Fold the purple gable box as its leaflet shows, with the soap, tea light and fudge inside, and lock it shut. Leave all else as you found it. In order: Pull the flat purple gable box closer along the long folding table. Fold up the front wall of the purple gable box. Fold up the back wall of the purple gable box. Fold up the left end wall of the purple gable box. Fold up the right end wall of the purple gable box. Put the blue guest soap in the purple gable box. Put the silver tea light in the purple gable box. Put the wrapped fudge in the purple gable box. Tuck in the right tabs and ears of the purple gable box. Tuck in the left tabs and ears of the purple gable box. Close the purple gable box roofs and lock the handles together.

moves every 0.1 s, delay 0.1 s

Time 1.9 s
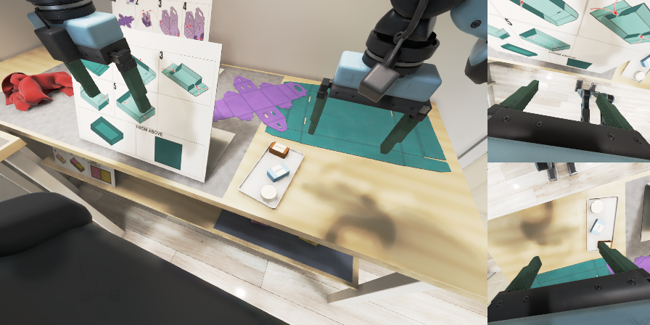C551 R548562312500600499408500539110e600522258 L446553327501600499592499461110e381500286 E523551

hold
E491499
E470497
E438495
E405492
E377489
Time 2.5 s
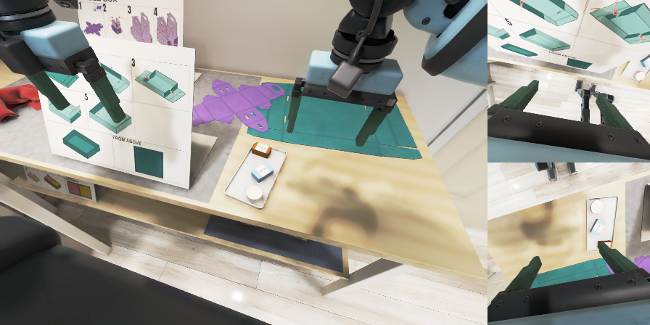C550 R530562319500600499402501519110e592522278 L427553313501600500598499481110e372500259 E511550

E360487
E355487
E363488
E382490
E412492
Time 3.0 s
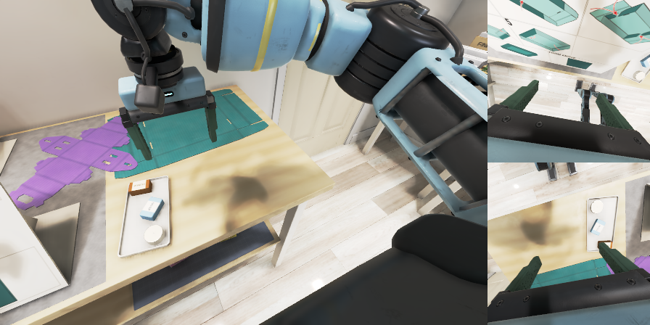C546 R468563316501600500412501453110e543523323 L392554247501600500588499547110e382501170 E472546

E447495
hold
hold
hold
hold
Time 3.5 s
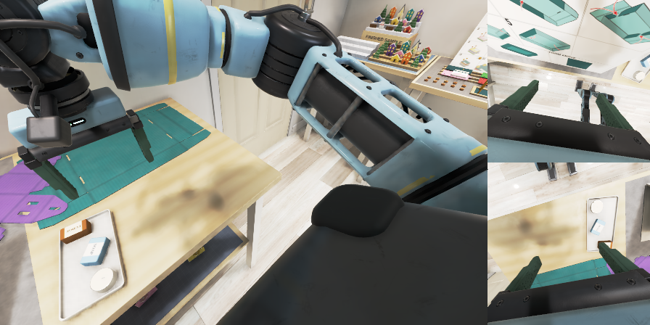C545 R448564305501600500426501433110e519524330 L391555220501600500574499567110e400502143 E458545

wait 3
B500498500
B501495501
B502490501
B502486501
B503483501
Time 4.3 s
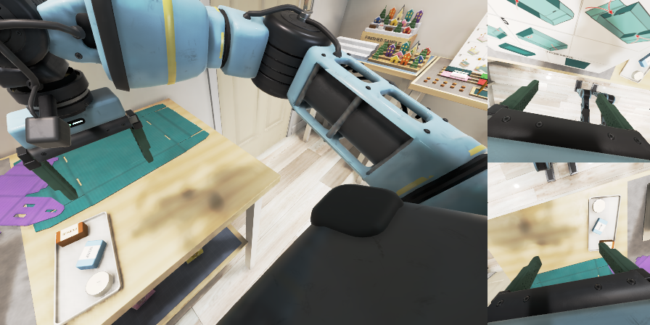C545 R448564305501600500426501433110e519524330 L391555220501600500574499567110e400502143 E458545

B503479502
B504476503
B504473503
B505470503
B505468503
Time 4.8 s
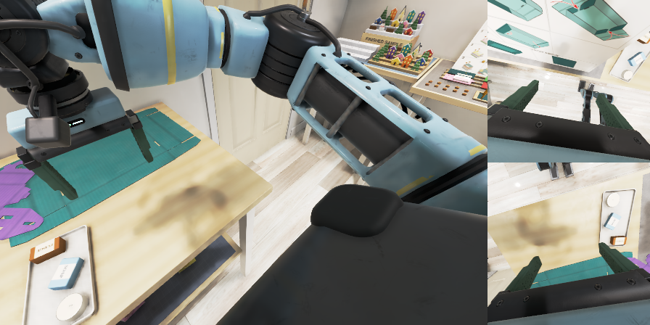C545 R448564305501600500426501433110e518524329 L391555220501600500574499567110e399502142 E458545

B506466503
B506464503
B506463504
B506463504
B506462504
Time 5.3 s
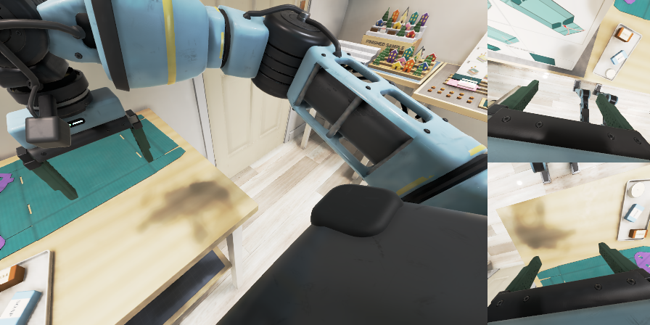C545 R448564305501600500426500433110e517524328 L391555219501600500574499567110e399502141 E458545

B507461504
B507461504
B506463503
B506464503
B506465503
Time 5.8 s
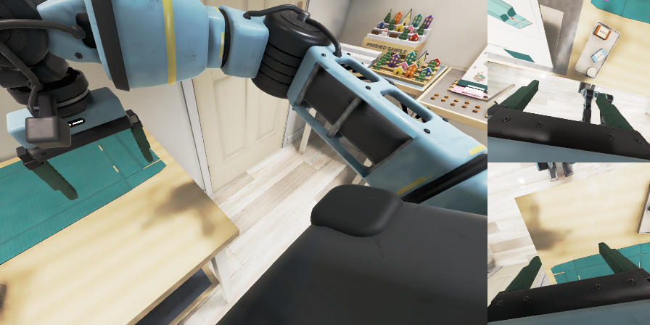C545 R448564305501600500426500433110e517524328 L391555219501600500574499567110e399502141 E458545

B505467504
B505469503
B504472503
B504475502
B504478502
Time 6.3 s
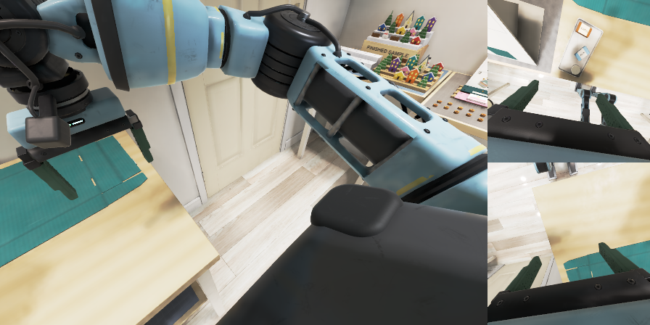C545 R448564305501600500426500433110e518524330 L390555219501600500574499567110e400502143 E458545

B503482502
B502486502
B502489501
B501493501
B501497500
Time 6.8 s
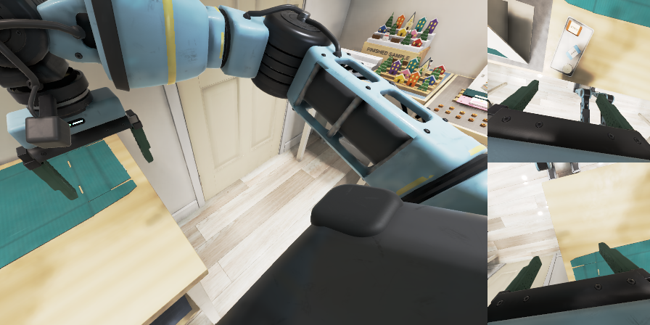C545 R448564305501600500426500433110e518524330 L390555219501600500574499567110e400502143 E458545

hold
hold
hold
hold
hold
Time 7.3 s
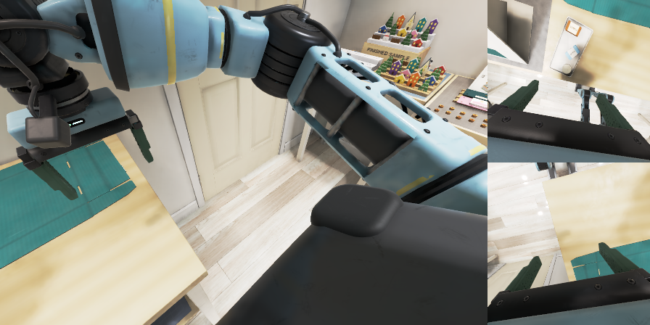C545 R448564305501600500426501433110e519524330 L391555220501600500574499567110e400502143 E458545

E512501
E537504
E571508
E603512
E628515
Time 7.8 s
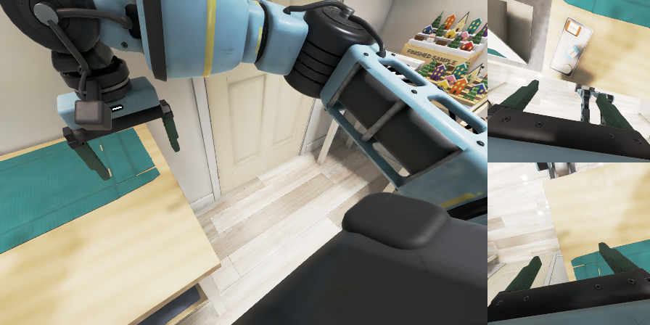C546 R462563314501600500415500447110e536523325 L391554240501600500585499552110e386501163 E468546

E641516
E640516
E626514
E600512
E565508
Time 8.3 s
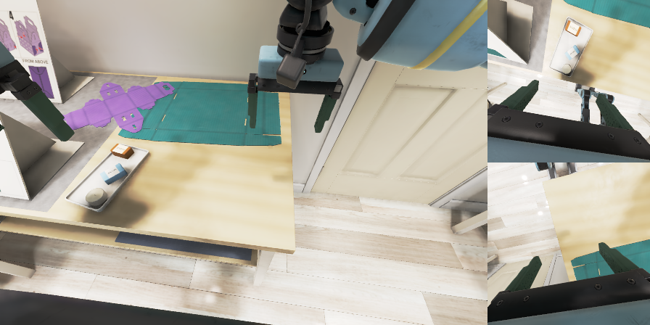C551 R532562319500600499402501521110e593522276 L429553316501600499598499479110e372500263 E512551

hold
hold
hold
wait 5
L499500500500499500500
L497500500500498499500
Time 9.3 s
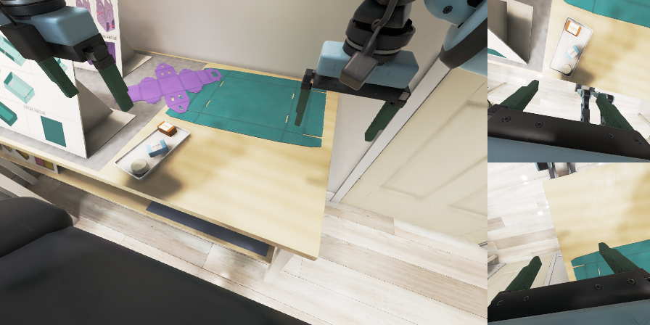C552 R542561315500600499405501532110e598521265 L440552324501600499595499468110e377499278 E519552

L494500500500496499500
L492500500500495499500e494503494
L491500500500494498500e494503493
L490501500500493497500e492505492
L488502500499492497500e491506491
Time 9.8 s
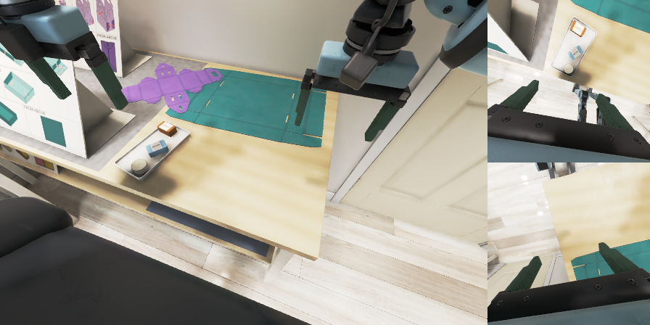C552 R542561315500600499405500532110e598521265 L436552324504600499597496476110e373502275 E519552

L487502500499491497500e490509491
L487502499499489496500e489512491
L487504498499489495500e488513490
L488505498498489495500e488514490
L488507498498488495500e489517491
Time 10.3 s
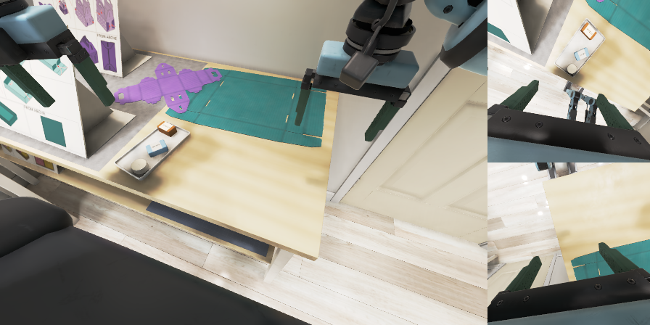C552 R542561315500600499405500532110e598521265 L430554323511599499599489493110e368507270 E519552

L490508498497488494500e489519492
L492509498496489493500e489520493
L494510498496489493500e490522494
L497512498496489493500e492523496
L501513498495490492500e493525498
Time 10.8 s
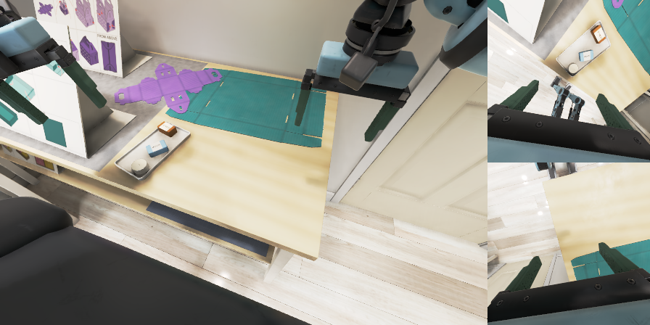C552 R542561315500600499405500532110e598521265 L425558322523597496596478515110e363518266 E519552

L504512498494491492500e495525501
L508513498494491493500e497526504
L512513499493492493500e500527509
L516512499493494493500e501528512
L518511499493495494500e504525514
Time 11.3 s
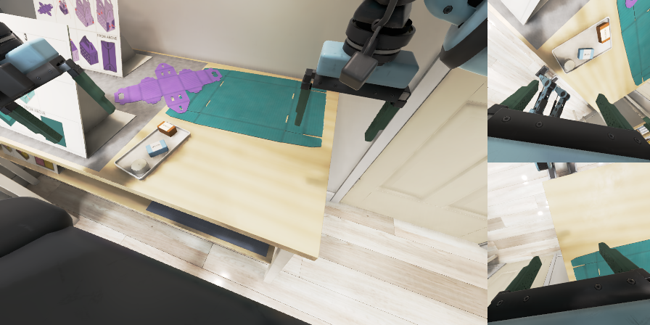C552 R542561315500600499405500532110e598521265 L428565321538592491588468535110e360532268 E519552

Re500500499 L521510500493496495500e506523516
L524509501493498496500e508521519
L526507502494499497500e510518520
L527506503495499498500e512515521
L527504503496500500500e515512524
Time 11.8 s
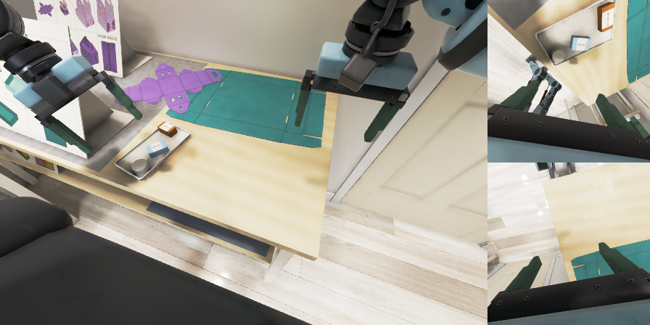C552 R542562315500600499405501532110e598522265 L441570321546587481582466545110e366545279 E519552

L527503504497501502500e518508526
L527502506498501503500e519503526
L526500507499502504500e521501526
L525499507500502505500e521497525
L524497506501502506500e522492524
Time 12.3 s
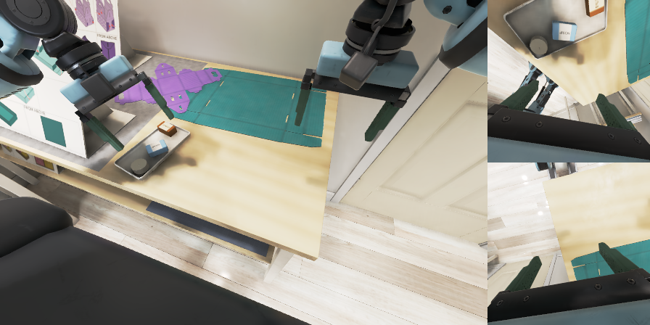C552 R542561315500600499405501533110e598522265 L454571324542588476585471545110e374548291 E519552

L522496506502501508500e521490522
L521495506503501508500e521487520
L519495507504501508500e521485518
L517494507505501509500e520483516
L515494506505500509500e521482515
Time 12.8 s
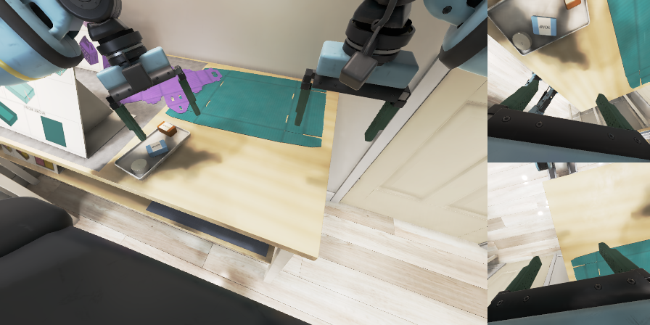C552 R542561315500600499405501533110e598522265 L466569327529593479589482541110e386542303 E519552

L513493506505499508500e519482512
L511492506506499508500e516481509
L509492506506499508500e515481508
L507493505505499507500e515483506
L506493505505499507500e512483504
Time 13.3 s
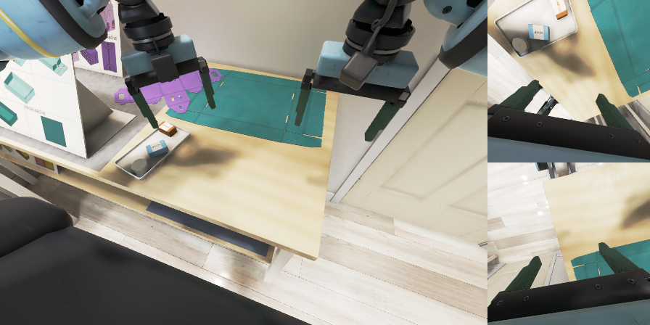C552 R542562315500600499405501532110e598522265 L474566331512599490591493541110e398530310 E519552

L505493505505499506500e511484503
L504493505504499505500e511487503
L503494504504499504500e509489502
L502496503503499504500e506491501
L501497502502499503500e504492500
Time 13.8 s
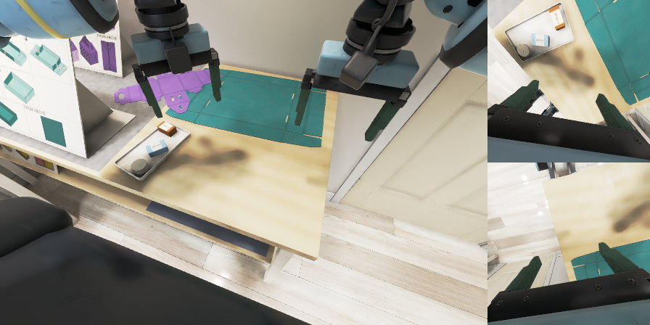C552 R542561315500600499405501532110e598521265 L476562333502600498591499542110e403522311 E519552

L501497501502499501500
hold
hold
hold
R501501501499504502460 L497504507500500500488
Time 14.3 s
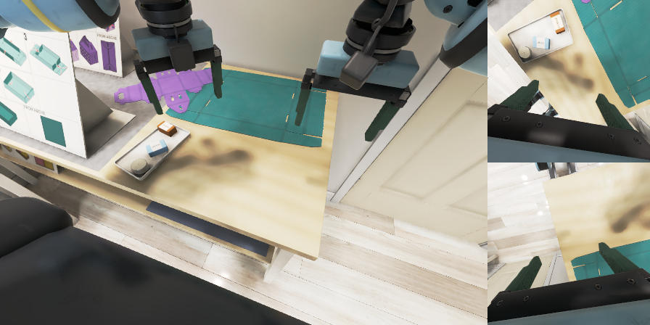C552 R542561315500600499405501532110e598522265 L476561334500600500590500543110e404521311 E519552

R503503501498509505460 L493507515
R506506503495515508460 L487513527
R508508504493522512460 L482518538
R509509505493526515460 L477523546
R511509505492528516460 L475525549500501501500
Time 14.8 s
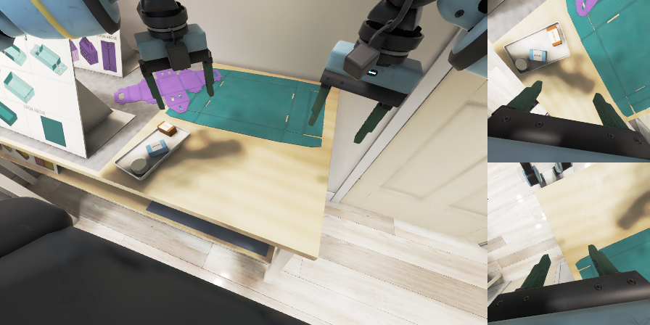C552 R544563316488599494415493553066e602526264 L471566345500600500590500543098e402525311 E519552

R511510505491529516460 L475526551
R510510505491530516463e521516485 L476525552500500500500e512508507
R510510505492530516500 L475526553e518507508
R510509505492529516500 L476524551
R510510505492528516500 L478522545
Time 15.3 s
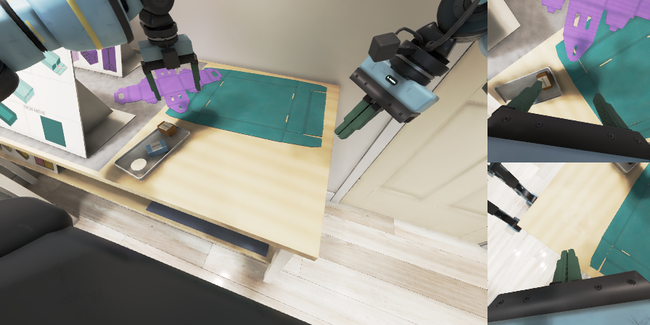C552 R550570319453588496465485593000e615537255 L456582375500600499590500543098e411532315 E519552

R510510505492527515500 L481520540
R509508504493525514500 L486514531
R509508504493525513500 L491510521
R507506503495520511500 L496505512
R505504502497513507500
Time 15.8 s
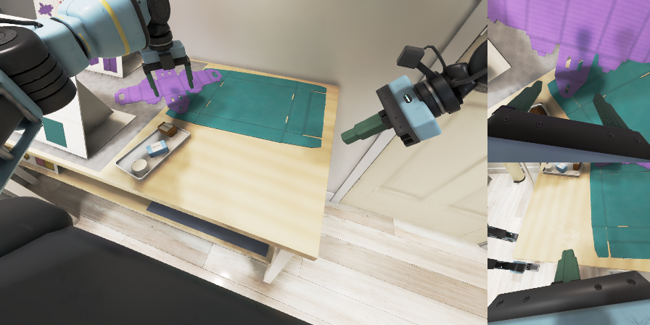C552 R555575321434574513516497599000e624546244 L448591392500600499590500543098e425537319 E519552

R502502501498507504500
R500501501
L500500501
hold
L500500500
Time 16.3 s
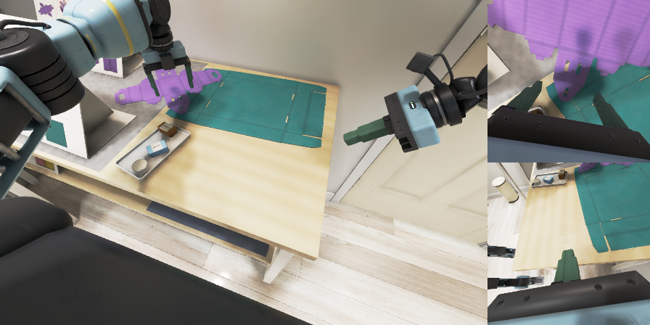C552 R556576322431571518525500597000e625547243 L448591393500600500590500543098e425536319 E519552

hold
L499504501
L499509503
L498517505500501500500
L497524507
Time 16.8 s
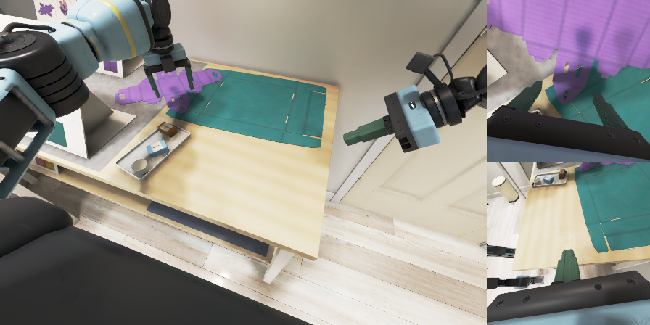C552 R556576322431571518525500597000e624547243 L448595394500600500591500542098e427539320 E519552

L497526506
L499522504
L499515503500501500500
L500509501
L500506500
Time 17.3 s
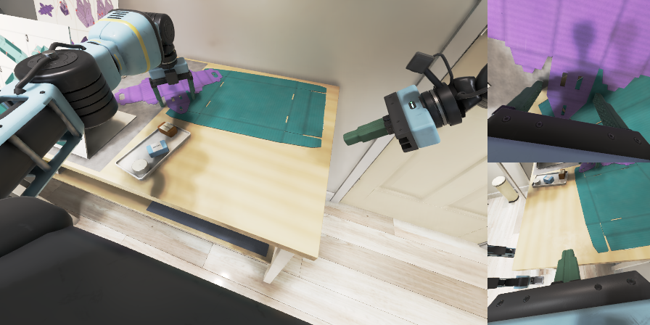C552 R556575322431571518525500597000e624547243 L447604396501600500591499541098e436544320 E519552

L500506500499500501468
hold
hold
R500500500 L496505498499499502500
hold
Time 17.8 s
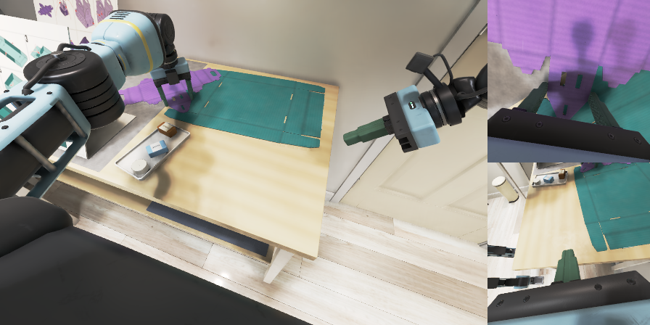C552 R556576322431571518525500597000e624547243 L448604397502600501591498541077e437544320 E519552

hold
hold
L496500499
L496494498499500502500
L499485496500502501500
L501476493500503500500
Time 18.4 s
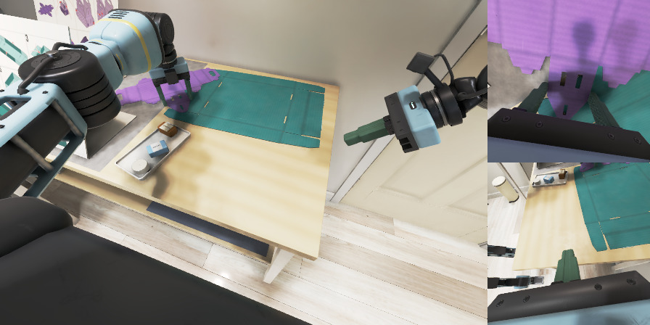C552 R556576322431571518525500597000e625547242 L447602396500600500591500541077e432542320 E519552

L501477487500506500500
L502482481500509500500e461486495
L503487474500513500500e457489490
L504491467499517500500e460494489
L504494462499519500500e461495486
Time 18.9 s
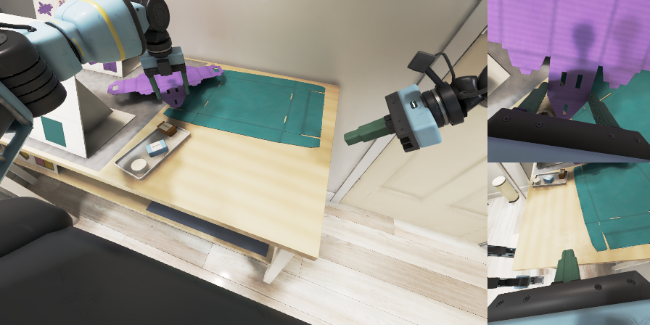C552 R556575322431571518525500597000e625547242 L448591386499600501597501525077e411536316 E519552

L504498460499521500500
L505498460499523499500
L506500460499524499500
L506501461499524500500
L506501461499526500500
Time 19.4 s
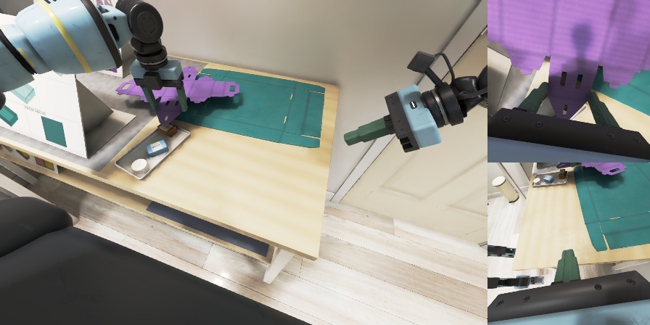C552 R556575322431571518525500597000e625547242 L450590367500600500599500488077e397536310 E519552

L507500463499527500500
L509500464499527500500
L510501467499527500500e491499494
L511501469500527500500e493496495
L513500471500527500500
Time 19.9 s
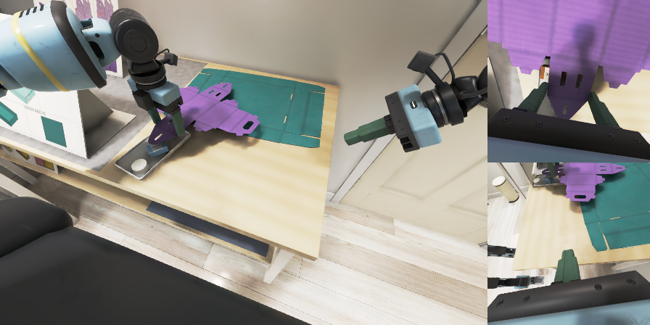C552 R556575322431571518525500597000e625547242 L454590345500600500579500438077e388535304 E519552

L515499474499527500500
L517501476499527500500
L519500477500527500500
L521500478500527500500
L524500479500527500500
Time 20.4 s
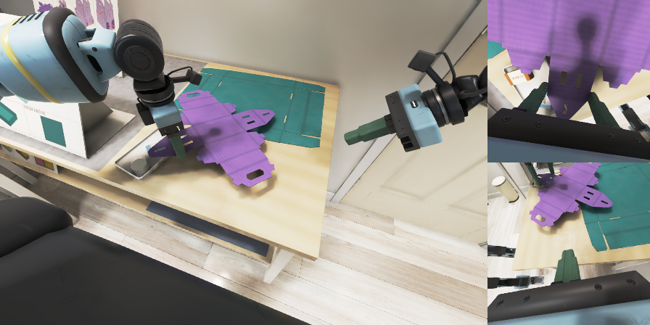C552 R556575322431571518525500597000e625547242 L463590331500600501538501408077e391536306 E519552

L527501480499527500500e518496511
L529500481499526500500
R500502503500500501500 L530500482500525500500
R501504507501500503500 L529500484500523500500
R501505511502500505500 L524500487500518500500
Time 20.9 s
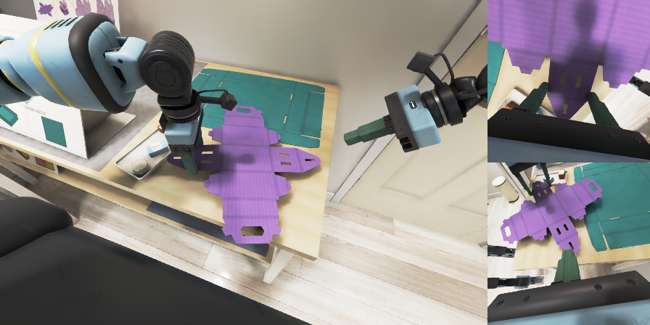C552 R556576323431570518525500597000e624548243 L478591320500600500490500401077e403535313 E519552

R501505512502501506500 L517500491500512500500
R500504509501500505500 L510500495500507500500
R500502504
hold
hold
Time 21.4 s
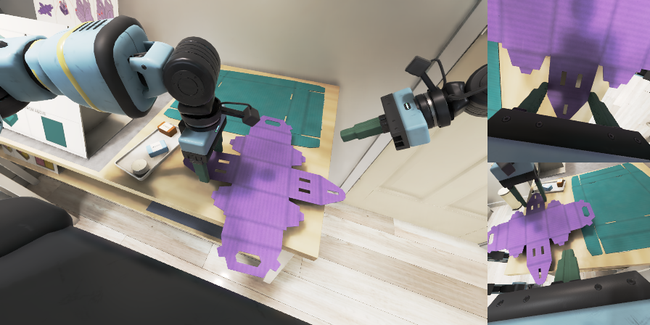C552 R556578327426564519525500597000e623551244 L485591317500600500474500404077e407535314 E519552

R500500500
R498504501500501501500
R495511502501500502500
R491522505501500504500
R486534510501500505500
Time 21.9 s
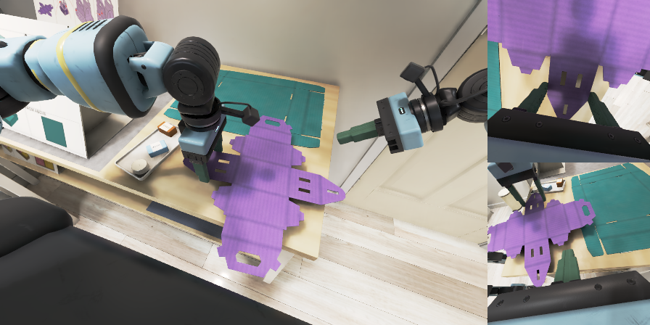C552 R555581328424562520525500597000e622553244 L485591317500600500474500403077e407535314 E519552

R480539515501500505500e485522512
R475537519501500503500
R470529519
R466518516
R467509512 L500502500
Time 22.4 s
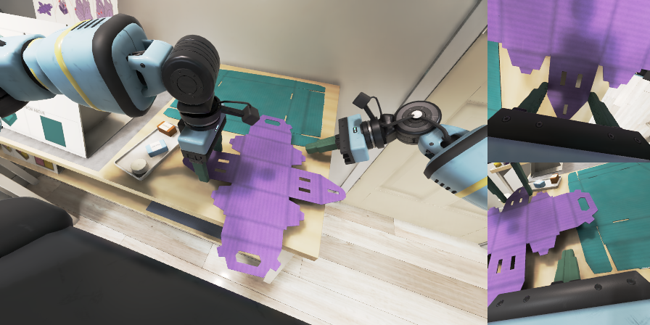C552 R542598336421558520525500597000e613563251 L484590317500600500474500403077e407535314 E519552

R472504507 L500505500
R481500503 L500511500
R490499500 L500518500e499504500
R496499497 L500523500
R498499496 L501523500
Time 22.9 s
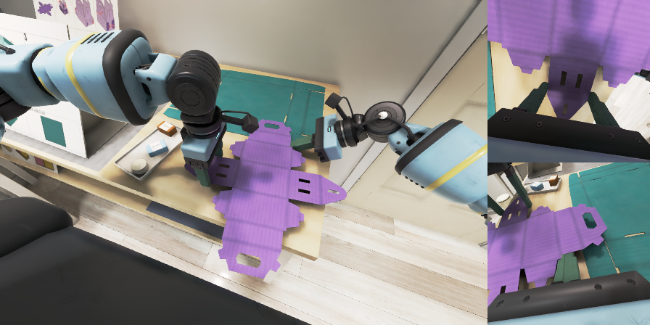C552 R531600338421558520525500597000e606565257 L484596317500600500474500403077e407537314 E519552

R499499496 L501520500
R499499496 L500513501
R498496494 L500507501
R497492492 L499505501501499500500
R496488489
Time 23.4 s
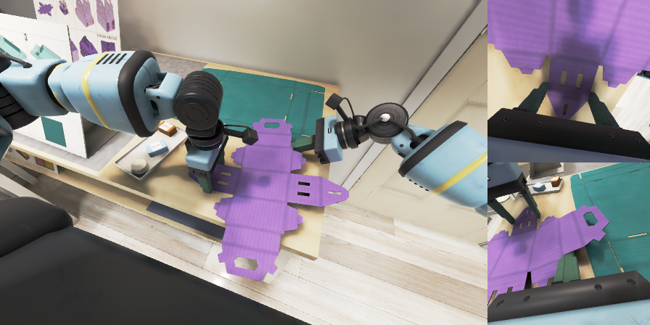C552 R531598336421558521525500597000e608564256 L485603317500600499472499404077e408541315 E519552

R494484484 L499505501
R493482480
R492482475
R491485471e516489487
R491489469e516490486
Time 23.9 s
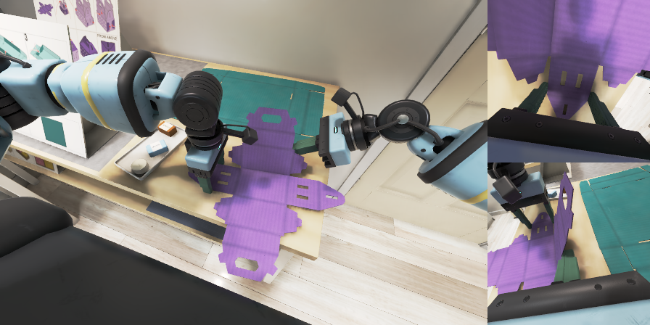C552 R528589326421558521525500597000e614560252 L485603317500600499473499404077e408541315 E519552

R492494469500500501500e514495486
R493501471e512497487
R495505477e509500489
R496505484
R497505490
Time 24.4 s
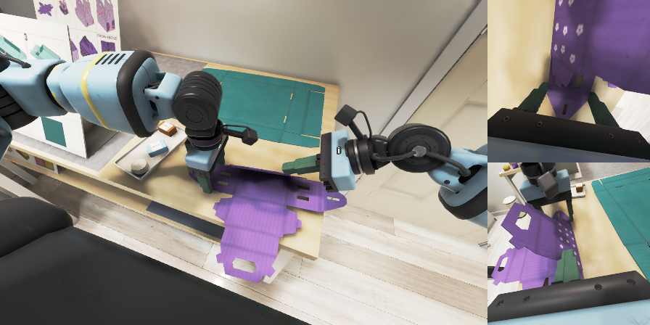C552 R524588311421557522526499597000e621557244 L485603317501600500471500404077e407541315 E519552

R497503495
hold
hold
hold
hold
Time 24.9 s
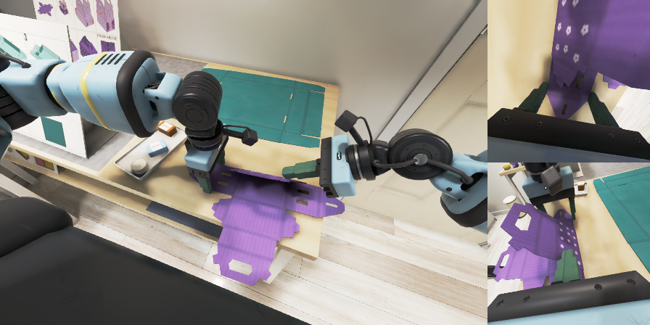C552 R524589310421557522526499597000e622557244 L485603317501600500471500404076e407541315 E519552

hold
hold
hold
hold
R498499504
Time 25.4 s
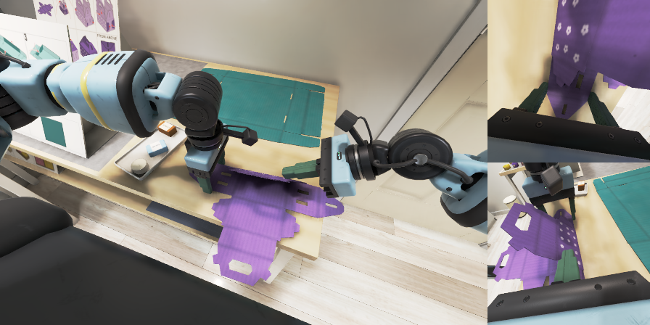C552 R524589310421557522526499597000e622557244 L485603317501600500471500404076e407541315 E519552

R500497512
R504496523
R509497533
R518498532
R526496526
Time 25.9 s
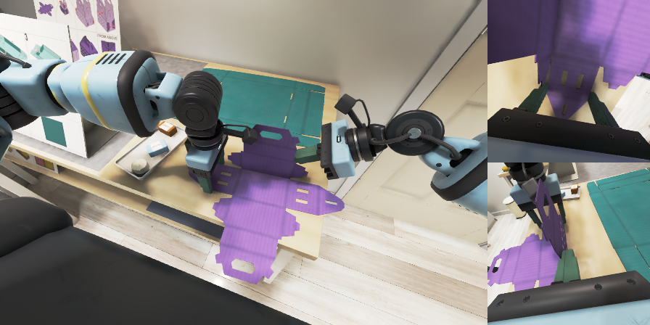C552 R527587321421557521525500597000e618558248 L485603317500600499473499404076e408541315 E519552

R535489510
R539484492
R531486472 L500501501
R518494457e527492462 L500496501
R504501444 L500487501501500500500
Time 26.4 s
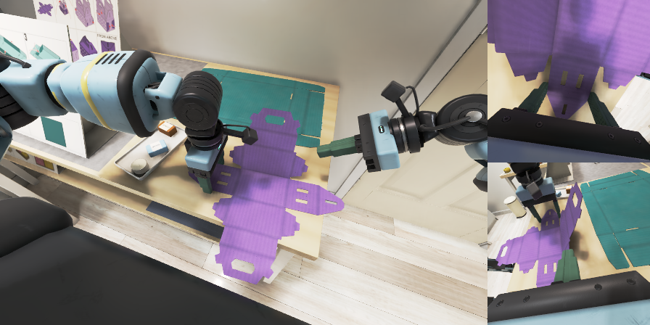C552 R544582314421557521525500597000e627555236 L485602317500600500474500404076e407540314 E519552

R495505436 L500478499
R490509433 L500474499
R489511434 L500474500
R485515442e510497466 L500481500
R481520454 L500489500
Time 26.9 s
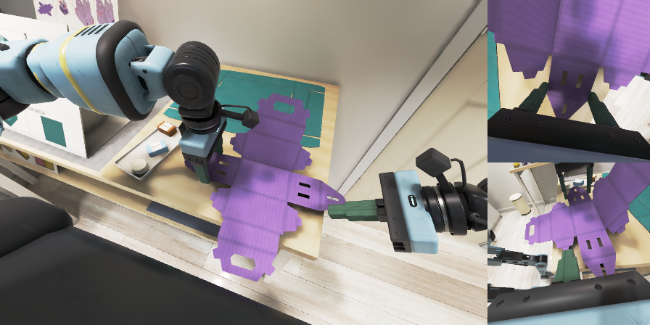C552 R539586280421557521526500597000e636554213 L485590317500600500473500404076e407535314 E519552

R474526469 L500495500
R468528483
R463522495
R462513503
R468506506 L499503500
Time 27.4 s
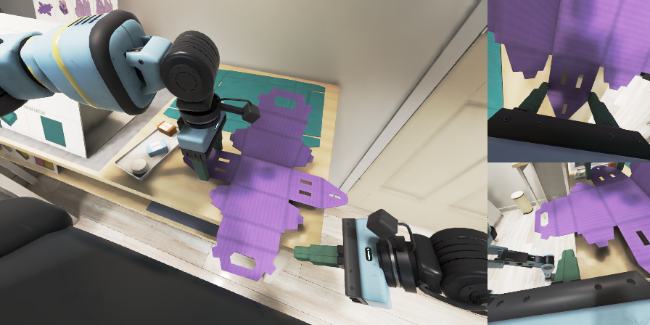C552 R524597272421557521525500597000e634560218 L485589317500600500473500404076e407534314 E519552

R476502507 L500508500
R487500506 L500515500e499504500
R495500505 L500520501e499505500
R499499504 L500523500
R501499504 L501523500
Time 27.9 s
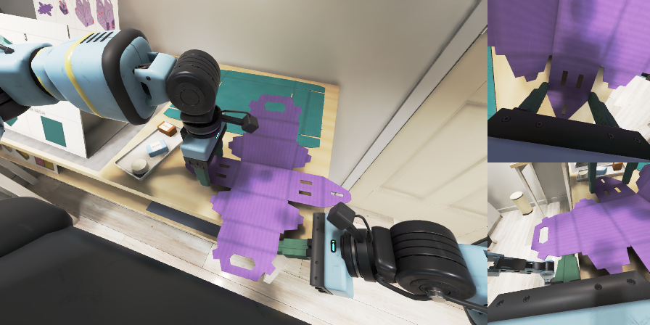C552 R515599275421557521525500597000e628566230 L485597317500600500473500404076e407538314 E519552

R502499504 L500518500
R501498504 L500510500
R501494506e501492505 L500505500
R502489508 L500502500
R503485512
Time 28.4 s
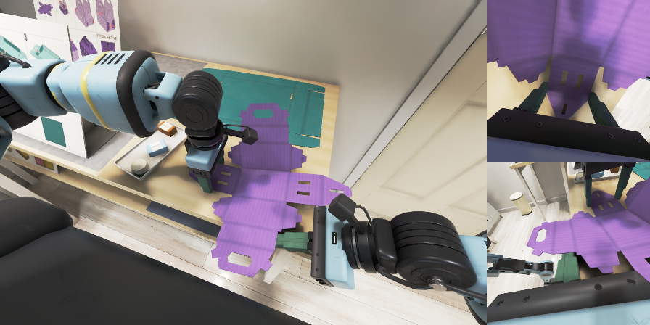C552 R516596277421557521525500597000e628564231 L485603317500600500474500404076e407540315 E519552

R504481517
R506480523
R507482527
R508487531
R508491533
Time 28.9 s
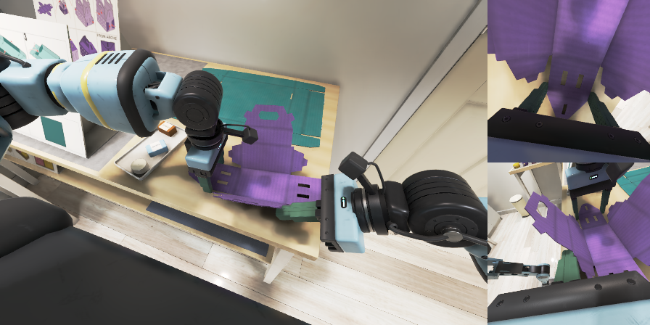C552 R519586290421557521525500597000e627558236 L485603317500600500474500403076e408540315 E519552

R507497531
R507503527
R505506520
R503506513
R501503506
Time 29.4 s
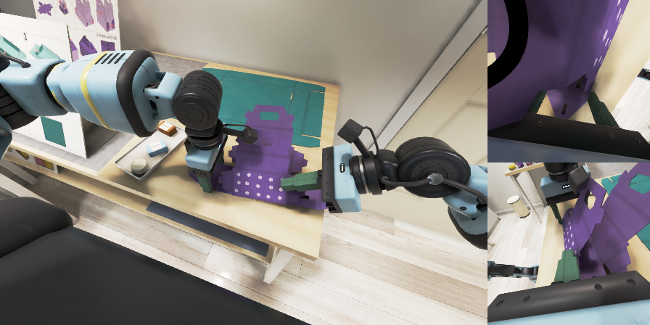C552 R522587302421557520525500597000e624559240 L485603317500600500475500403076e407540315 E519552

hold
hold
R499498496e502495499
R497496489
R494496478
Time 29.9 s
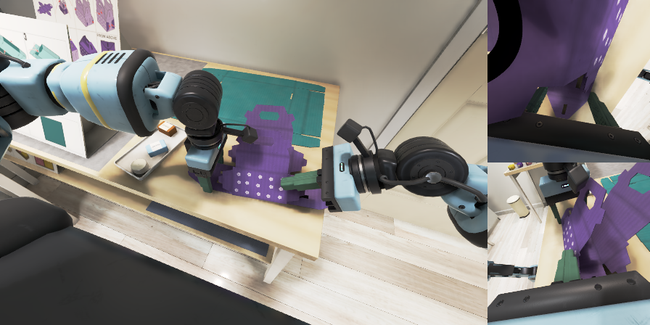C552 R522587301421557520525500597000e624558240 L485602317500600500474500403076e408540314 E519552

R493497468
R500498464
R510497465
R526491473500500498500
R538487485499499496500e518483466 L500500500
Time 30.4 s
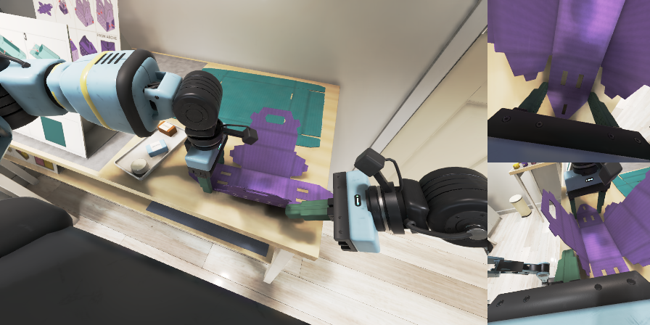C552 R526584284421558521526499597000e631556228 L485602317500600500473500404076e408540315 E519552

R542492503497499492500 L500496500
R541501520496500487540 L500492500
R535510532496500483540 L500487501
R528515536495500482540 L500483501
R519514529496500486540 L500484500
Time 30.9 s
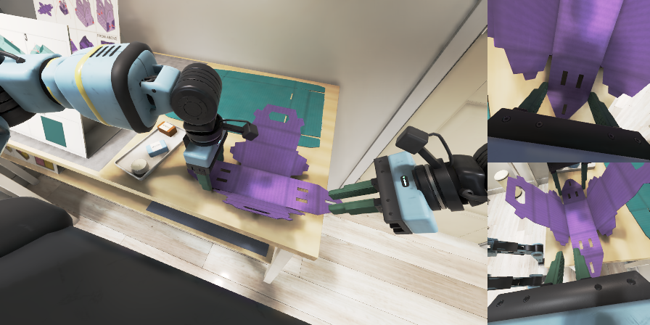C552 R545586294437576516525500597034e632549229 L485597317500600500473500404076e407538314 E519552

R512509519498500490540 L500489499
R506504510499500495540 L500494499
R502501503500500498536 L500498500
hold
R500500500
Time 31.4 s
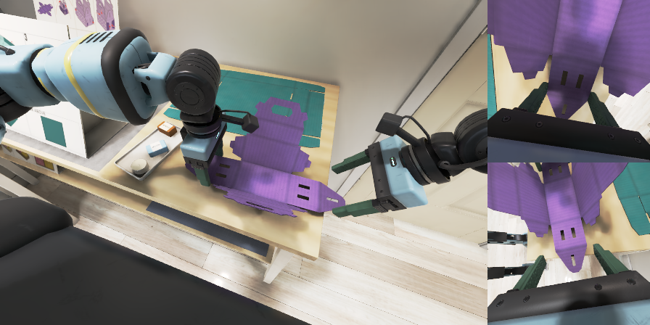C552 R549588299445582514525500597098e630548234 L485595317500600500473500404076e407537314 E519552

R499501501
R498506501e499499502 L500501500
R496512502 L500502500
R493520504499501500500
R490527505
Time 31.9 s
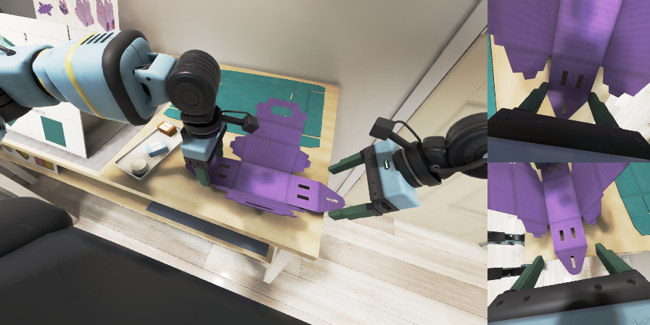C552 R547593300445582515525500597098e629549235 L485595317500600500473500404076e407537314 E519552

R490527503
R493522502
R497514501
R499508501
R499509501
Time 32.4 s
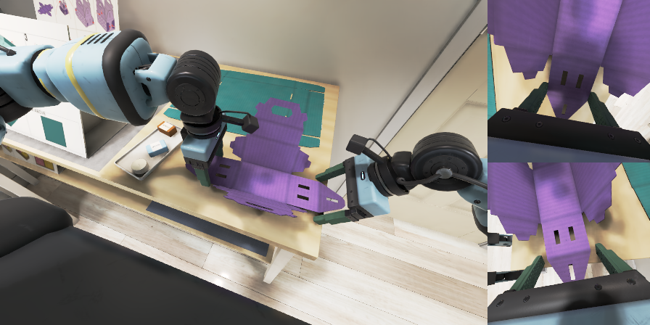C552 R544602302444582514525501597098e627554238 L485595317500600500473500404076e407537315 E519552

R499509501500500499468
hold
hold
hold
hold
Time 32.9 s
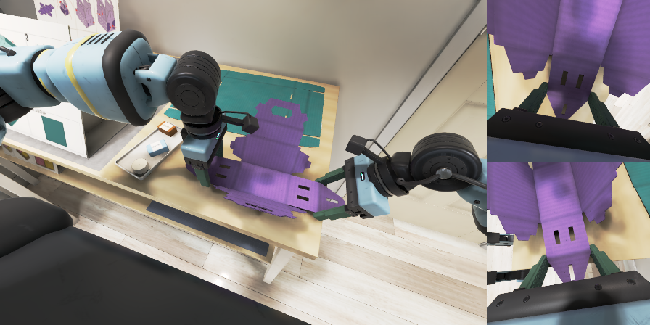C552 R544602301444582514525501597077e627554238 L485595317500600500473500404076e407537315 E519552

hold
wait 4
L500501504
hold
hold
hold
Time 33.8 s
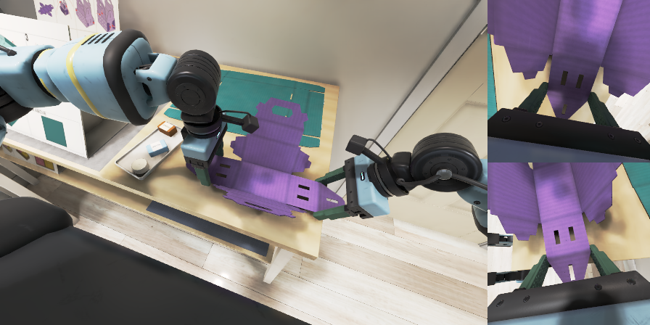C552 R544602301444582514526501597076e627554238 L485595317500600500473500404076e407537315 E519552

R500505502 L499498502
R500500502 L499496502500499500514
R500492502 L499494502
R500484501 L500494500
R500483499 L500496499
R500488500
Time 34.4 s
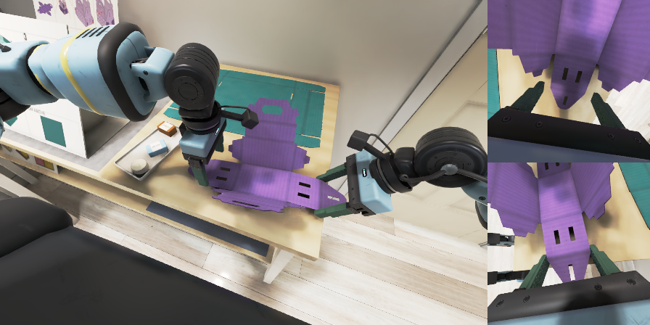C552 R544597301445582514525500597076e627552238 L485592317500600500473501404090e407536314 E519552

R500494500e501494500 L500501500499500496500
R500498500500500501500 L499501500497500490500
L498502500495500482500e465509484
L498503500493500475500
L498504499492500471500
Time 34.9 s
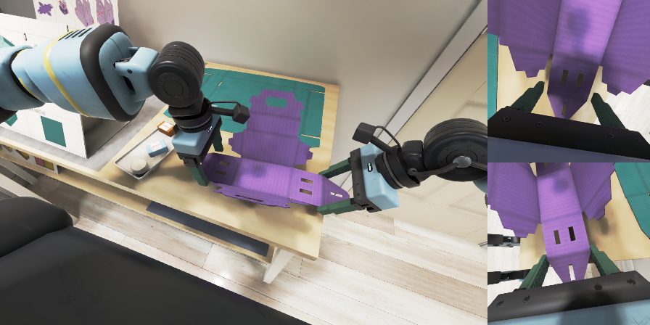C552 R544595301444582514526500597076e627550238 L484593317515599496473500404090e399539311 E519552

L498503499493500472500
L498501500495500479500
L499501500497500486500
L500501500498500493500
hold
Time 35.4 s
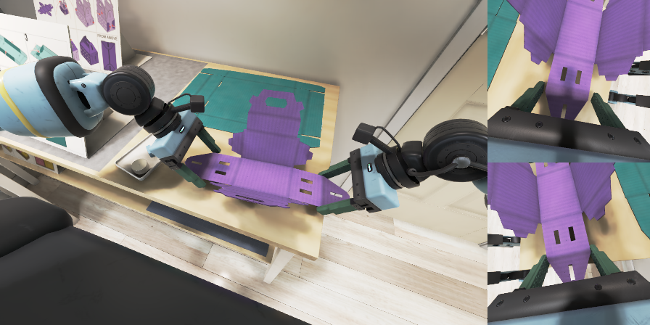C552 R544595301444582514526500597076e627550238 L484594317554583486474501403090e381546298 E519552

hold
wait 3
L500500499
L500500498
hold
hold
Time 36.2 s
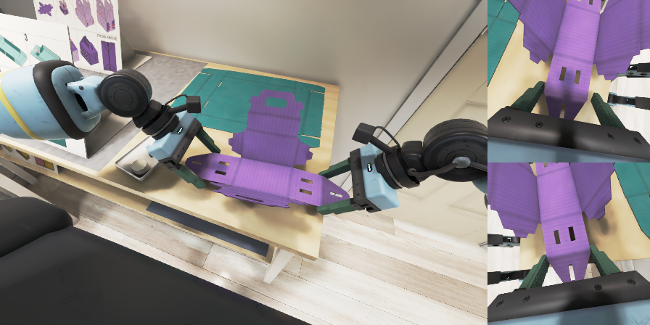C552 R544595301444582514526500597076e627550238 L483594317555582485474500403090e381546298 E519552

hold
L500501501
L500501503499501500500
hold
L500500501500500500476
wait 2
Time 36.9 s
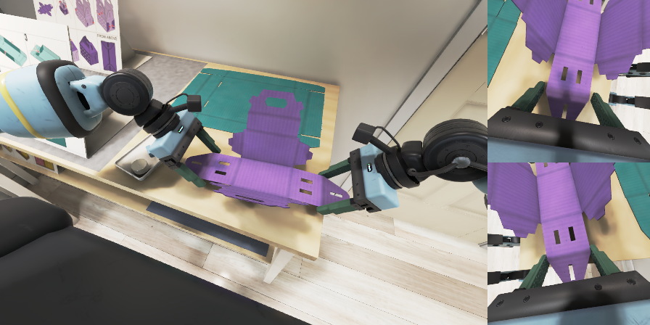C552 R544595301444582514526500597076e627550238 L483594317555582485473500404082e381547298 E519552

hold
hold
R500500500500501500500
R500500500500501499500
R500500500499501496500 L500500500501500503500
R500500500498501492500 L500501500502500507500
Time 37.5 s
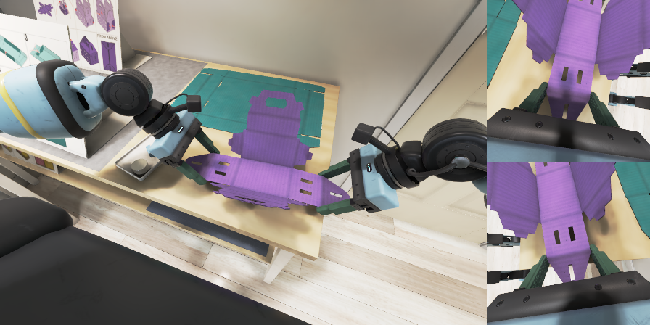C552 R544595301446583514525500597076e627550238 L483594318555582485473500404076e381547298 E519552

R500500500496501486500 L500501500503500513500
R500500501495501480500 L501500500504500519500e523489520
R499500501493501474500 L502500500506500523500
R497500501493500472500 L504500499506500525500
R496499501493500474500 L504500499506500523500e543485524
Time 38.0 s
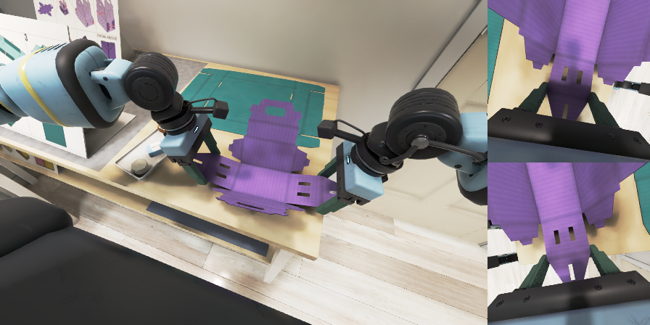C552 R544595301484599504526500596076e615539254 L484594317520598495474500403076e396541309 E519552

R495499501494500477500 L505499499505500520500e539484519
R496499501496500483500 L504499499504500515500
R497499501498499489500 L503500500502500509500
R498501500499499495500 L502500499500501504500
R499501500
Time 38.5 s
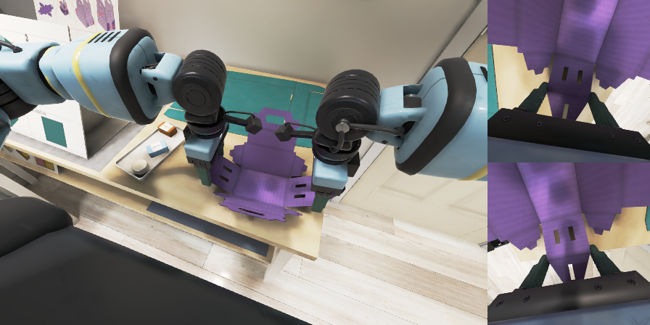C552 R542595302512599496527500596076e602532265 L485595317495600501474500403076e410536315 E519552

hold
hold
R497499500501499502509
R494497501502499504500
R489492503503499509500 L501500500
R484489504504499513500
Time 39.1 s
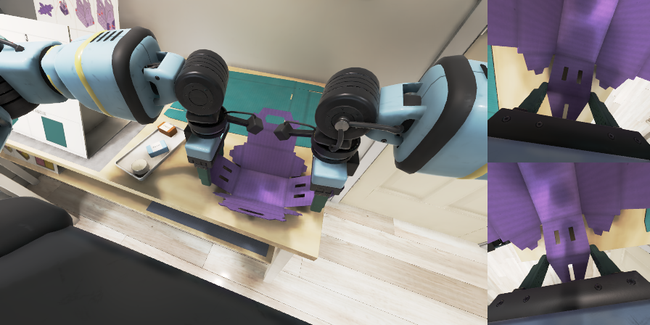C552 R541593302508600497527500596078e603533264 L485595317495600501474500403076e410536316 E519552

R480489505504499515500
R477490505504499516500
R475493506505498516500e505506497
R474496506504498515500
R474499506504498513500
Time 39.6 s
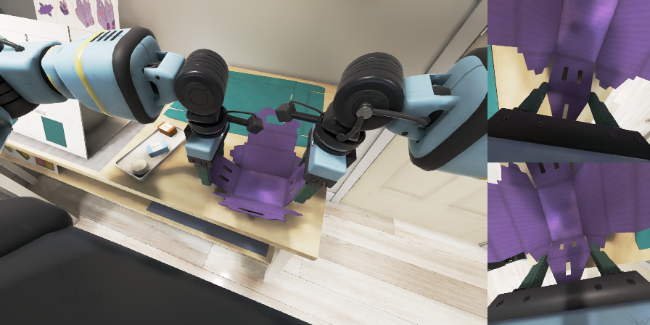C552 R531588305484599504527500596078e606535262 L485595317495600501474499403076e410536315 E519552

R475502506503499512500
R477505506502500511500 L500500500501500500500
R480507505502499509500
R486506503501499507500
R491504502501500504500
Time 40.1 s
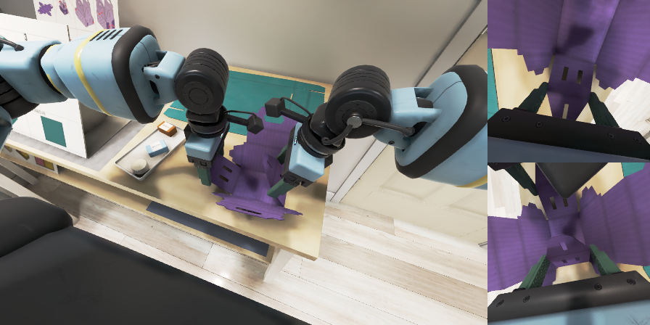C552 R518590308464593510526500597077e604542263 L485594317495600501474499403076e410536315 E519552

R496502500500500502500
hold
hold
R499500500
hold
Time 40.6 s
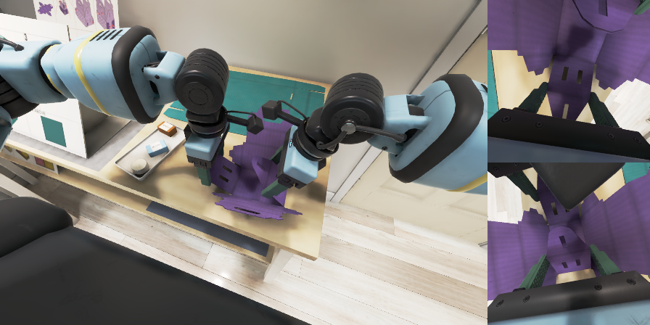C552 R516591309462592511526499597077e604543264 L485594317495600501474499404076e410536316 E519552

hold
hold
R500500499500500501500
R504498499500500503500
R510496497501500505500
R520494495501500508500
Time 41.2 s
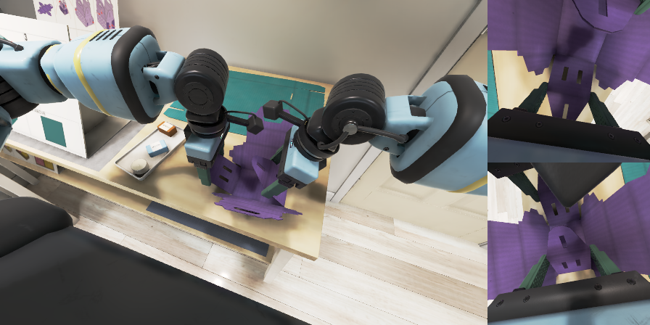C552 R517590308459590511526500597078e607544261 L485594317496600501474500404076e410536315 E519552

R527493493502500510500
R532496493502501510500
R531499493502501508500
R524501495501501505500
R515502497500501503490 L500500500500500500509
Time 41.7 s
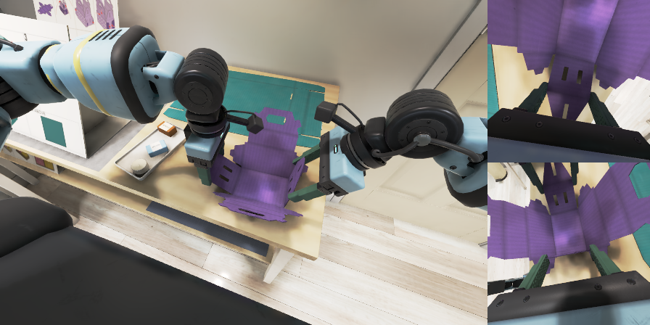C552 R530588305445582514525500597078e620549249 L485594317496600501474500404076e410536315 E519552

R507502498 L502498500
L505496499500500499500
L509492497499500496500
L514489496498500492500
L520488495497500488500
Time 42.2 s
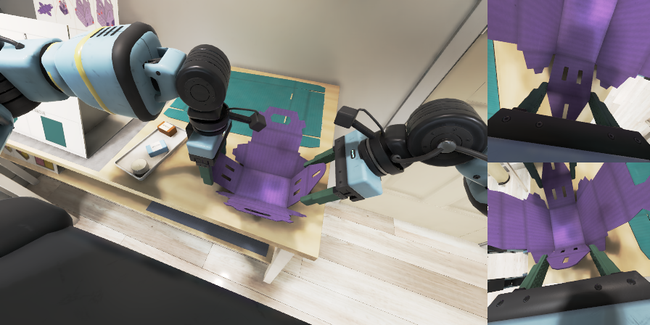C552 R534589304444581514525500597077e623550245 L487592317498600500474499404077e411536316 E519552

L523489494496500486500
L525492493496500485500
L526496493496500485500
L526500493497500486500e499506500
L525503494497501488500e502508501
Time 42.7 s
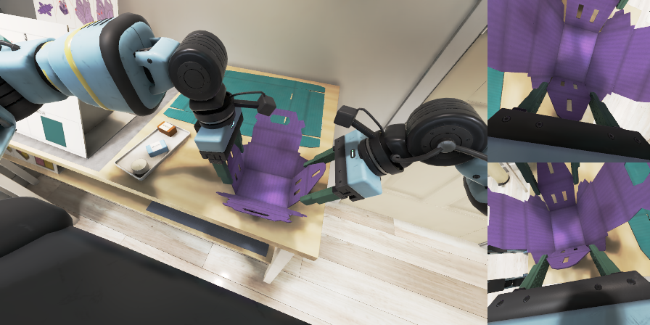C552 R534589304444581515526501597077e623550245 L499587313521598494474499403077e410538316 E519552

L523505495497501490500e505511502
Re500497500 L520508495498500491500e504511502
R499500500 L514506496498500493500
L508504498
L504503499499500498500
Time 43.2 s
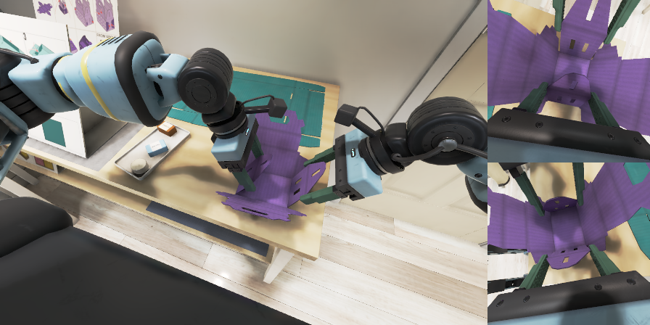C552 R534588304444581515526501596077e623549245 L510590310538592490474500403077e412543316 E519552

hold
hold
L499499500
L496498501499501498500
L490496503498501496500
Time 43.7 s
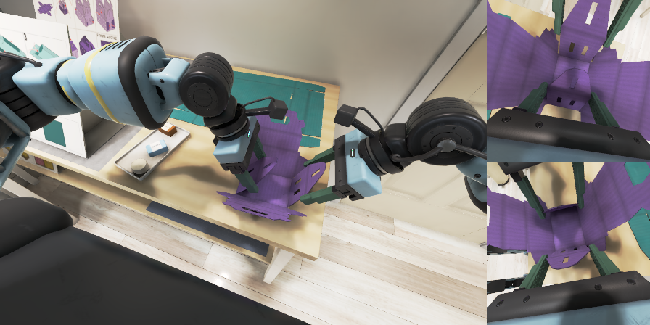C552 R534588304444581515527501596077e623549245 L511590310539591490474500403077e412543316 E519552

L480494505497500492500
L473493507497500490500
L469496508498499490500
L469500508498499492500
L476502506498500495500
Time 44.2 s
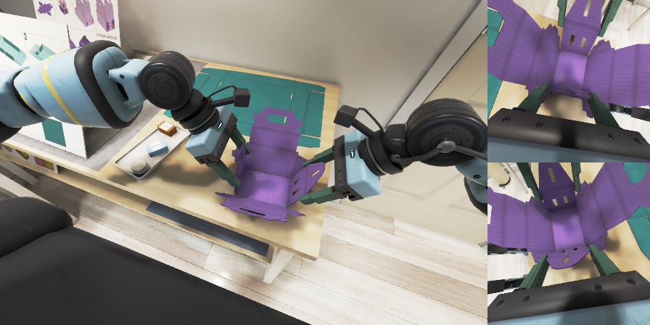C552 R534588304443581515526500597077e623550245 L499587313554583485473500404077e391547306 E519552

L485502504
L493502502
L497501501500500500500
hold
hold
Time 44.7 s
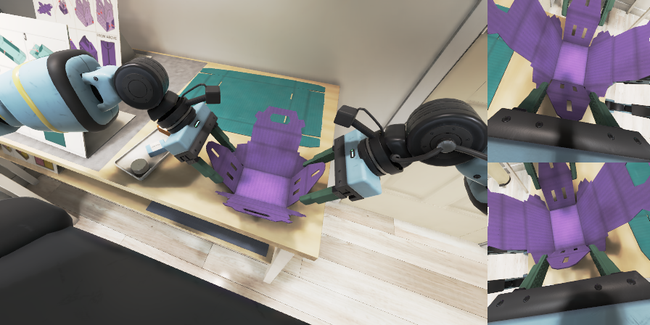C552 R534588304443581515526500597077e623550245 L493588315557581484473500404077e387547303 E519552

R501500500500500499510 L500500500500500501510
R501500500500500500509 L500500500500500501508
hold
hold
hold
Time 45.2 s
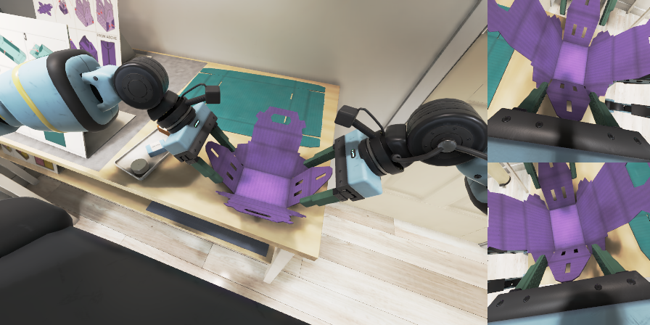C552 R534588304443581515526501597086e623550244 L493588315556581484473500404077e388547303 E519552

hold
R500499500 L499499500
R502496499 L496495501
R506492498 L493489502
R512484497 L488480503501500502500
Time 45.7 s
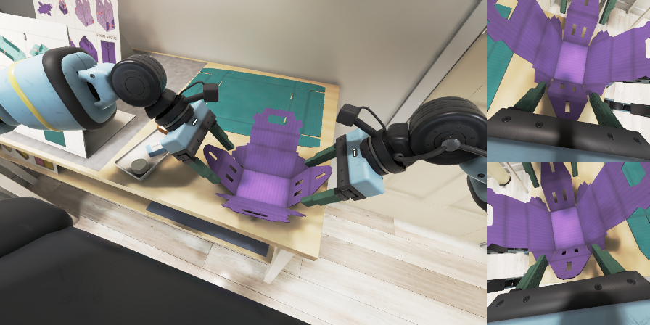C552 R535587303443581515526501597086e624549244 L491586315556581484473499404085e386546302 E519552

R518477496500500499500 L486473503502500505500e496483498
R525473494 L490471502503500513500
R530473491500500499503 L497473501505500521500
R532476492 L504476500507500527500
R530480493 L505479500508499530500
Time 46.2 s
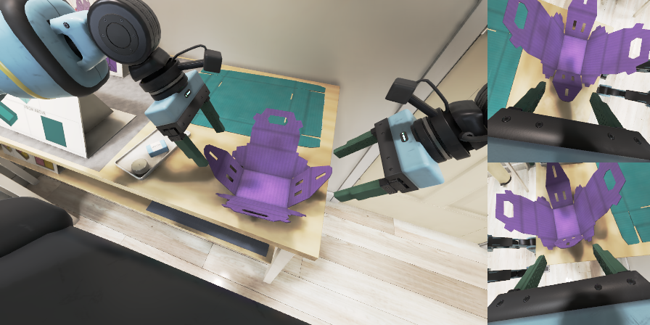C552 R549573300444582515526500597089e630543235 L488572316531595491473499404085e396535309 E519552

R522486494499500499500 L495483504507499527500e540469516
R513491496 L480488510506500520500
R505496499 L461493518503500511500
L447498524501500505500
L440502527
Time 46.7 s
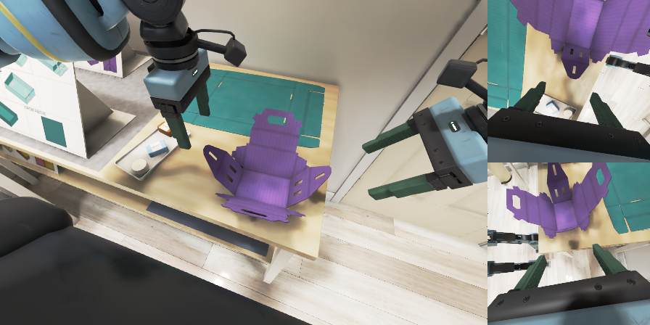C552 R556569298445582514526500597089e632542231 L473567324501600500474500404085e399528310 E519552

L440507526500500501481e459508475
L444511525
L451514522
R500500500 L464513516
L478509510
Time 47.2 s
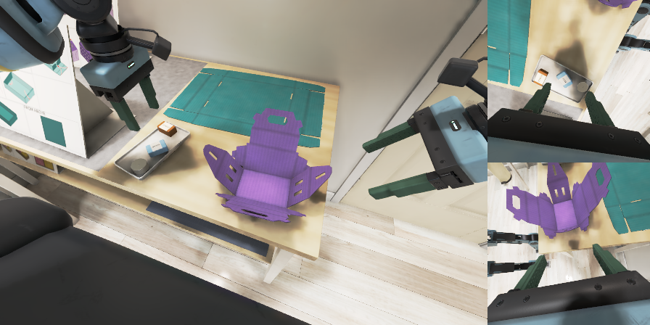C552 R556569298445582514526500597089e632541231 L446572336500600499474500404066e381533298 E519552

L490504505
L497501502
hold
hold
L501502499500504500497
L501504500500509500500
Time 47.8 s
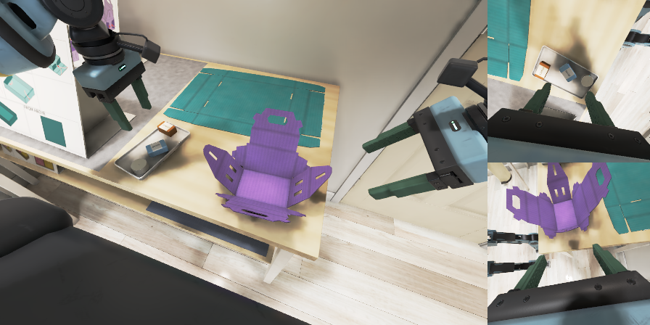C552 R556569298445582514526500597089e632541231 L443573338500600500474500404066e380534297 E519552

L501508500500515500500
L501511500500522500500
L501514501500528500500
L502515501500530500500e501502501
L502515500499529500500e500501500
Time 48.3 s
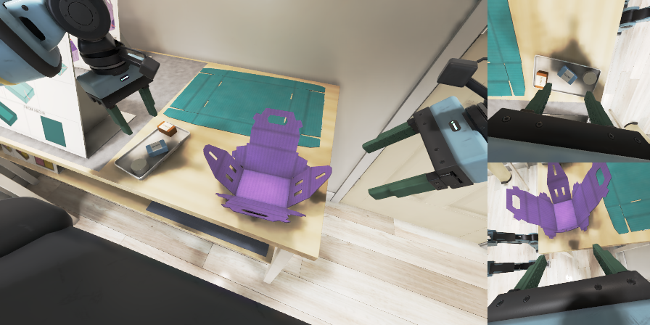C552 R556569298445582514526500597089e632541231 L444579338500600500439500421063e380536297 E519552

L501513500500525500500
L500510501500518500500
L501506501500512500500
L501503500
hold
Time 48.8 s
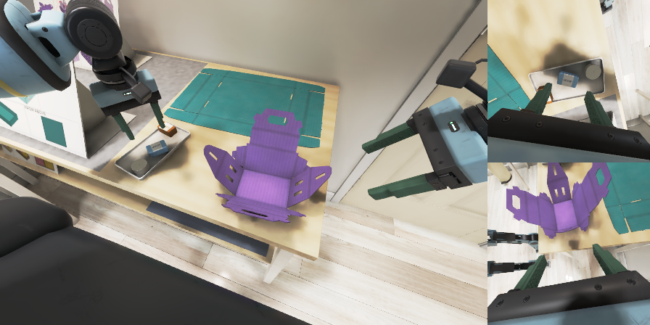C552 R556569298445582514526500597089e632542231 L445584338500600500415500447063e380537297 E519552

L499500500500500500500
hold
L500500500
hold
L500505500
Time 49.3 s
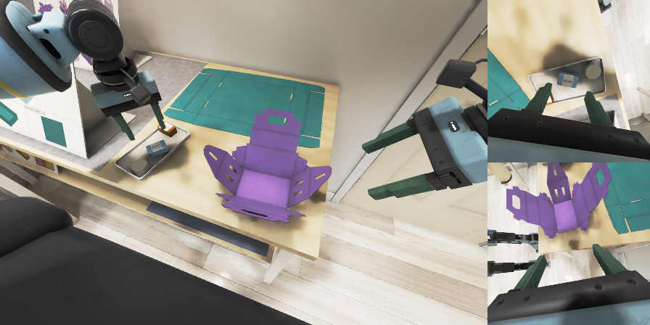C552 R556569298445582514526500597089e632542231 L444585338500600500415500448063e380537297 E519552

L500511500
L500518500
L500523500
L499525500
L499522500
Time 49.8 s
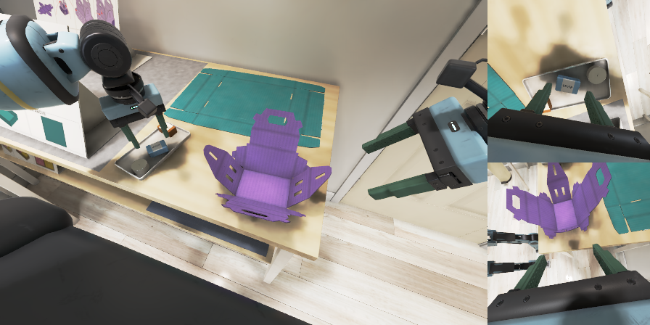C552 R556569298445582514526500597089e632542231 L444594338500600499415499448063e379540297 E519552

L500516500
L500510500501500500500
hold
L500501500
hold
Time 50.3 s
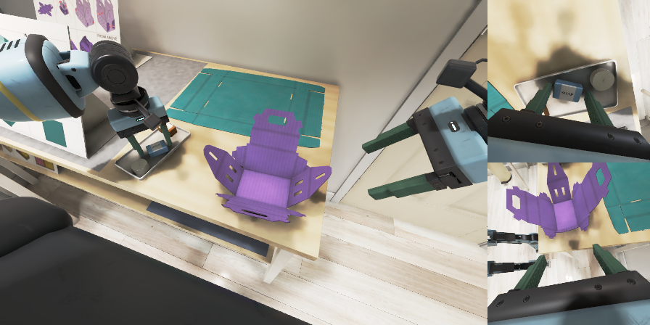C552 R556569298445582514526500597089e632542231 L444599338500600500415500448063e379542296 E519552

L500500500500500500495
hold
L500500500500500500495
hold
L500500500500500500495
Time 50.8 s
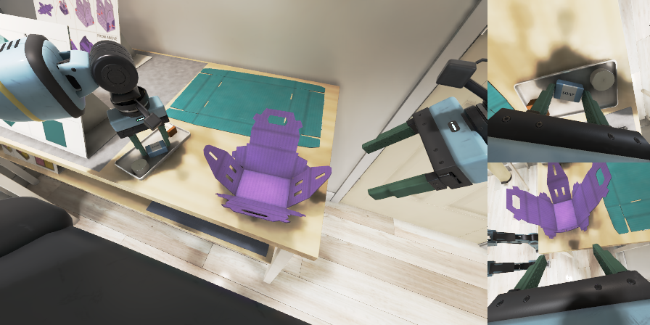C552 R556569298445582514526500597089e632542231 L444599338500600500415500448053e379542296 E519552

hold
L500500500500500500495
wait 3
L500494500
L501487499
L505476498
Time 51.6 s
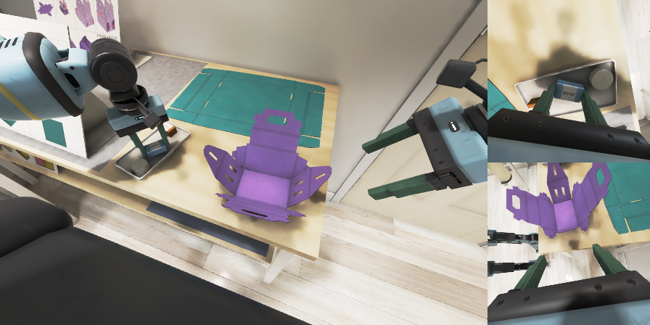C552 R556569298445582514526500597089e632542231 L444598338500600500415500448049e379542296 E519552

L510466495e505487505
L520458491e511483510
L529456486500498500500e518483515
L538460482500494500500e524484519
L544468480499489500500e530484520
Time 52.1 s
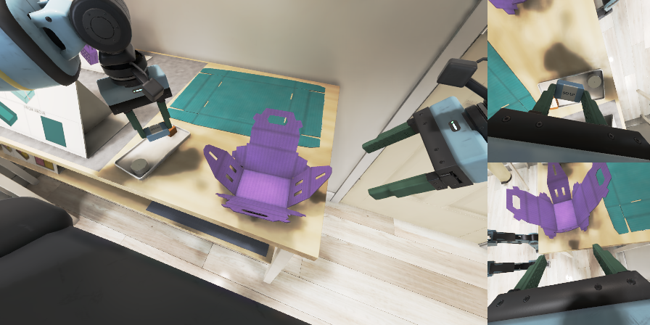C552 R556569298445582514526500597089e632541231 L454578333500600501416500446049e383535300 E519552

L547477479499481499500e533486521
L548486478500474499500e537486520
L549491477500470500500
L550493477500468500500
L552497478500472499500
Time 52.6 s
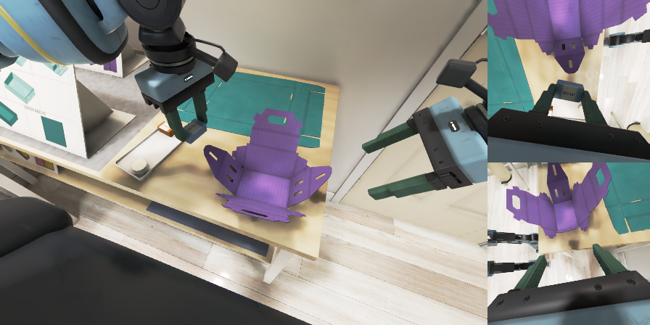C552 R556569298445582514526500597089e632542231 L480568321499600500446500416049e402527311 E519552

L554501480501478499500e549489513
L558505482500486499500e555491511
L559509483500493500500e558496508
L557513485500497499500e556500504
L551518487
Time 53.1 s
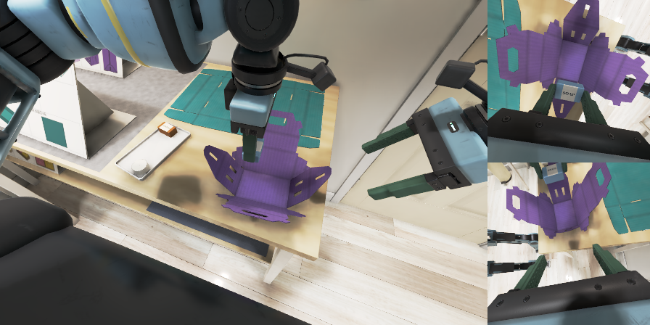C552 R556570298445582514526501597089e632541231 L510570310499600500473500404049e431522318 E519552

L538522491
L524526494
L511522498
L503515500
L500508500
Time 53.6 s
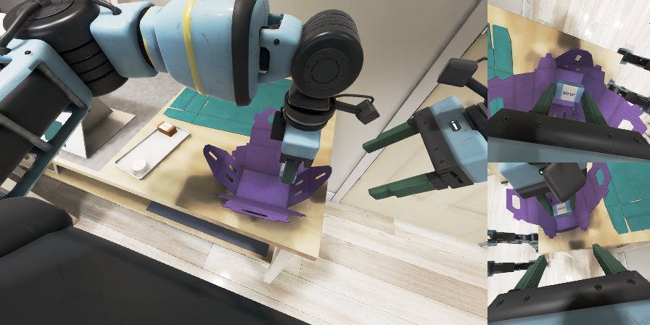C552 R556569298445582514526500597089e632541231 L525581306500600500474500403049e449527318 E519552

hold
hold
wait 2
L500505500
L500513500501499501500
L499522500
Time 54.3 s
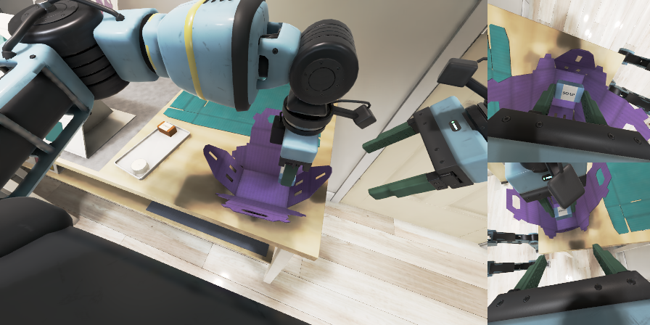C552 R556569298445582514526500597089e632541231 L525583306500600500474500404049e448529319 E519552

L499528500e501511501
L499528500
L499524500
L499517500
L500510500
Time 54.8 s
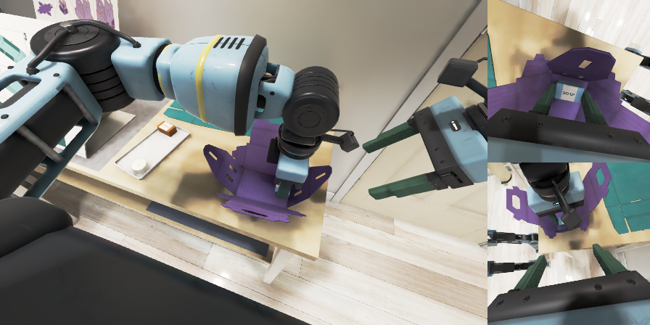C552 R556569298445582514526500597089e632541231 L525597306499600501475500403049e449535319 E519552

hold
hold
hold
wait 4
L500500500500499500510
L500500500500499500509
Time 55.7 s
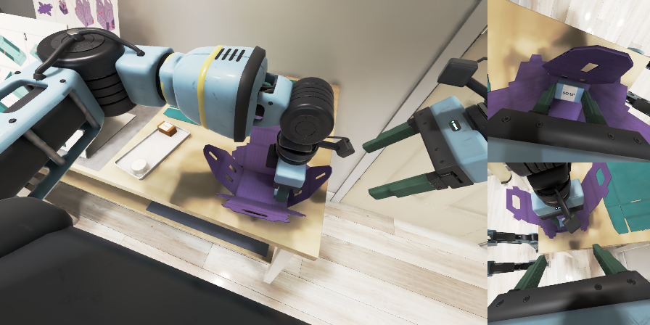C552 R556569298445582514526500597089e632541231 L525599306500600501475500403049e449537319 E519552

L500500500500500500500
hold
L500496500
L500490500
L500478500
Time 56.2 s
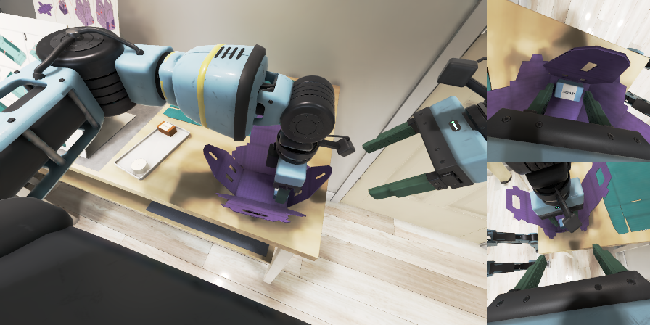C552 R556569298445582514526500597089e632541231 L524598306500600501475500403058e449536319 E519552

L500463499
L496453500e495473498
L489450502e489471497
Re500497499 L475455506500500500495e476477497
L458467510e460486499
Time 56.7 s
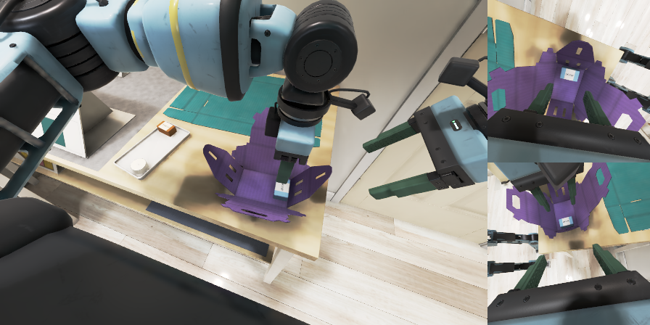C552 R556569298445582514526501597089e631541231 L519574307500600501475501403053e443523318 E519552

L445478514e444494498
L436487515e436501494
L432493516e432503488
L430499515499500501500e433508483
L431503513e435513478
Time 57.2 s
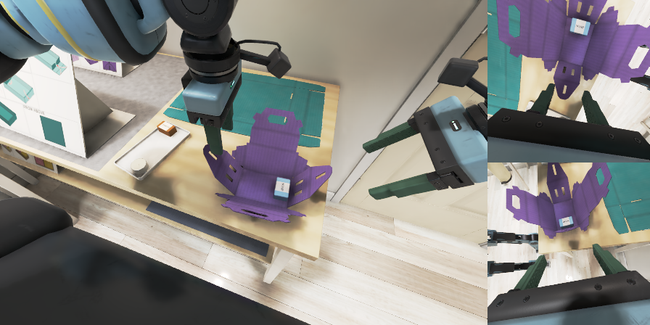C552 R556569298445582514526500597089e632541231 L486567315500600501475501403053e409524313 E519552

L430507512e436513471
L432513511
L435518511
L441524510
L449529509
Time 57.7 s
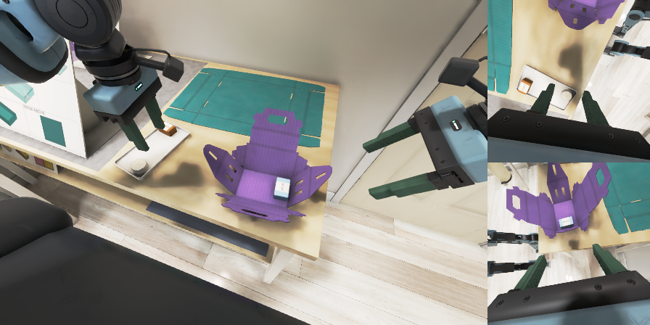C552 R556569298445582514526500597089e632541231 L453573321500600501475501403053e383531299 E519552

L460527507
L473520504
L485511502
L495504501
hold
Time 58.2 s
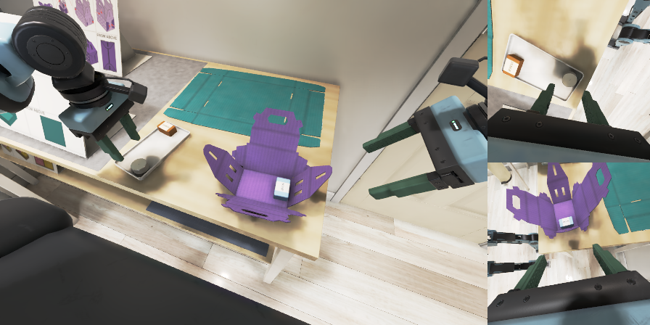C552 R556569298445582514526500597089e632541231 L437584324500600501475501403053e370537286 E519552

hold
hold
L500505500
L500511499
L500519498499500500500
L500525499
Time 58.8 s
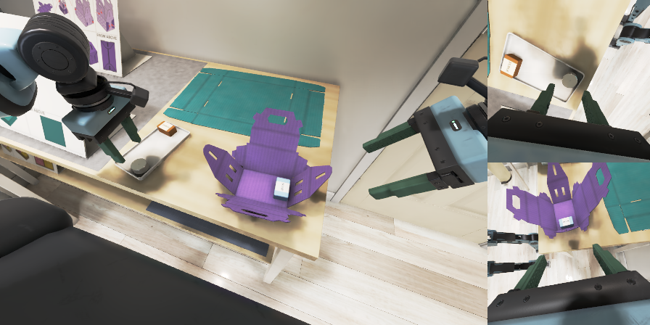C552 R556569298445582514526500597089e632541231 L437587323499600501475500403053e370538286 E519552

L500526500e498502499
L500523499
L500516500
L499510500
L500504500
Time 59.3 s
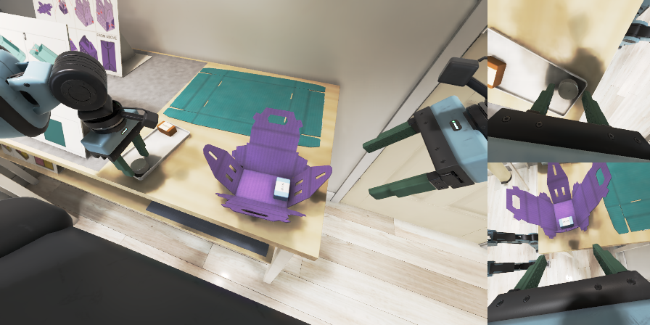C552 R556569298445582514526500597089e632541231 L437599323499600500475500403053e370540286 E519552

hold
hold
L500500500500500500495
hold
L500500500500500500495
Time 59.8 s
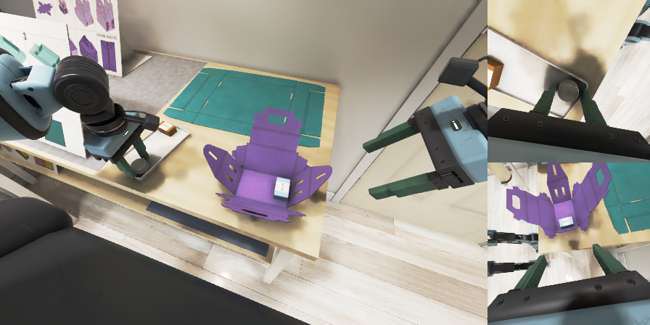C552 R556569298445582514526500597089e632541231 L437599323500600500475500403048e370540286 E519552

hold
L500500500500500500495
hold
L500500500500500500495
hold
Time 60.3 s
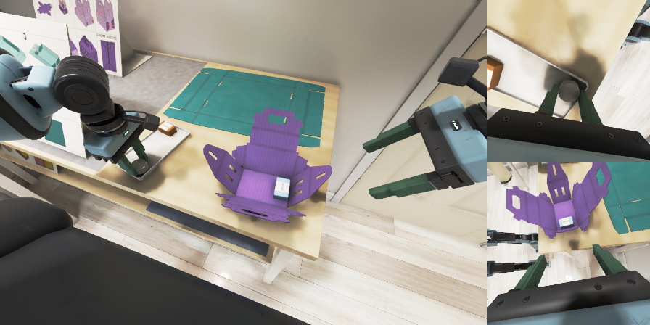C552 R556569298445582514526500597089e632541231 L437599323500600500475500403037e370540286 E519552

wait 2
L500494500500500500495
L501487500
L505476499
L510466498
L521459497
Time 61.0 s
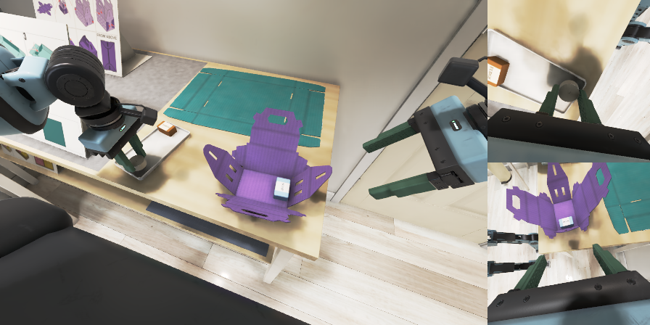C552 R556569298445582514526500597089e632541231 L438594323500600500475500403036e370539286 E519552

L531457495
L542460494e529483530
L550467492e537479533
L557477491
L560484490
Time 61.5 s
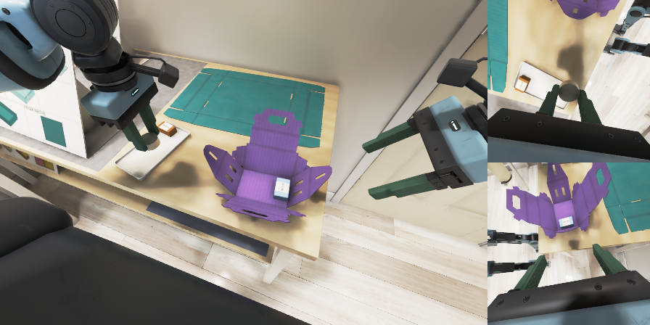C552 R556569298445582514526500597089e632541231 L457573320499600500475500403036e384531300 E519552

L563490490500500499500
L564494490e557486525
L563499488e558488520
L563504487e560493516
L557513488e556499511
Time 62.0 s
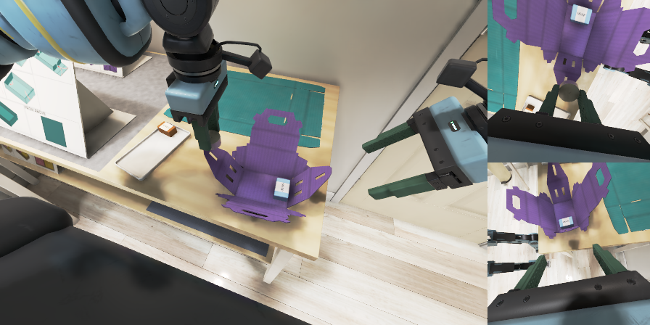C552 R556569298445582514526501597089e632541231 L494568313499600500475499403036e421523317 E519552

L550520489
L536525492
L523527495
L510523498
L503516500
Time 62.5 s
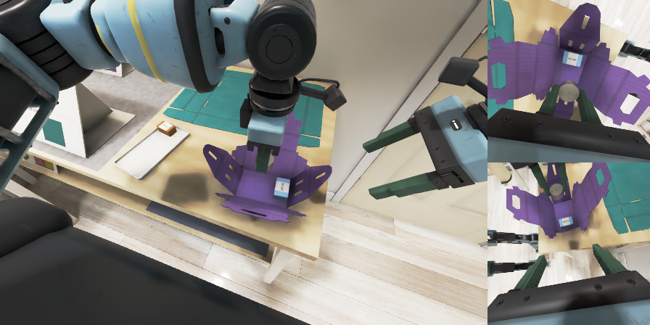C552 R556569298445582514526500597089e632541231 L513578308499600499475499403036e437526319 E519552

L500508500
hold
hold
hold
L499506501
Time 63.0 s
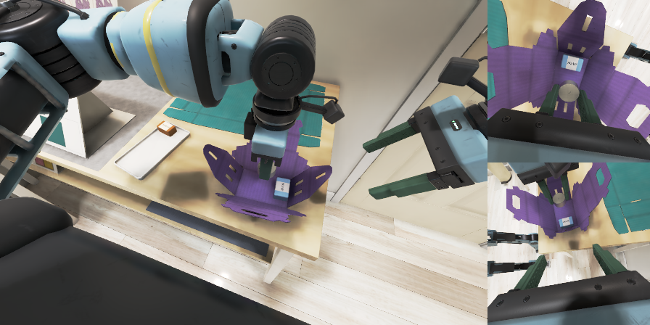C552 R556569298445582514526500597089e632541231 L514582308500600499475499403036e438529319 E519552

L499513501
L498522501501500500500
L498528501501501500500
L499529501e498512501
L499525501
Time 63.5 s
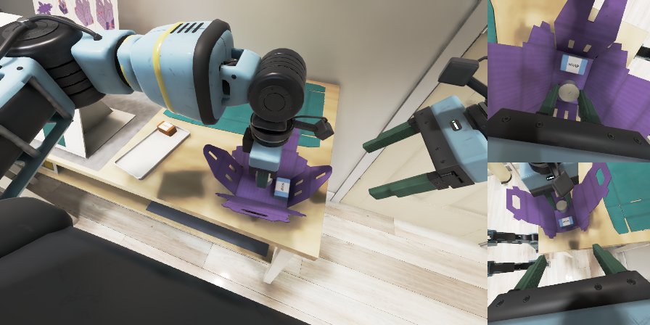C552 R556569298445582514526500597089e632541231 L513594308500600500474500403036e437535320 E519552

L500517500
L500511500
L500505500
hold
hold
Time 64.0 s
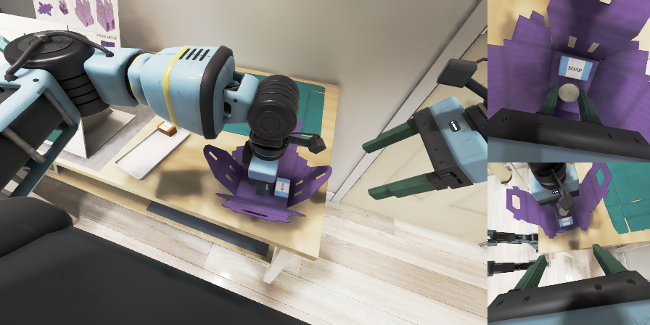C552 R556569298445582514526500597089e632541231 L513600309500600500474500403036e437538320 E519552

L500500500500500500510
hold
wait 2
L500499500
L500493500
L500485500
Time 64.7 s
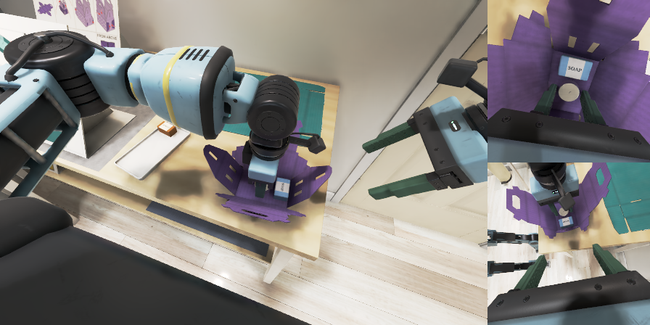C552 R556569298445582514526500597089e632541231 L513600309500600500474500403046e437538320 E519552

L500472500
L499461500
L495452500e493473498
L487450502500500500516e486473496
L473456507e472479495
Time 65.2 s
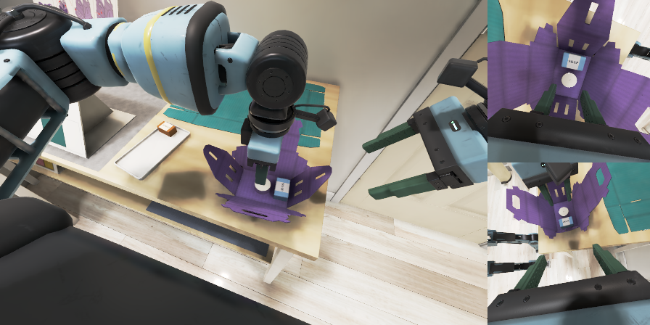C552 R556569298445582514526501597089e632541231 L512580309500600501474501403049e434526319 E519552

L459467511500498500500e460486493
L452480515499494500500e453493491
L451490519499488500500
L457496524500479500500
L463502525500472501500
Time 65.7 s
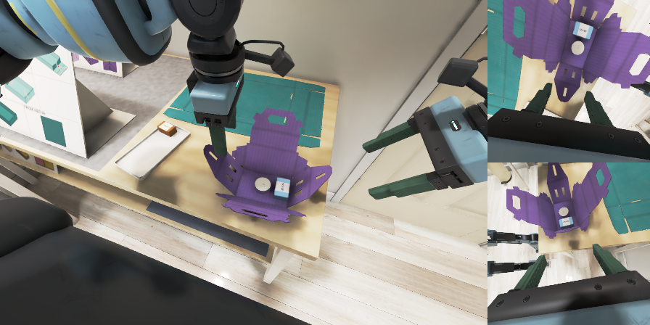C552 R556569298445582515526500597089e632541231 L492567316501600500483501401062e415523315 E519552

L468505526500468501500
L469505528500466500500
L470505528500466500500e478502490
L469506527500466500500
L470506527500467500500
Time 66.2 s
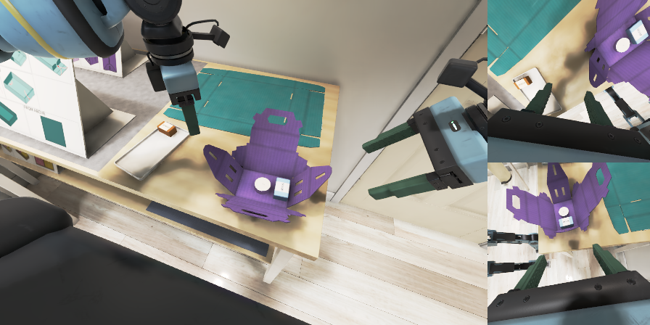C552 R556569298445582514526500597089e632541231 L472570332500600500547500412062e398526309 E519552

L470507528500468500500
L468512529500473500500
L467517530501480500500
L467523530501488500500e489508494
L470525527500495501500e492508496
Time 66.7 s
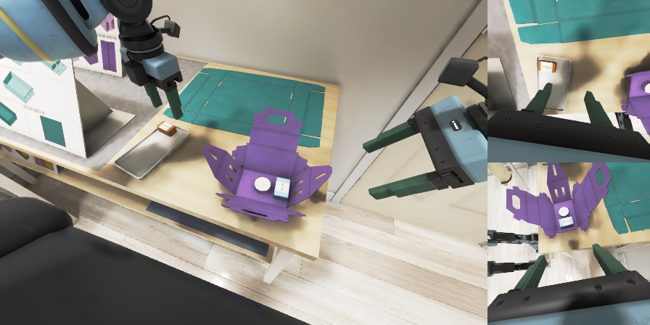C552 R556569298445582514526500597089e632541231 L455576348500600500583500445062e390530305 E519552

L477520521e495506497
L486514513500500500500
L494506506
L498502502
hold
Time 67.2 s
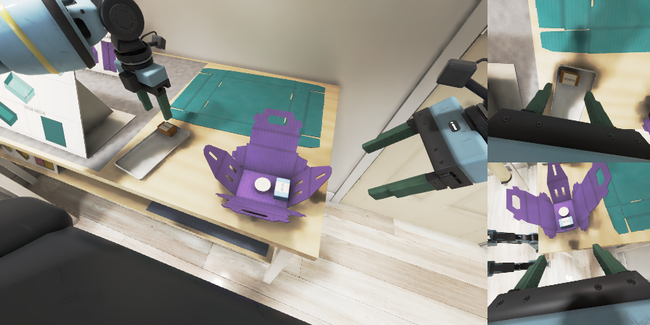C552 R556569298445582514526500597089e632541231 L447585356500600500585500447062e389533304 E519552

hold
L501504500
L502510501
L502518501
L502524502
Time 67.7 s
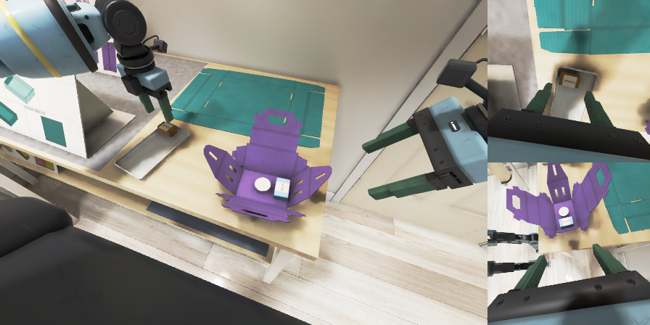C552 R556569298445582514526500597089e632541231 L447589356500600500584500447062e389534305 E519552

L501525501
L501522501
L500516500
L500510500
hold
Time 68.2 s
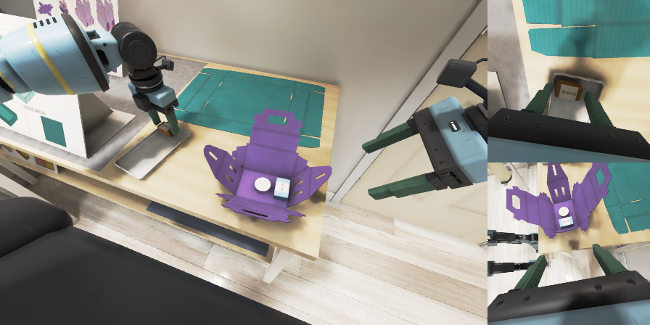C552 R556569298445582514526500597089e632541231 L447599357500600500584500447062e390538305 E519552

hold
L500500500501500500495
hold
L500500500500500500495
hold
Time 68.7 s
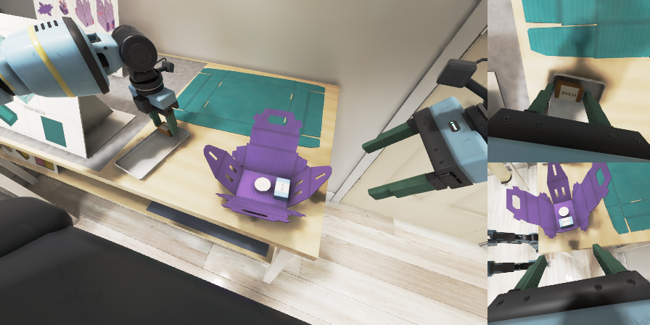C552 R556569298445582514526500597089e632541231 L447599357500600501584501447052e390538305 E519552

L500500500500500500495
hold
L500500500500500500495
hold
L500500500500500500495
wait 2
L500493500
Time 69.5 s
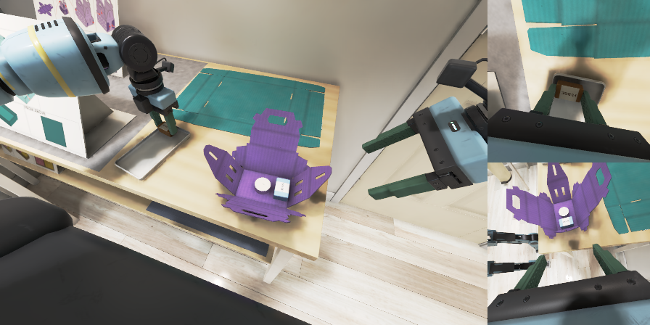C552 R556569298445582514526500597089e632541231 L447599357500600500584500446047e390538305 E519552

L501485500
L505474496e502488501
L510464490e501484500
L519457481500501500500e504484502
L527458474499503500500e508483503
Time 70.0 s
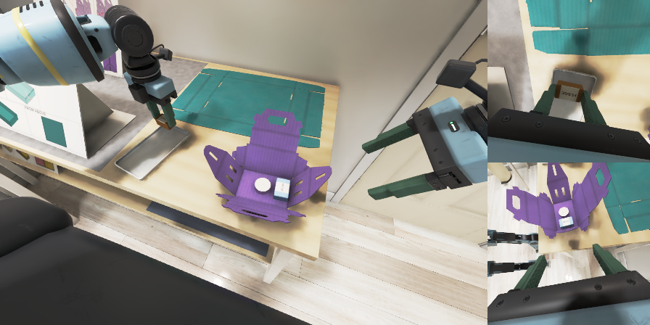C552 R556569298445582514526501597089e632541231 L450586354500600501585501447047e390532305 E519552

L532464470499509500500
L533473469500516500500
L532483470500524500500
L532490471499531500500
L531494471499534500500
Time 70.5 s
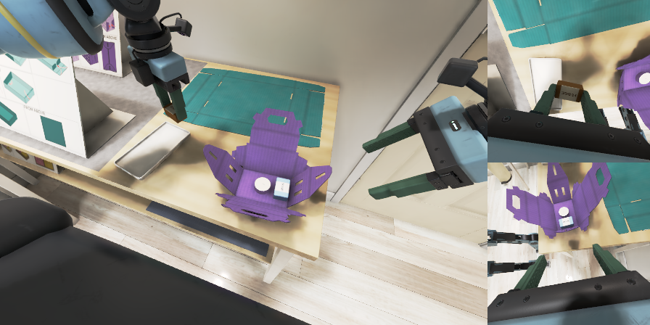C552 R556569298445582514526500597089e632541231 L465571339500600501570501428047e395527308 E519552

L530494471500535500500e519492508
L530494472500534500500
L530495472500534500500
L532497472499533500500
L534500473499530500500
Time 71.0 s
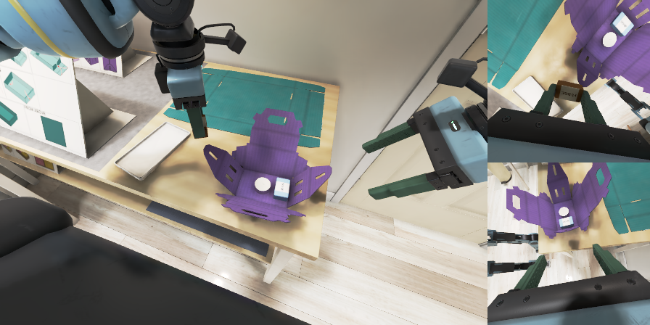C552 R556569298445582514526500597089e632541231 L484568322500600501505501400047e409524314 E519552

L537507477500523500500e534498510
L539516481500516500500e537502510
L533525488500508500500e531507508
L524531493
L511526498
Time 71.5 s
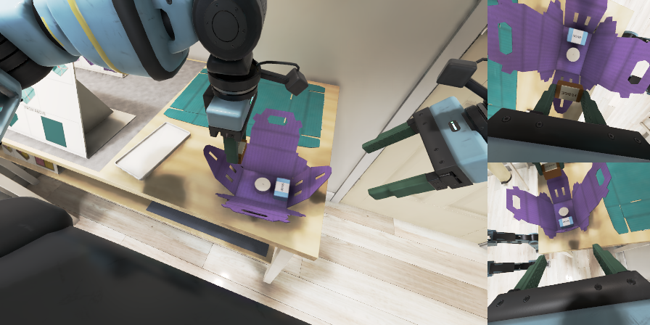C552 R556569298445582514526500597089e632541231 L501574312500600500474500403047e424525318 E519552

L504517499
L500509500
hold
hold
hold
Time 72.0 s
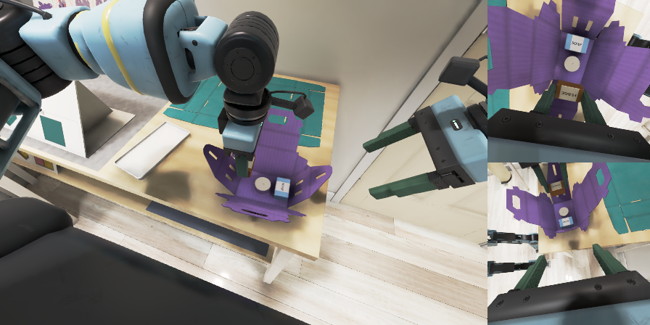C552 R556569298445582514526500597089e632541231 L504582311500600500474500403047e427529319 E519552

L500506500
L500513501
L500522501
L500527502
L500528501
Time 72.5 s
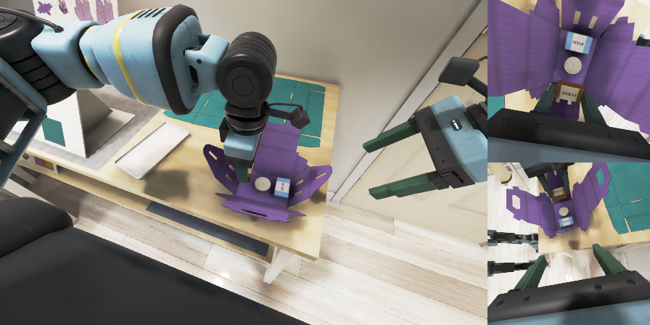C552 R556569298445582514526500597089e632541231 L504589311500600500474500403047e427532319 E519552

L500525501
L500517500
L500510500
L500504500
L500502500
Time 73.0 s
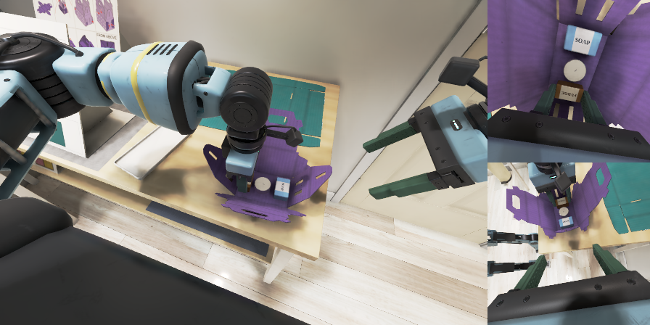C552 R556569298445582514526500597089e632541231 L504599311500600500474500403047e427538319 E519552

hold
hold
L500500500500501500510
L500500500500501500509
hold
hold
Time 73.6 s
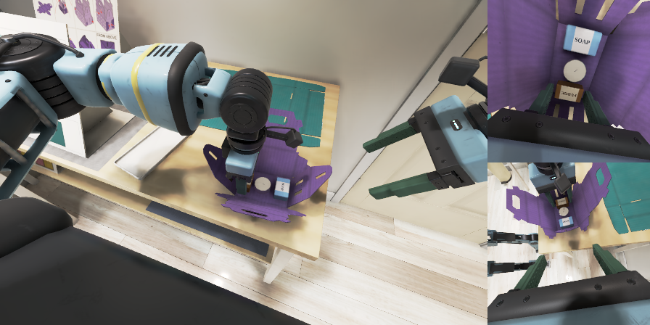C552 R556569298445582514526500597089e632541231 L504599311500600500473500404056e427538319 E519552

R500503501500499501522 L500497500e500495500
R501508503500497504500 L500491500e502491499
R501516507500493507500 L500480500
R501525511501488511500 L501468500
R501536514500484516500 L497459500
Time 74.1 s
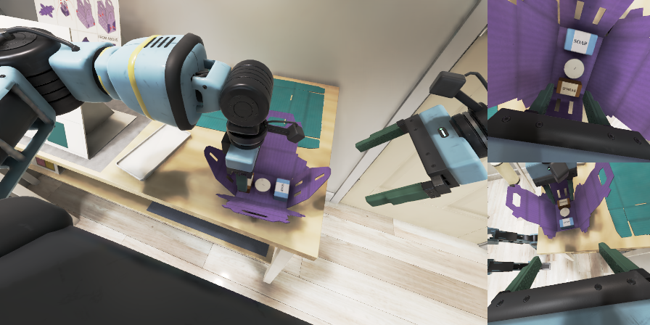C552 R556577301435576508515502599110e631548232 L504592312500600500474500404056e427535319 E519552

R502541518500481519500 L494450501500500499500
R501541518500481519500 L485451503499500497500
R501537516501483517500 L473459507498500494500e463485490
R501530513501486514500 L466473509496500489532e447496485
R500520509500491509500 L466489508495500482500
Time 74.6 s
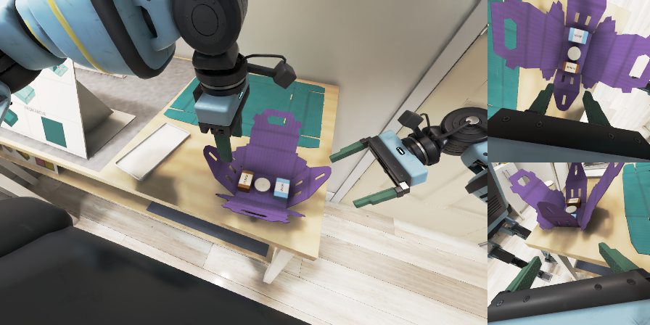C552 R557595309415551484482502598110e619565243 L493568314510599497474500404057e411525314 E519552

R500509505500495505500e488505510 L471503507494500476500
R500503502e495498503 L478513506492500472500
L483518504491501471500
L486519503492501472500
L489515503494500477500
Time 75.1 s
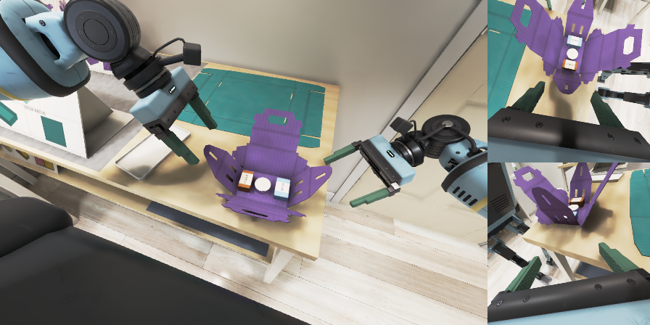C552 R557599311414547480478501597110e616567246 L483574317552584485473500404088e385538301 E519552

L493509502496499484500
L497505502498500491500
L499502501
hold
hold
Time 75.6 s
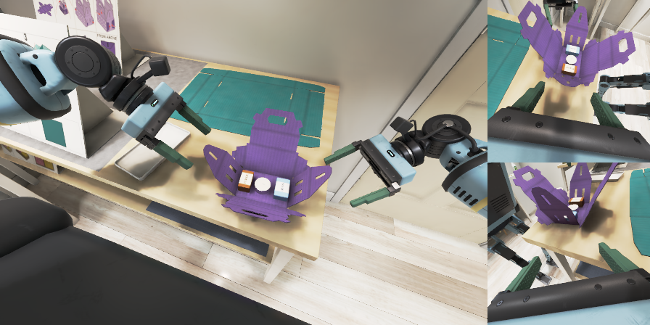C552 R557598311414547480478501598110e616567246 L480577318568571482474500404088e374544291 E519552

R496500499 L504504498
R492500500 L509509496
R486500500501499500500 L516516495500499500500
R483500500 L521521494
R485500500 L521521494
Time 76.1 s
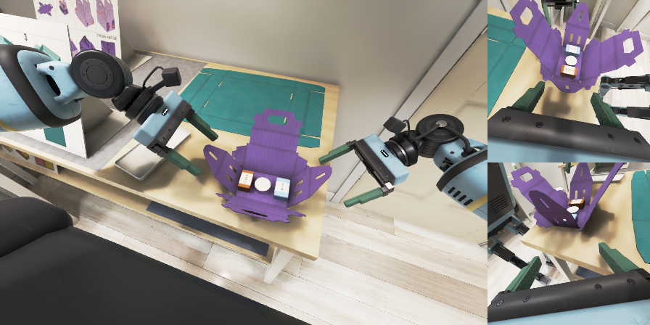C552 R552598311414547480477500597110e616567247 L485582316568571482474500403088e376545293 E519552

R490500501 L519519495
R495500500 L514514497
R498500500 L508508498
L503504499
L501501500
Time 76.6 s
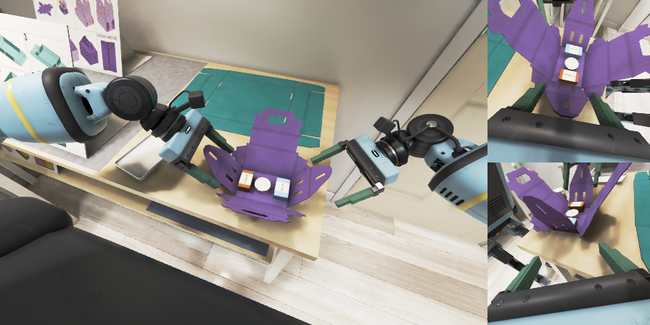C552 R549598311414547480477500597110e615568248 L493590314569571482474500403088e382549298 E519552

hold
L500499500500500501478
hold
L500500500
hold
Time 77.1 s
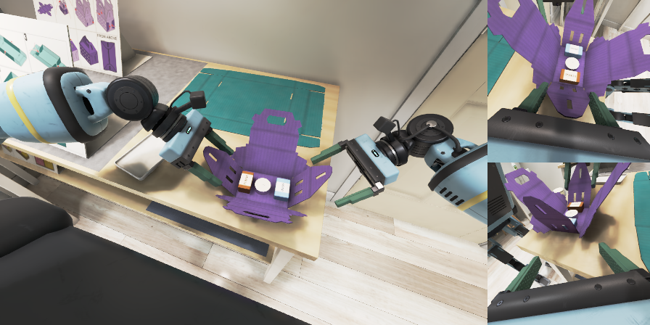C552 R549598311414547480477500597110e615568248 L493590314568571482475500403077e382549299 E519552

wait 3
R496500499
R491500498
R482500496
R476500493
R475500489
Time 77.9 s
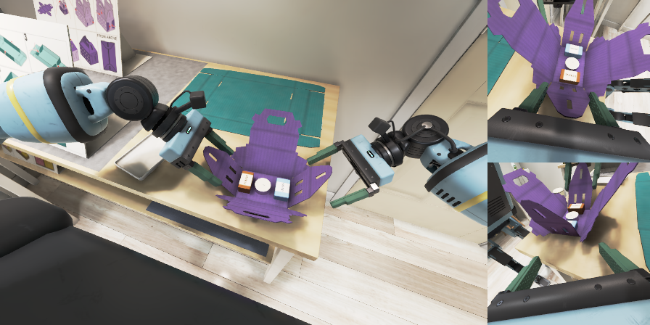C552 R543598310414547480477500597110e614569248 L493590314568571482474500403076e382549299 E519552

R477500486
R483500484
R490500484
R495500487
R497500491
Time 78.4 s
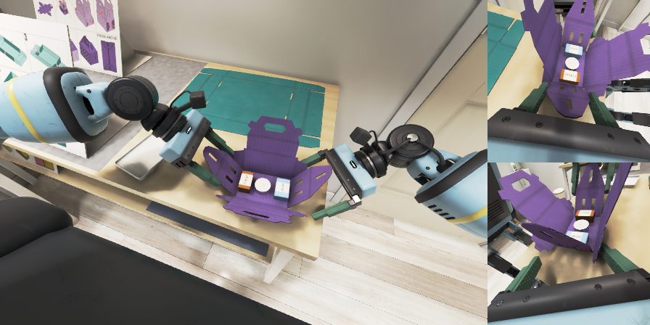C552 R534598303414547480477500597110e616571245 L493590314568571482474500403076e382549299 E519552

R496501495500502500500
R495501497500507500500
R492501498500514500500e512498485
R489500499500520500500
R488500499500522500500
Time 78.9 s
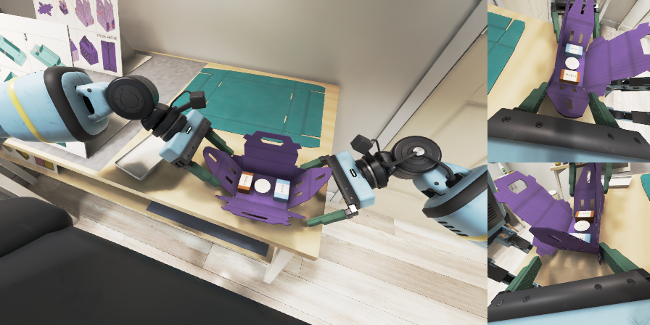C552 R532599301412547491490500599110e620571239 L492590314568571481473500404076e382549299 E519552

R489500499500522501500
R492500500500517501500
R494500500499511500500 L500501501500498500510
R497500500499505500500 L500501502
hold
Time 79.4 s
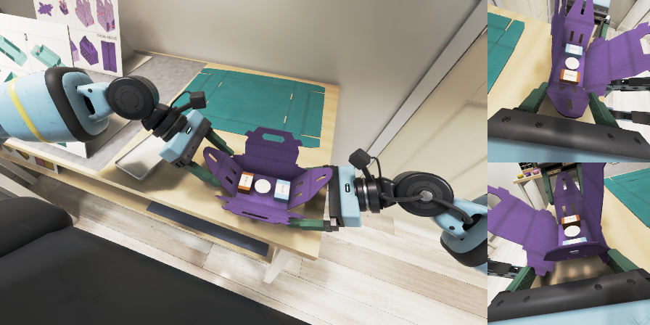C552 R527599300415548522525500597110e625569232 L492590314568571481473500404086e382549299 E519552

R500500500
L500499500500499500500
L497496501
L492492502
R500499502 L487490503500500498500
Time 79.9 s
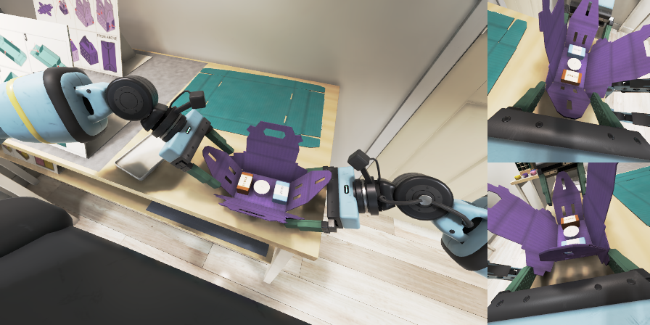C552 R527599300415547522525500597110e625569231 L492589314568571482475500403086e381549298 E519552

R501498505 L483491504499500496518
R502497508 L485501503497500493500
R503497510 L489511503497500490500
R502497509 L494516502498500490500
R502498506501500500460 L497514501499500493500
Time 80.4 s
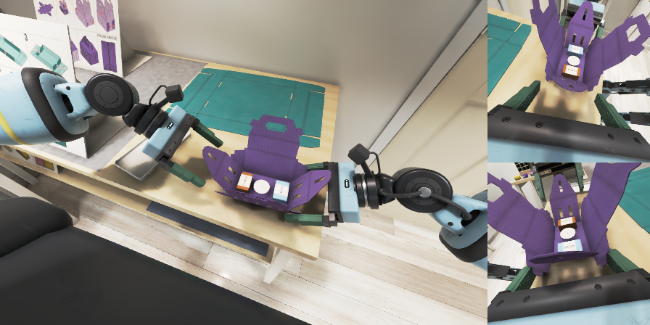C552 R527598303415547522525500597110e625569233 L485588316575563480475499403104e375549292 E519552

R501499503500500500460 L500508500499500496500
R500500501500500500490
R500500500500500500490 L500500500
R500500500500500500490
R500500500500500500490
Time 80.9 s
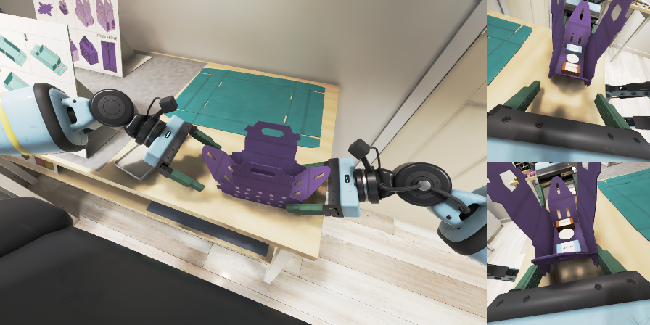C552 R528597305415547522525500597081e624569234 L484592316579557479475500403104e374551290 E519552

R500500500500500500490
R500500500500500500490
R500500500500500500490
hold
hold
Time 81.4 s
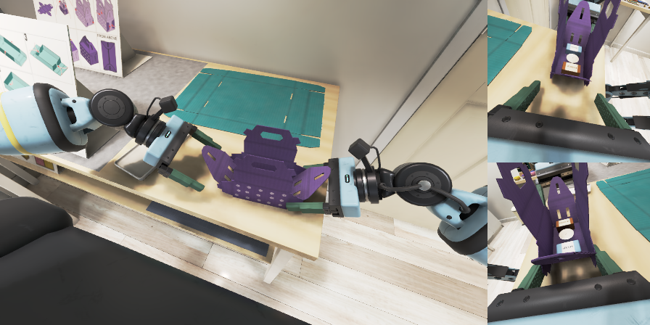C552 R528597305415547522525500597080e624569234 L484592316579558479475500403104e374551290 E519552

hold
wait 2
L503502503500496500460
L506504507500491500460e500496501
L511506511500486500460
L515507514500482500467
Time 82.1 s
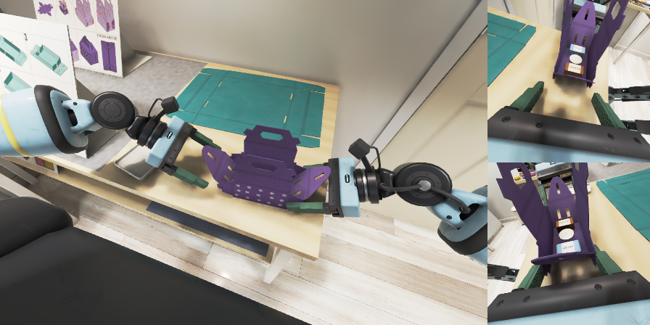C552 R528597305415547522525500597080e624569234 L486593318580558484481500402085e374551290 E519552

L518506510500484500500
L518504505501488500500
L514502501501493500500
L509500498
hold
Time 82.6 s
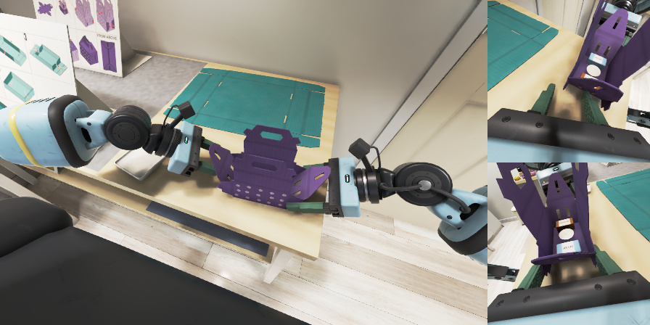C552 R528597305415547522525500597080e624569234 L494595322582557504505500400052e377551294 E519552

hold
hold
hold
L498501498
L496501496500500500493
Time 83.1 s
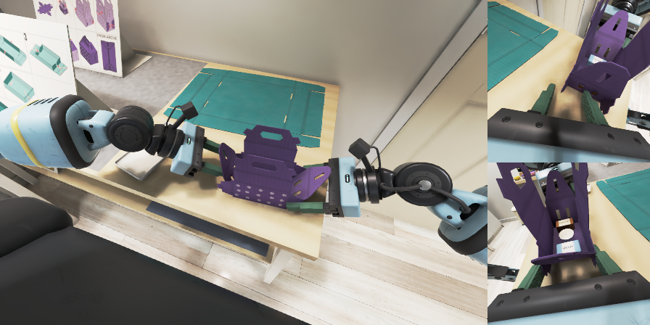C552 R528597305415547522525500597080e624569234 L495595321582557504505500400052e378551294 E519552

L496500495
L498500495500500500492
L500500496
L501500496500500500496
L501500495
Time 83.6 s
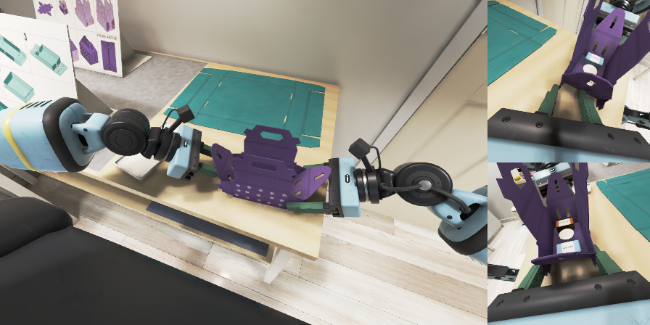C552 R528597305415547522525500597080e624569234 L494595319582558505505500400038e376551293 E519552

L501500495
L501500496
hold
hold
L501500499499500500496
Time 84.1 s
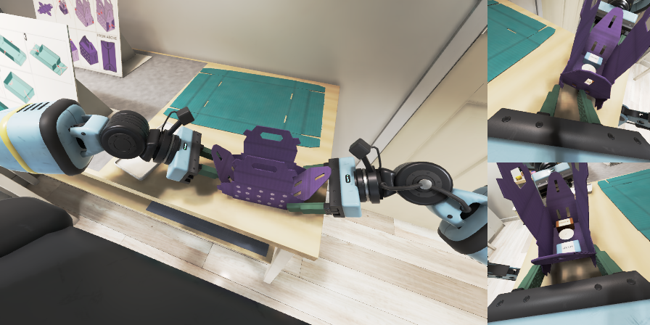C552 R528597305414547521524500597080e624569234 L494595317582558505506500400034e376551292 E519552

L500500500
hold
hold
L501500500500501500500
L502500500500502500500
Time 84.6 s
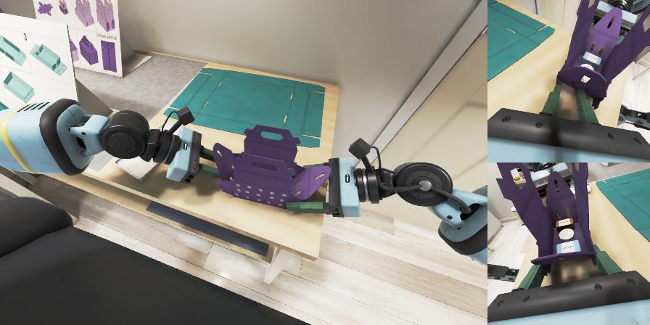C552 R528597305415547522525500597080e624569234 L494595317582558504506500400030e376551292 E519552

L503500500500504500500
L504500499500507500500
L506500499500509500500
L506500500500507499500
L504500500500505499500
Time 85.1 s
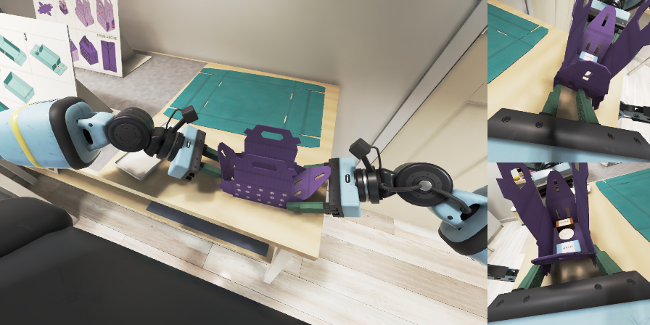C552 R528597305415547522525500597080e624569234 L496595317582558497496500400030e378552294 E519552

L502500499500503500500
hold
hold
hold
hold
L497500501500498500500
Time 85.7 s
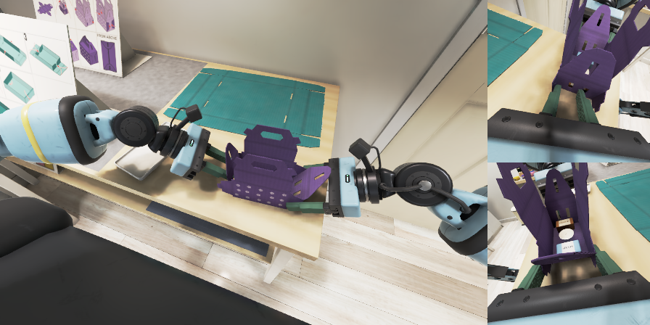C552 R528597305415547522525500597080e624569234 L497595317582557492491500400030e380553296 E519552

L494500501500496500500
L489500500500494500500
L485500499500493500500
L484501496500499500500
L485501492500508500522
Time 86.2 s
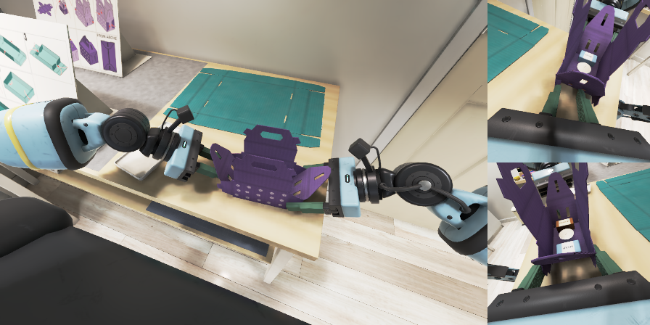C552 R528597305415547522525500597080e624569234 L492595317582557499499500400030e374551290 E519552

L488501489500518501500
L492500486500525500500e507502507
L497499485500528499500
L501498486500527500500
L504499489500521500500
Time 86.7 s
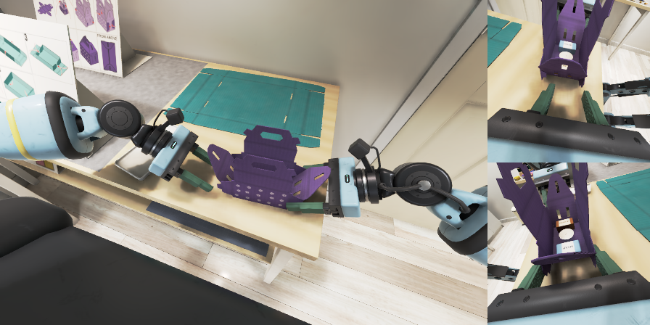C552 R528597305415547522525500597080e624569234 L487596310576557469462500408052e378553294 E519552

L508500492500514500500
L508501496500507500500
L507500499500502500493
L505500504
L504500507500500501490
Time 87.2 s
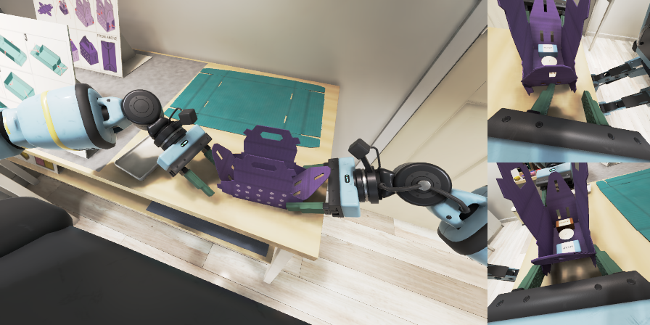C552 R528597305415547522525500597080e624569234 L490596307569557456446500416045e384555299 E519552

L504500507
L503500505500500500496
L502500504
L502500504500500500495
L502500503
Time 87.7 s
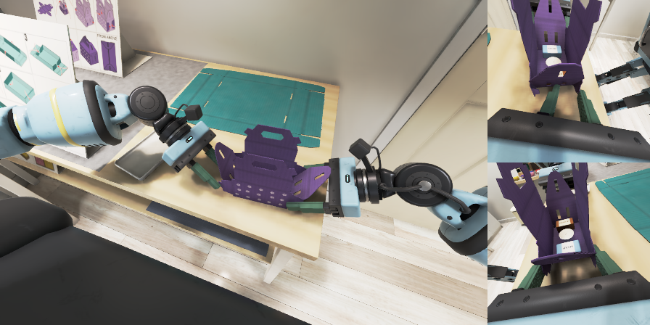C552 R528597305415547523526500597080e624569234 L492596310568558455445500416035e386556300 E519552

L502500502500499500500
L502500500500497500500
L503500499500496499500
L504500498500493499500e495496497
L505500498500491500500
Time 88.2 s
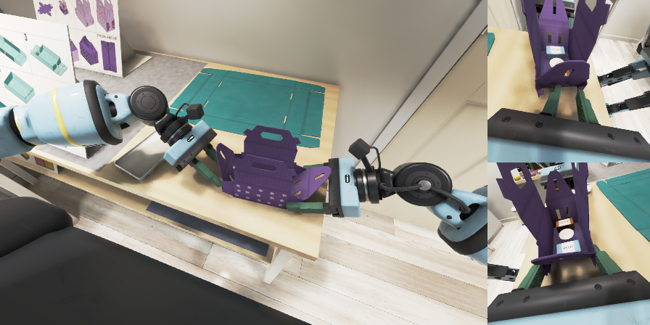C552 R528597305415547522524500597080e624569234 L493596311571557458449500414030e385555300 E519552

L504500498500493500500
L503500498500495500500
L502501499
hold
hold
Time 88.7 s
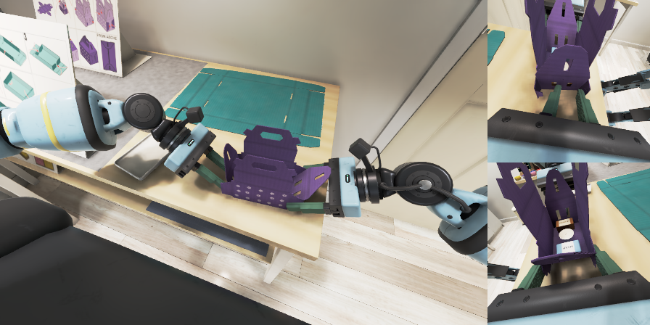C552 R528597305415547521524500597080e624569234 L495595310574557465458500409029e383554299 E519552

hold
hold
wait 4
L498501501500502500500
L495501502500504500500
L491500505500506500500
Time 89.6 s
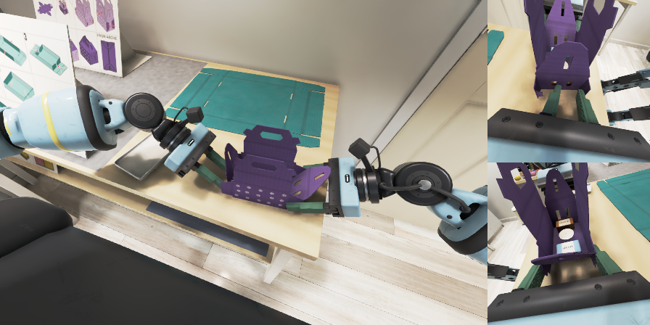C552 R528597305415547522524500597080e624569234 L494596310574557464456500410030e383554299 E519552

R500500500500501500510 L488499507500506500500
R500500500500500500504 L489497508500499500500
L494495508500491500490
L503492505500485500500
L511491502500483500500
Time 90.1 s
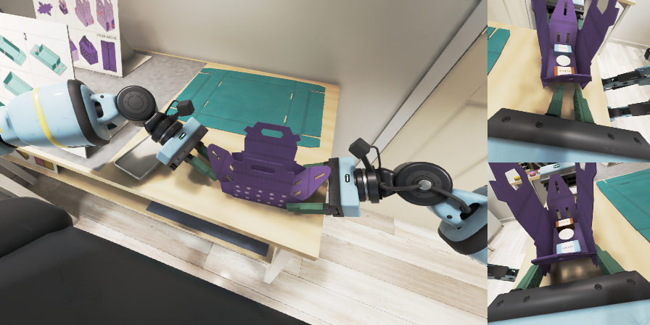C552 R528597305415547522525500597084e624569234 L490593314576557469462500407020e380553296 E519552

L516491498500487500500
L518493497500493500500e507495507
L516496497
L510498498
L504499498
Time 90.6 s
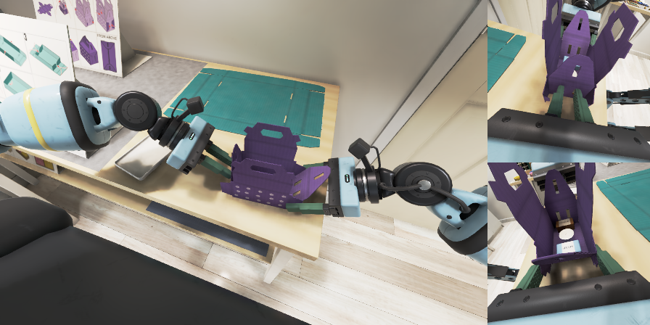C552 R528597305415547522525500597084e624569234 L498591313579557479474500403020e382551298 E519552

hold
L501500500
R500500500500500500490
R500500500500500500490
R500500500500500500490
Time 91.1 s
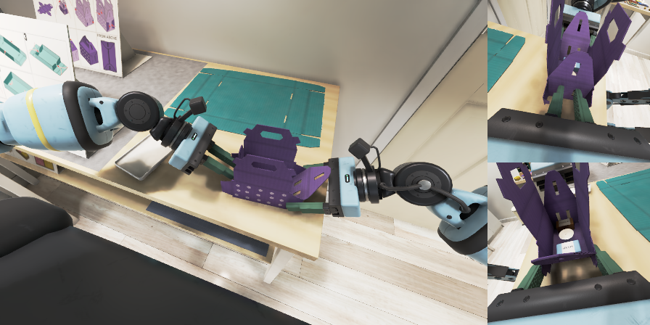C552 R528597305415547522525500597081e624569234 L499590313579557479474500403020e383551299 E519552

R500500500500500500490
R500500500500500500490 L499500500
L494501501
L489503503
L482505505
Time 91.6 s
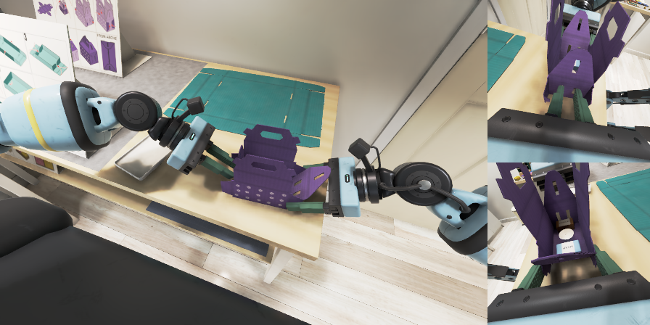C552 R528597305415547522525500597080e624569234 L497591313579557479474500403020e382551298 E519552

L478507505500500500540
L481509505500500500540
L487509504500500500540
L492507502500500500540
L496505500500500500540
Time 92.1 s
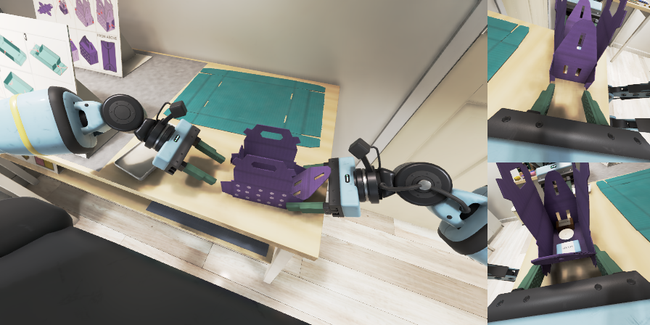C552 R528597305415547522525500597080e624569234 L488595316579557479474500403060e377552293 E519552

L499503500500500500537
hold
hold
L501500500
L504500499
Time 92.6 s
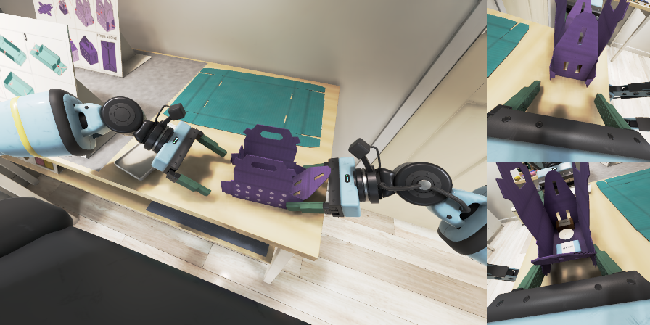C552 R528597305415547522525500597080e624569234 L487596316579557479474500403104e376552292 E519552

L507500498
L511500497
L513500497
L512499497
L509499498e506498506
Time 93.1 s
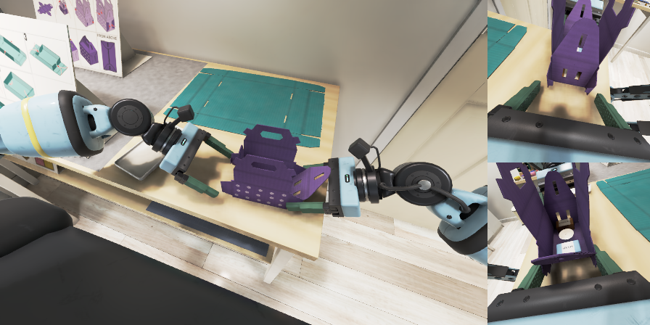C552 R528597305415547522525500597080e624569234 L492596314579557479474500403104e379553294 E519552

L505500499
hold
hold
hold
L500500500500500500460
L500500500500500500460
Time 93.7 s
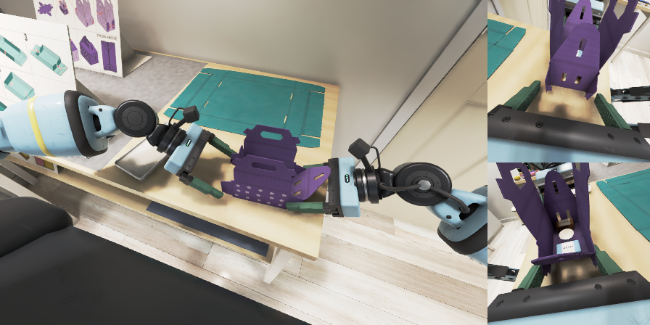C552 R528597305415547522525500597080e624569234 L494596314579557479474500403097e380553296 E519552

L500500500500500500460
L500500500500500500461
hold
hold
hold
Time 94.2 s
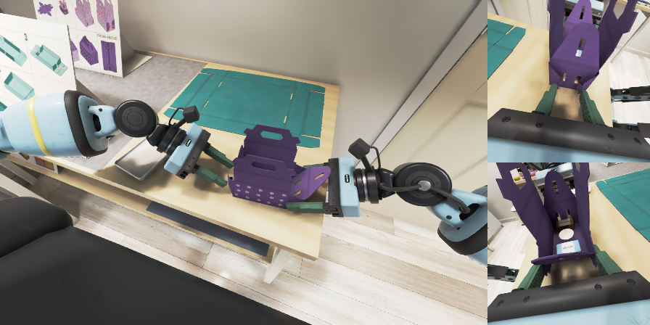C552 R528597305415547522525500597080e624569234 L494596314579557479474500403044e380553296 E519552

hold
L501500500500500500495
L502500499
L505499498500499500500
L507499497
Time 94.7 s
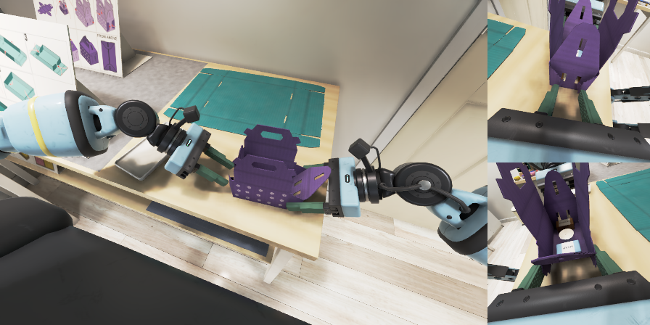C552 R528597305415547522525500597080e624569234 L495596314579557479474500403039e380553296 E519552

L508499497500500500489
L508500498
L506500499
L504500499
L504500499500497500500
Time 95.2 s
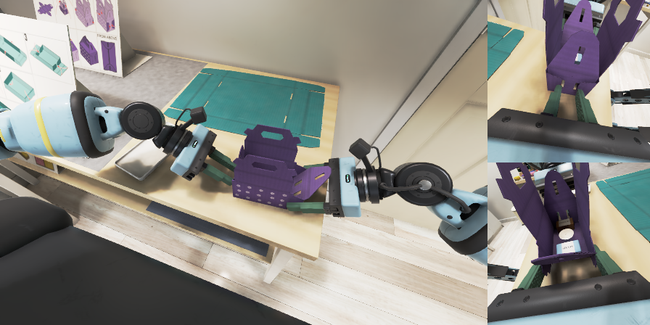C552 R528597305415547522525500597080e624569234 L498595313579558479475500403028e382553298 E519552

L503500499500493500500
L503500499500493499500
hold
L503500499500503500500
L503500499500512500500
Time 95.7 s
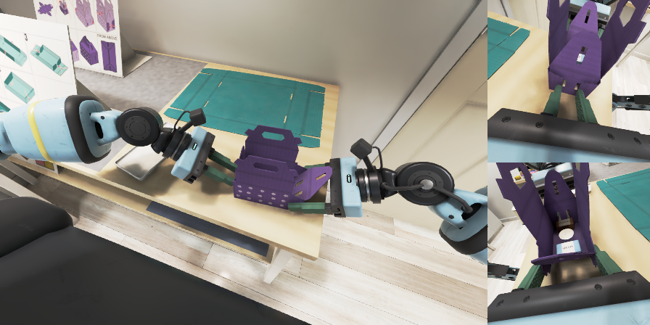C552 R529597305415547521524500597080e624569234 L498596312580558485481500402028e381553297 E519552

L502500499499513500500
L502500499499507499500
L500500499500502499500
L497499500500499500500
L490498502500497500500
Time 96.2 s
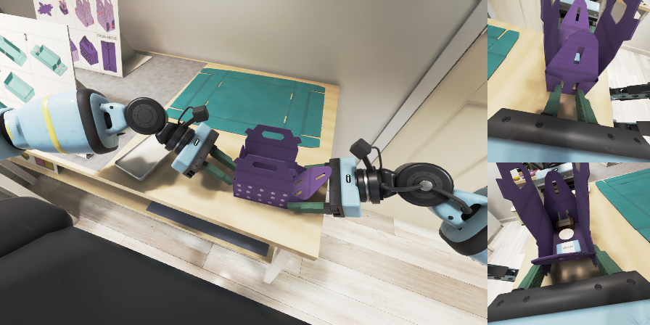C552 R528597305415547522525500597080e624569234 L498595313578558475469500405028e383554299 E519552

R499501500500500500500 L482495504500495500500
L480494505500496500540
L484494504500498500540
L490497502500499500540
L495499501500500500540
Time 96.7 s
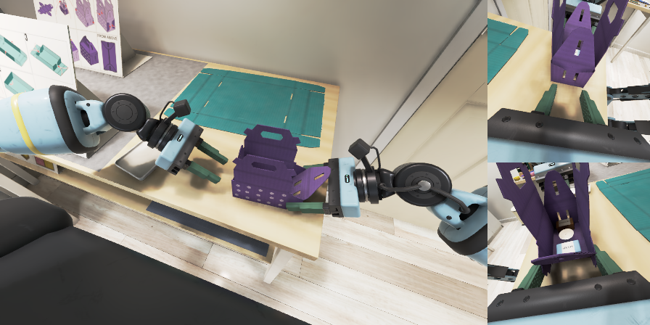C552 R528597305415547522525500597080e624569234 L490593315579558479475500403052e378552294 E519552

L499500501500500500540
L500500500500500500527
hold
L500500500
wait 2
L503498499500500501500e503495504
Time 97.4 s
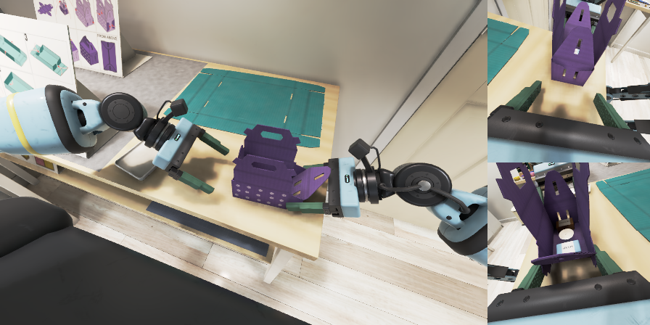C552 R528597305415547522525500597080e624569234 L489593315579558479475500403100e377552293 E519552

L508496499501500503500
L514495497502500504500
L519495495501500505500
L521495495501500504500
L520496496501499503500
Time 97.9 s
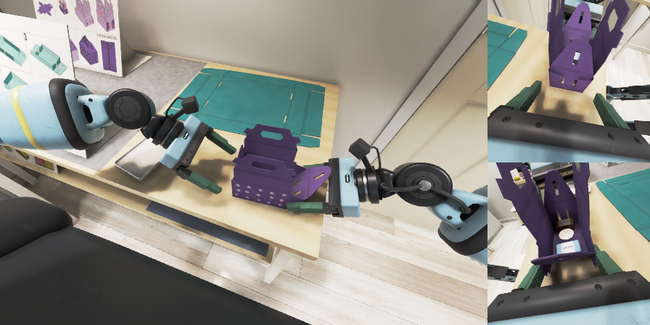C552 R528597305415547522525500597080e624569234 L496590313575563480475500403100e383549299 E519552

L515498496
L509499498
L504500499
hold
hold
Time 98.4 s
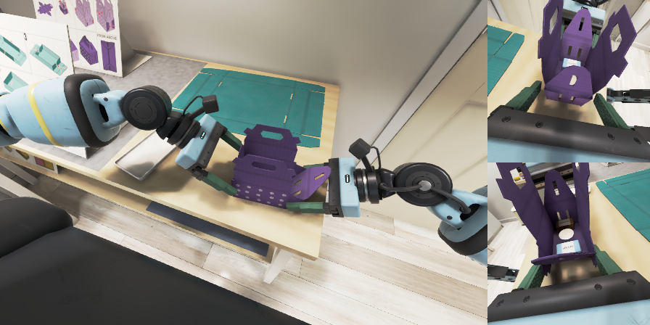C552 R528597305415547522525500597080e624569234 L502589312574564481475500403100e386549302 E519552

L500500500500500500460
hold
hold
R500500500
hold
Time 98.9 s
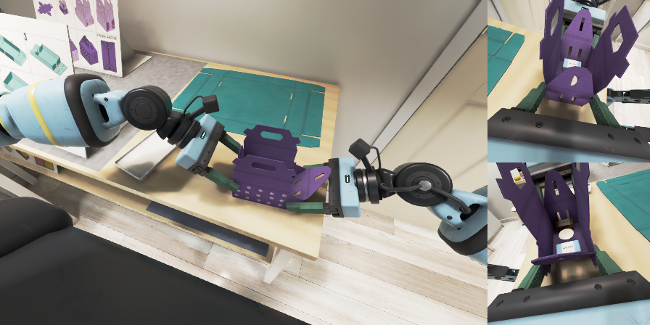C552 R528597305415547522525500597080e624569234 L502589312574564481476500403080e386549302 E519552

hold
R500500500500500500524
hold
hold
hold
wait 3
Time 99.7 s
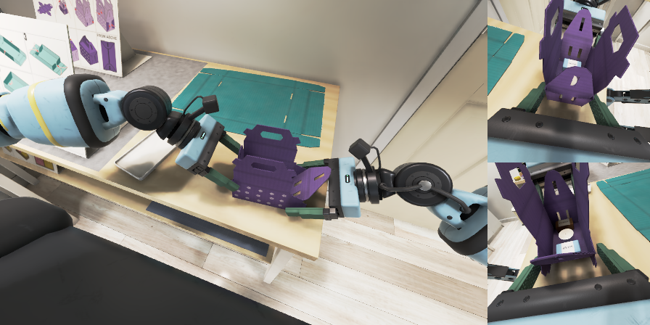C552 R528597305415547522525500597104e624569234 L502589312574564481476500403079e386549302 E519552

hold
R502499500
R506497499
R512494497
R520492494499500498500
R525491493499500496500e512484487
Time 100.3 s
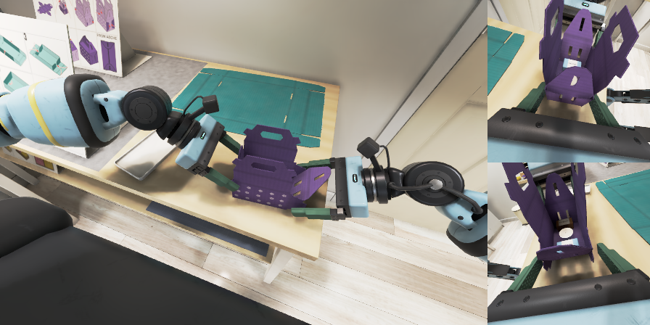C552 R533594304415548522525500597104e627567231 L502589312574564481476500403079e386550302 E519552

R527492493499500494500
R523496494498500493500
R516499495498500494500
R509500498499500496500
R504500499
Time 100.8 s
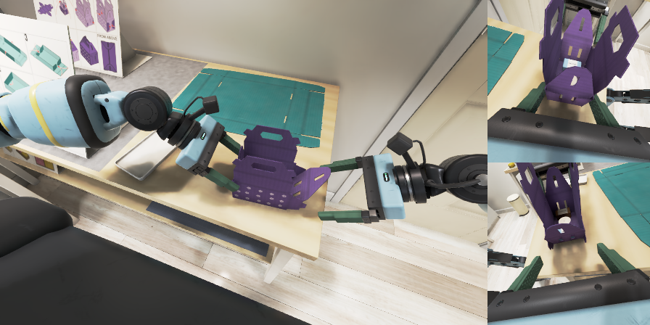C552 R543592301420557521525500597104e631561226 L502590312574564481475500403079e386550302 E519552

R501500500
hold
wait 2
R498502504500504500460
R497503509500509500460
R493506515500515500460
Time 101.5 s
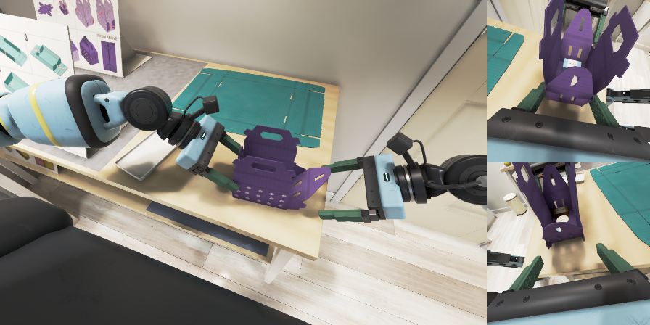C552 R543593302422558524529500596095e631561226 L502590312574564481475500403079e386550302 E519552

R490507519500519500465
R486506516500516500500
R485503512500512501500
R487501507
R491500502500502500500
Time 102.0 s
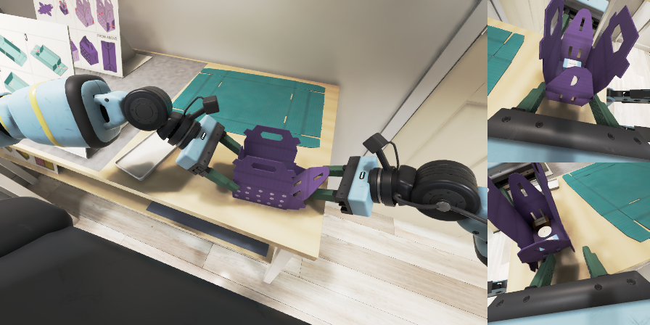C552 R536596310430557544553500585052e629560231 L502590312574564481475500403079e386550302 E519552

R496501500
hold
hold
R500500500
hold
R502500497
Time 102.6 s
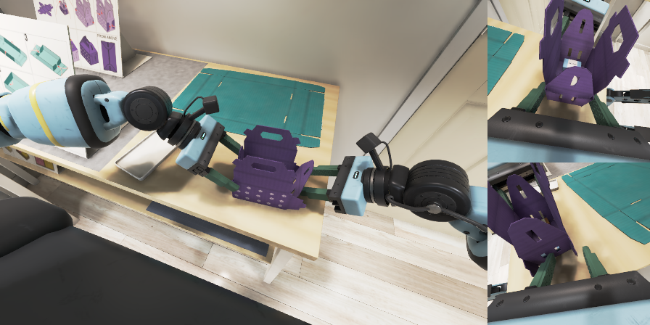C552 R535596310431558544553500585052e628561232 L502590312574564481475500403079e386550302 E519552

R504500493500500500493e505497493
R503500493e505495494
R501500496500500500493
R498499497
R498500496500500500496
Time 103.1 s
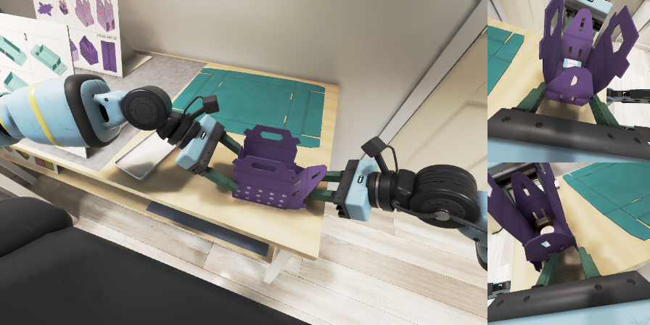C552 R536596308431557544554500584038e630559230 L502590312574564481475500403079e386550302 E519552

R497500496
R497500496
hold
hold
hold
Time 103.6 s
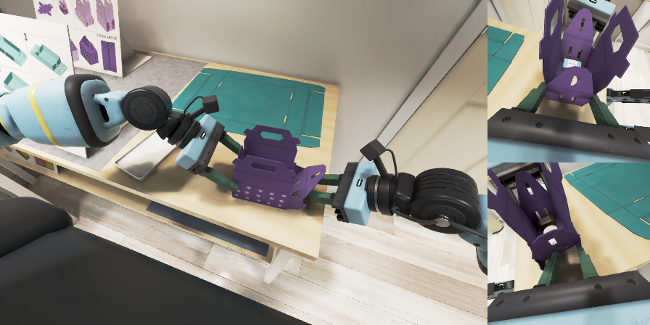C552 R535596306431557544554500584034e630559230 L502590312574564481475500403079e386550302 E519552

R500500500500500500496
hold
hold
hold
R500500500500499500500
R499500501500497500500
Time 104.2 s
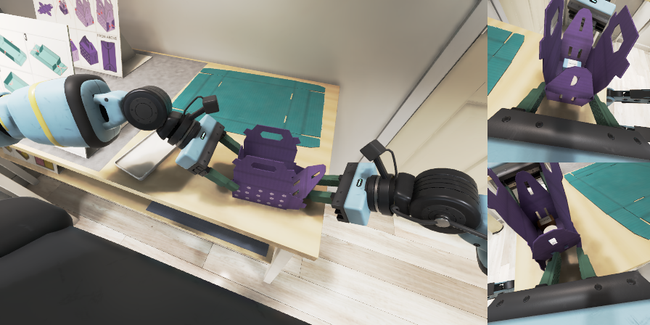C552 R535596306431557544554500584030e630559230 L502590312574564481476500403079e386550302 E519552

R497500502500495500500
R495500502500493500500
R494500502500492500500
R495500502500493500500
R497500501500496500500
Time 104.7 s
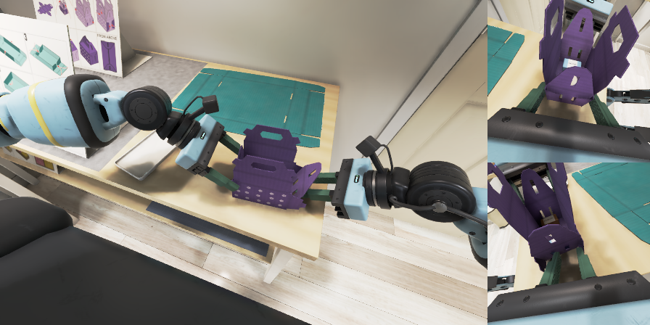C552 R534596307427557537545500589030e628560232 L502590312574564481476500403079e386550302 E519552

R499500501500498500500
hold
hold
hold
hold
R502500499500502500500
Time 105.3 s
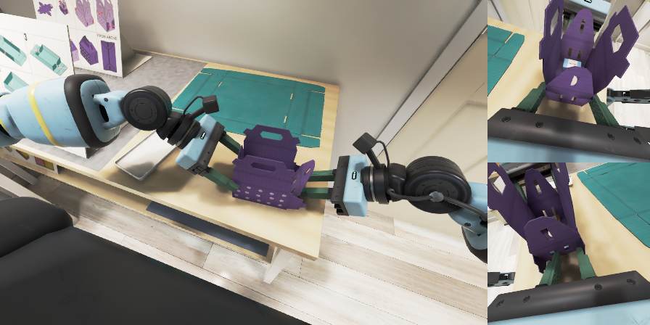C552 R533596307425557534541500591030e628560233 L502590312574564481476500403079e386550302 E519552

R505500497500504500500
R509500495500506500500
R512500492500506500500
R513501489500501500500
R511501486500493500522
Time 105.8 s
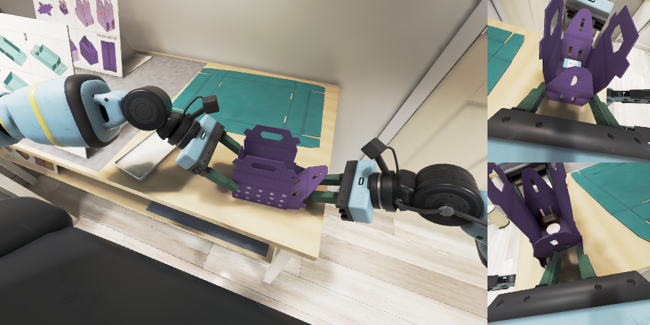C552 R537596304428558539548500588030e631559227 L502590312574564481476500403079e386550302 E519552

R506501485500483500500
R500501484500475499500
R494500486500472500500
R492499488500473500500
R491499492500479500500
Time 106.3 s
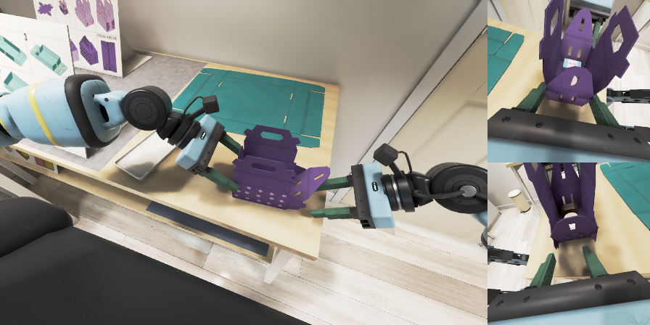C552 R538596297420558514517500599052e630562228 L502590312574564481475500403079e386550302 E519552

R490500496500486500500
R491500500500493500500e493499513
R493500503500497500493
R497500506
R500501509500500500491
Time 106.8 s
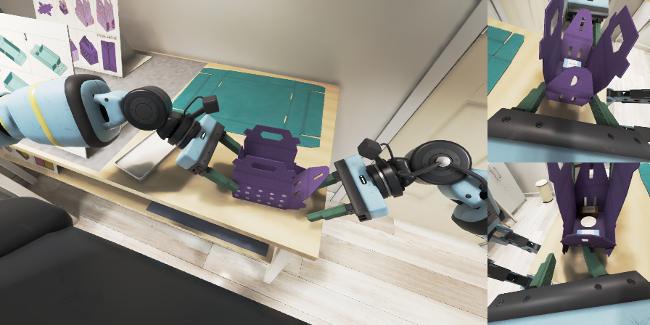C552 R534596295418557495493500600047e625563237 L502590312574564481475500403079e386550302 E519552

R501500508
R500500505500501500496
R500500505
R500500505500500500496
hold
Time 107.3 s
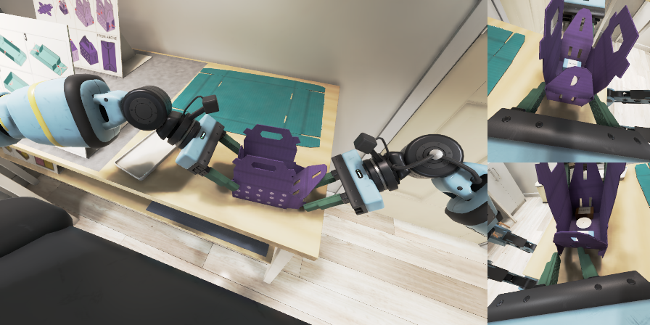C552 R534596299418557495494500600030e623563239 L502590312574564482477500403079e386549302 E519552

hold
R499500500500502500500
R497500500500504500500
R495500500500507500500
R494500501500509500500
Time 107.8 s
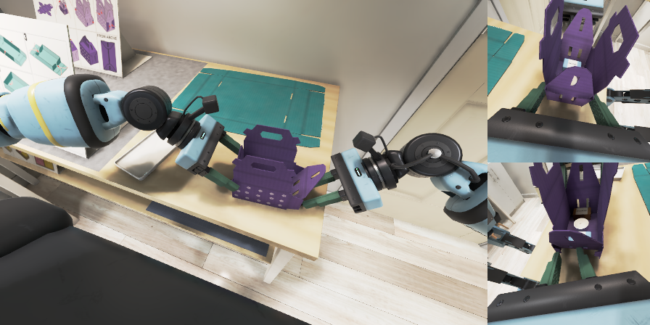C552 R533596300418557498497500600030e624563238 L502590312574564481475500403079e386550302 E519552

R495500501500507500500
R496500500500505500500
L500500500500500500500
hold
hold
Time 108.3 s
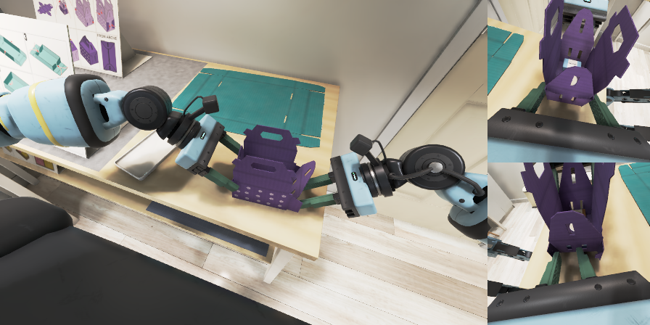C552 R531596300418558506507500600030e625563237 L502590311574564481475500403079e386550302 E519552

hold
hold
R502500500500498500500
R505500500500496500500
R511500500500494500500
R515499500500494500500 L500500501500500500510
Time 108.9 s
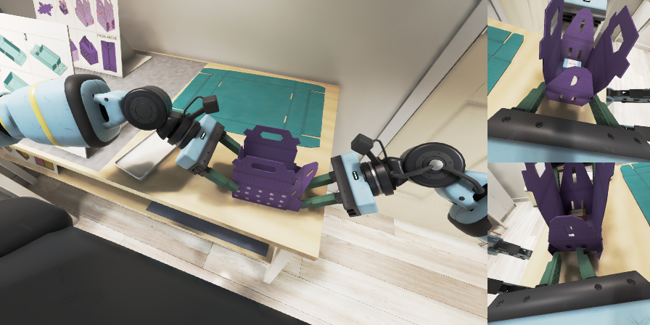C552 R532596300418558504504500600030e625563237 L502590311574564481475500403079e386550302 E519552

R514497502500501500500 L500500501500500500505
R509495504500509500490
R500492506500515500500
R491491507500517500500e506488495
R484491506500513500500
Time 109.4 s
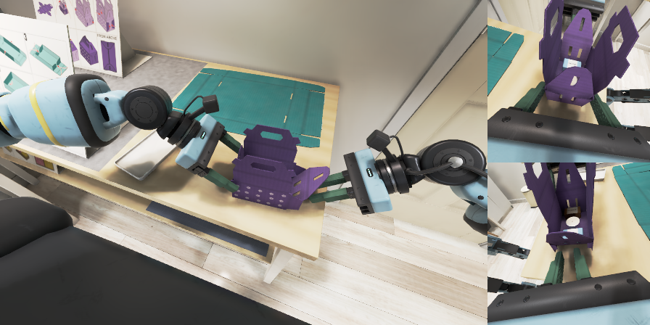C552 R536593302419558513516500599020e627560233 L502590312574564481475500403084e386550302 E519552

R482493506500507500500
R485496504 L500501500
R490498502
hold
R499499501
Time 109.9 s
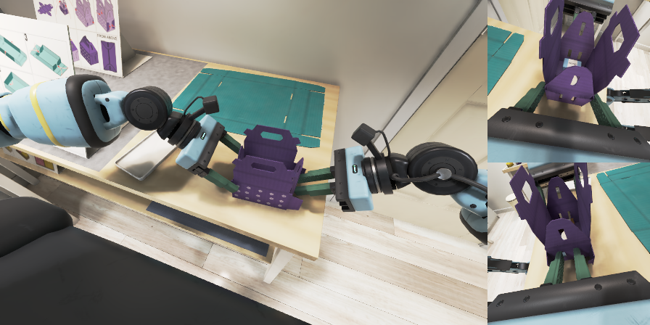C552 R529591304421558520525500597020e626558237 L502590312574564481475500403084e386550302 E519552

hold
L500500500500500500476
hold
hold
hold
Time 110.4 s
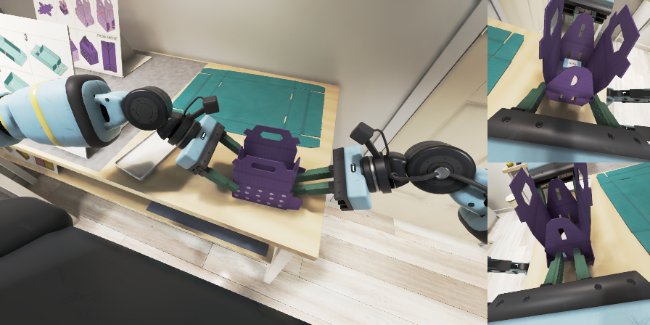C552 R529591304421558520525500597020e626558237 L502590312574564481475500403080e386550302 E519552

R503501499
R508502498
R514504496
R521507495
R521509495500500500540
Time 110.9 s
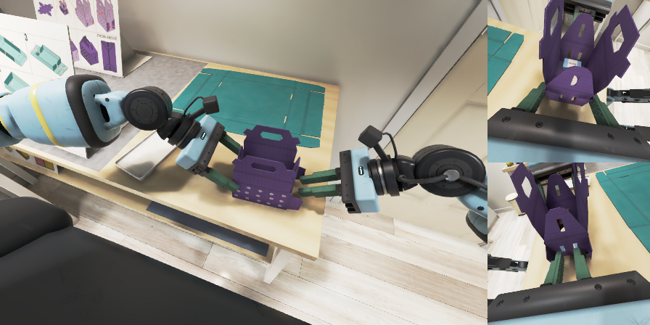C552 R534592303421558520525500597020e627559235 L502590312574564481475500403079e386550302 E519552

R517509496500500500540
R510508497500500500540
R505506499500500500540
R502504500500500500540
R501502500500500500540
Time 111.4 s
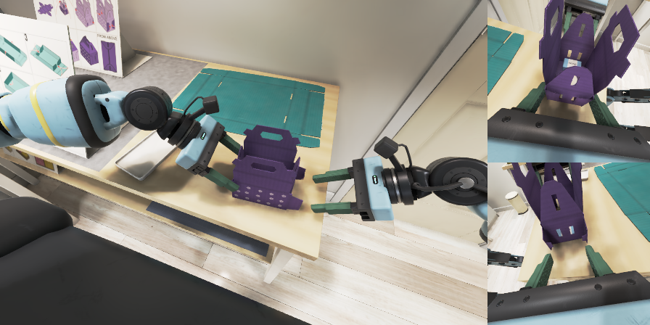C552 R540596301421558520525500597070e630561229 L502590312574564481475500403079e386550302 E519552

R500500500500500500527
hold
hold
hold
R498500500
R495500501
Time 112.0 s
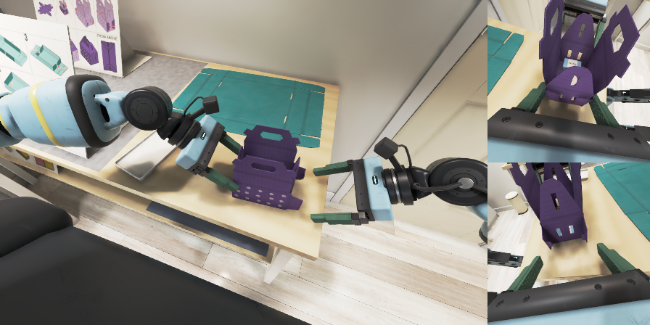C552 R540596301421558520525500597104e630561229 L502590312574564481475500403079e386550302 E519552

R491500502
R487500503
R487500503
R490500503
R493500502
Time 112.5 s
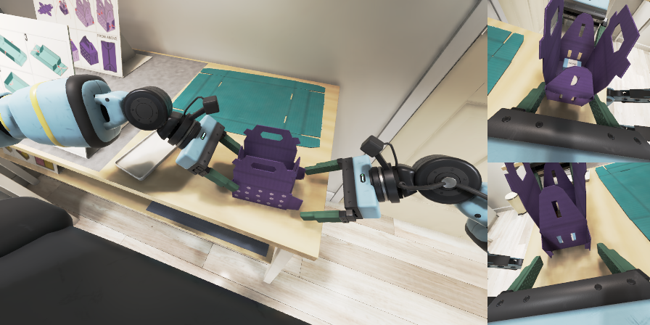C552 R534596303421558520525500597104e627562233 L502590312574564481475500403079e386550302 E519552

hold
hold
hold
R500500500500500500460
R500500500500500500460
R500500500500500500460
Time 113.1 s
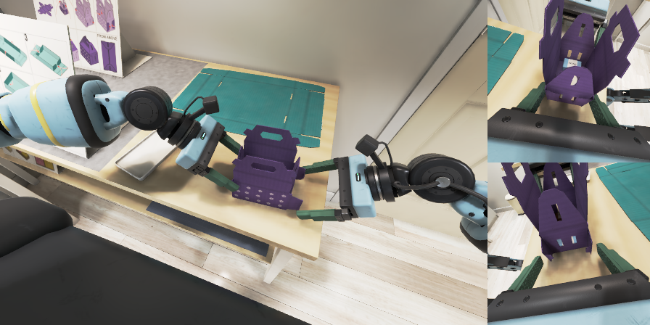C552 R533596303421558520525500597089e627562234 L502590312574564481475500403079e386550302 E519552

R500500500500500500462
hold
hold
hold
hold
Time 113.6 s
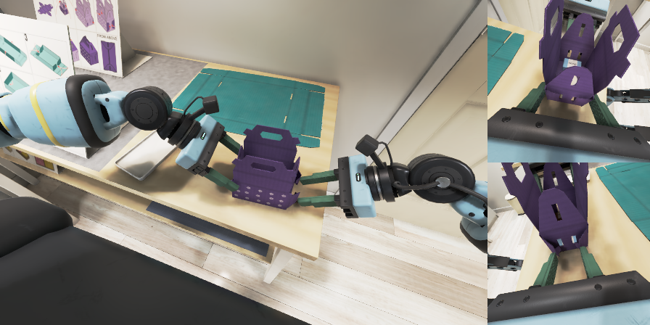C552 R533596303421558520525500597044e627562233 L502590312574564481475500403079e386550302 E519552

R499500500500500500495
R497500501e500496503
R495499501500501501500
R492499502
R491500502500501500490
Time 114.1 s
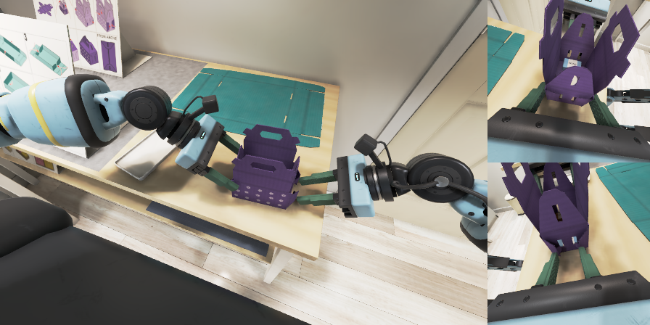C552 R532596303421557521526500597039e627560235 L501590312574564481476500403079e386550302 E519552

R492500503
R493500502
R495500502
R496500501500498501500
R497500501500494501500
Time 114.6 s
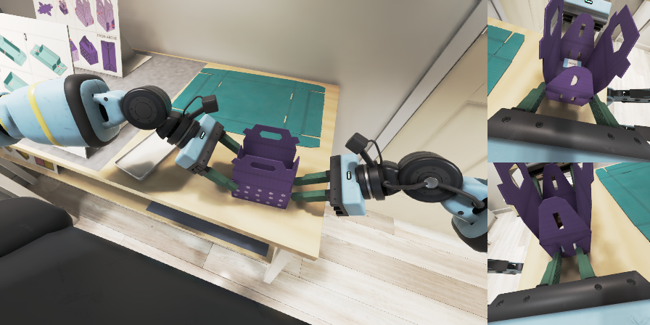C552 R529596304421558521526500597029e626560237 L501590312574564481475500403079e386550302 E519552

R498500500500493500500
R498500500
R498500500500503500500
R498500500500512500500
R498500500500513501500
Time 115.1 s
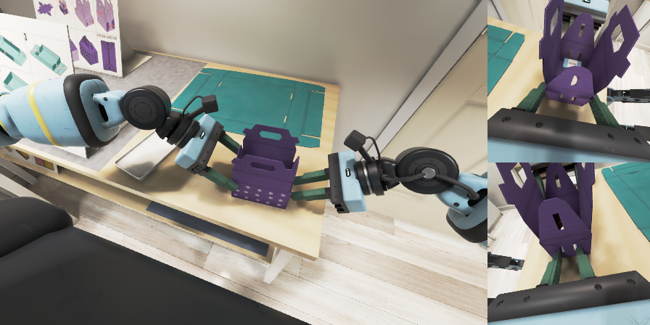C552 R529596304421558519524500597029e626560237 L501590312574564481475500403079e386550302 E519552

hold
R499500499
R503500499500498500500
R510498497500496500500
R518495495500496500500
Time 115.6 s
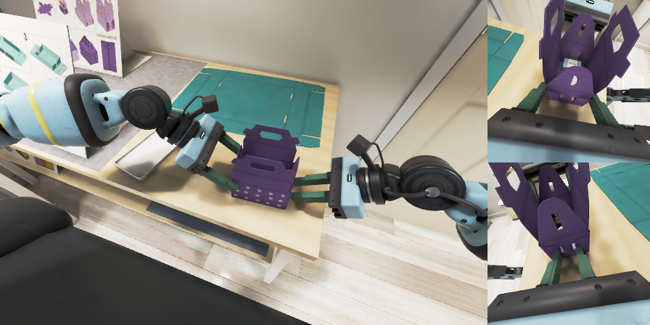C552 R530595304422557525531500595029e627560234 L502590312574564481475500403079e386550302 E519552

R520494495500496500531
R517495496
R510497497
hold
hold
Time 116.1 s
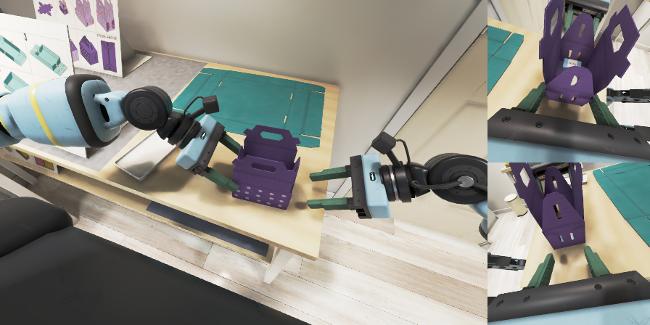C552 R538593302421557522526500596060e630559230 L502590312574564481475500403079e386550302 E519552

R500500500
hold
hold
hold
L500500500500500500524
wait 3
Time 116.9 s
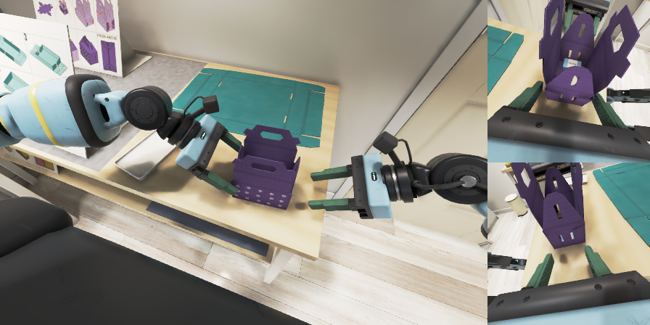C552 R538593302421557521526500596060e630559230 L502590312574564481475500403102e386550302 E519552

R500496500500500500460 L499496500501500503500
R500490500500500500460 L499490500502500507500
R500481500500500500460 L500482499503500513500
R500471500500500500471e502484503 L502474499505500521500e527468520
R500469500e502482503 L507470498507500528500
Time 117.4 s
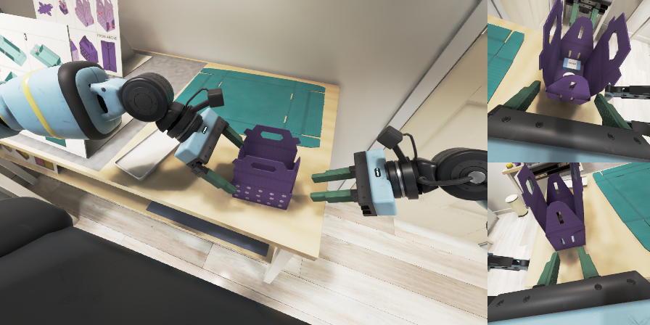C552 R538588302421557521526501596028e630557230 L501586311567572482475500403103e389546304 E519552

R500476500 L514471497509499533500
R500485500 L519477495509499534500
L522483494508500531500
L521489494506500525500
L516494496505500517500
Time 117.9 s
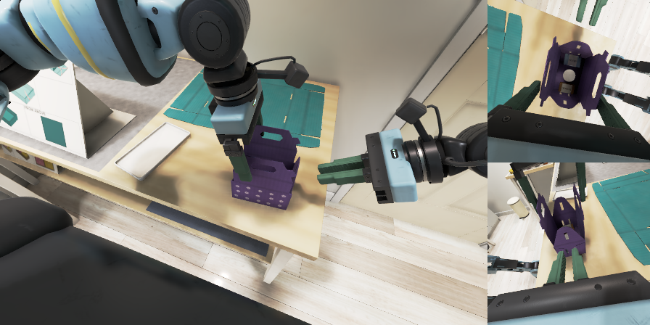C552 R538578302421557521526500596014e630552231 L510572309513599497475500403103e429520317 E519552

L510498497503500510500e530486498
hold
hold
hold
L501503500500500500487
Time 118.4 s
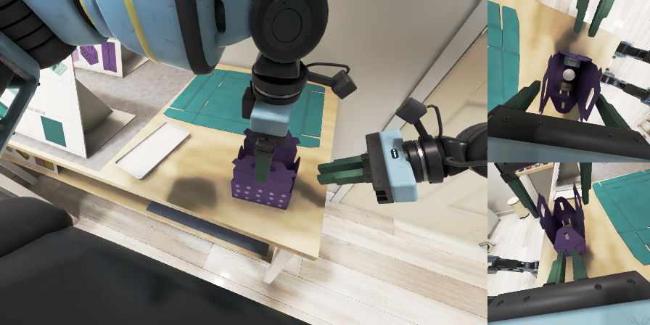C552 R538578302421557521526501596014e631552231 L513571308500600500475500403103e437517317 E519552

L501505500
L501506499
L501507499
L501507499500501500500
L500506499
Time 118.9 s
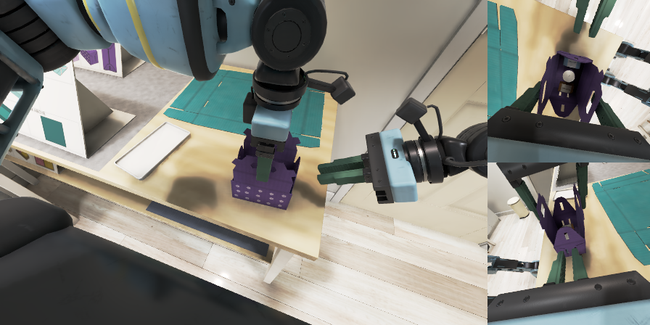C552 R538578302421557521526500596014e631552231 L514574308500600500475500403090e437518317 E519552

L500503500
hold
L500500500500500500469
hold
hold
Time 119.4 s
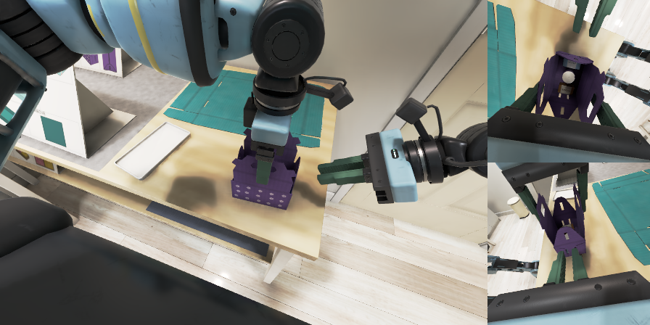C552 R538578302421557521526501596014e631552231 L514575308500600500474500403087e437519317 E519552

hold
hold
hold
L500500500500500499490
L500501500500500499490
L500503500500500500490
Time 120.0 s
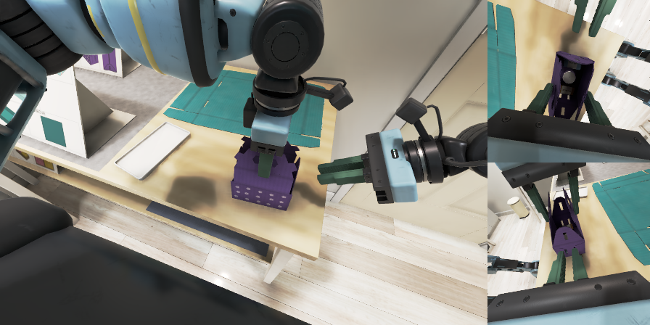C552 R538578302421557521526501596014e631552231 L514576308501600500474500403050e437519317 E519552

L500505500500500500490
L500507500500500500490
L500511501500500500490
L500515501499500501490
L500520501499500501490
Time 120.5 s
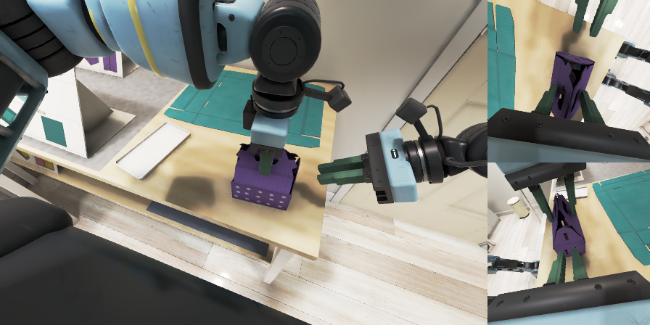C552 R538578302421557522526500596014e631552231 L514576308501600500474500403044e437520318 E519552

L500524501
L500529501
L500533501
L501502503500500500500
hold
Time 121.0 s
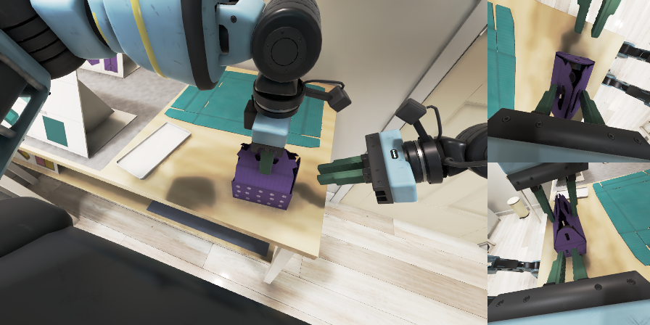C552 R538578302421557522526500596014e631552232 L515577309501600500474501403044e438521319 E519552

hold
L499505499500500500490
L500505499499500501490
L500504500499500501490
L499503500
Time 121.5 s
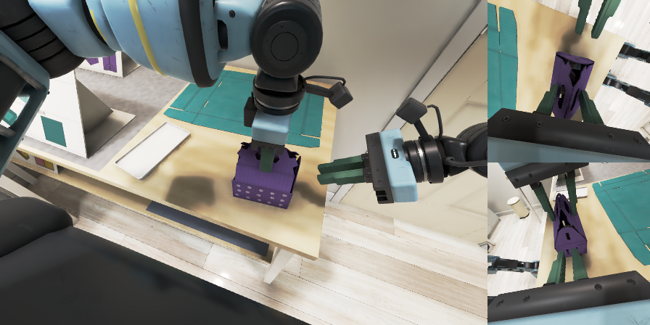C552 R538578302421557521526500596014e631552231 L515575309501600500474501403042e437520318 E519552

L499502500
L499501499
L500501499500500500540
L500501500500500500540
L499501500500500500540
L499501500499500500527
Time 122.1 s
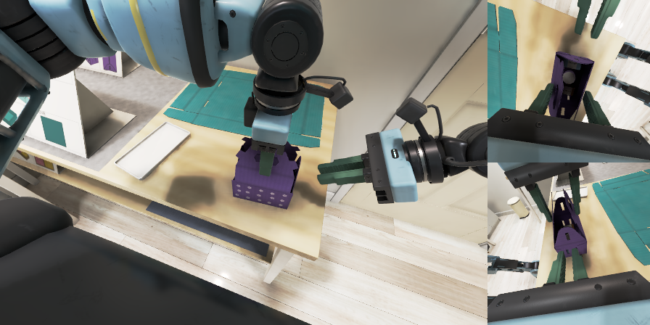C552 R538578302421557521526500596014e631552231 L514576308501600500474501403071e437520318 E519552

hold
L500500500500500500500
L500498500
L500495499
L499490499500500499500
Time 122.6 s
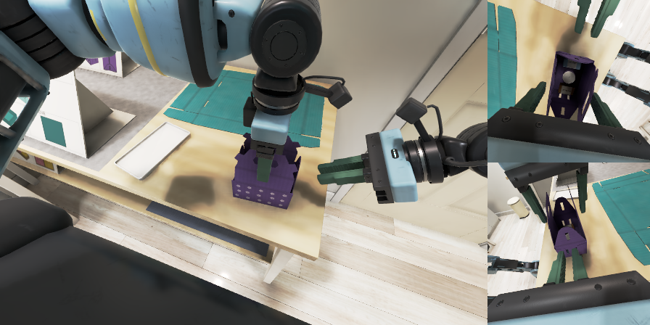C552 R538578302421557521526500596014e631552231 L514575308501600500474500403084e437520318 E519552

L496482499499500497500
L494475500498500496500e486490497
L491473500498500494500e481489496
L490476501498500493500
L492482501498500494500
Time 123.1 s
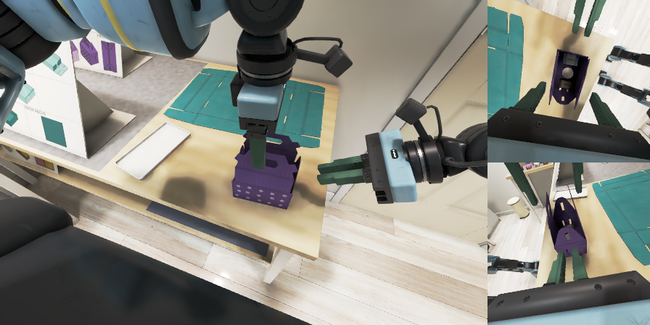C552 R538578302421557521526500596014e631552231 L511563308510599497474500403084e429516316 E519552

L494490501499500496500
L497495501
hold
hold
L500501500500500500460
L500501500500500500460
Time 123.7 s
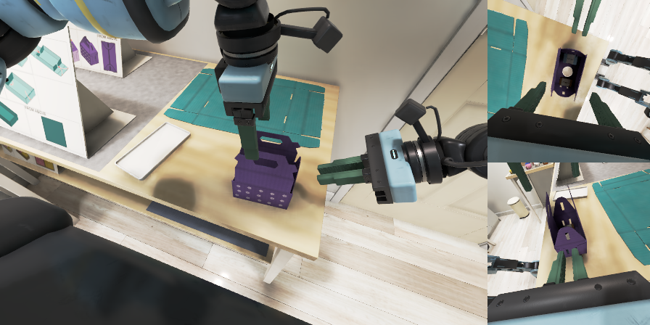C552 R538578302421557521526501596014e631552231 L509560309513599497474500403084e425516316 E519552

L500500500500500500460
L500500500500500500460
L500500500500500500460
L500500500500500500460
L500500500500500500472
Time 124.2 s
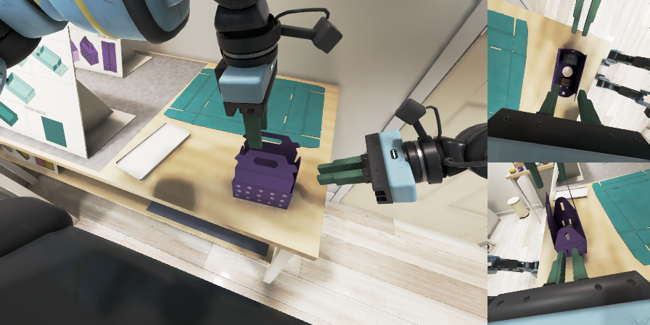C552 R538578302421557521526501596014e631552231 L509560309514599497474500403028e425516316 E519552

hold
hold
L500503500
L500508501499500500500
L499515502499500499500
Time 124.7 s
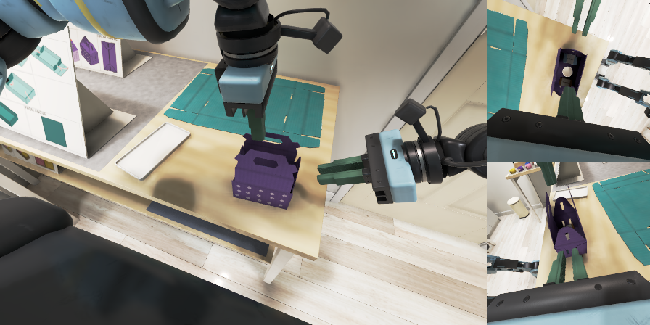C552 R538578302421557521526500596014e631552231 L509561309514599497474500403000e425517316 E519552

L499523502
L497526502500500498500
L495524502
L492518503499500499500e489507499
L489511504e486504498
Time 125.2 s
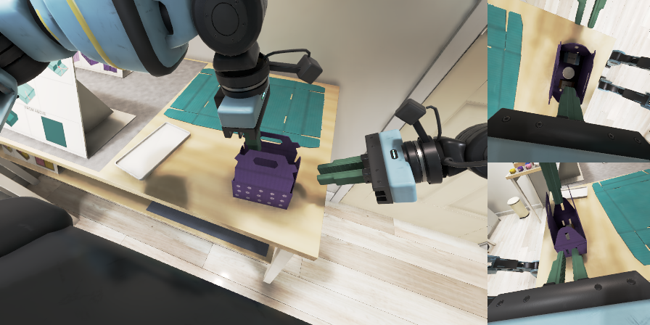C552 R538578302421557521526501596014e631552231 L508572310516599496474500403000e422524317 E519552

L486505504500500499500
L486502503
L489502503
L493501502
L496501501
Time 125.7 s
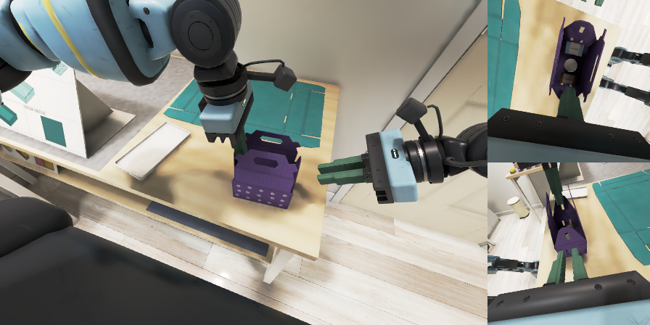C552 R538578302421557521526500596014e631552231 L501575311517598495474500403000e415525316 E519552

hold
L502499500
L505498499
L510492497500500501500
L515485496501500503500
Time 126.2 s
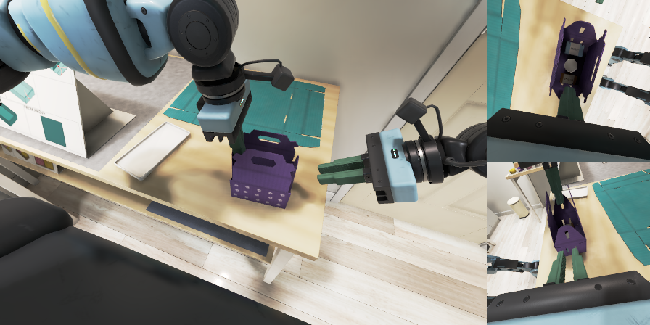C552 R538578302421557521526501596014e631552231 L501575312517598495474499403000e415525316 E519552

L517477496501500504500
L516472496501500505500
L512475496501500504500e521479498
L508481497501500503540
L503490499501500502540
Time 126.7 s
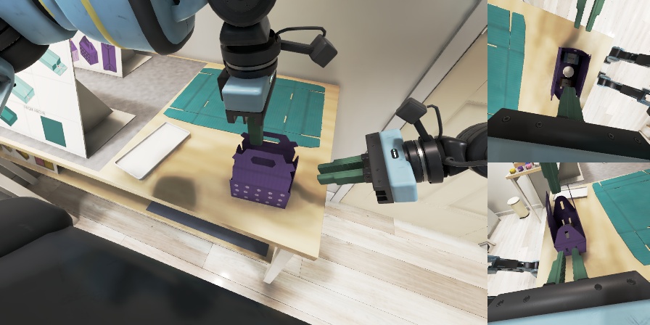C552 R538578302421557521526500596014e631552231 L509562309509600497474499403000e428516316 E519552

L501497500500500501540
L500499500500499500540
R500500500 L500500500500500500540
L500500500500500500540
L500500500500500500540
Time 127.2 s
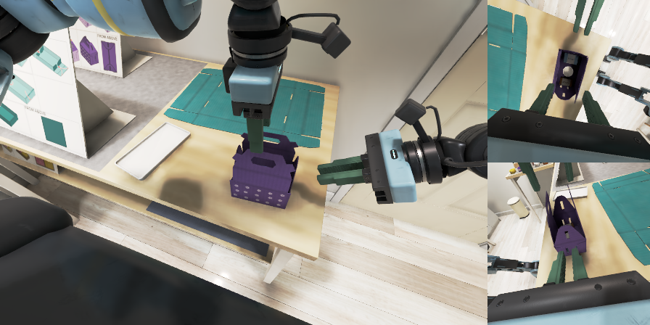C552 R538578302421557521526501596014e631552231 L510561309508600497474499403069e429515316 E519552

L500500500500500500527
hold
hold
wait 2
L502504500501500501500
L504510499501500502500
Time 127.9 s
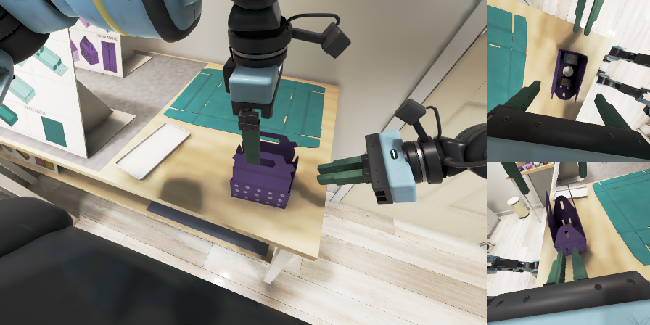C552 R538578302421557521526501596014e631552231 L510561309508600497475499403104e430515316 E519552

L506517499501500504500
L506523499502500504500
L506525499502500504500
L504523499501500503484
L503516499
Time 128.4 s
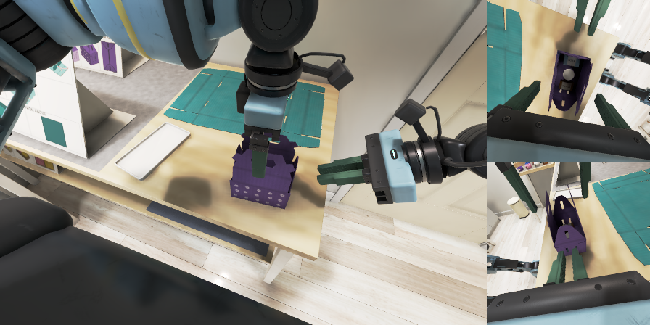C552 R538578302421557521526501596014e631552231 L513572309501600500475500403104e436519317 E519552

L501510500
hold
hold
L500500500
L500500500500500500472
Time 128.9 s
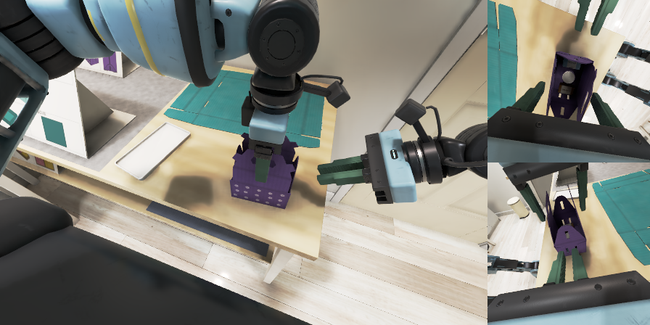C552 R538578302421557521526500596014e631552231 L513575308501600500474500403088e436521318 E519552

hold
hold
hold
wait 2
L500501500500500500490
L500504500500500500490
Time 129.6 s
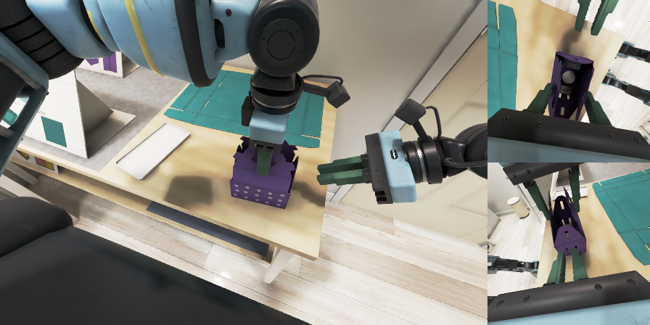C552 R538578302421557521526501596014e631552231 L513575309501600500474500403060e436521318 E519552

L500506500500500500490
L500506500500500500480
L500505500e501497499
Le501497499
hold
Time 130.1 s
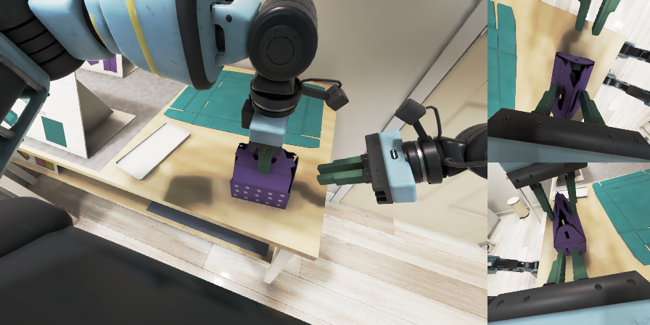C552 R538578302421557521526500596014e631552231 L514576309501600500474501403044e436520318 E519552

hold
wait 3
R500500500500500500540 L499505500500500501540
R500500500500500500540
R500500501500500500540
R500500501500500500540
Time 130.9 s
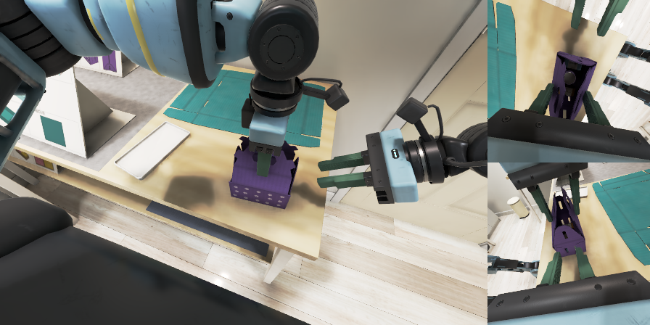C552 R538578302421557521526500596035e631552231 L513576308500600500475500403064e436520318 E519552

R500500500500500500540
R500500500500500500538
R500500500
hold
hold
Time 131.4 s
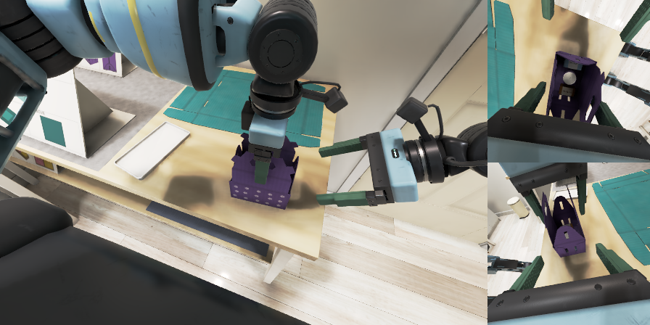C552 R538578302421557522526500596102e631552231 L513577308500600500474500403084e436520318 E519552

hold
R499503500500500499500 L500497500500500499500
R497509501499500498500 L500493500
R492516504499499497500 L498485500499500498500
R486523506499499495500 L496477501499500497500
R480523507499499495500 L494472502499500495500
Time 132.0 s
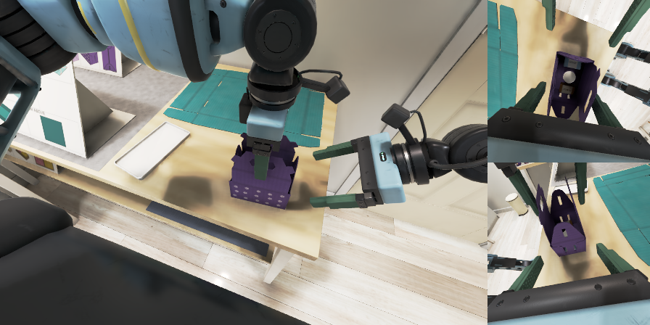C552 R534584303423561520526501597102e628553235 L512571309503600500474500403084e434518317 E519552

R476517507499500496500 L491471502498500493500
R478511507 L491476502498500493500
R484505505500500499500 L492484501498500495500
R491502502 L495492501499500497500
R496500501
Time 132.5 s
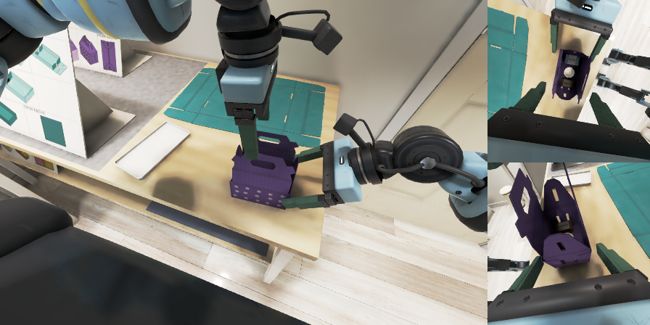C552 R525590306426564519525501597102e623554244 L509560309513599497475500403084e425516316 E519552

hold
hold
R501500500500500500460 L500500500500500500460
R501500500500500500460 L500500500500500500460
R500500500500500500467 L500500500500500500460
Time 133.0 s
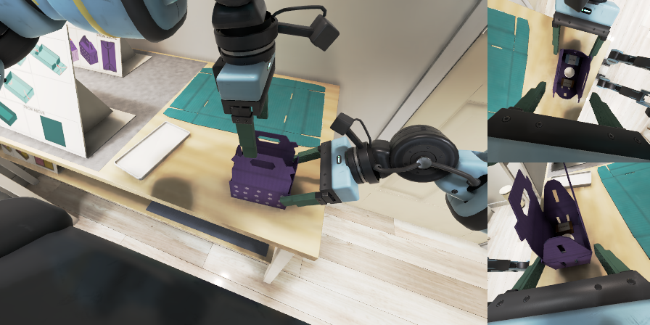C552 R525590306426564519525500597086e622555244 L508560310514599497475500403077e425517316 E519552

L500500500500500500460
L500500500500500500460
L500500500500500500460
hold
hold
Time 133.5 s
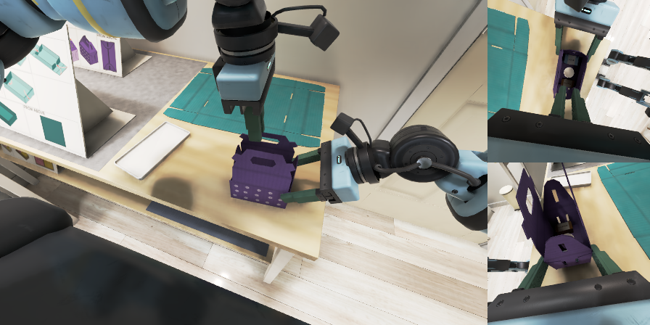C552 R525590306426564519525500597080e622555244 L508560310514599497475500403005e425517316 E519552

hold
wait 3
L500505500
L499511500499500499500
L497521500499499498500e493508501
L495527500499499498500
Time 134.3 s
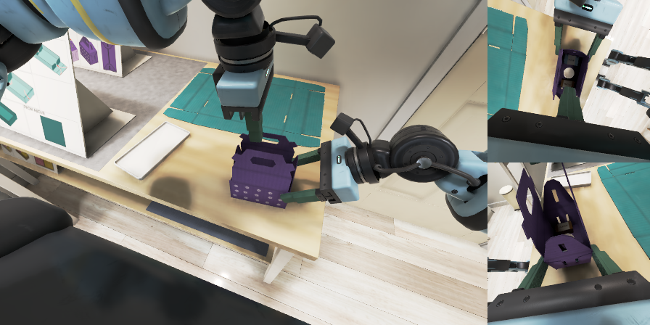C552 R525590306426564519525500597080e622555244 L508565310515599496475500403000e423519316 E519552

L493526501499499498500
L490520501500499498500
L487512502500499498500
L485506504499500498500
L485503504499500498500
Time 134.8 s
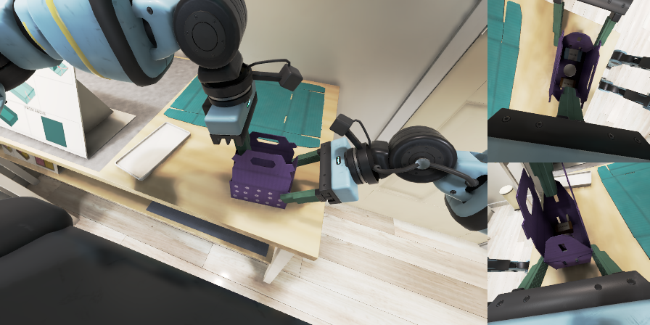C552 R525590306426564519525500597080e622555244 L502575311519598495476500403000e415526316 E519552

L486501503
L490501502500500499500
L494501502
L497500501
hold
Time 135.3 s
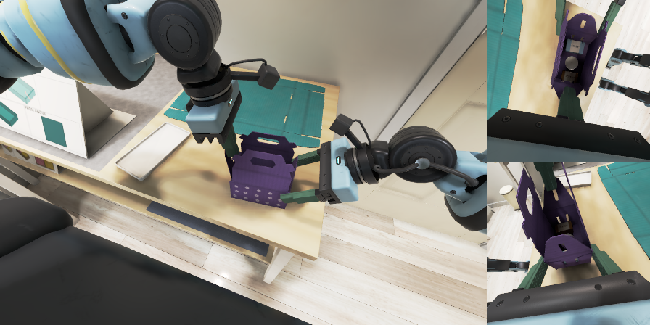C552 R525590306426564519525500597080e622555244 L498575312521598495476500403000e409527314 E519552

L504499499500500501500
L509498498500500502500
L515491496501500503500
L519483495501500504500e527482504
L519475495502500506500
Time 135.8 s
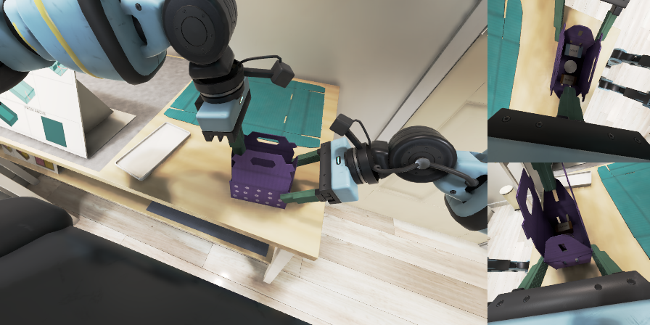C552 R525590306426564519525500597080e622555244 L502572310517598495476500403000e414525315 E519552

L517471496502500506500
L512475497501500505500
L507484498500500503540
L503492499500500501540
L501498500500500500540
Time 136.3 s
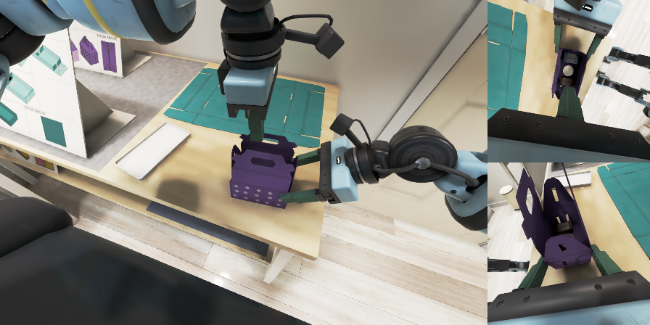C552 R525590306426564519525500597080e622555244 L509561309509600497476499403006e427516316 E519552

L500500500500500500540
L500500500500500500540
L500500500500500500540
L499500500500500500540
L499500500500500500533
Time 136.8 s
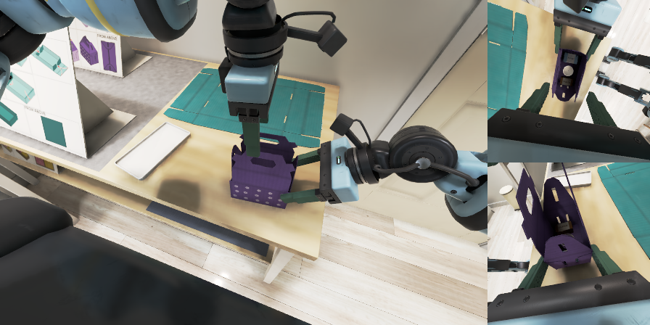C552 R525590306426564519525500597080e622555244 L509560309509600497476499403078e428515316 E519552

L500500500
hold
hold
hold
R500500500500500500521
hold
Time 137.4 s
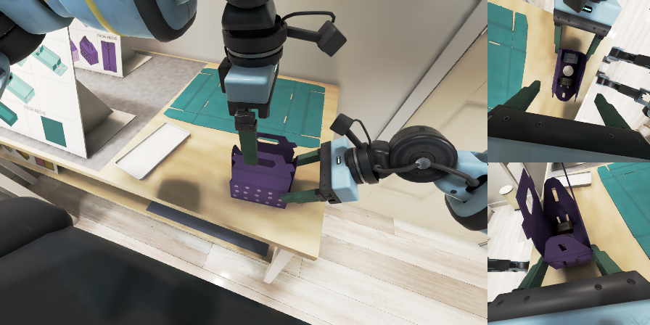C552 R525590306426564519525500597080e622555244 L509560309509600497476499403104e428515316 E519552

hold
hold
R502499499 L501502500
R507497498501500501500 L503506500501500502500
R513493497501499502500 L506513499502500504500
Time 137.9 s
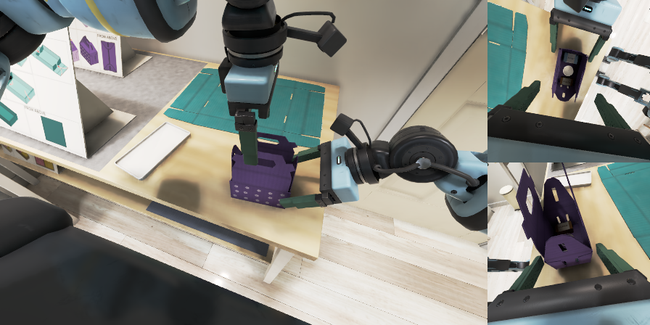C552 R525590306426564519525500597101e623555244 L509561309509600497476499403104e428515316 E519552

R520489495501499502500 L509520499502500505500
R522484495501499503500 L509525499501500504500e517504502
R519479495501499504500e511494484 L507525499501499503500
R514480496501499504460e508494488 L504520500501499502484
R508484498500499503460e504495494 L502514500
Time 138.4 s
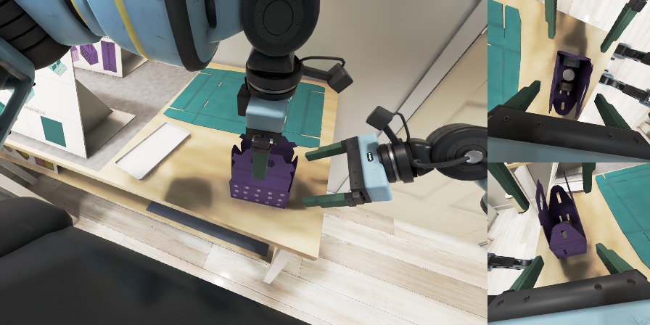C552 R534583304422560519524500597101e628553235 L513571308501600500477500403104e435517317 E519552

R503491500500500502460 L500508500
R501496500500500501460
R500499500500500500460
R500500500500500500462
L500499500500500500472
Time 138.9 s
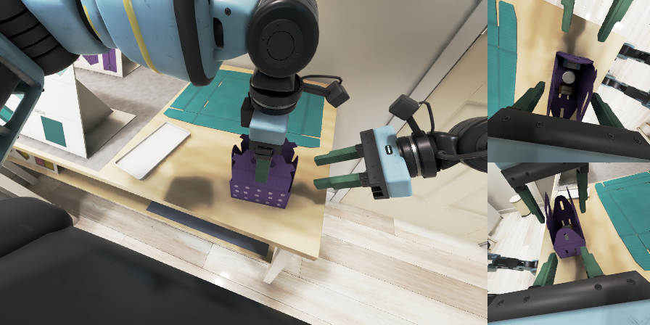C552 R537578303420558519523500597038e629552234 L513575308501600500477500403088e436519317 E519552

hold
L500500500
hold
L500502500500500501490
L500504500500500501490
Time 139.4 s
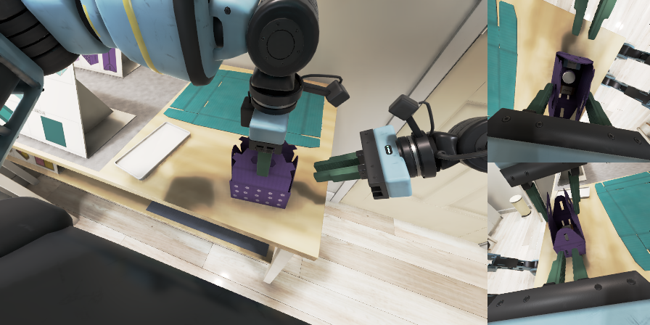C552 R537578303420558519523500597014e629552234 L513575308501600500477501403060e436519317 E519552

L500505500500500500490
L500506500500500500480
L500505500
hold
hold
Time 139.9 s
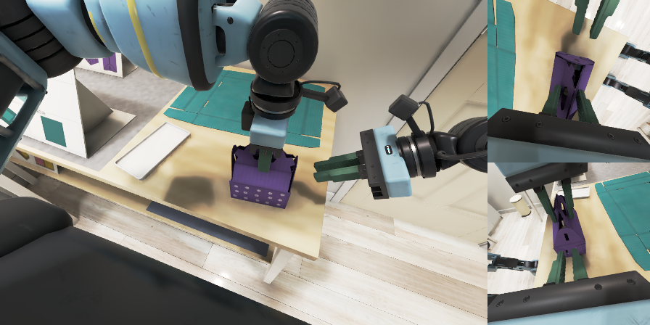C552 R537578303420558519523500597014e629552234 L513577308500600501477501403031e437520318 E519552

L500507500500500500490
L500512500500500500490
L500512500500500500491
L500513500499500500490
L500514500499500500480
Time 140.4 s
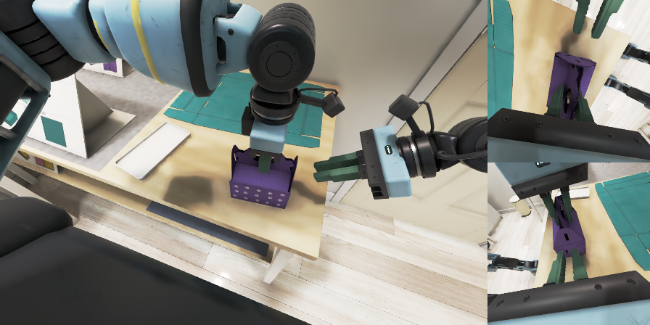C552 R537578303420558519523500597014e629552234 L513580308500600501477501403020e437522318 E519552

L500512500
L500508500
L500504500
L500503500
hold
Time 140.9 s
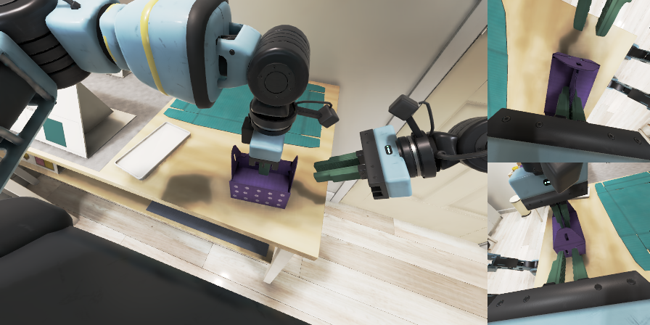C552 R537578303420558519523500597014e629552234 L513585308500600500477500403002e437524319 E519552

hold
hold
R497498501
R493496502
R487495503
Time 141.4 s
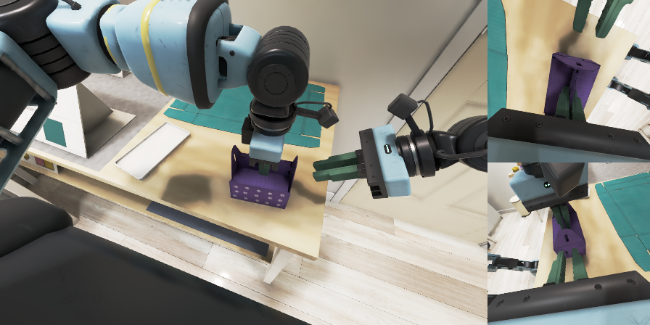C552 R536577303420558519523500597014e629552234 L513585308500600500477500403002e437525319 E519552

R483495504
R482495505
R483497505
R484500504
R486503503
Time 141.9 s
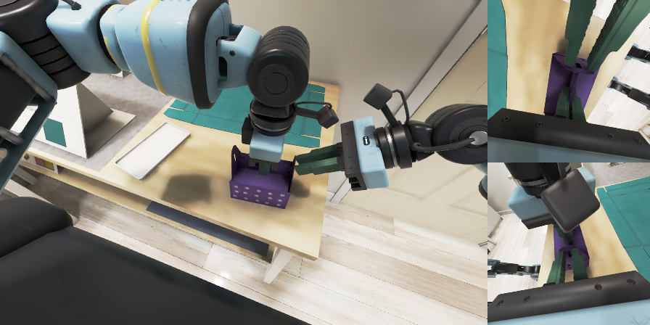C552 R526576306421558519523500597014e625551242 L513585308500600500477500403002e437525319 E519552

R489504502
R492504502
R495503502500499500500
R496502501
hold
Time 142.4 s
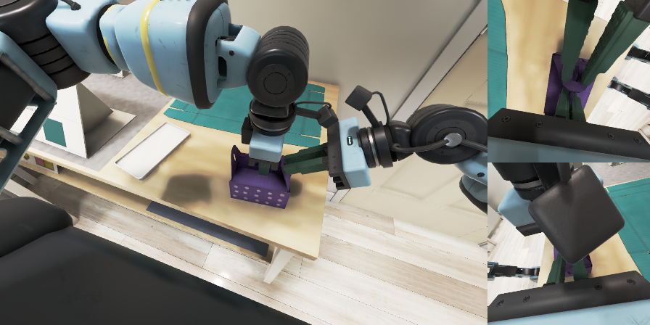C552 R522577307420558518522500597014e622552245 L513585308500600500477500403002e436525319 E519552

L500501500
hold
hold
L500500500
L500499500
hold
L501499500500500500520
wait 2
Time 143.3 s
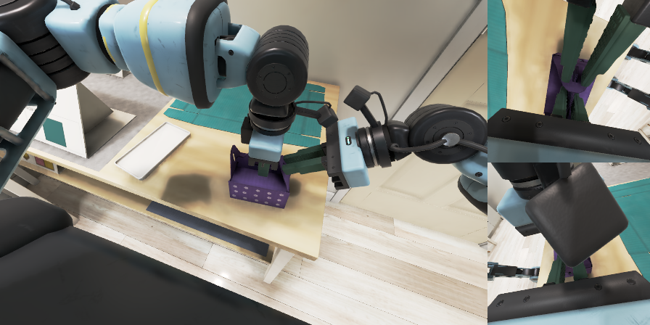C552 R522577307420558518522500597014e622552245 L513585308500600500477500403016e436525319 E519552

hold
L500499500
L500495500
L499488500
L497478500500500498500
L494469500499500495500
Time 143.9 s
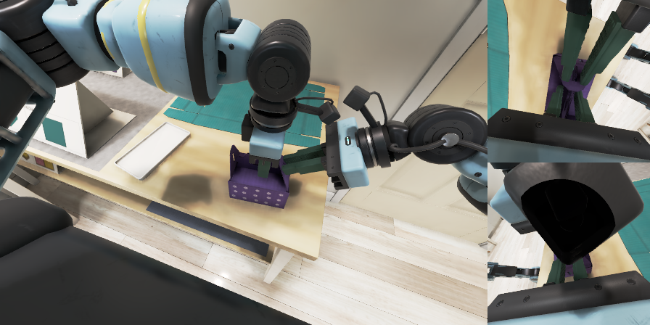C552 R522577307420558518522500597014e622552245 L513581308500600500477500403022e435522318 E519552

L488466502497500489500e466490495
L481468504496500482500
L473476506494500475500
L468488507493500470500
L467500507493500468500
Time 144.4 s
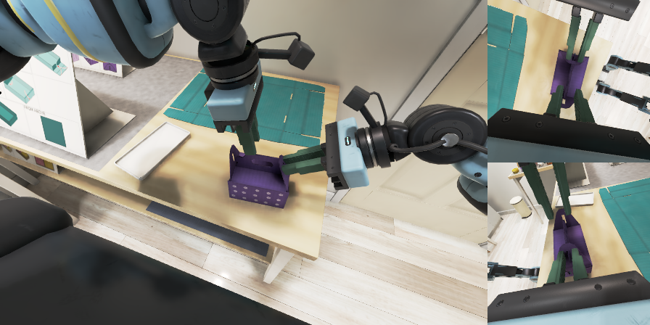C552 R522577307420558518522500597014e622552245 L503565310532595493477500403022e405527312 E519552

L470509506492501468492
L477516505493501471500
L482519505494500474500e456524462
L489517503496500481500
L494513502498500488500
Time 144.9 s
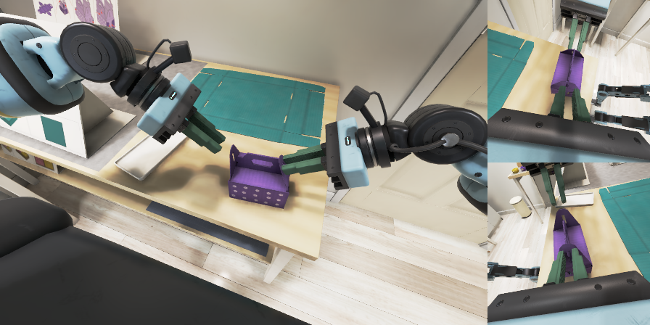C552 R522577307420558518522500597014e622552245 L491571313573566483478500403014e379542296 E519552

L498507501
L499502500
L500500500500500500500
hold
L501500500
L504501498
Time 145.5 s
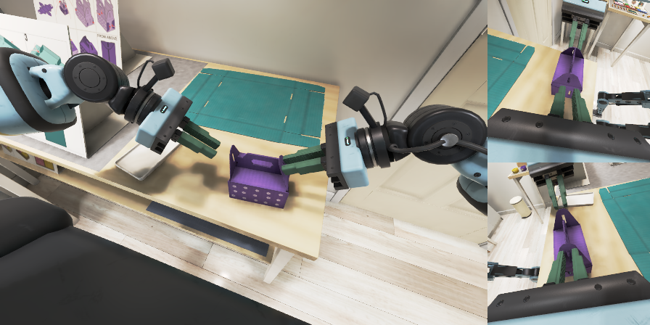C552 R522577307420558518522500597014e622552245 L489574314580557482478501402014e375545292 E519552

L509502497499501500500
L515502496
L519502496499501500500
L519502496
L517503496
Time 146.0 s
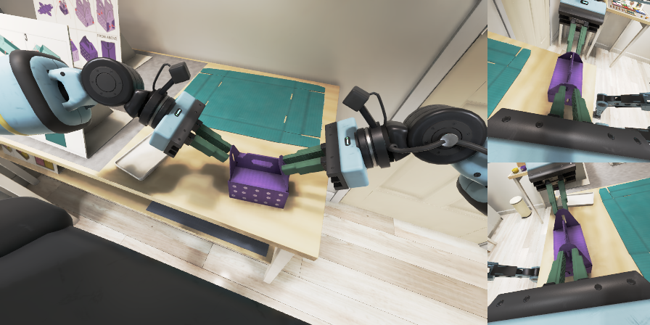C552 R522577307420558518522500597014e622552245 L497575312580557480476499403014e380546297 E519552

L514504497
L512504497
L508503498
L505502498
hold
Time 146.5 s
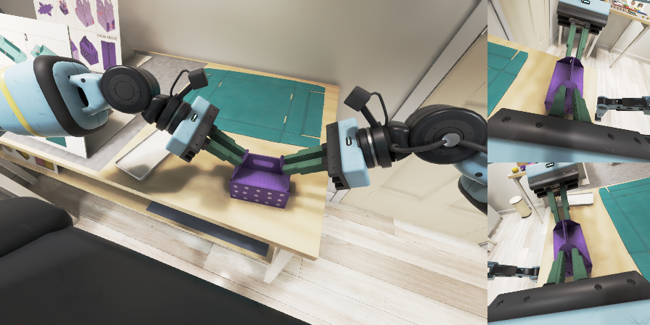C552 R522577307420558518522500597014e622552244 L502577311580557480477499403014e384547300 E519552

hold
R500499500 L500500500
R503498499 L496499500
R511497497 L488497503
R520496494500501500540 L479496505500500500540
R529495492500501499540 L470495506500500501540e481494482
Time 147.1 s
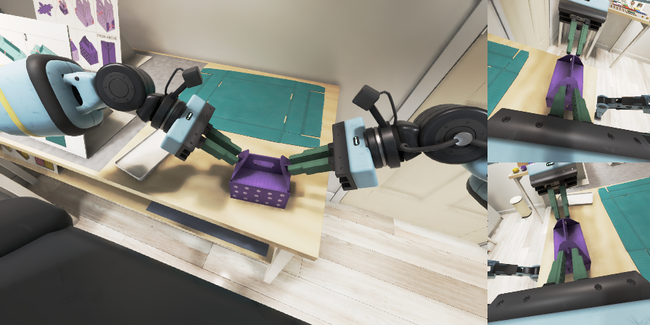C552 R526576306420558518522500597015e624552243 L499576311580557480477499403015e382547299 E519552

R536495491500500498540 L463495508501500502540e478491478
R539493491499500497540 L460493509501500503540e479491477
R537492491498500495540 L461492509501500505540e482492479
R529493494499500495540 L470493507501500505540
R518496496499500496530 L481496505500500504531
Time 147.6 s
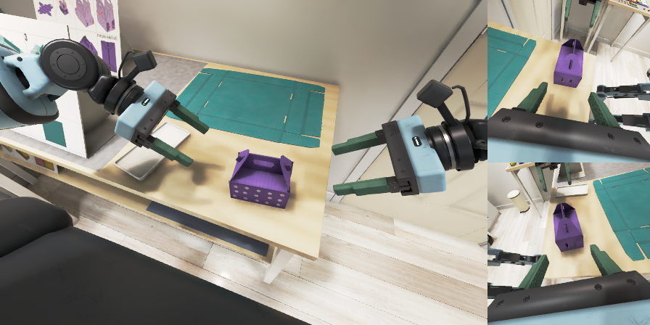C552 R545572301424562518523500597087e631549230 L479572316576562482477500403086e371543288 E519552

R509498498 L491498503
R503499500 L497499501
hold
hold
hold
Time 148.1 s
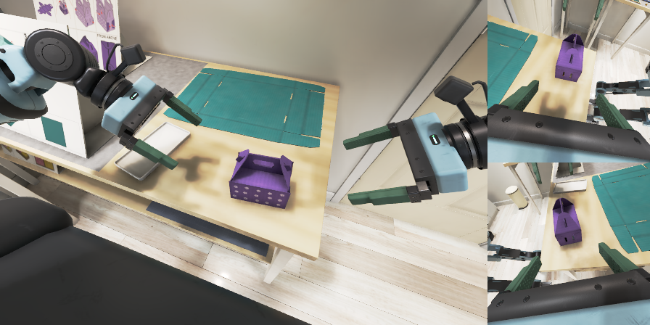C552 R548572300426564518523500597110e633547228 L475572317575564482477499403110e369542285 E519552

hold
hold
hold
hold
hold
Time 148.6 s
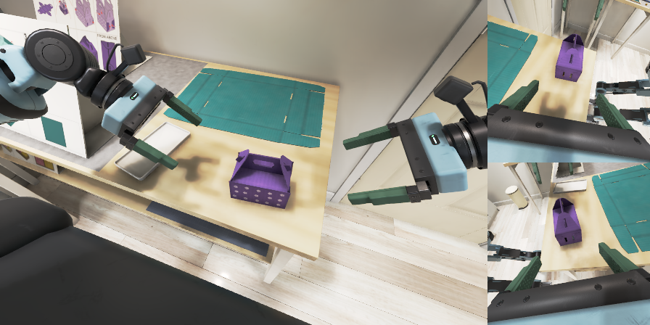C552 R548572300426564518523500597110e633547228 L476572317575564482477499403110e369542285 E519552

done
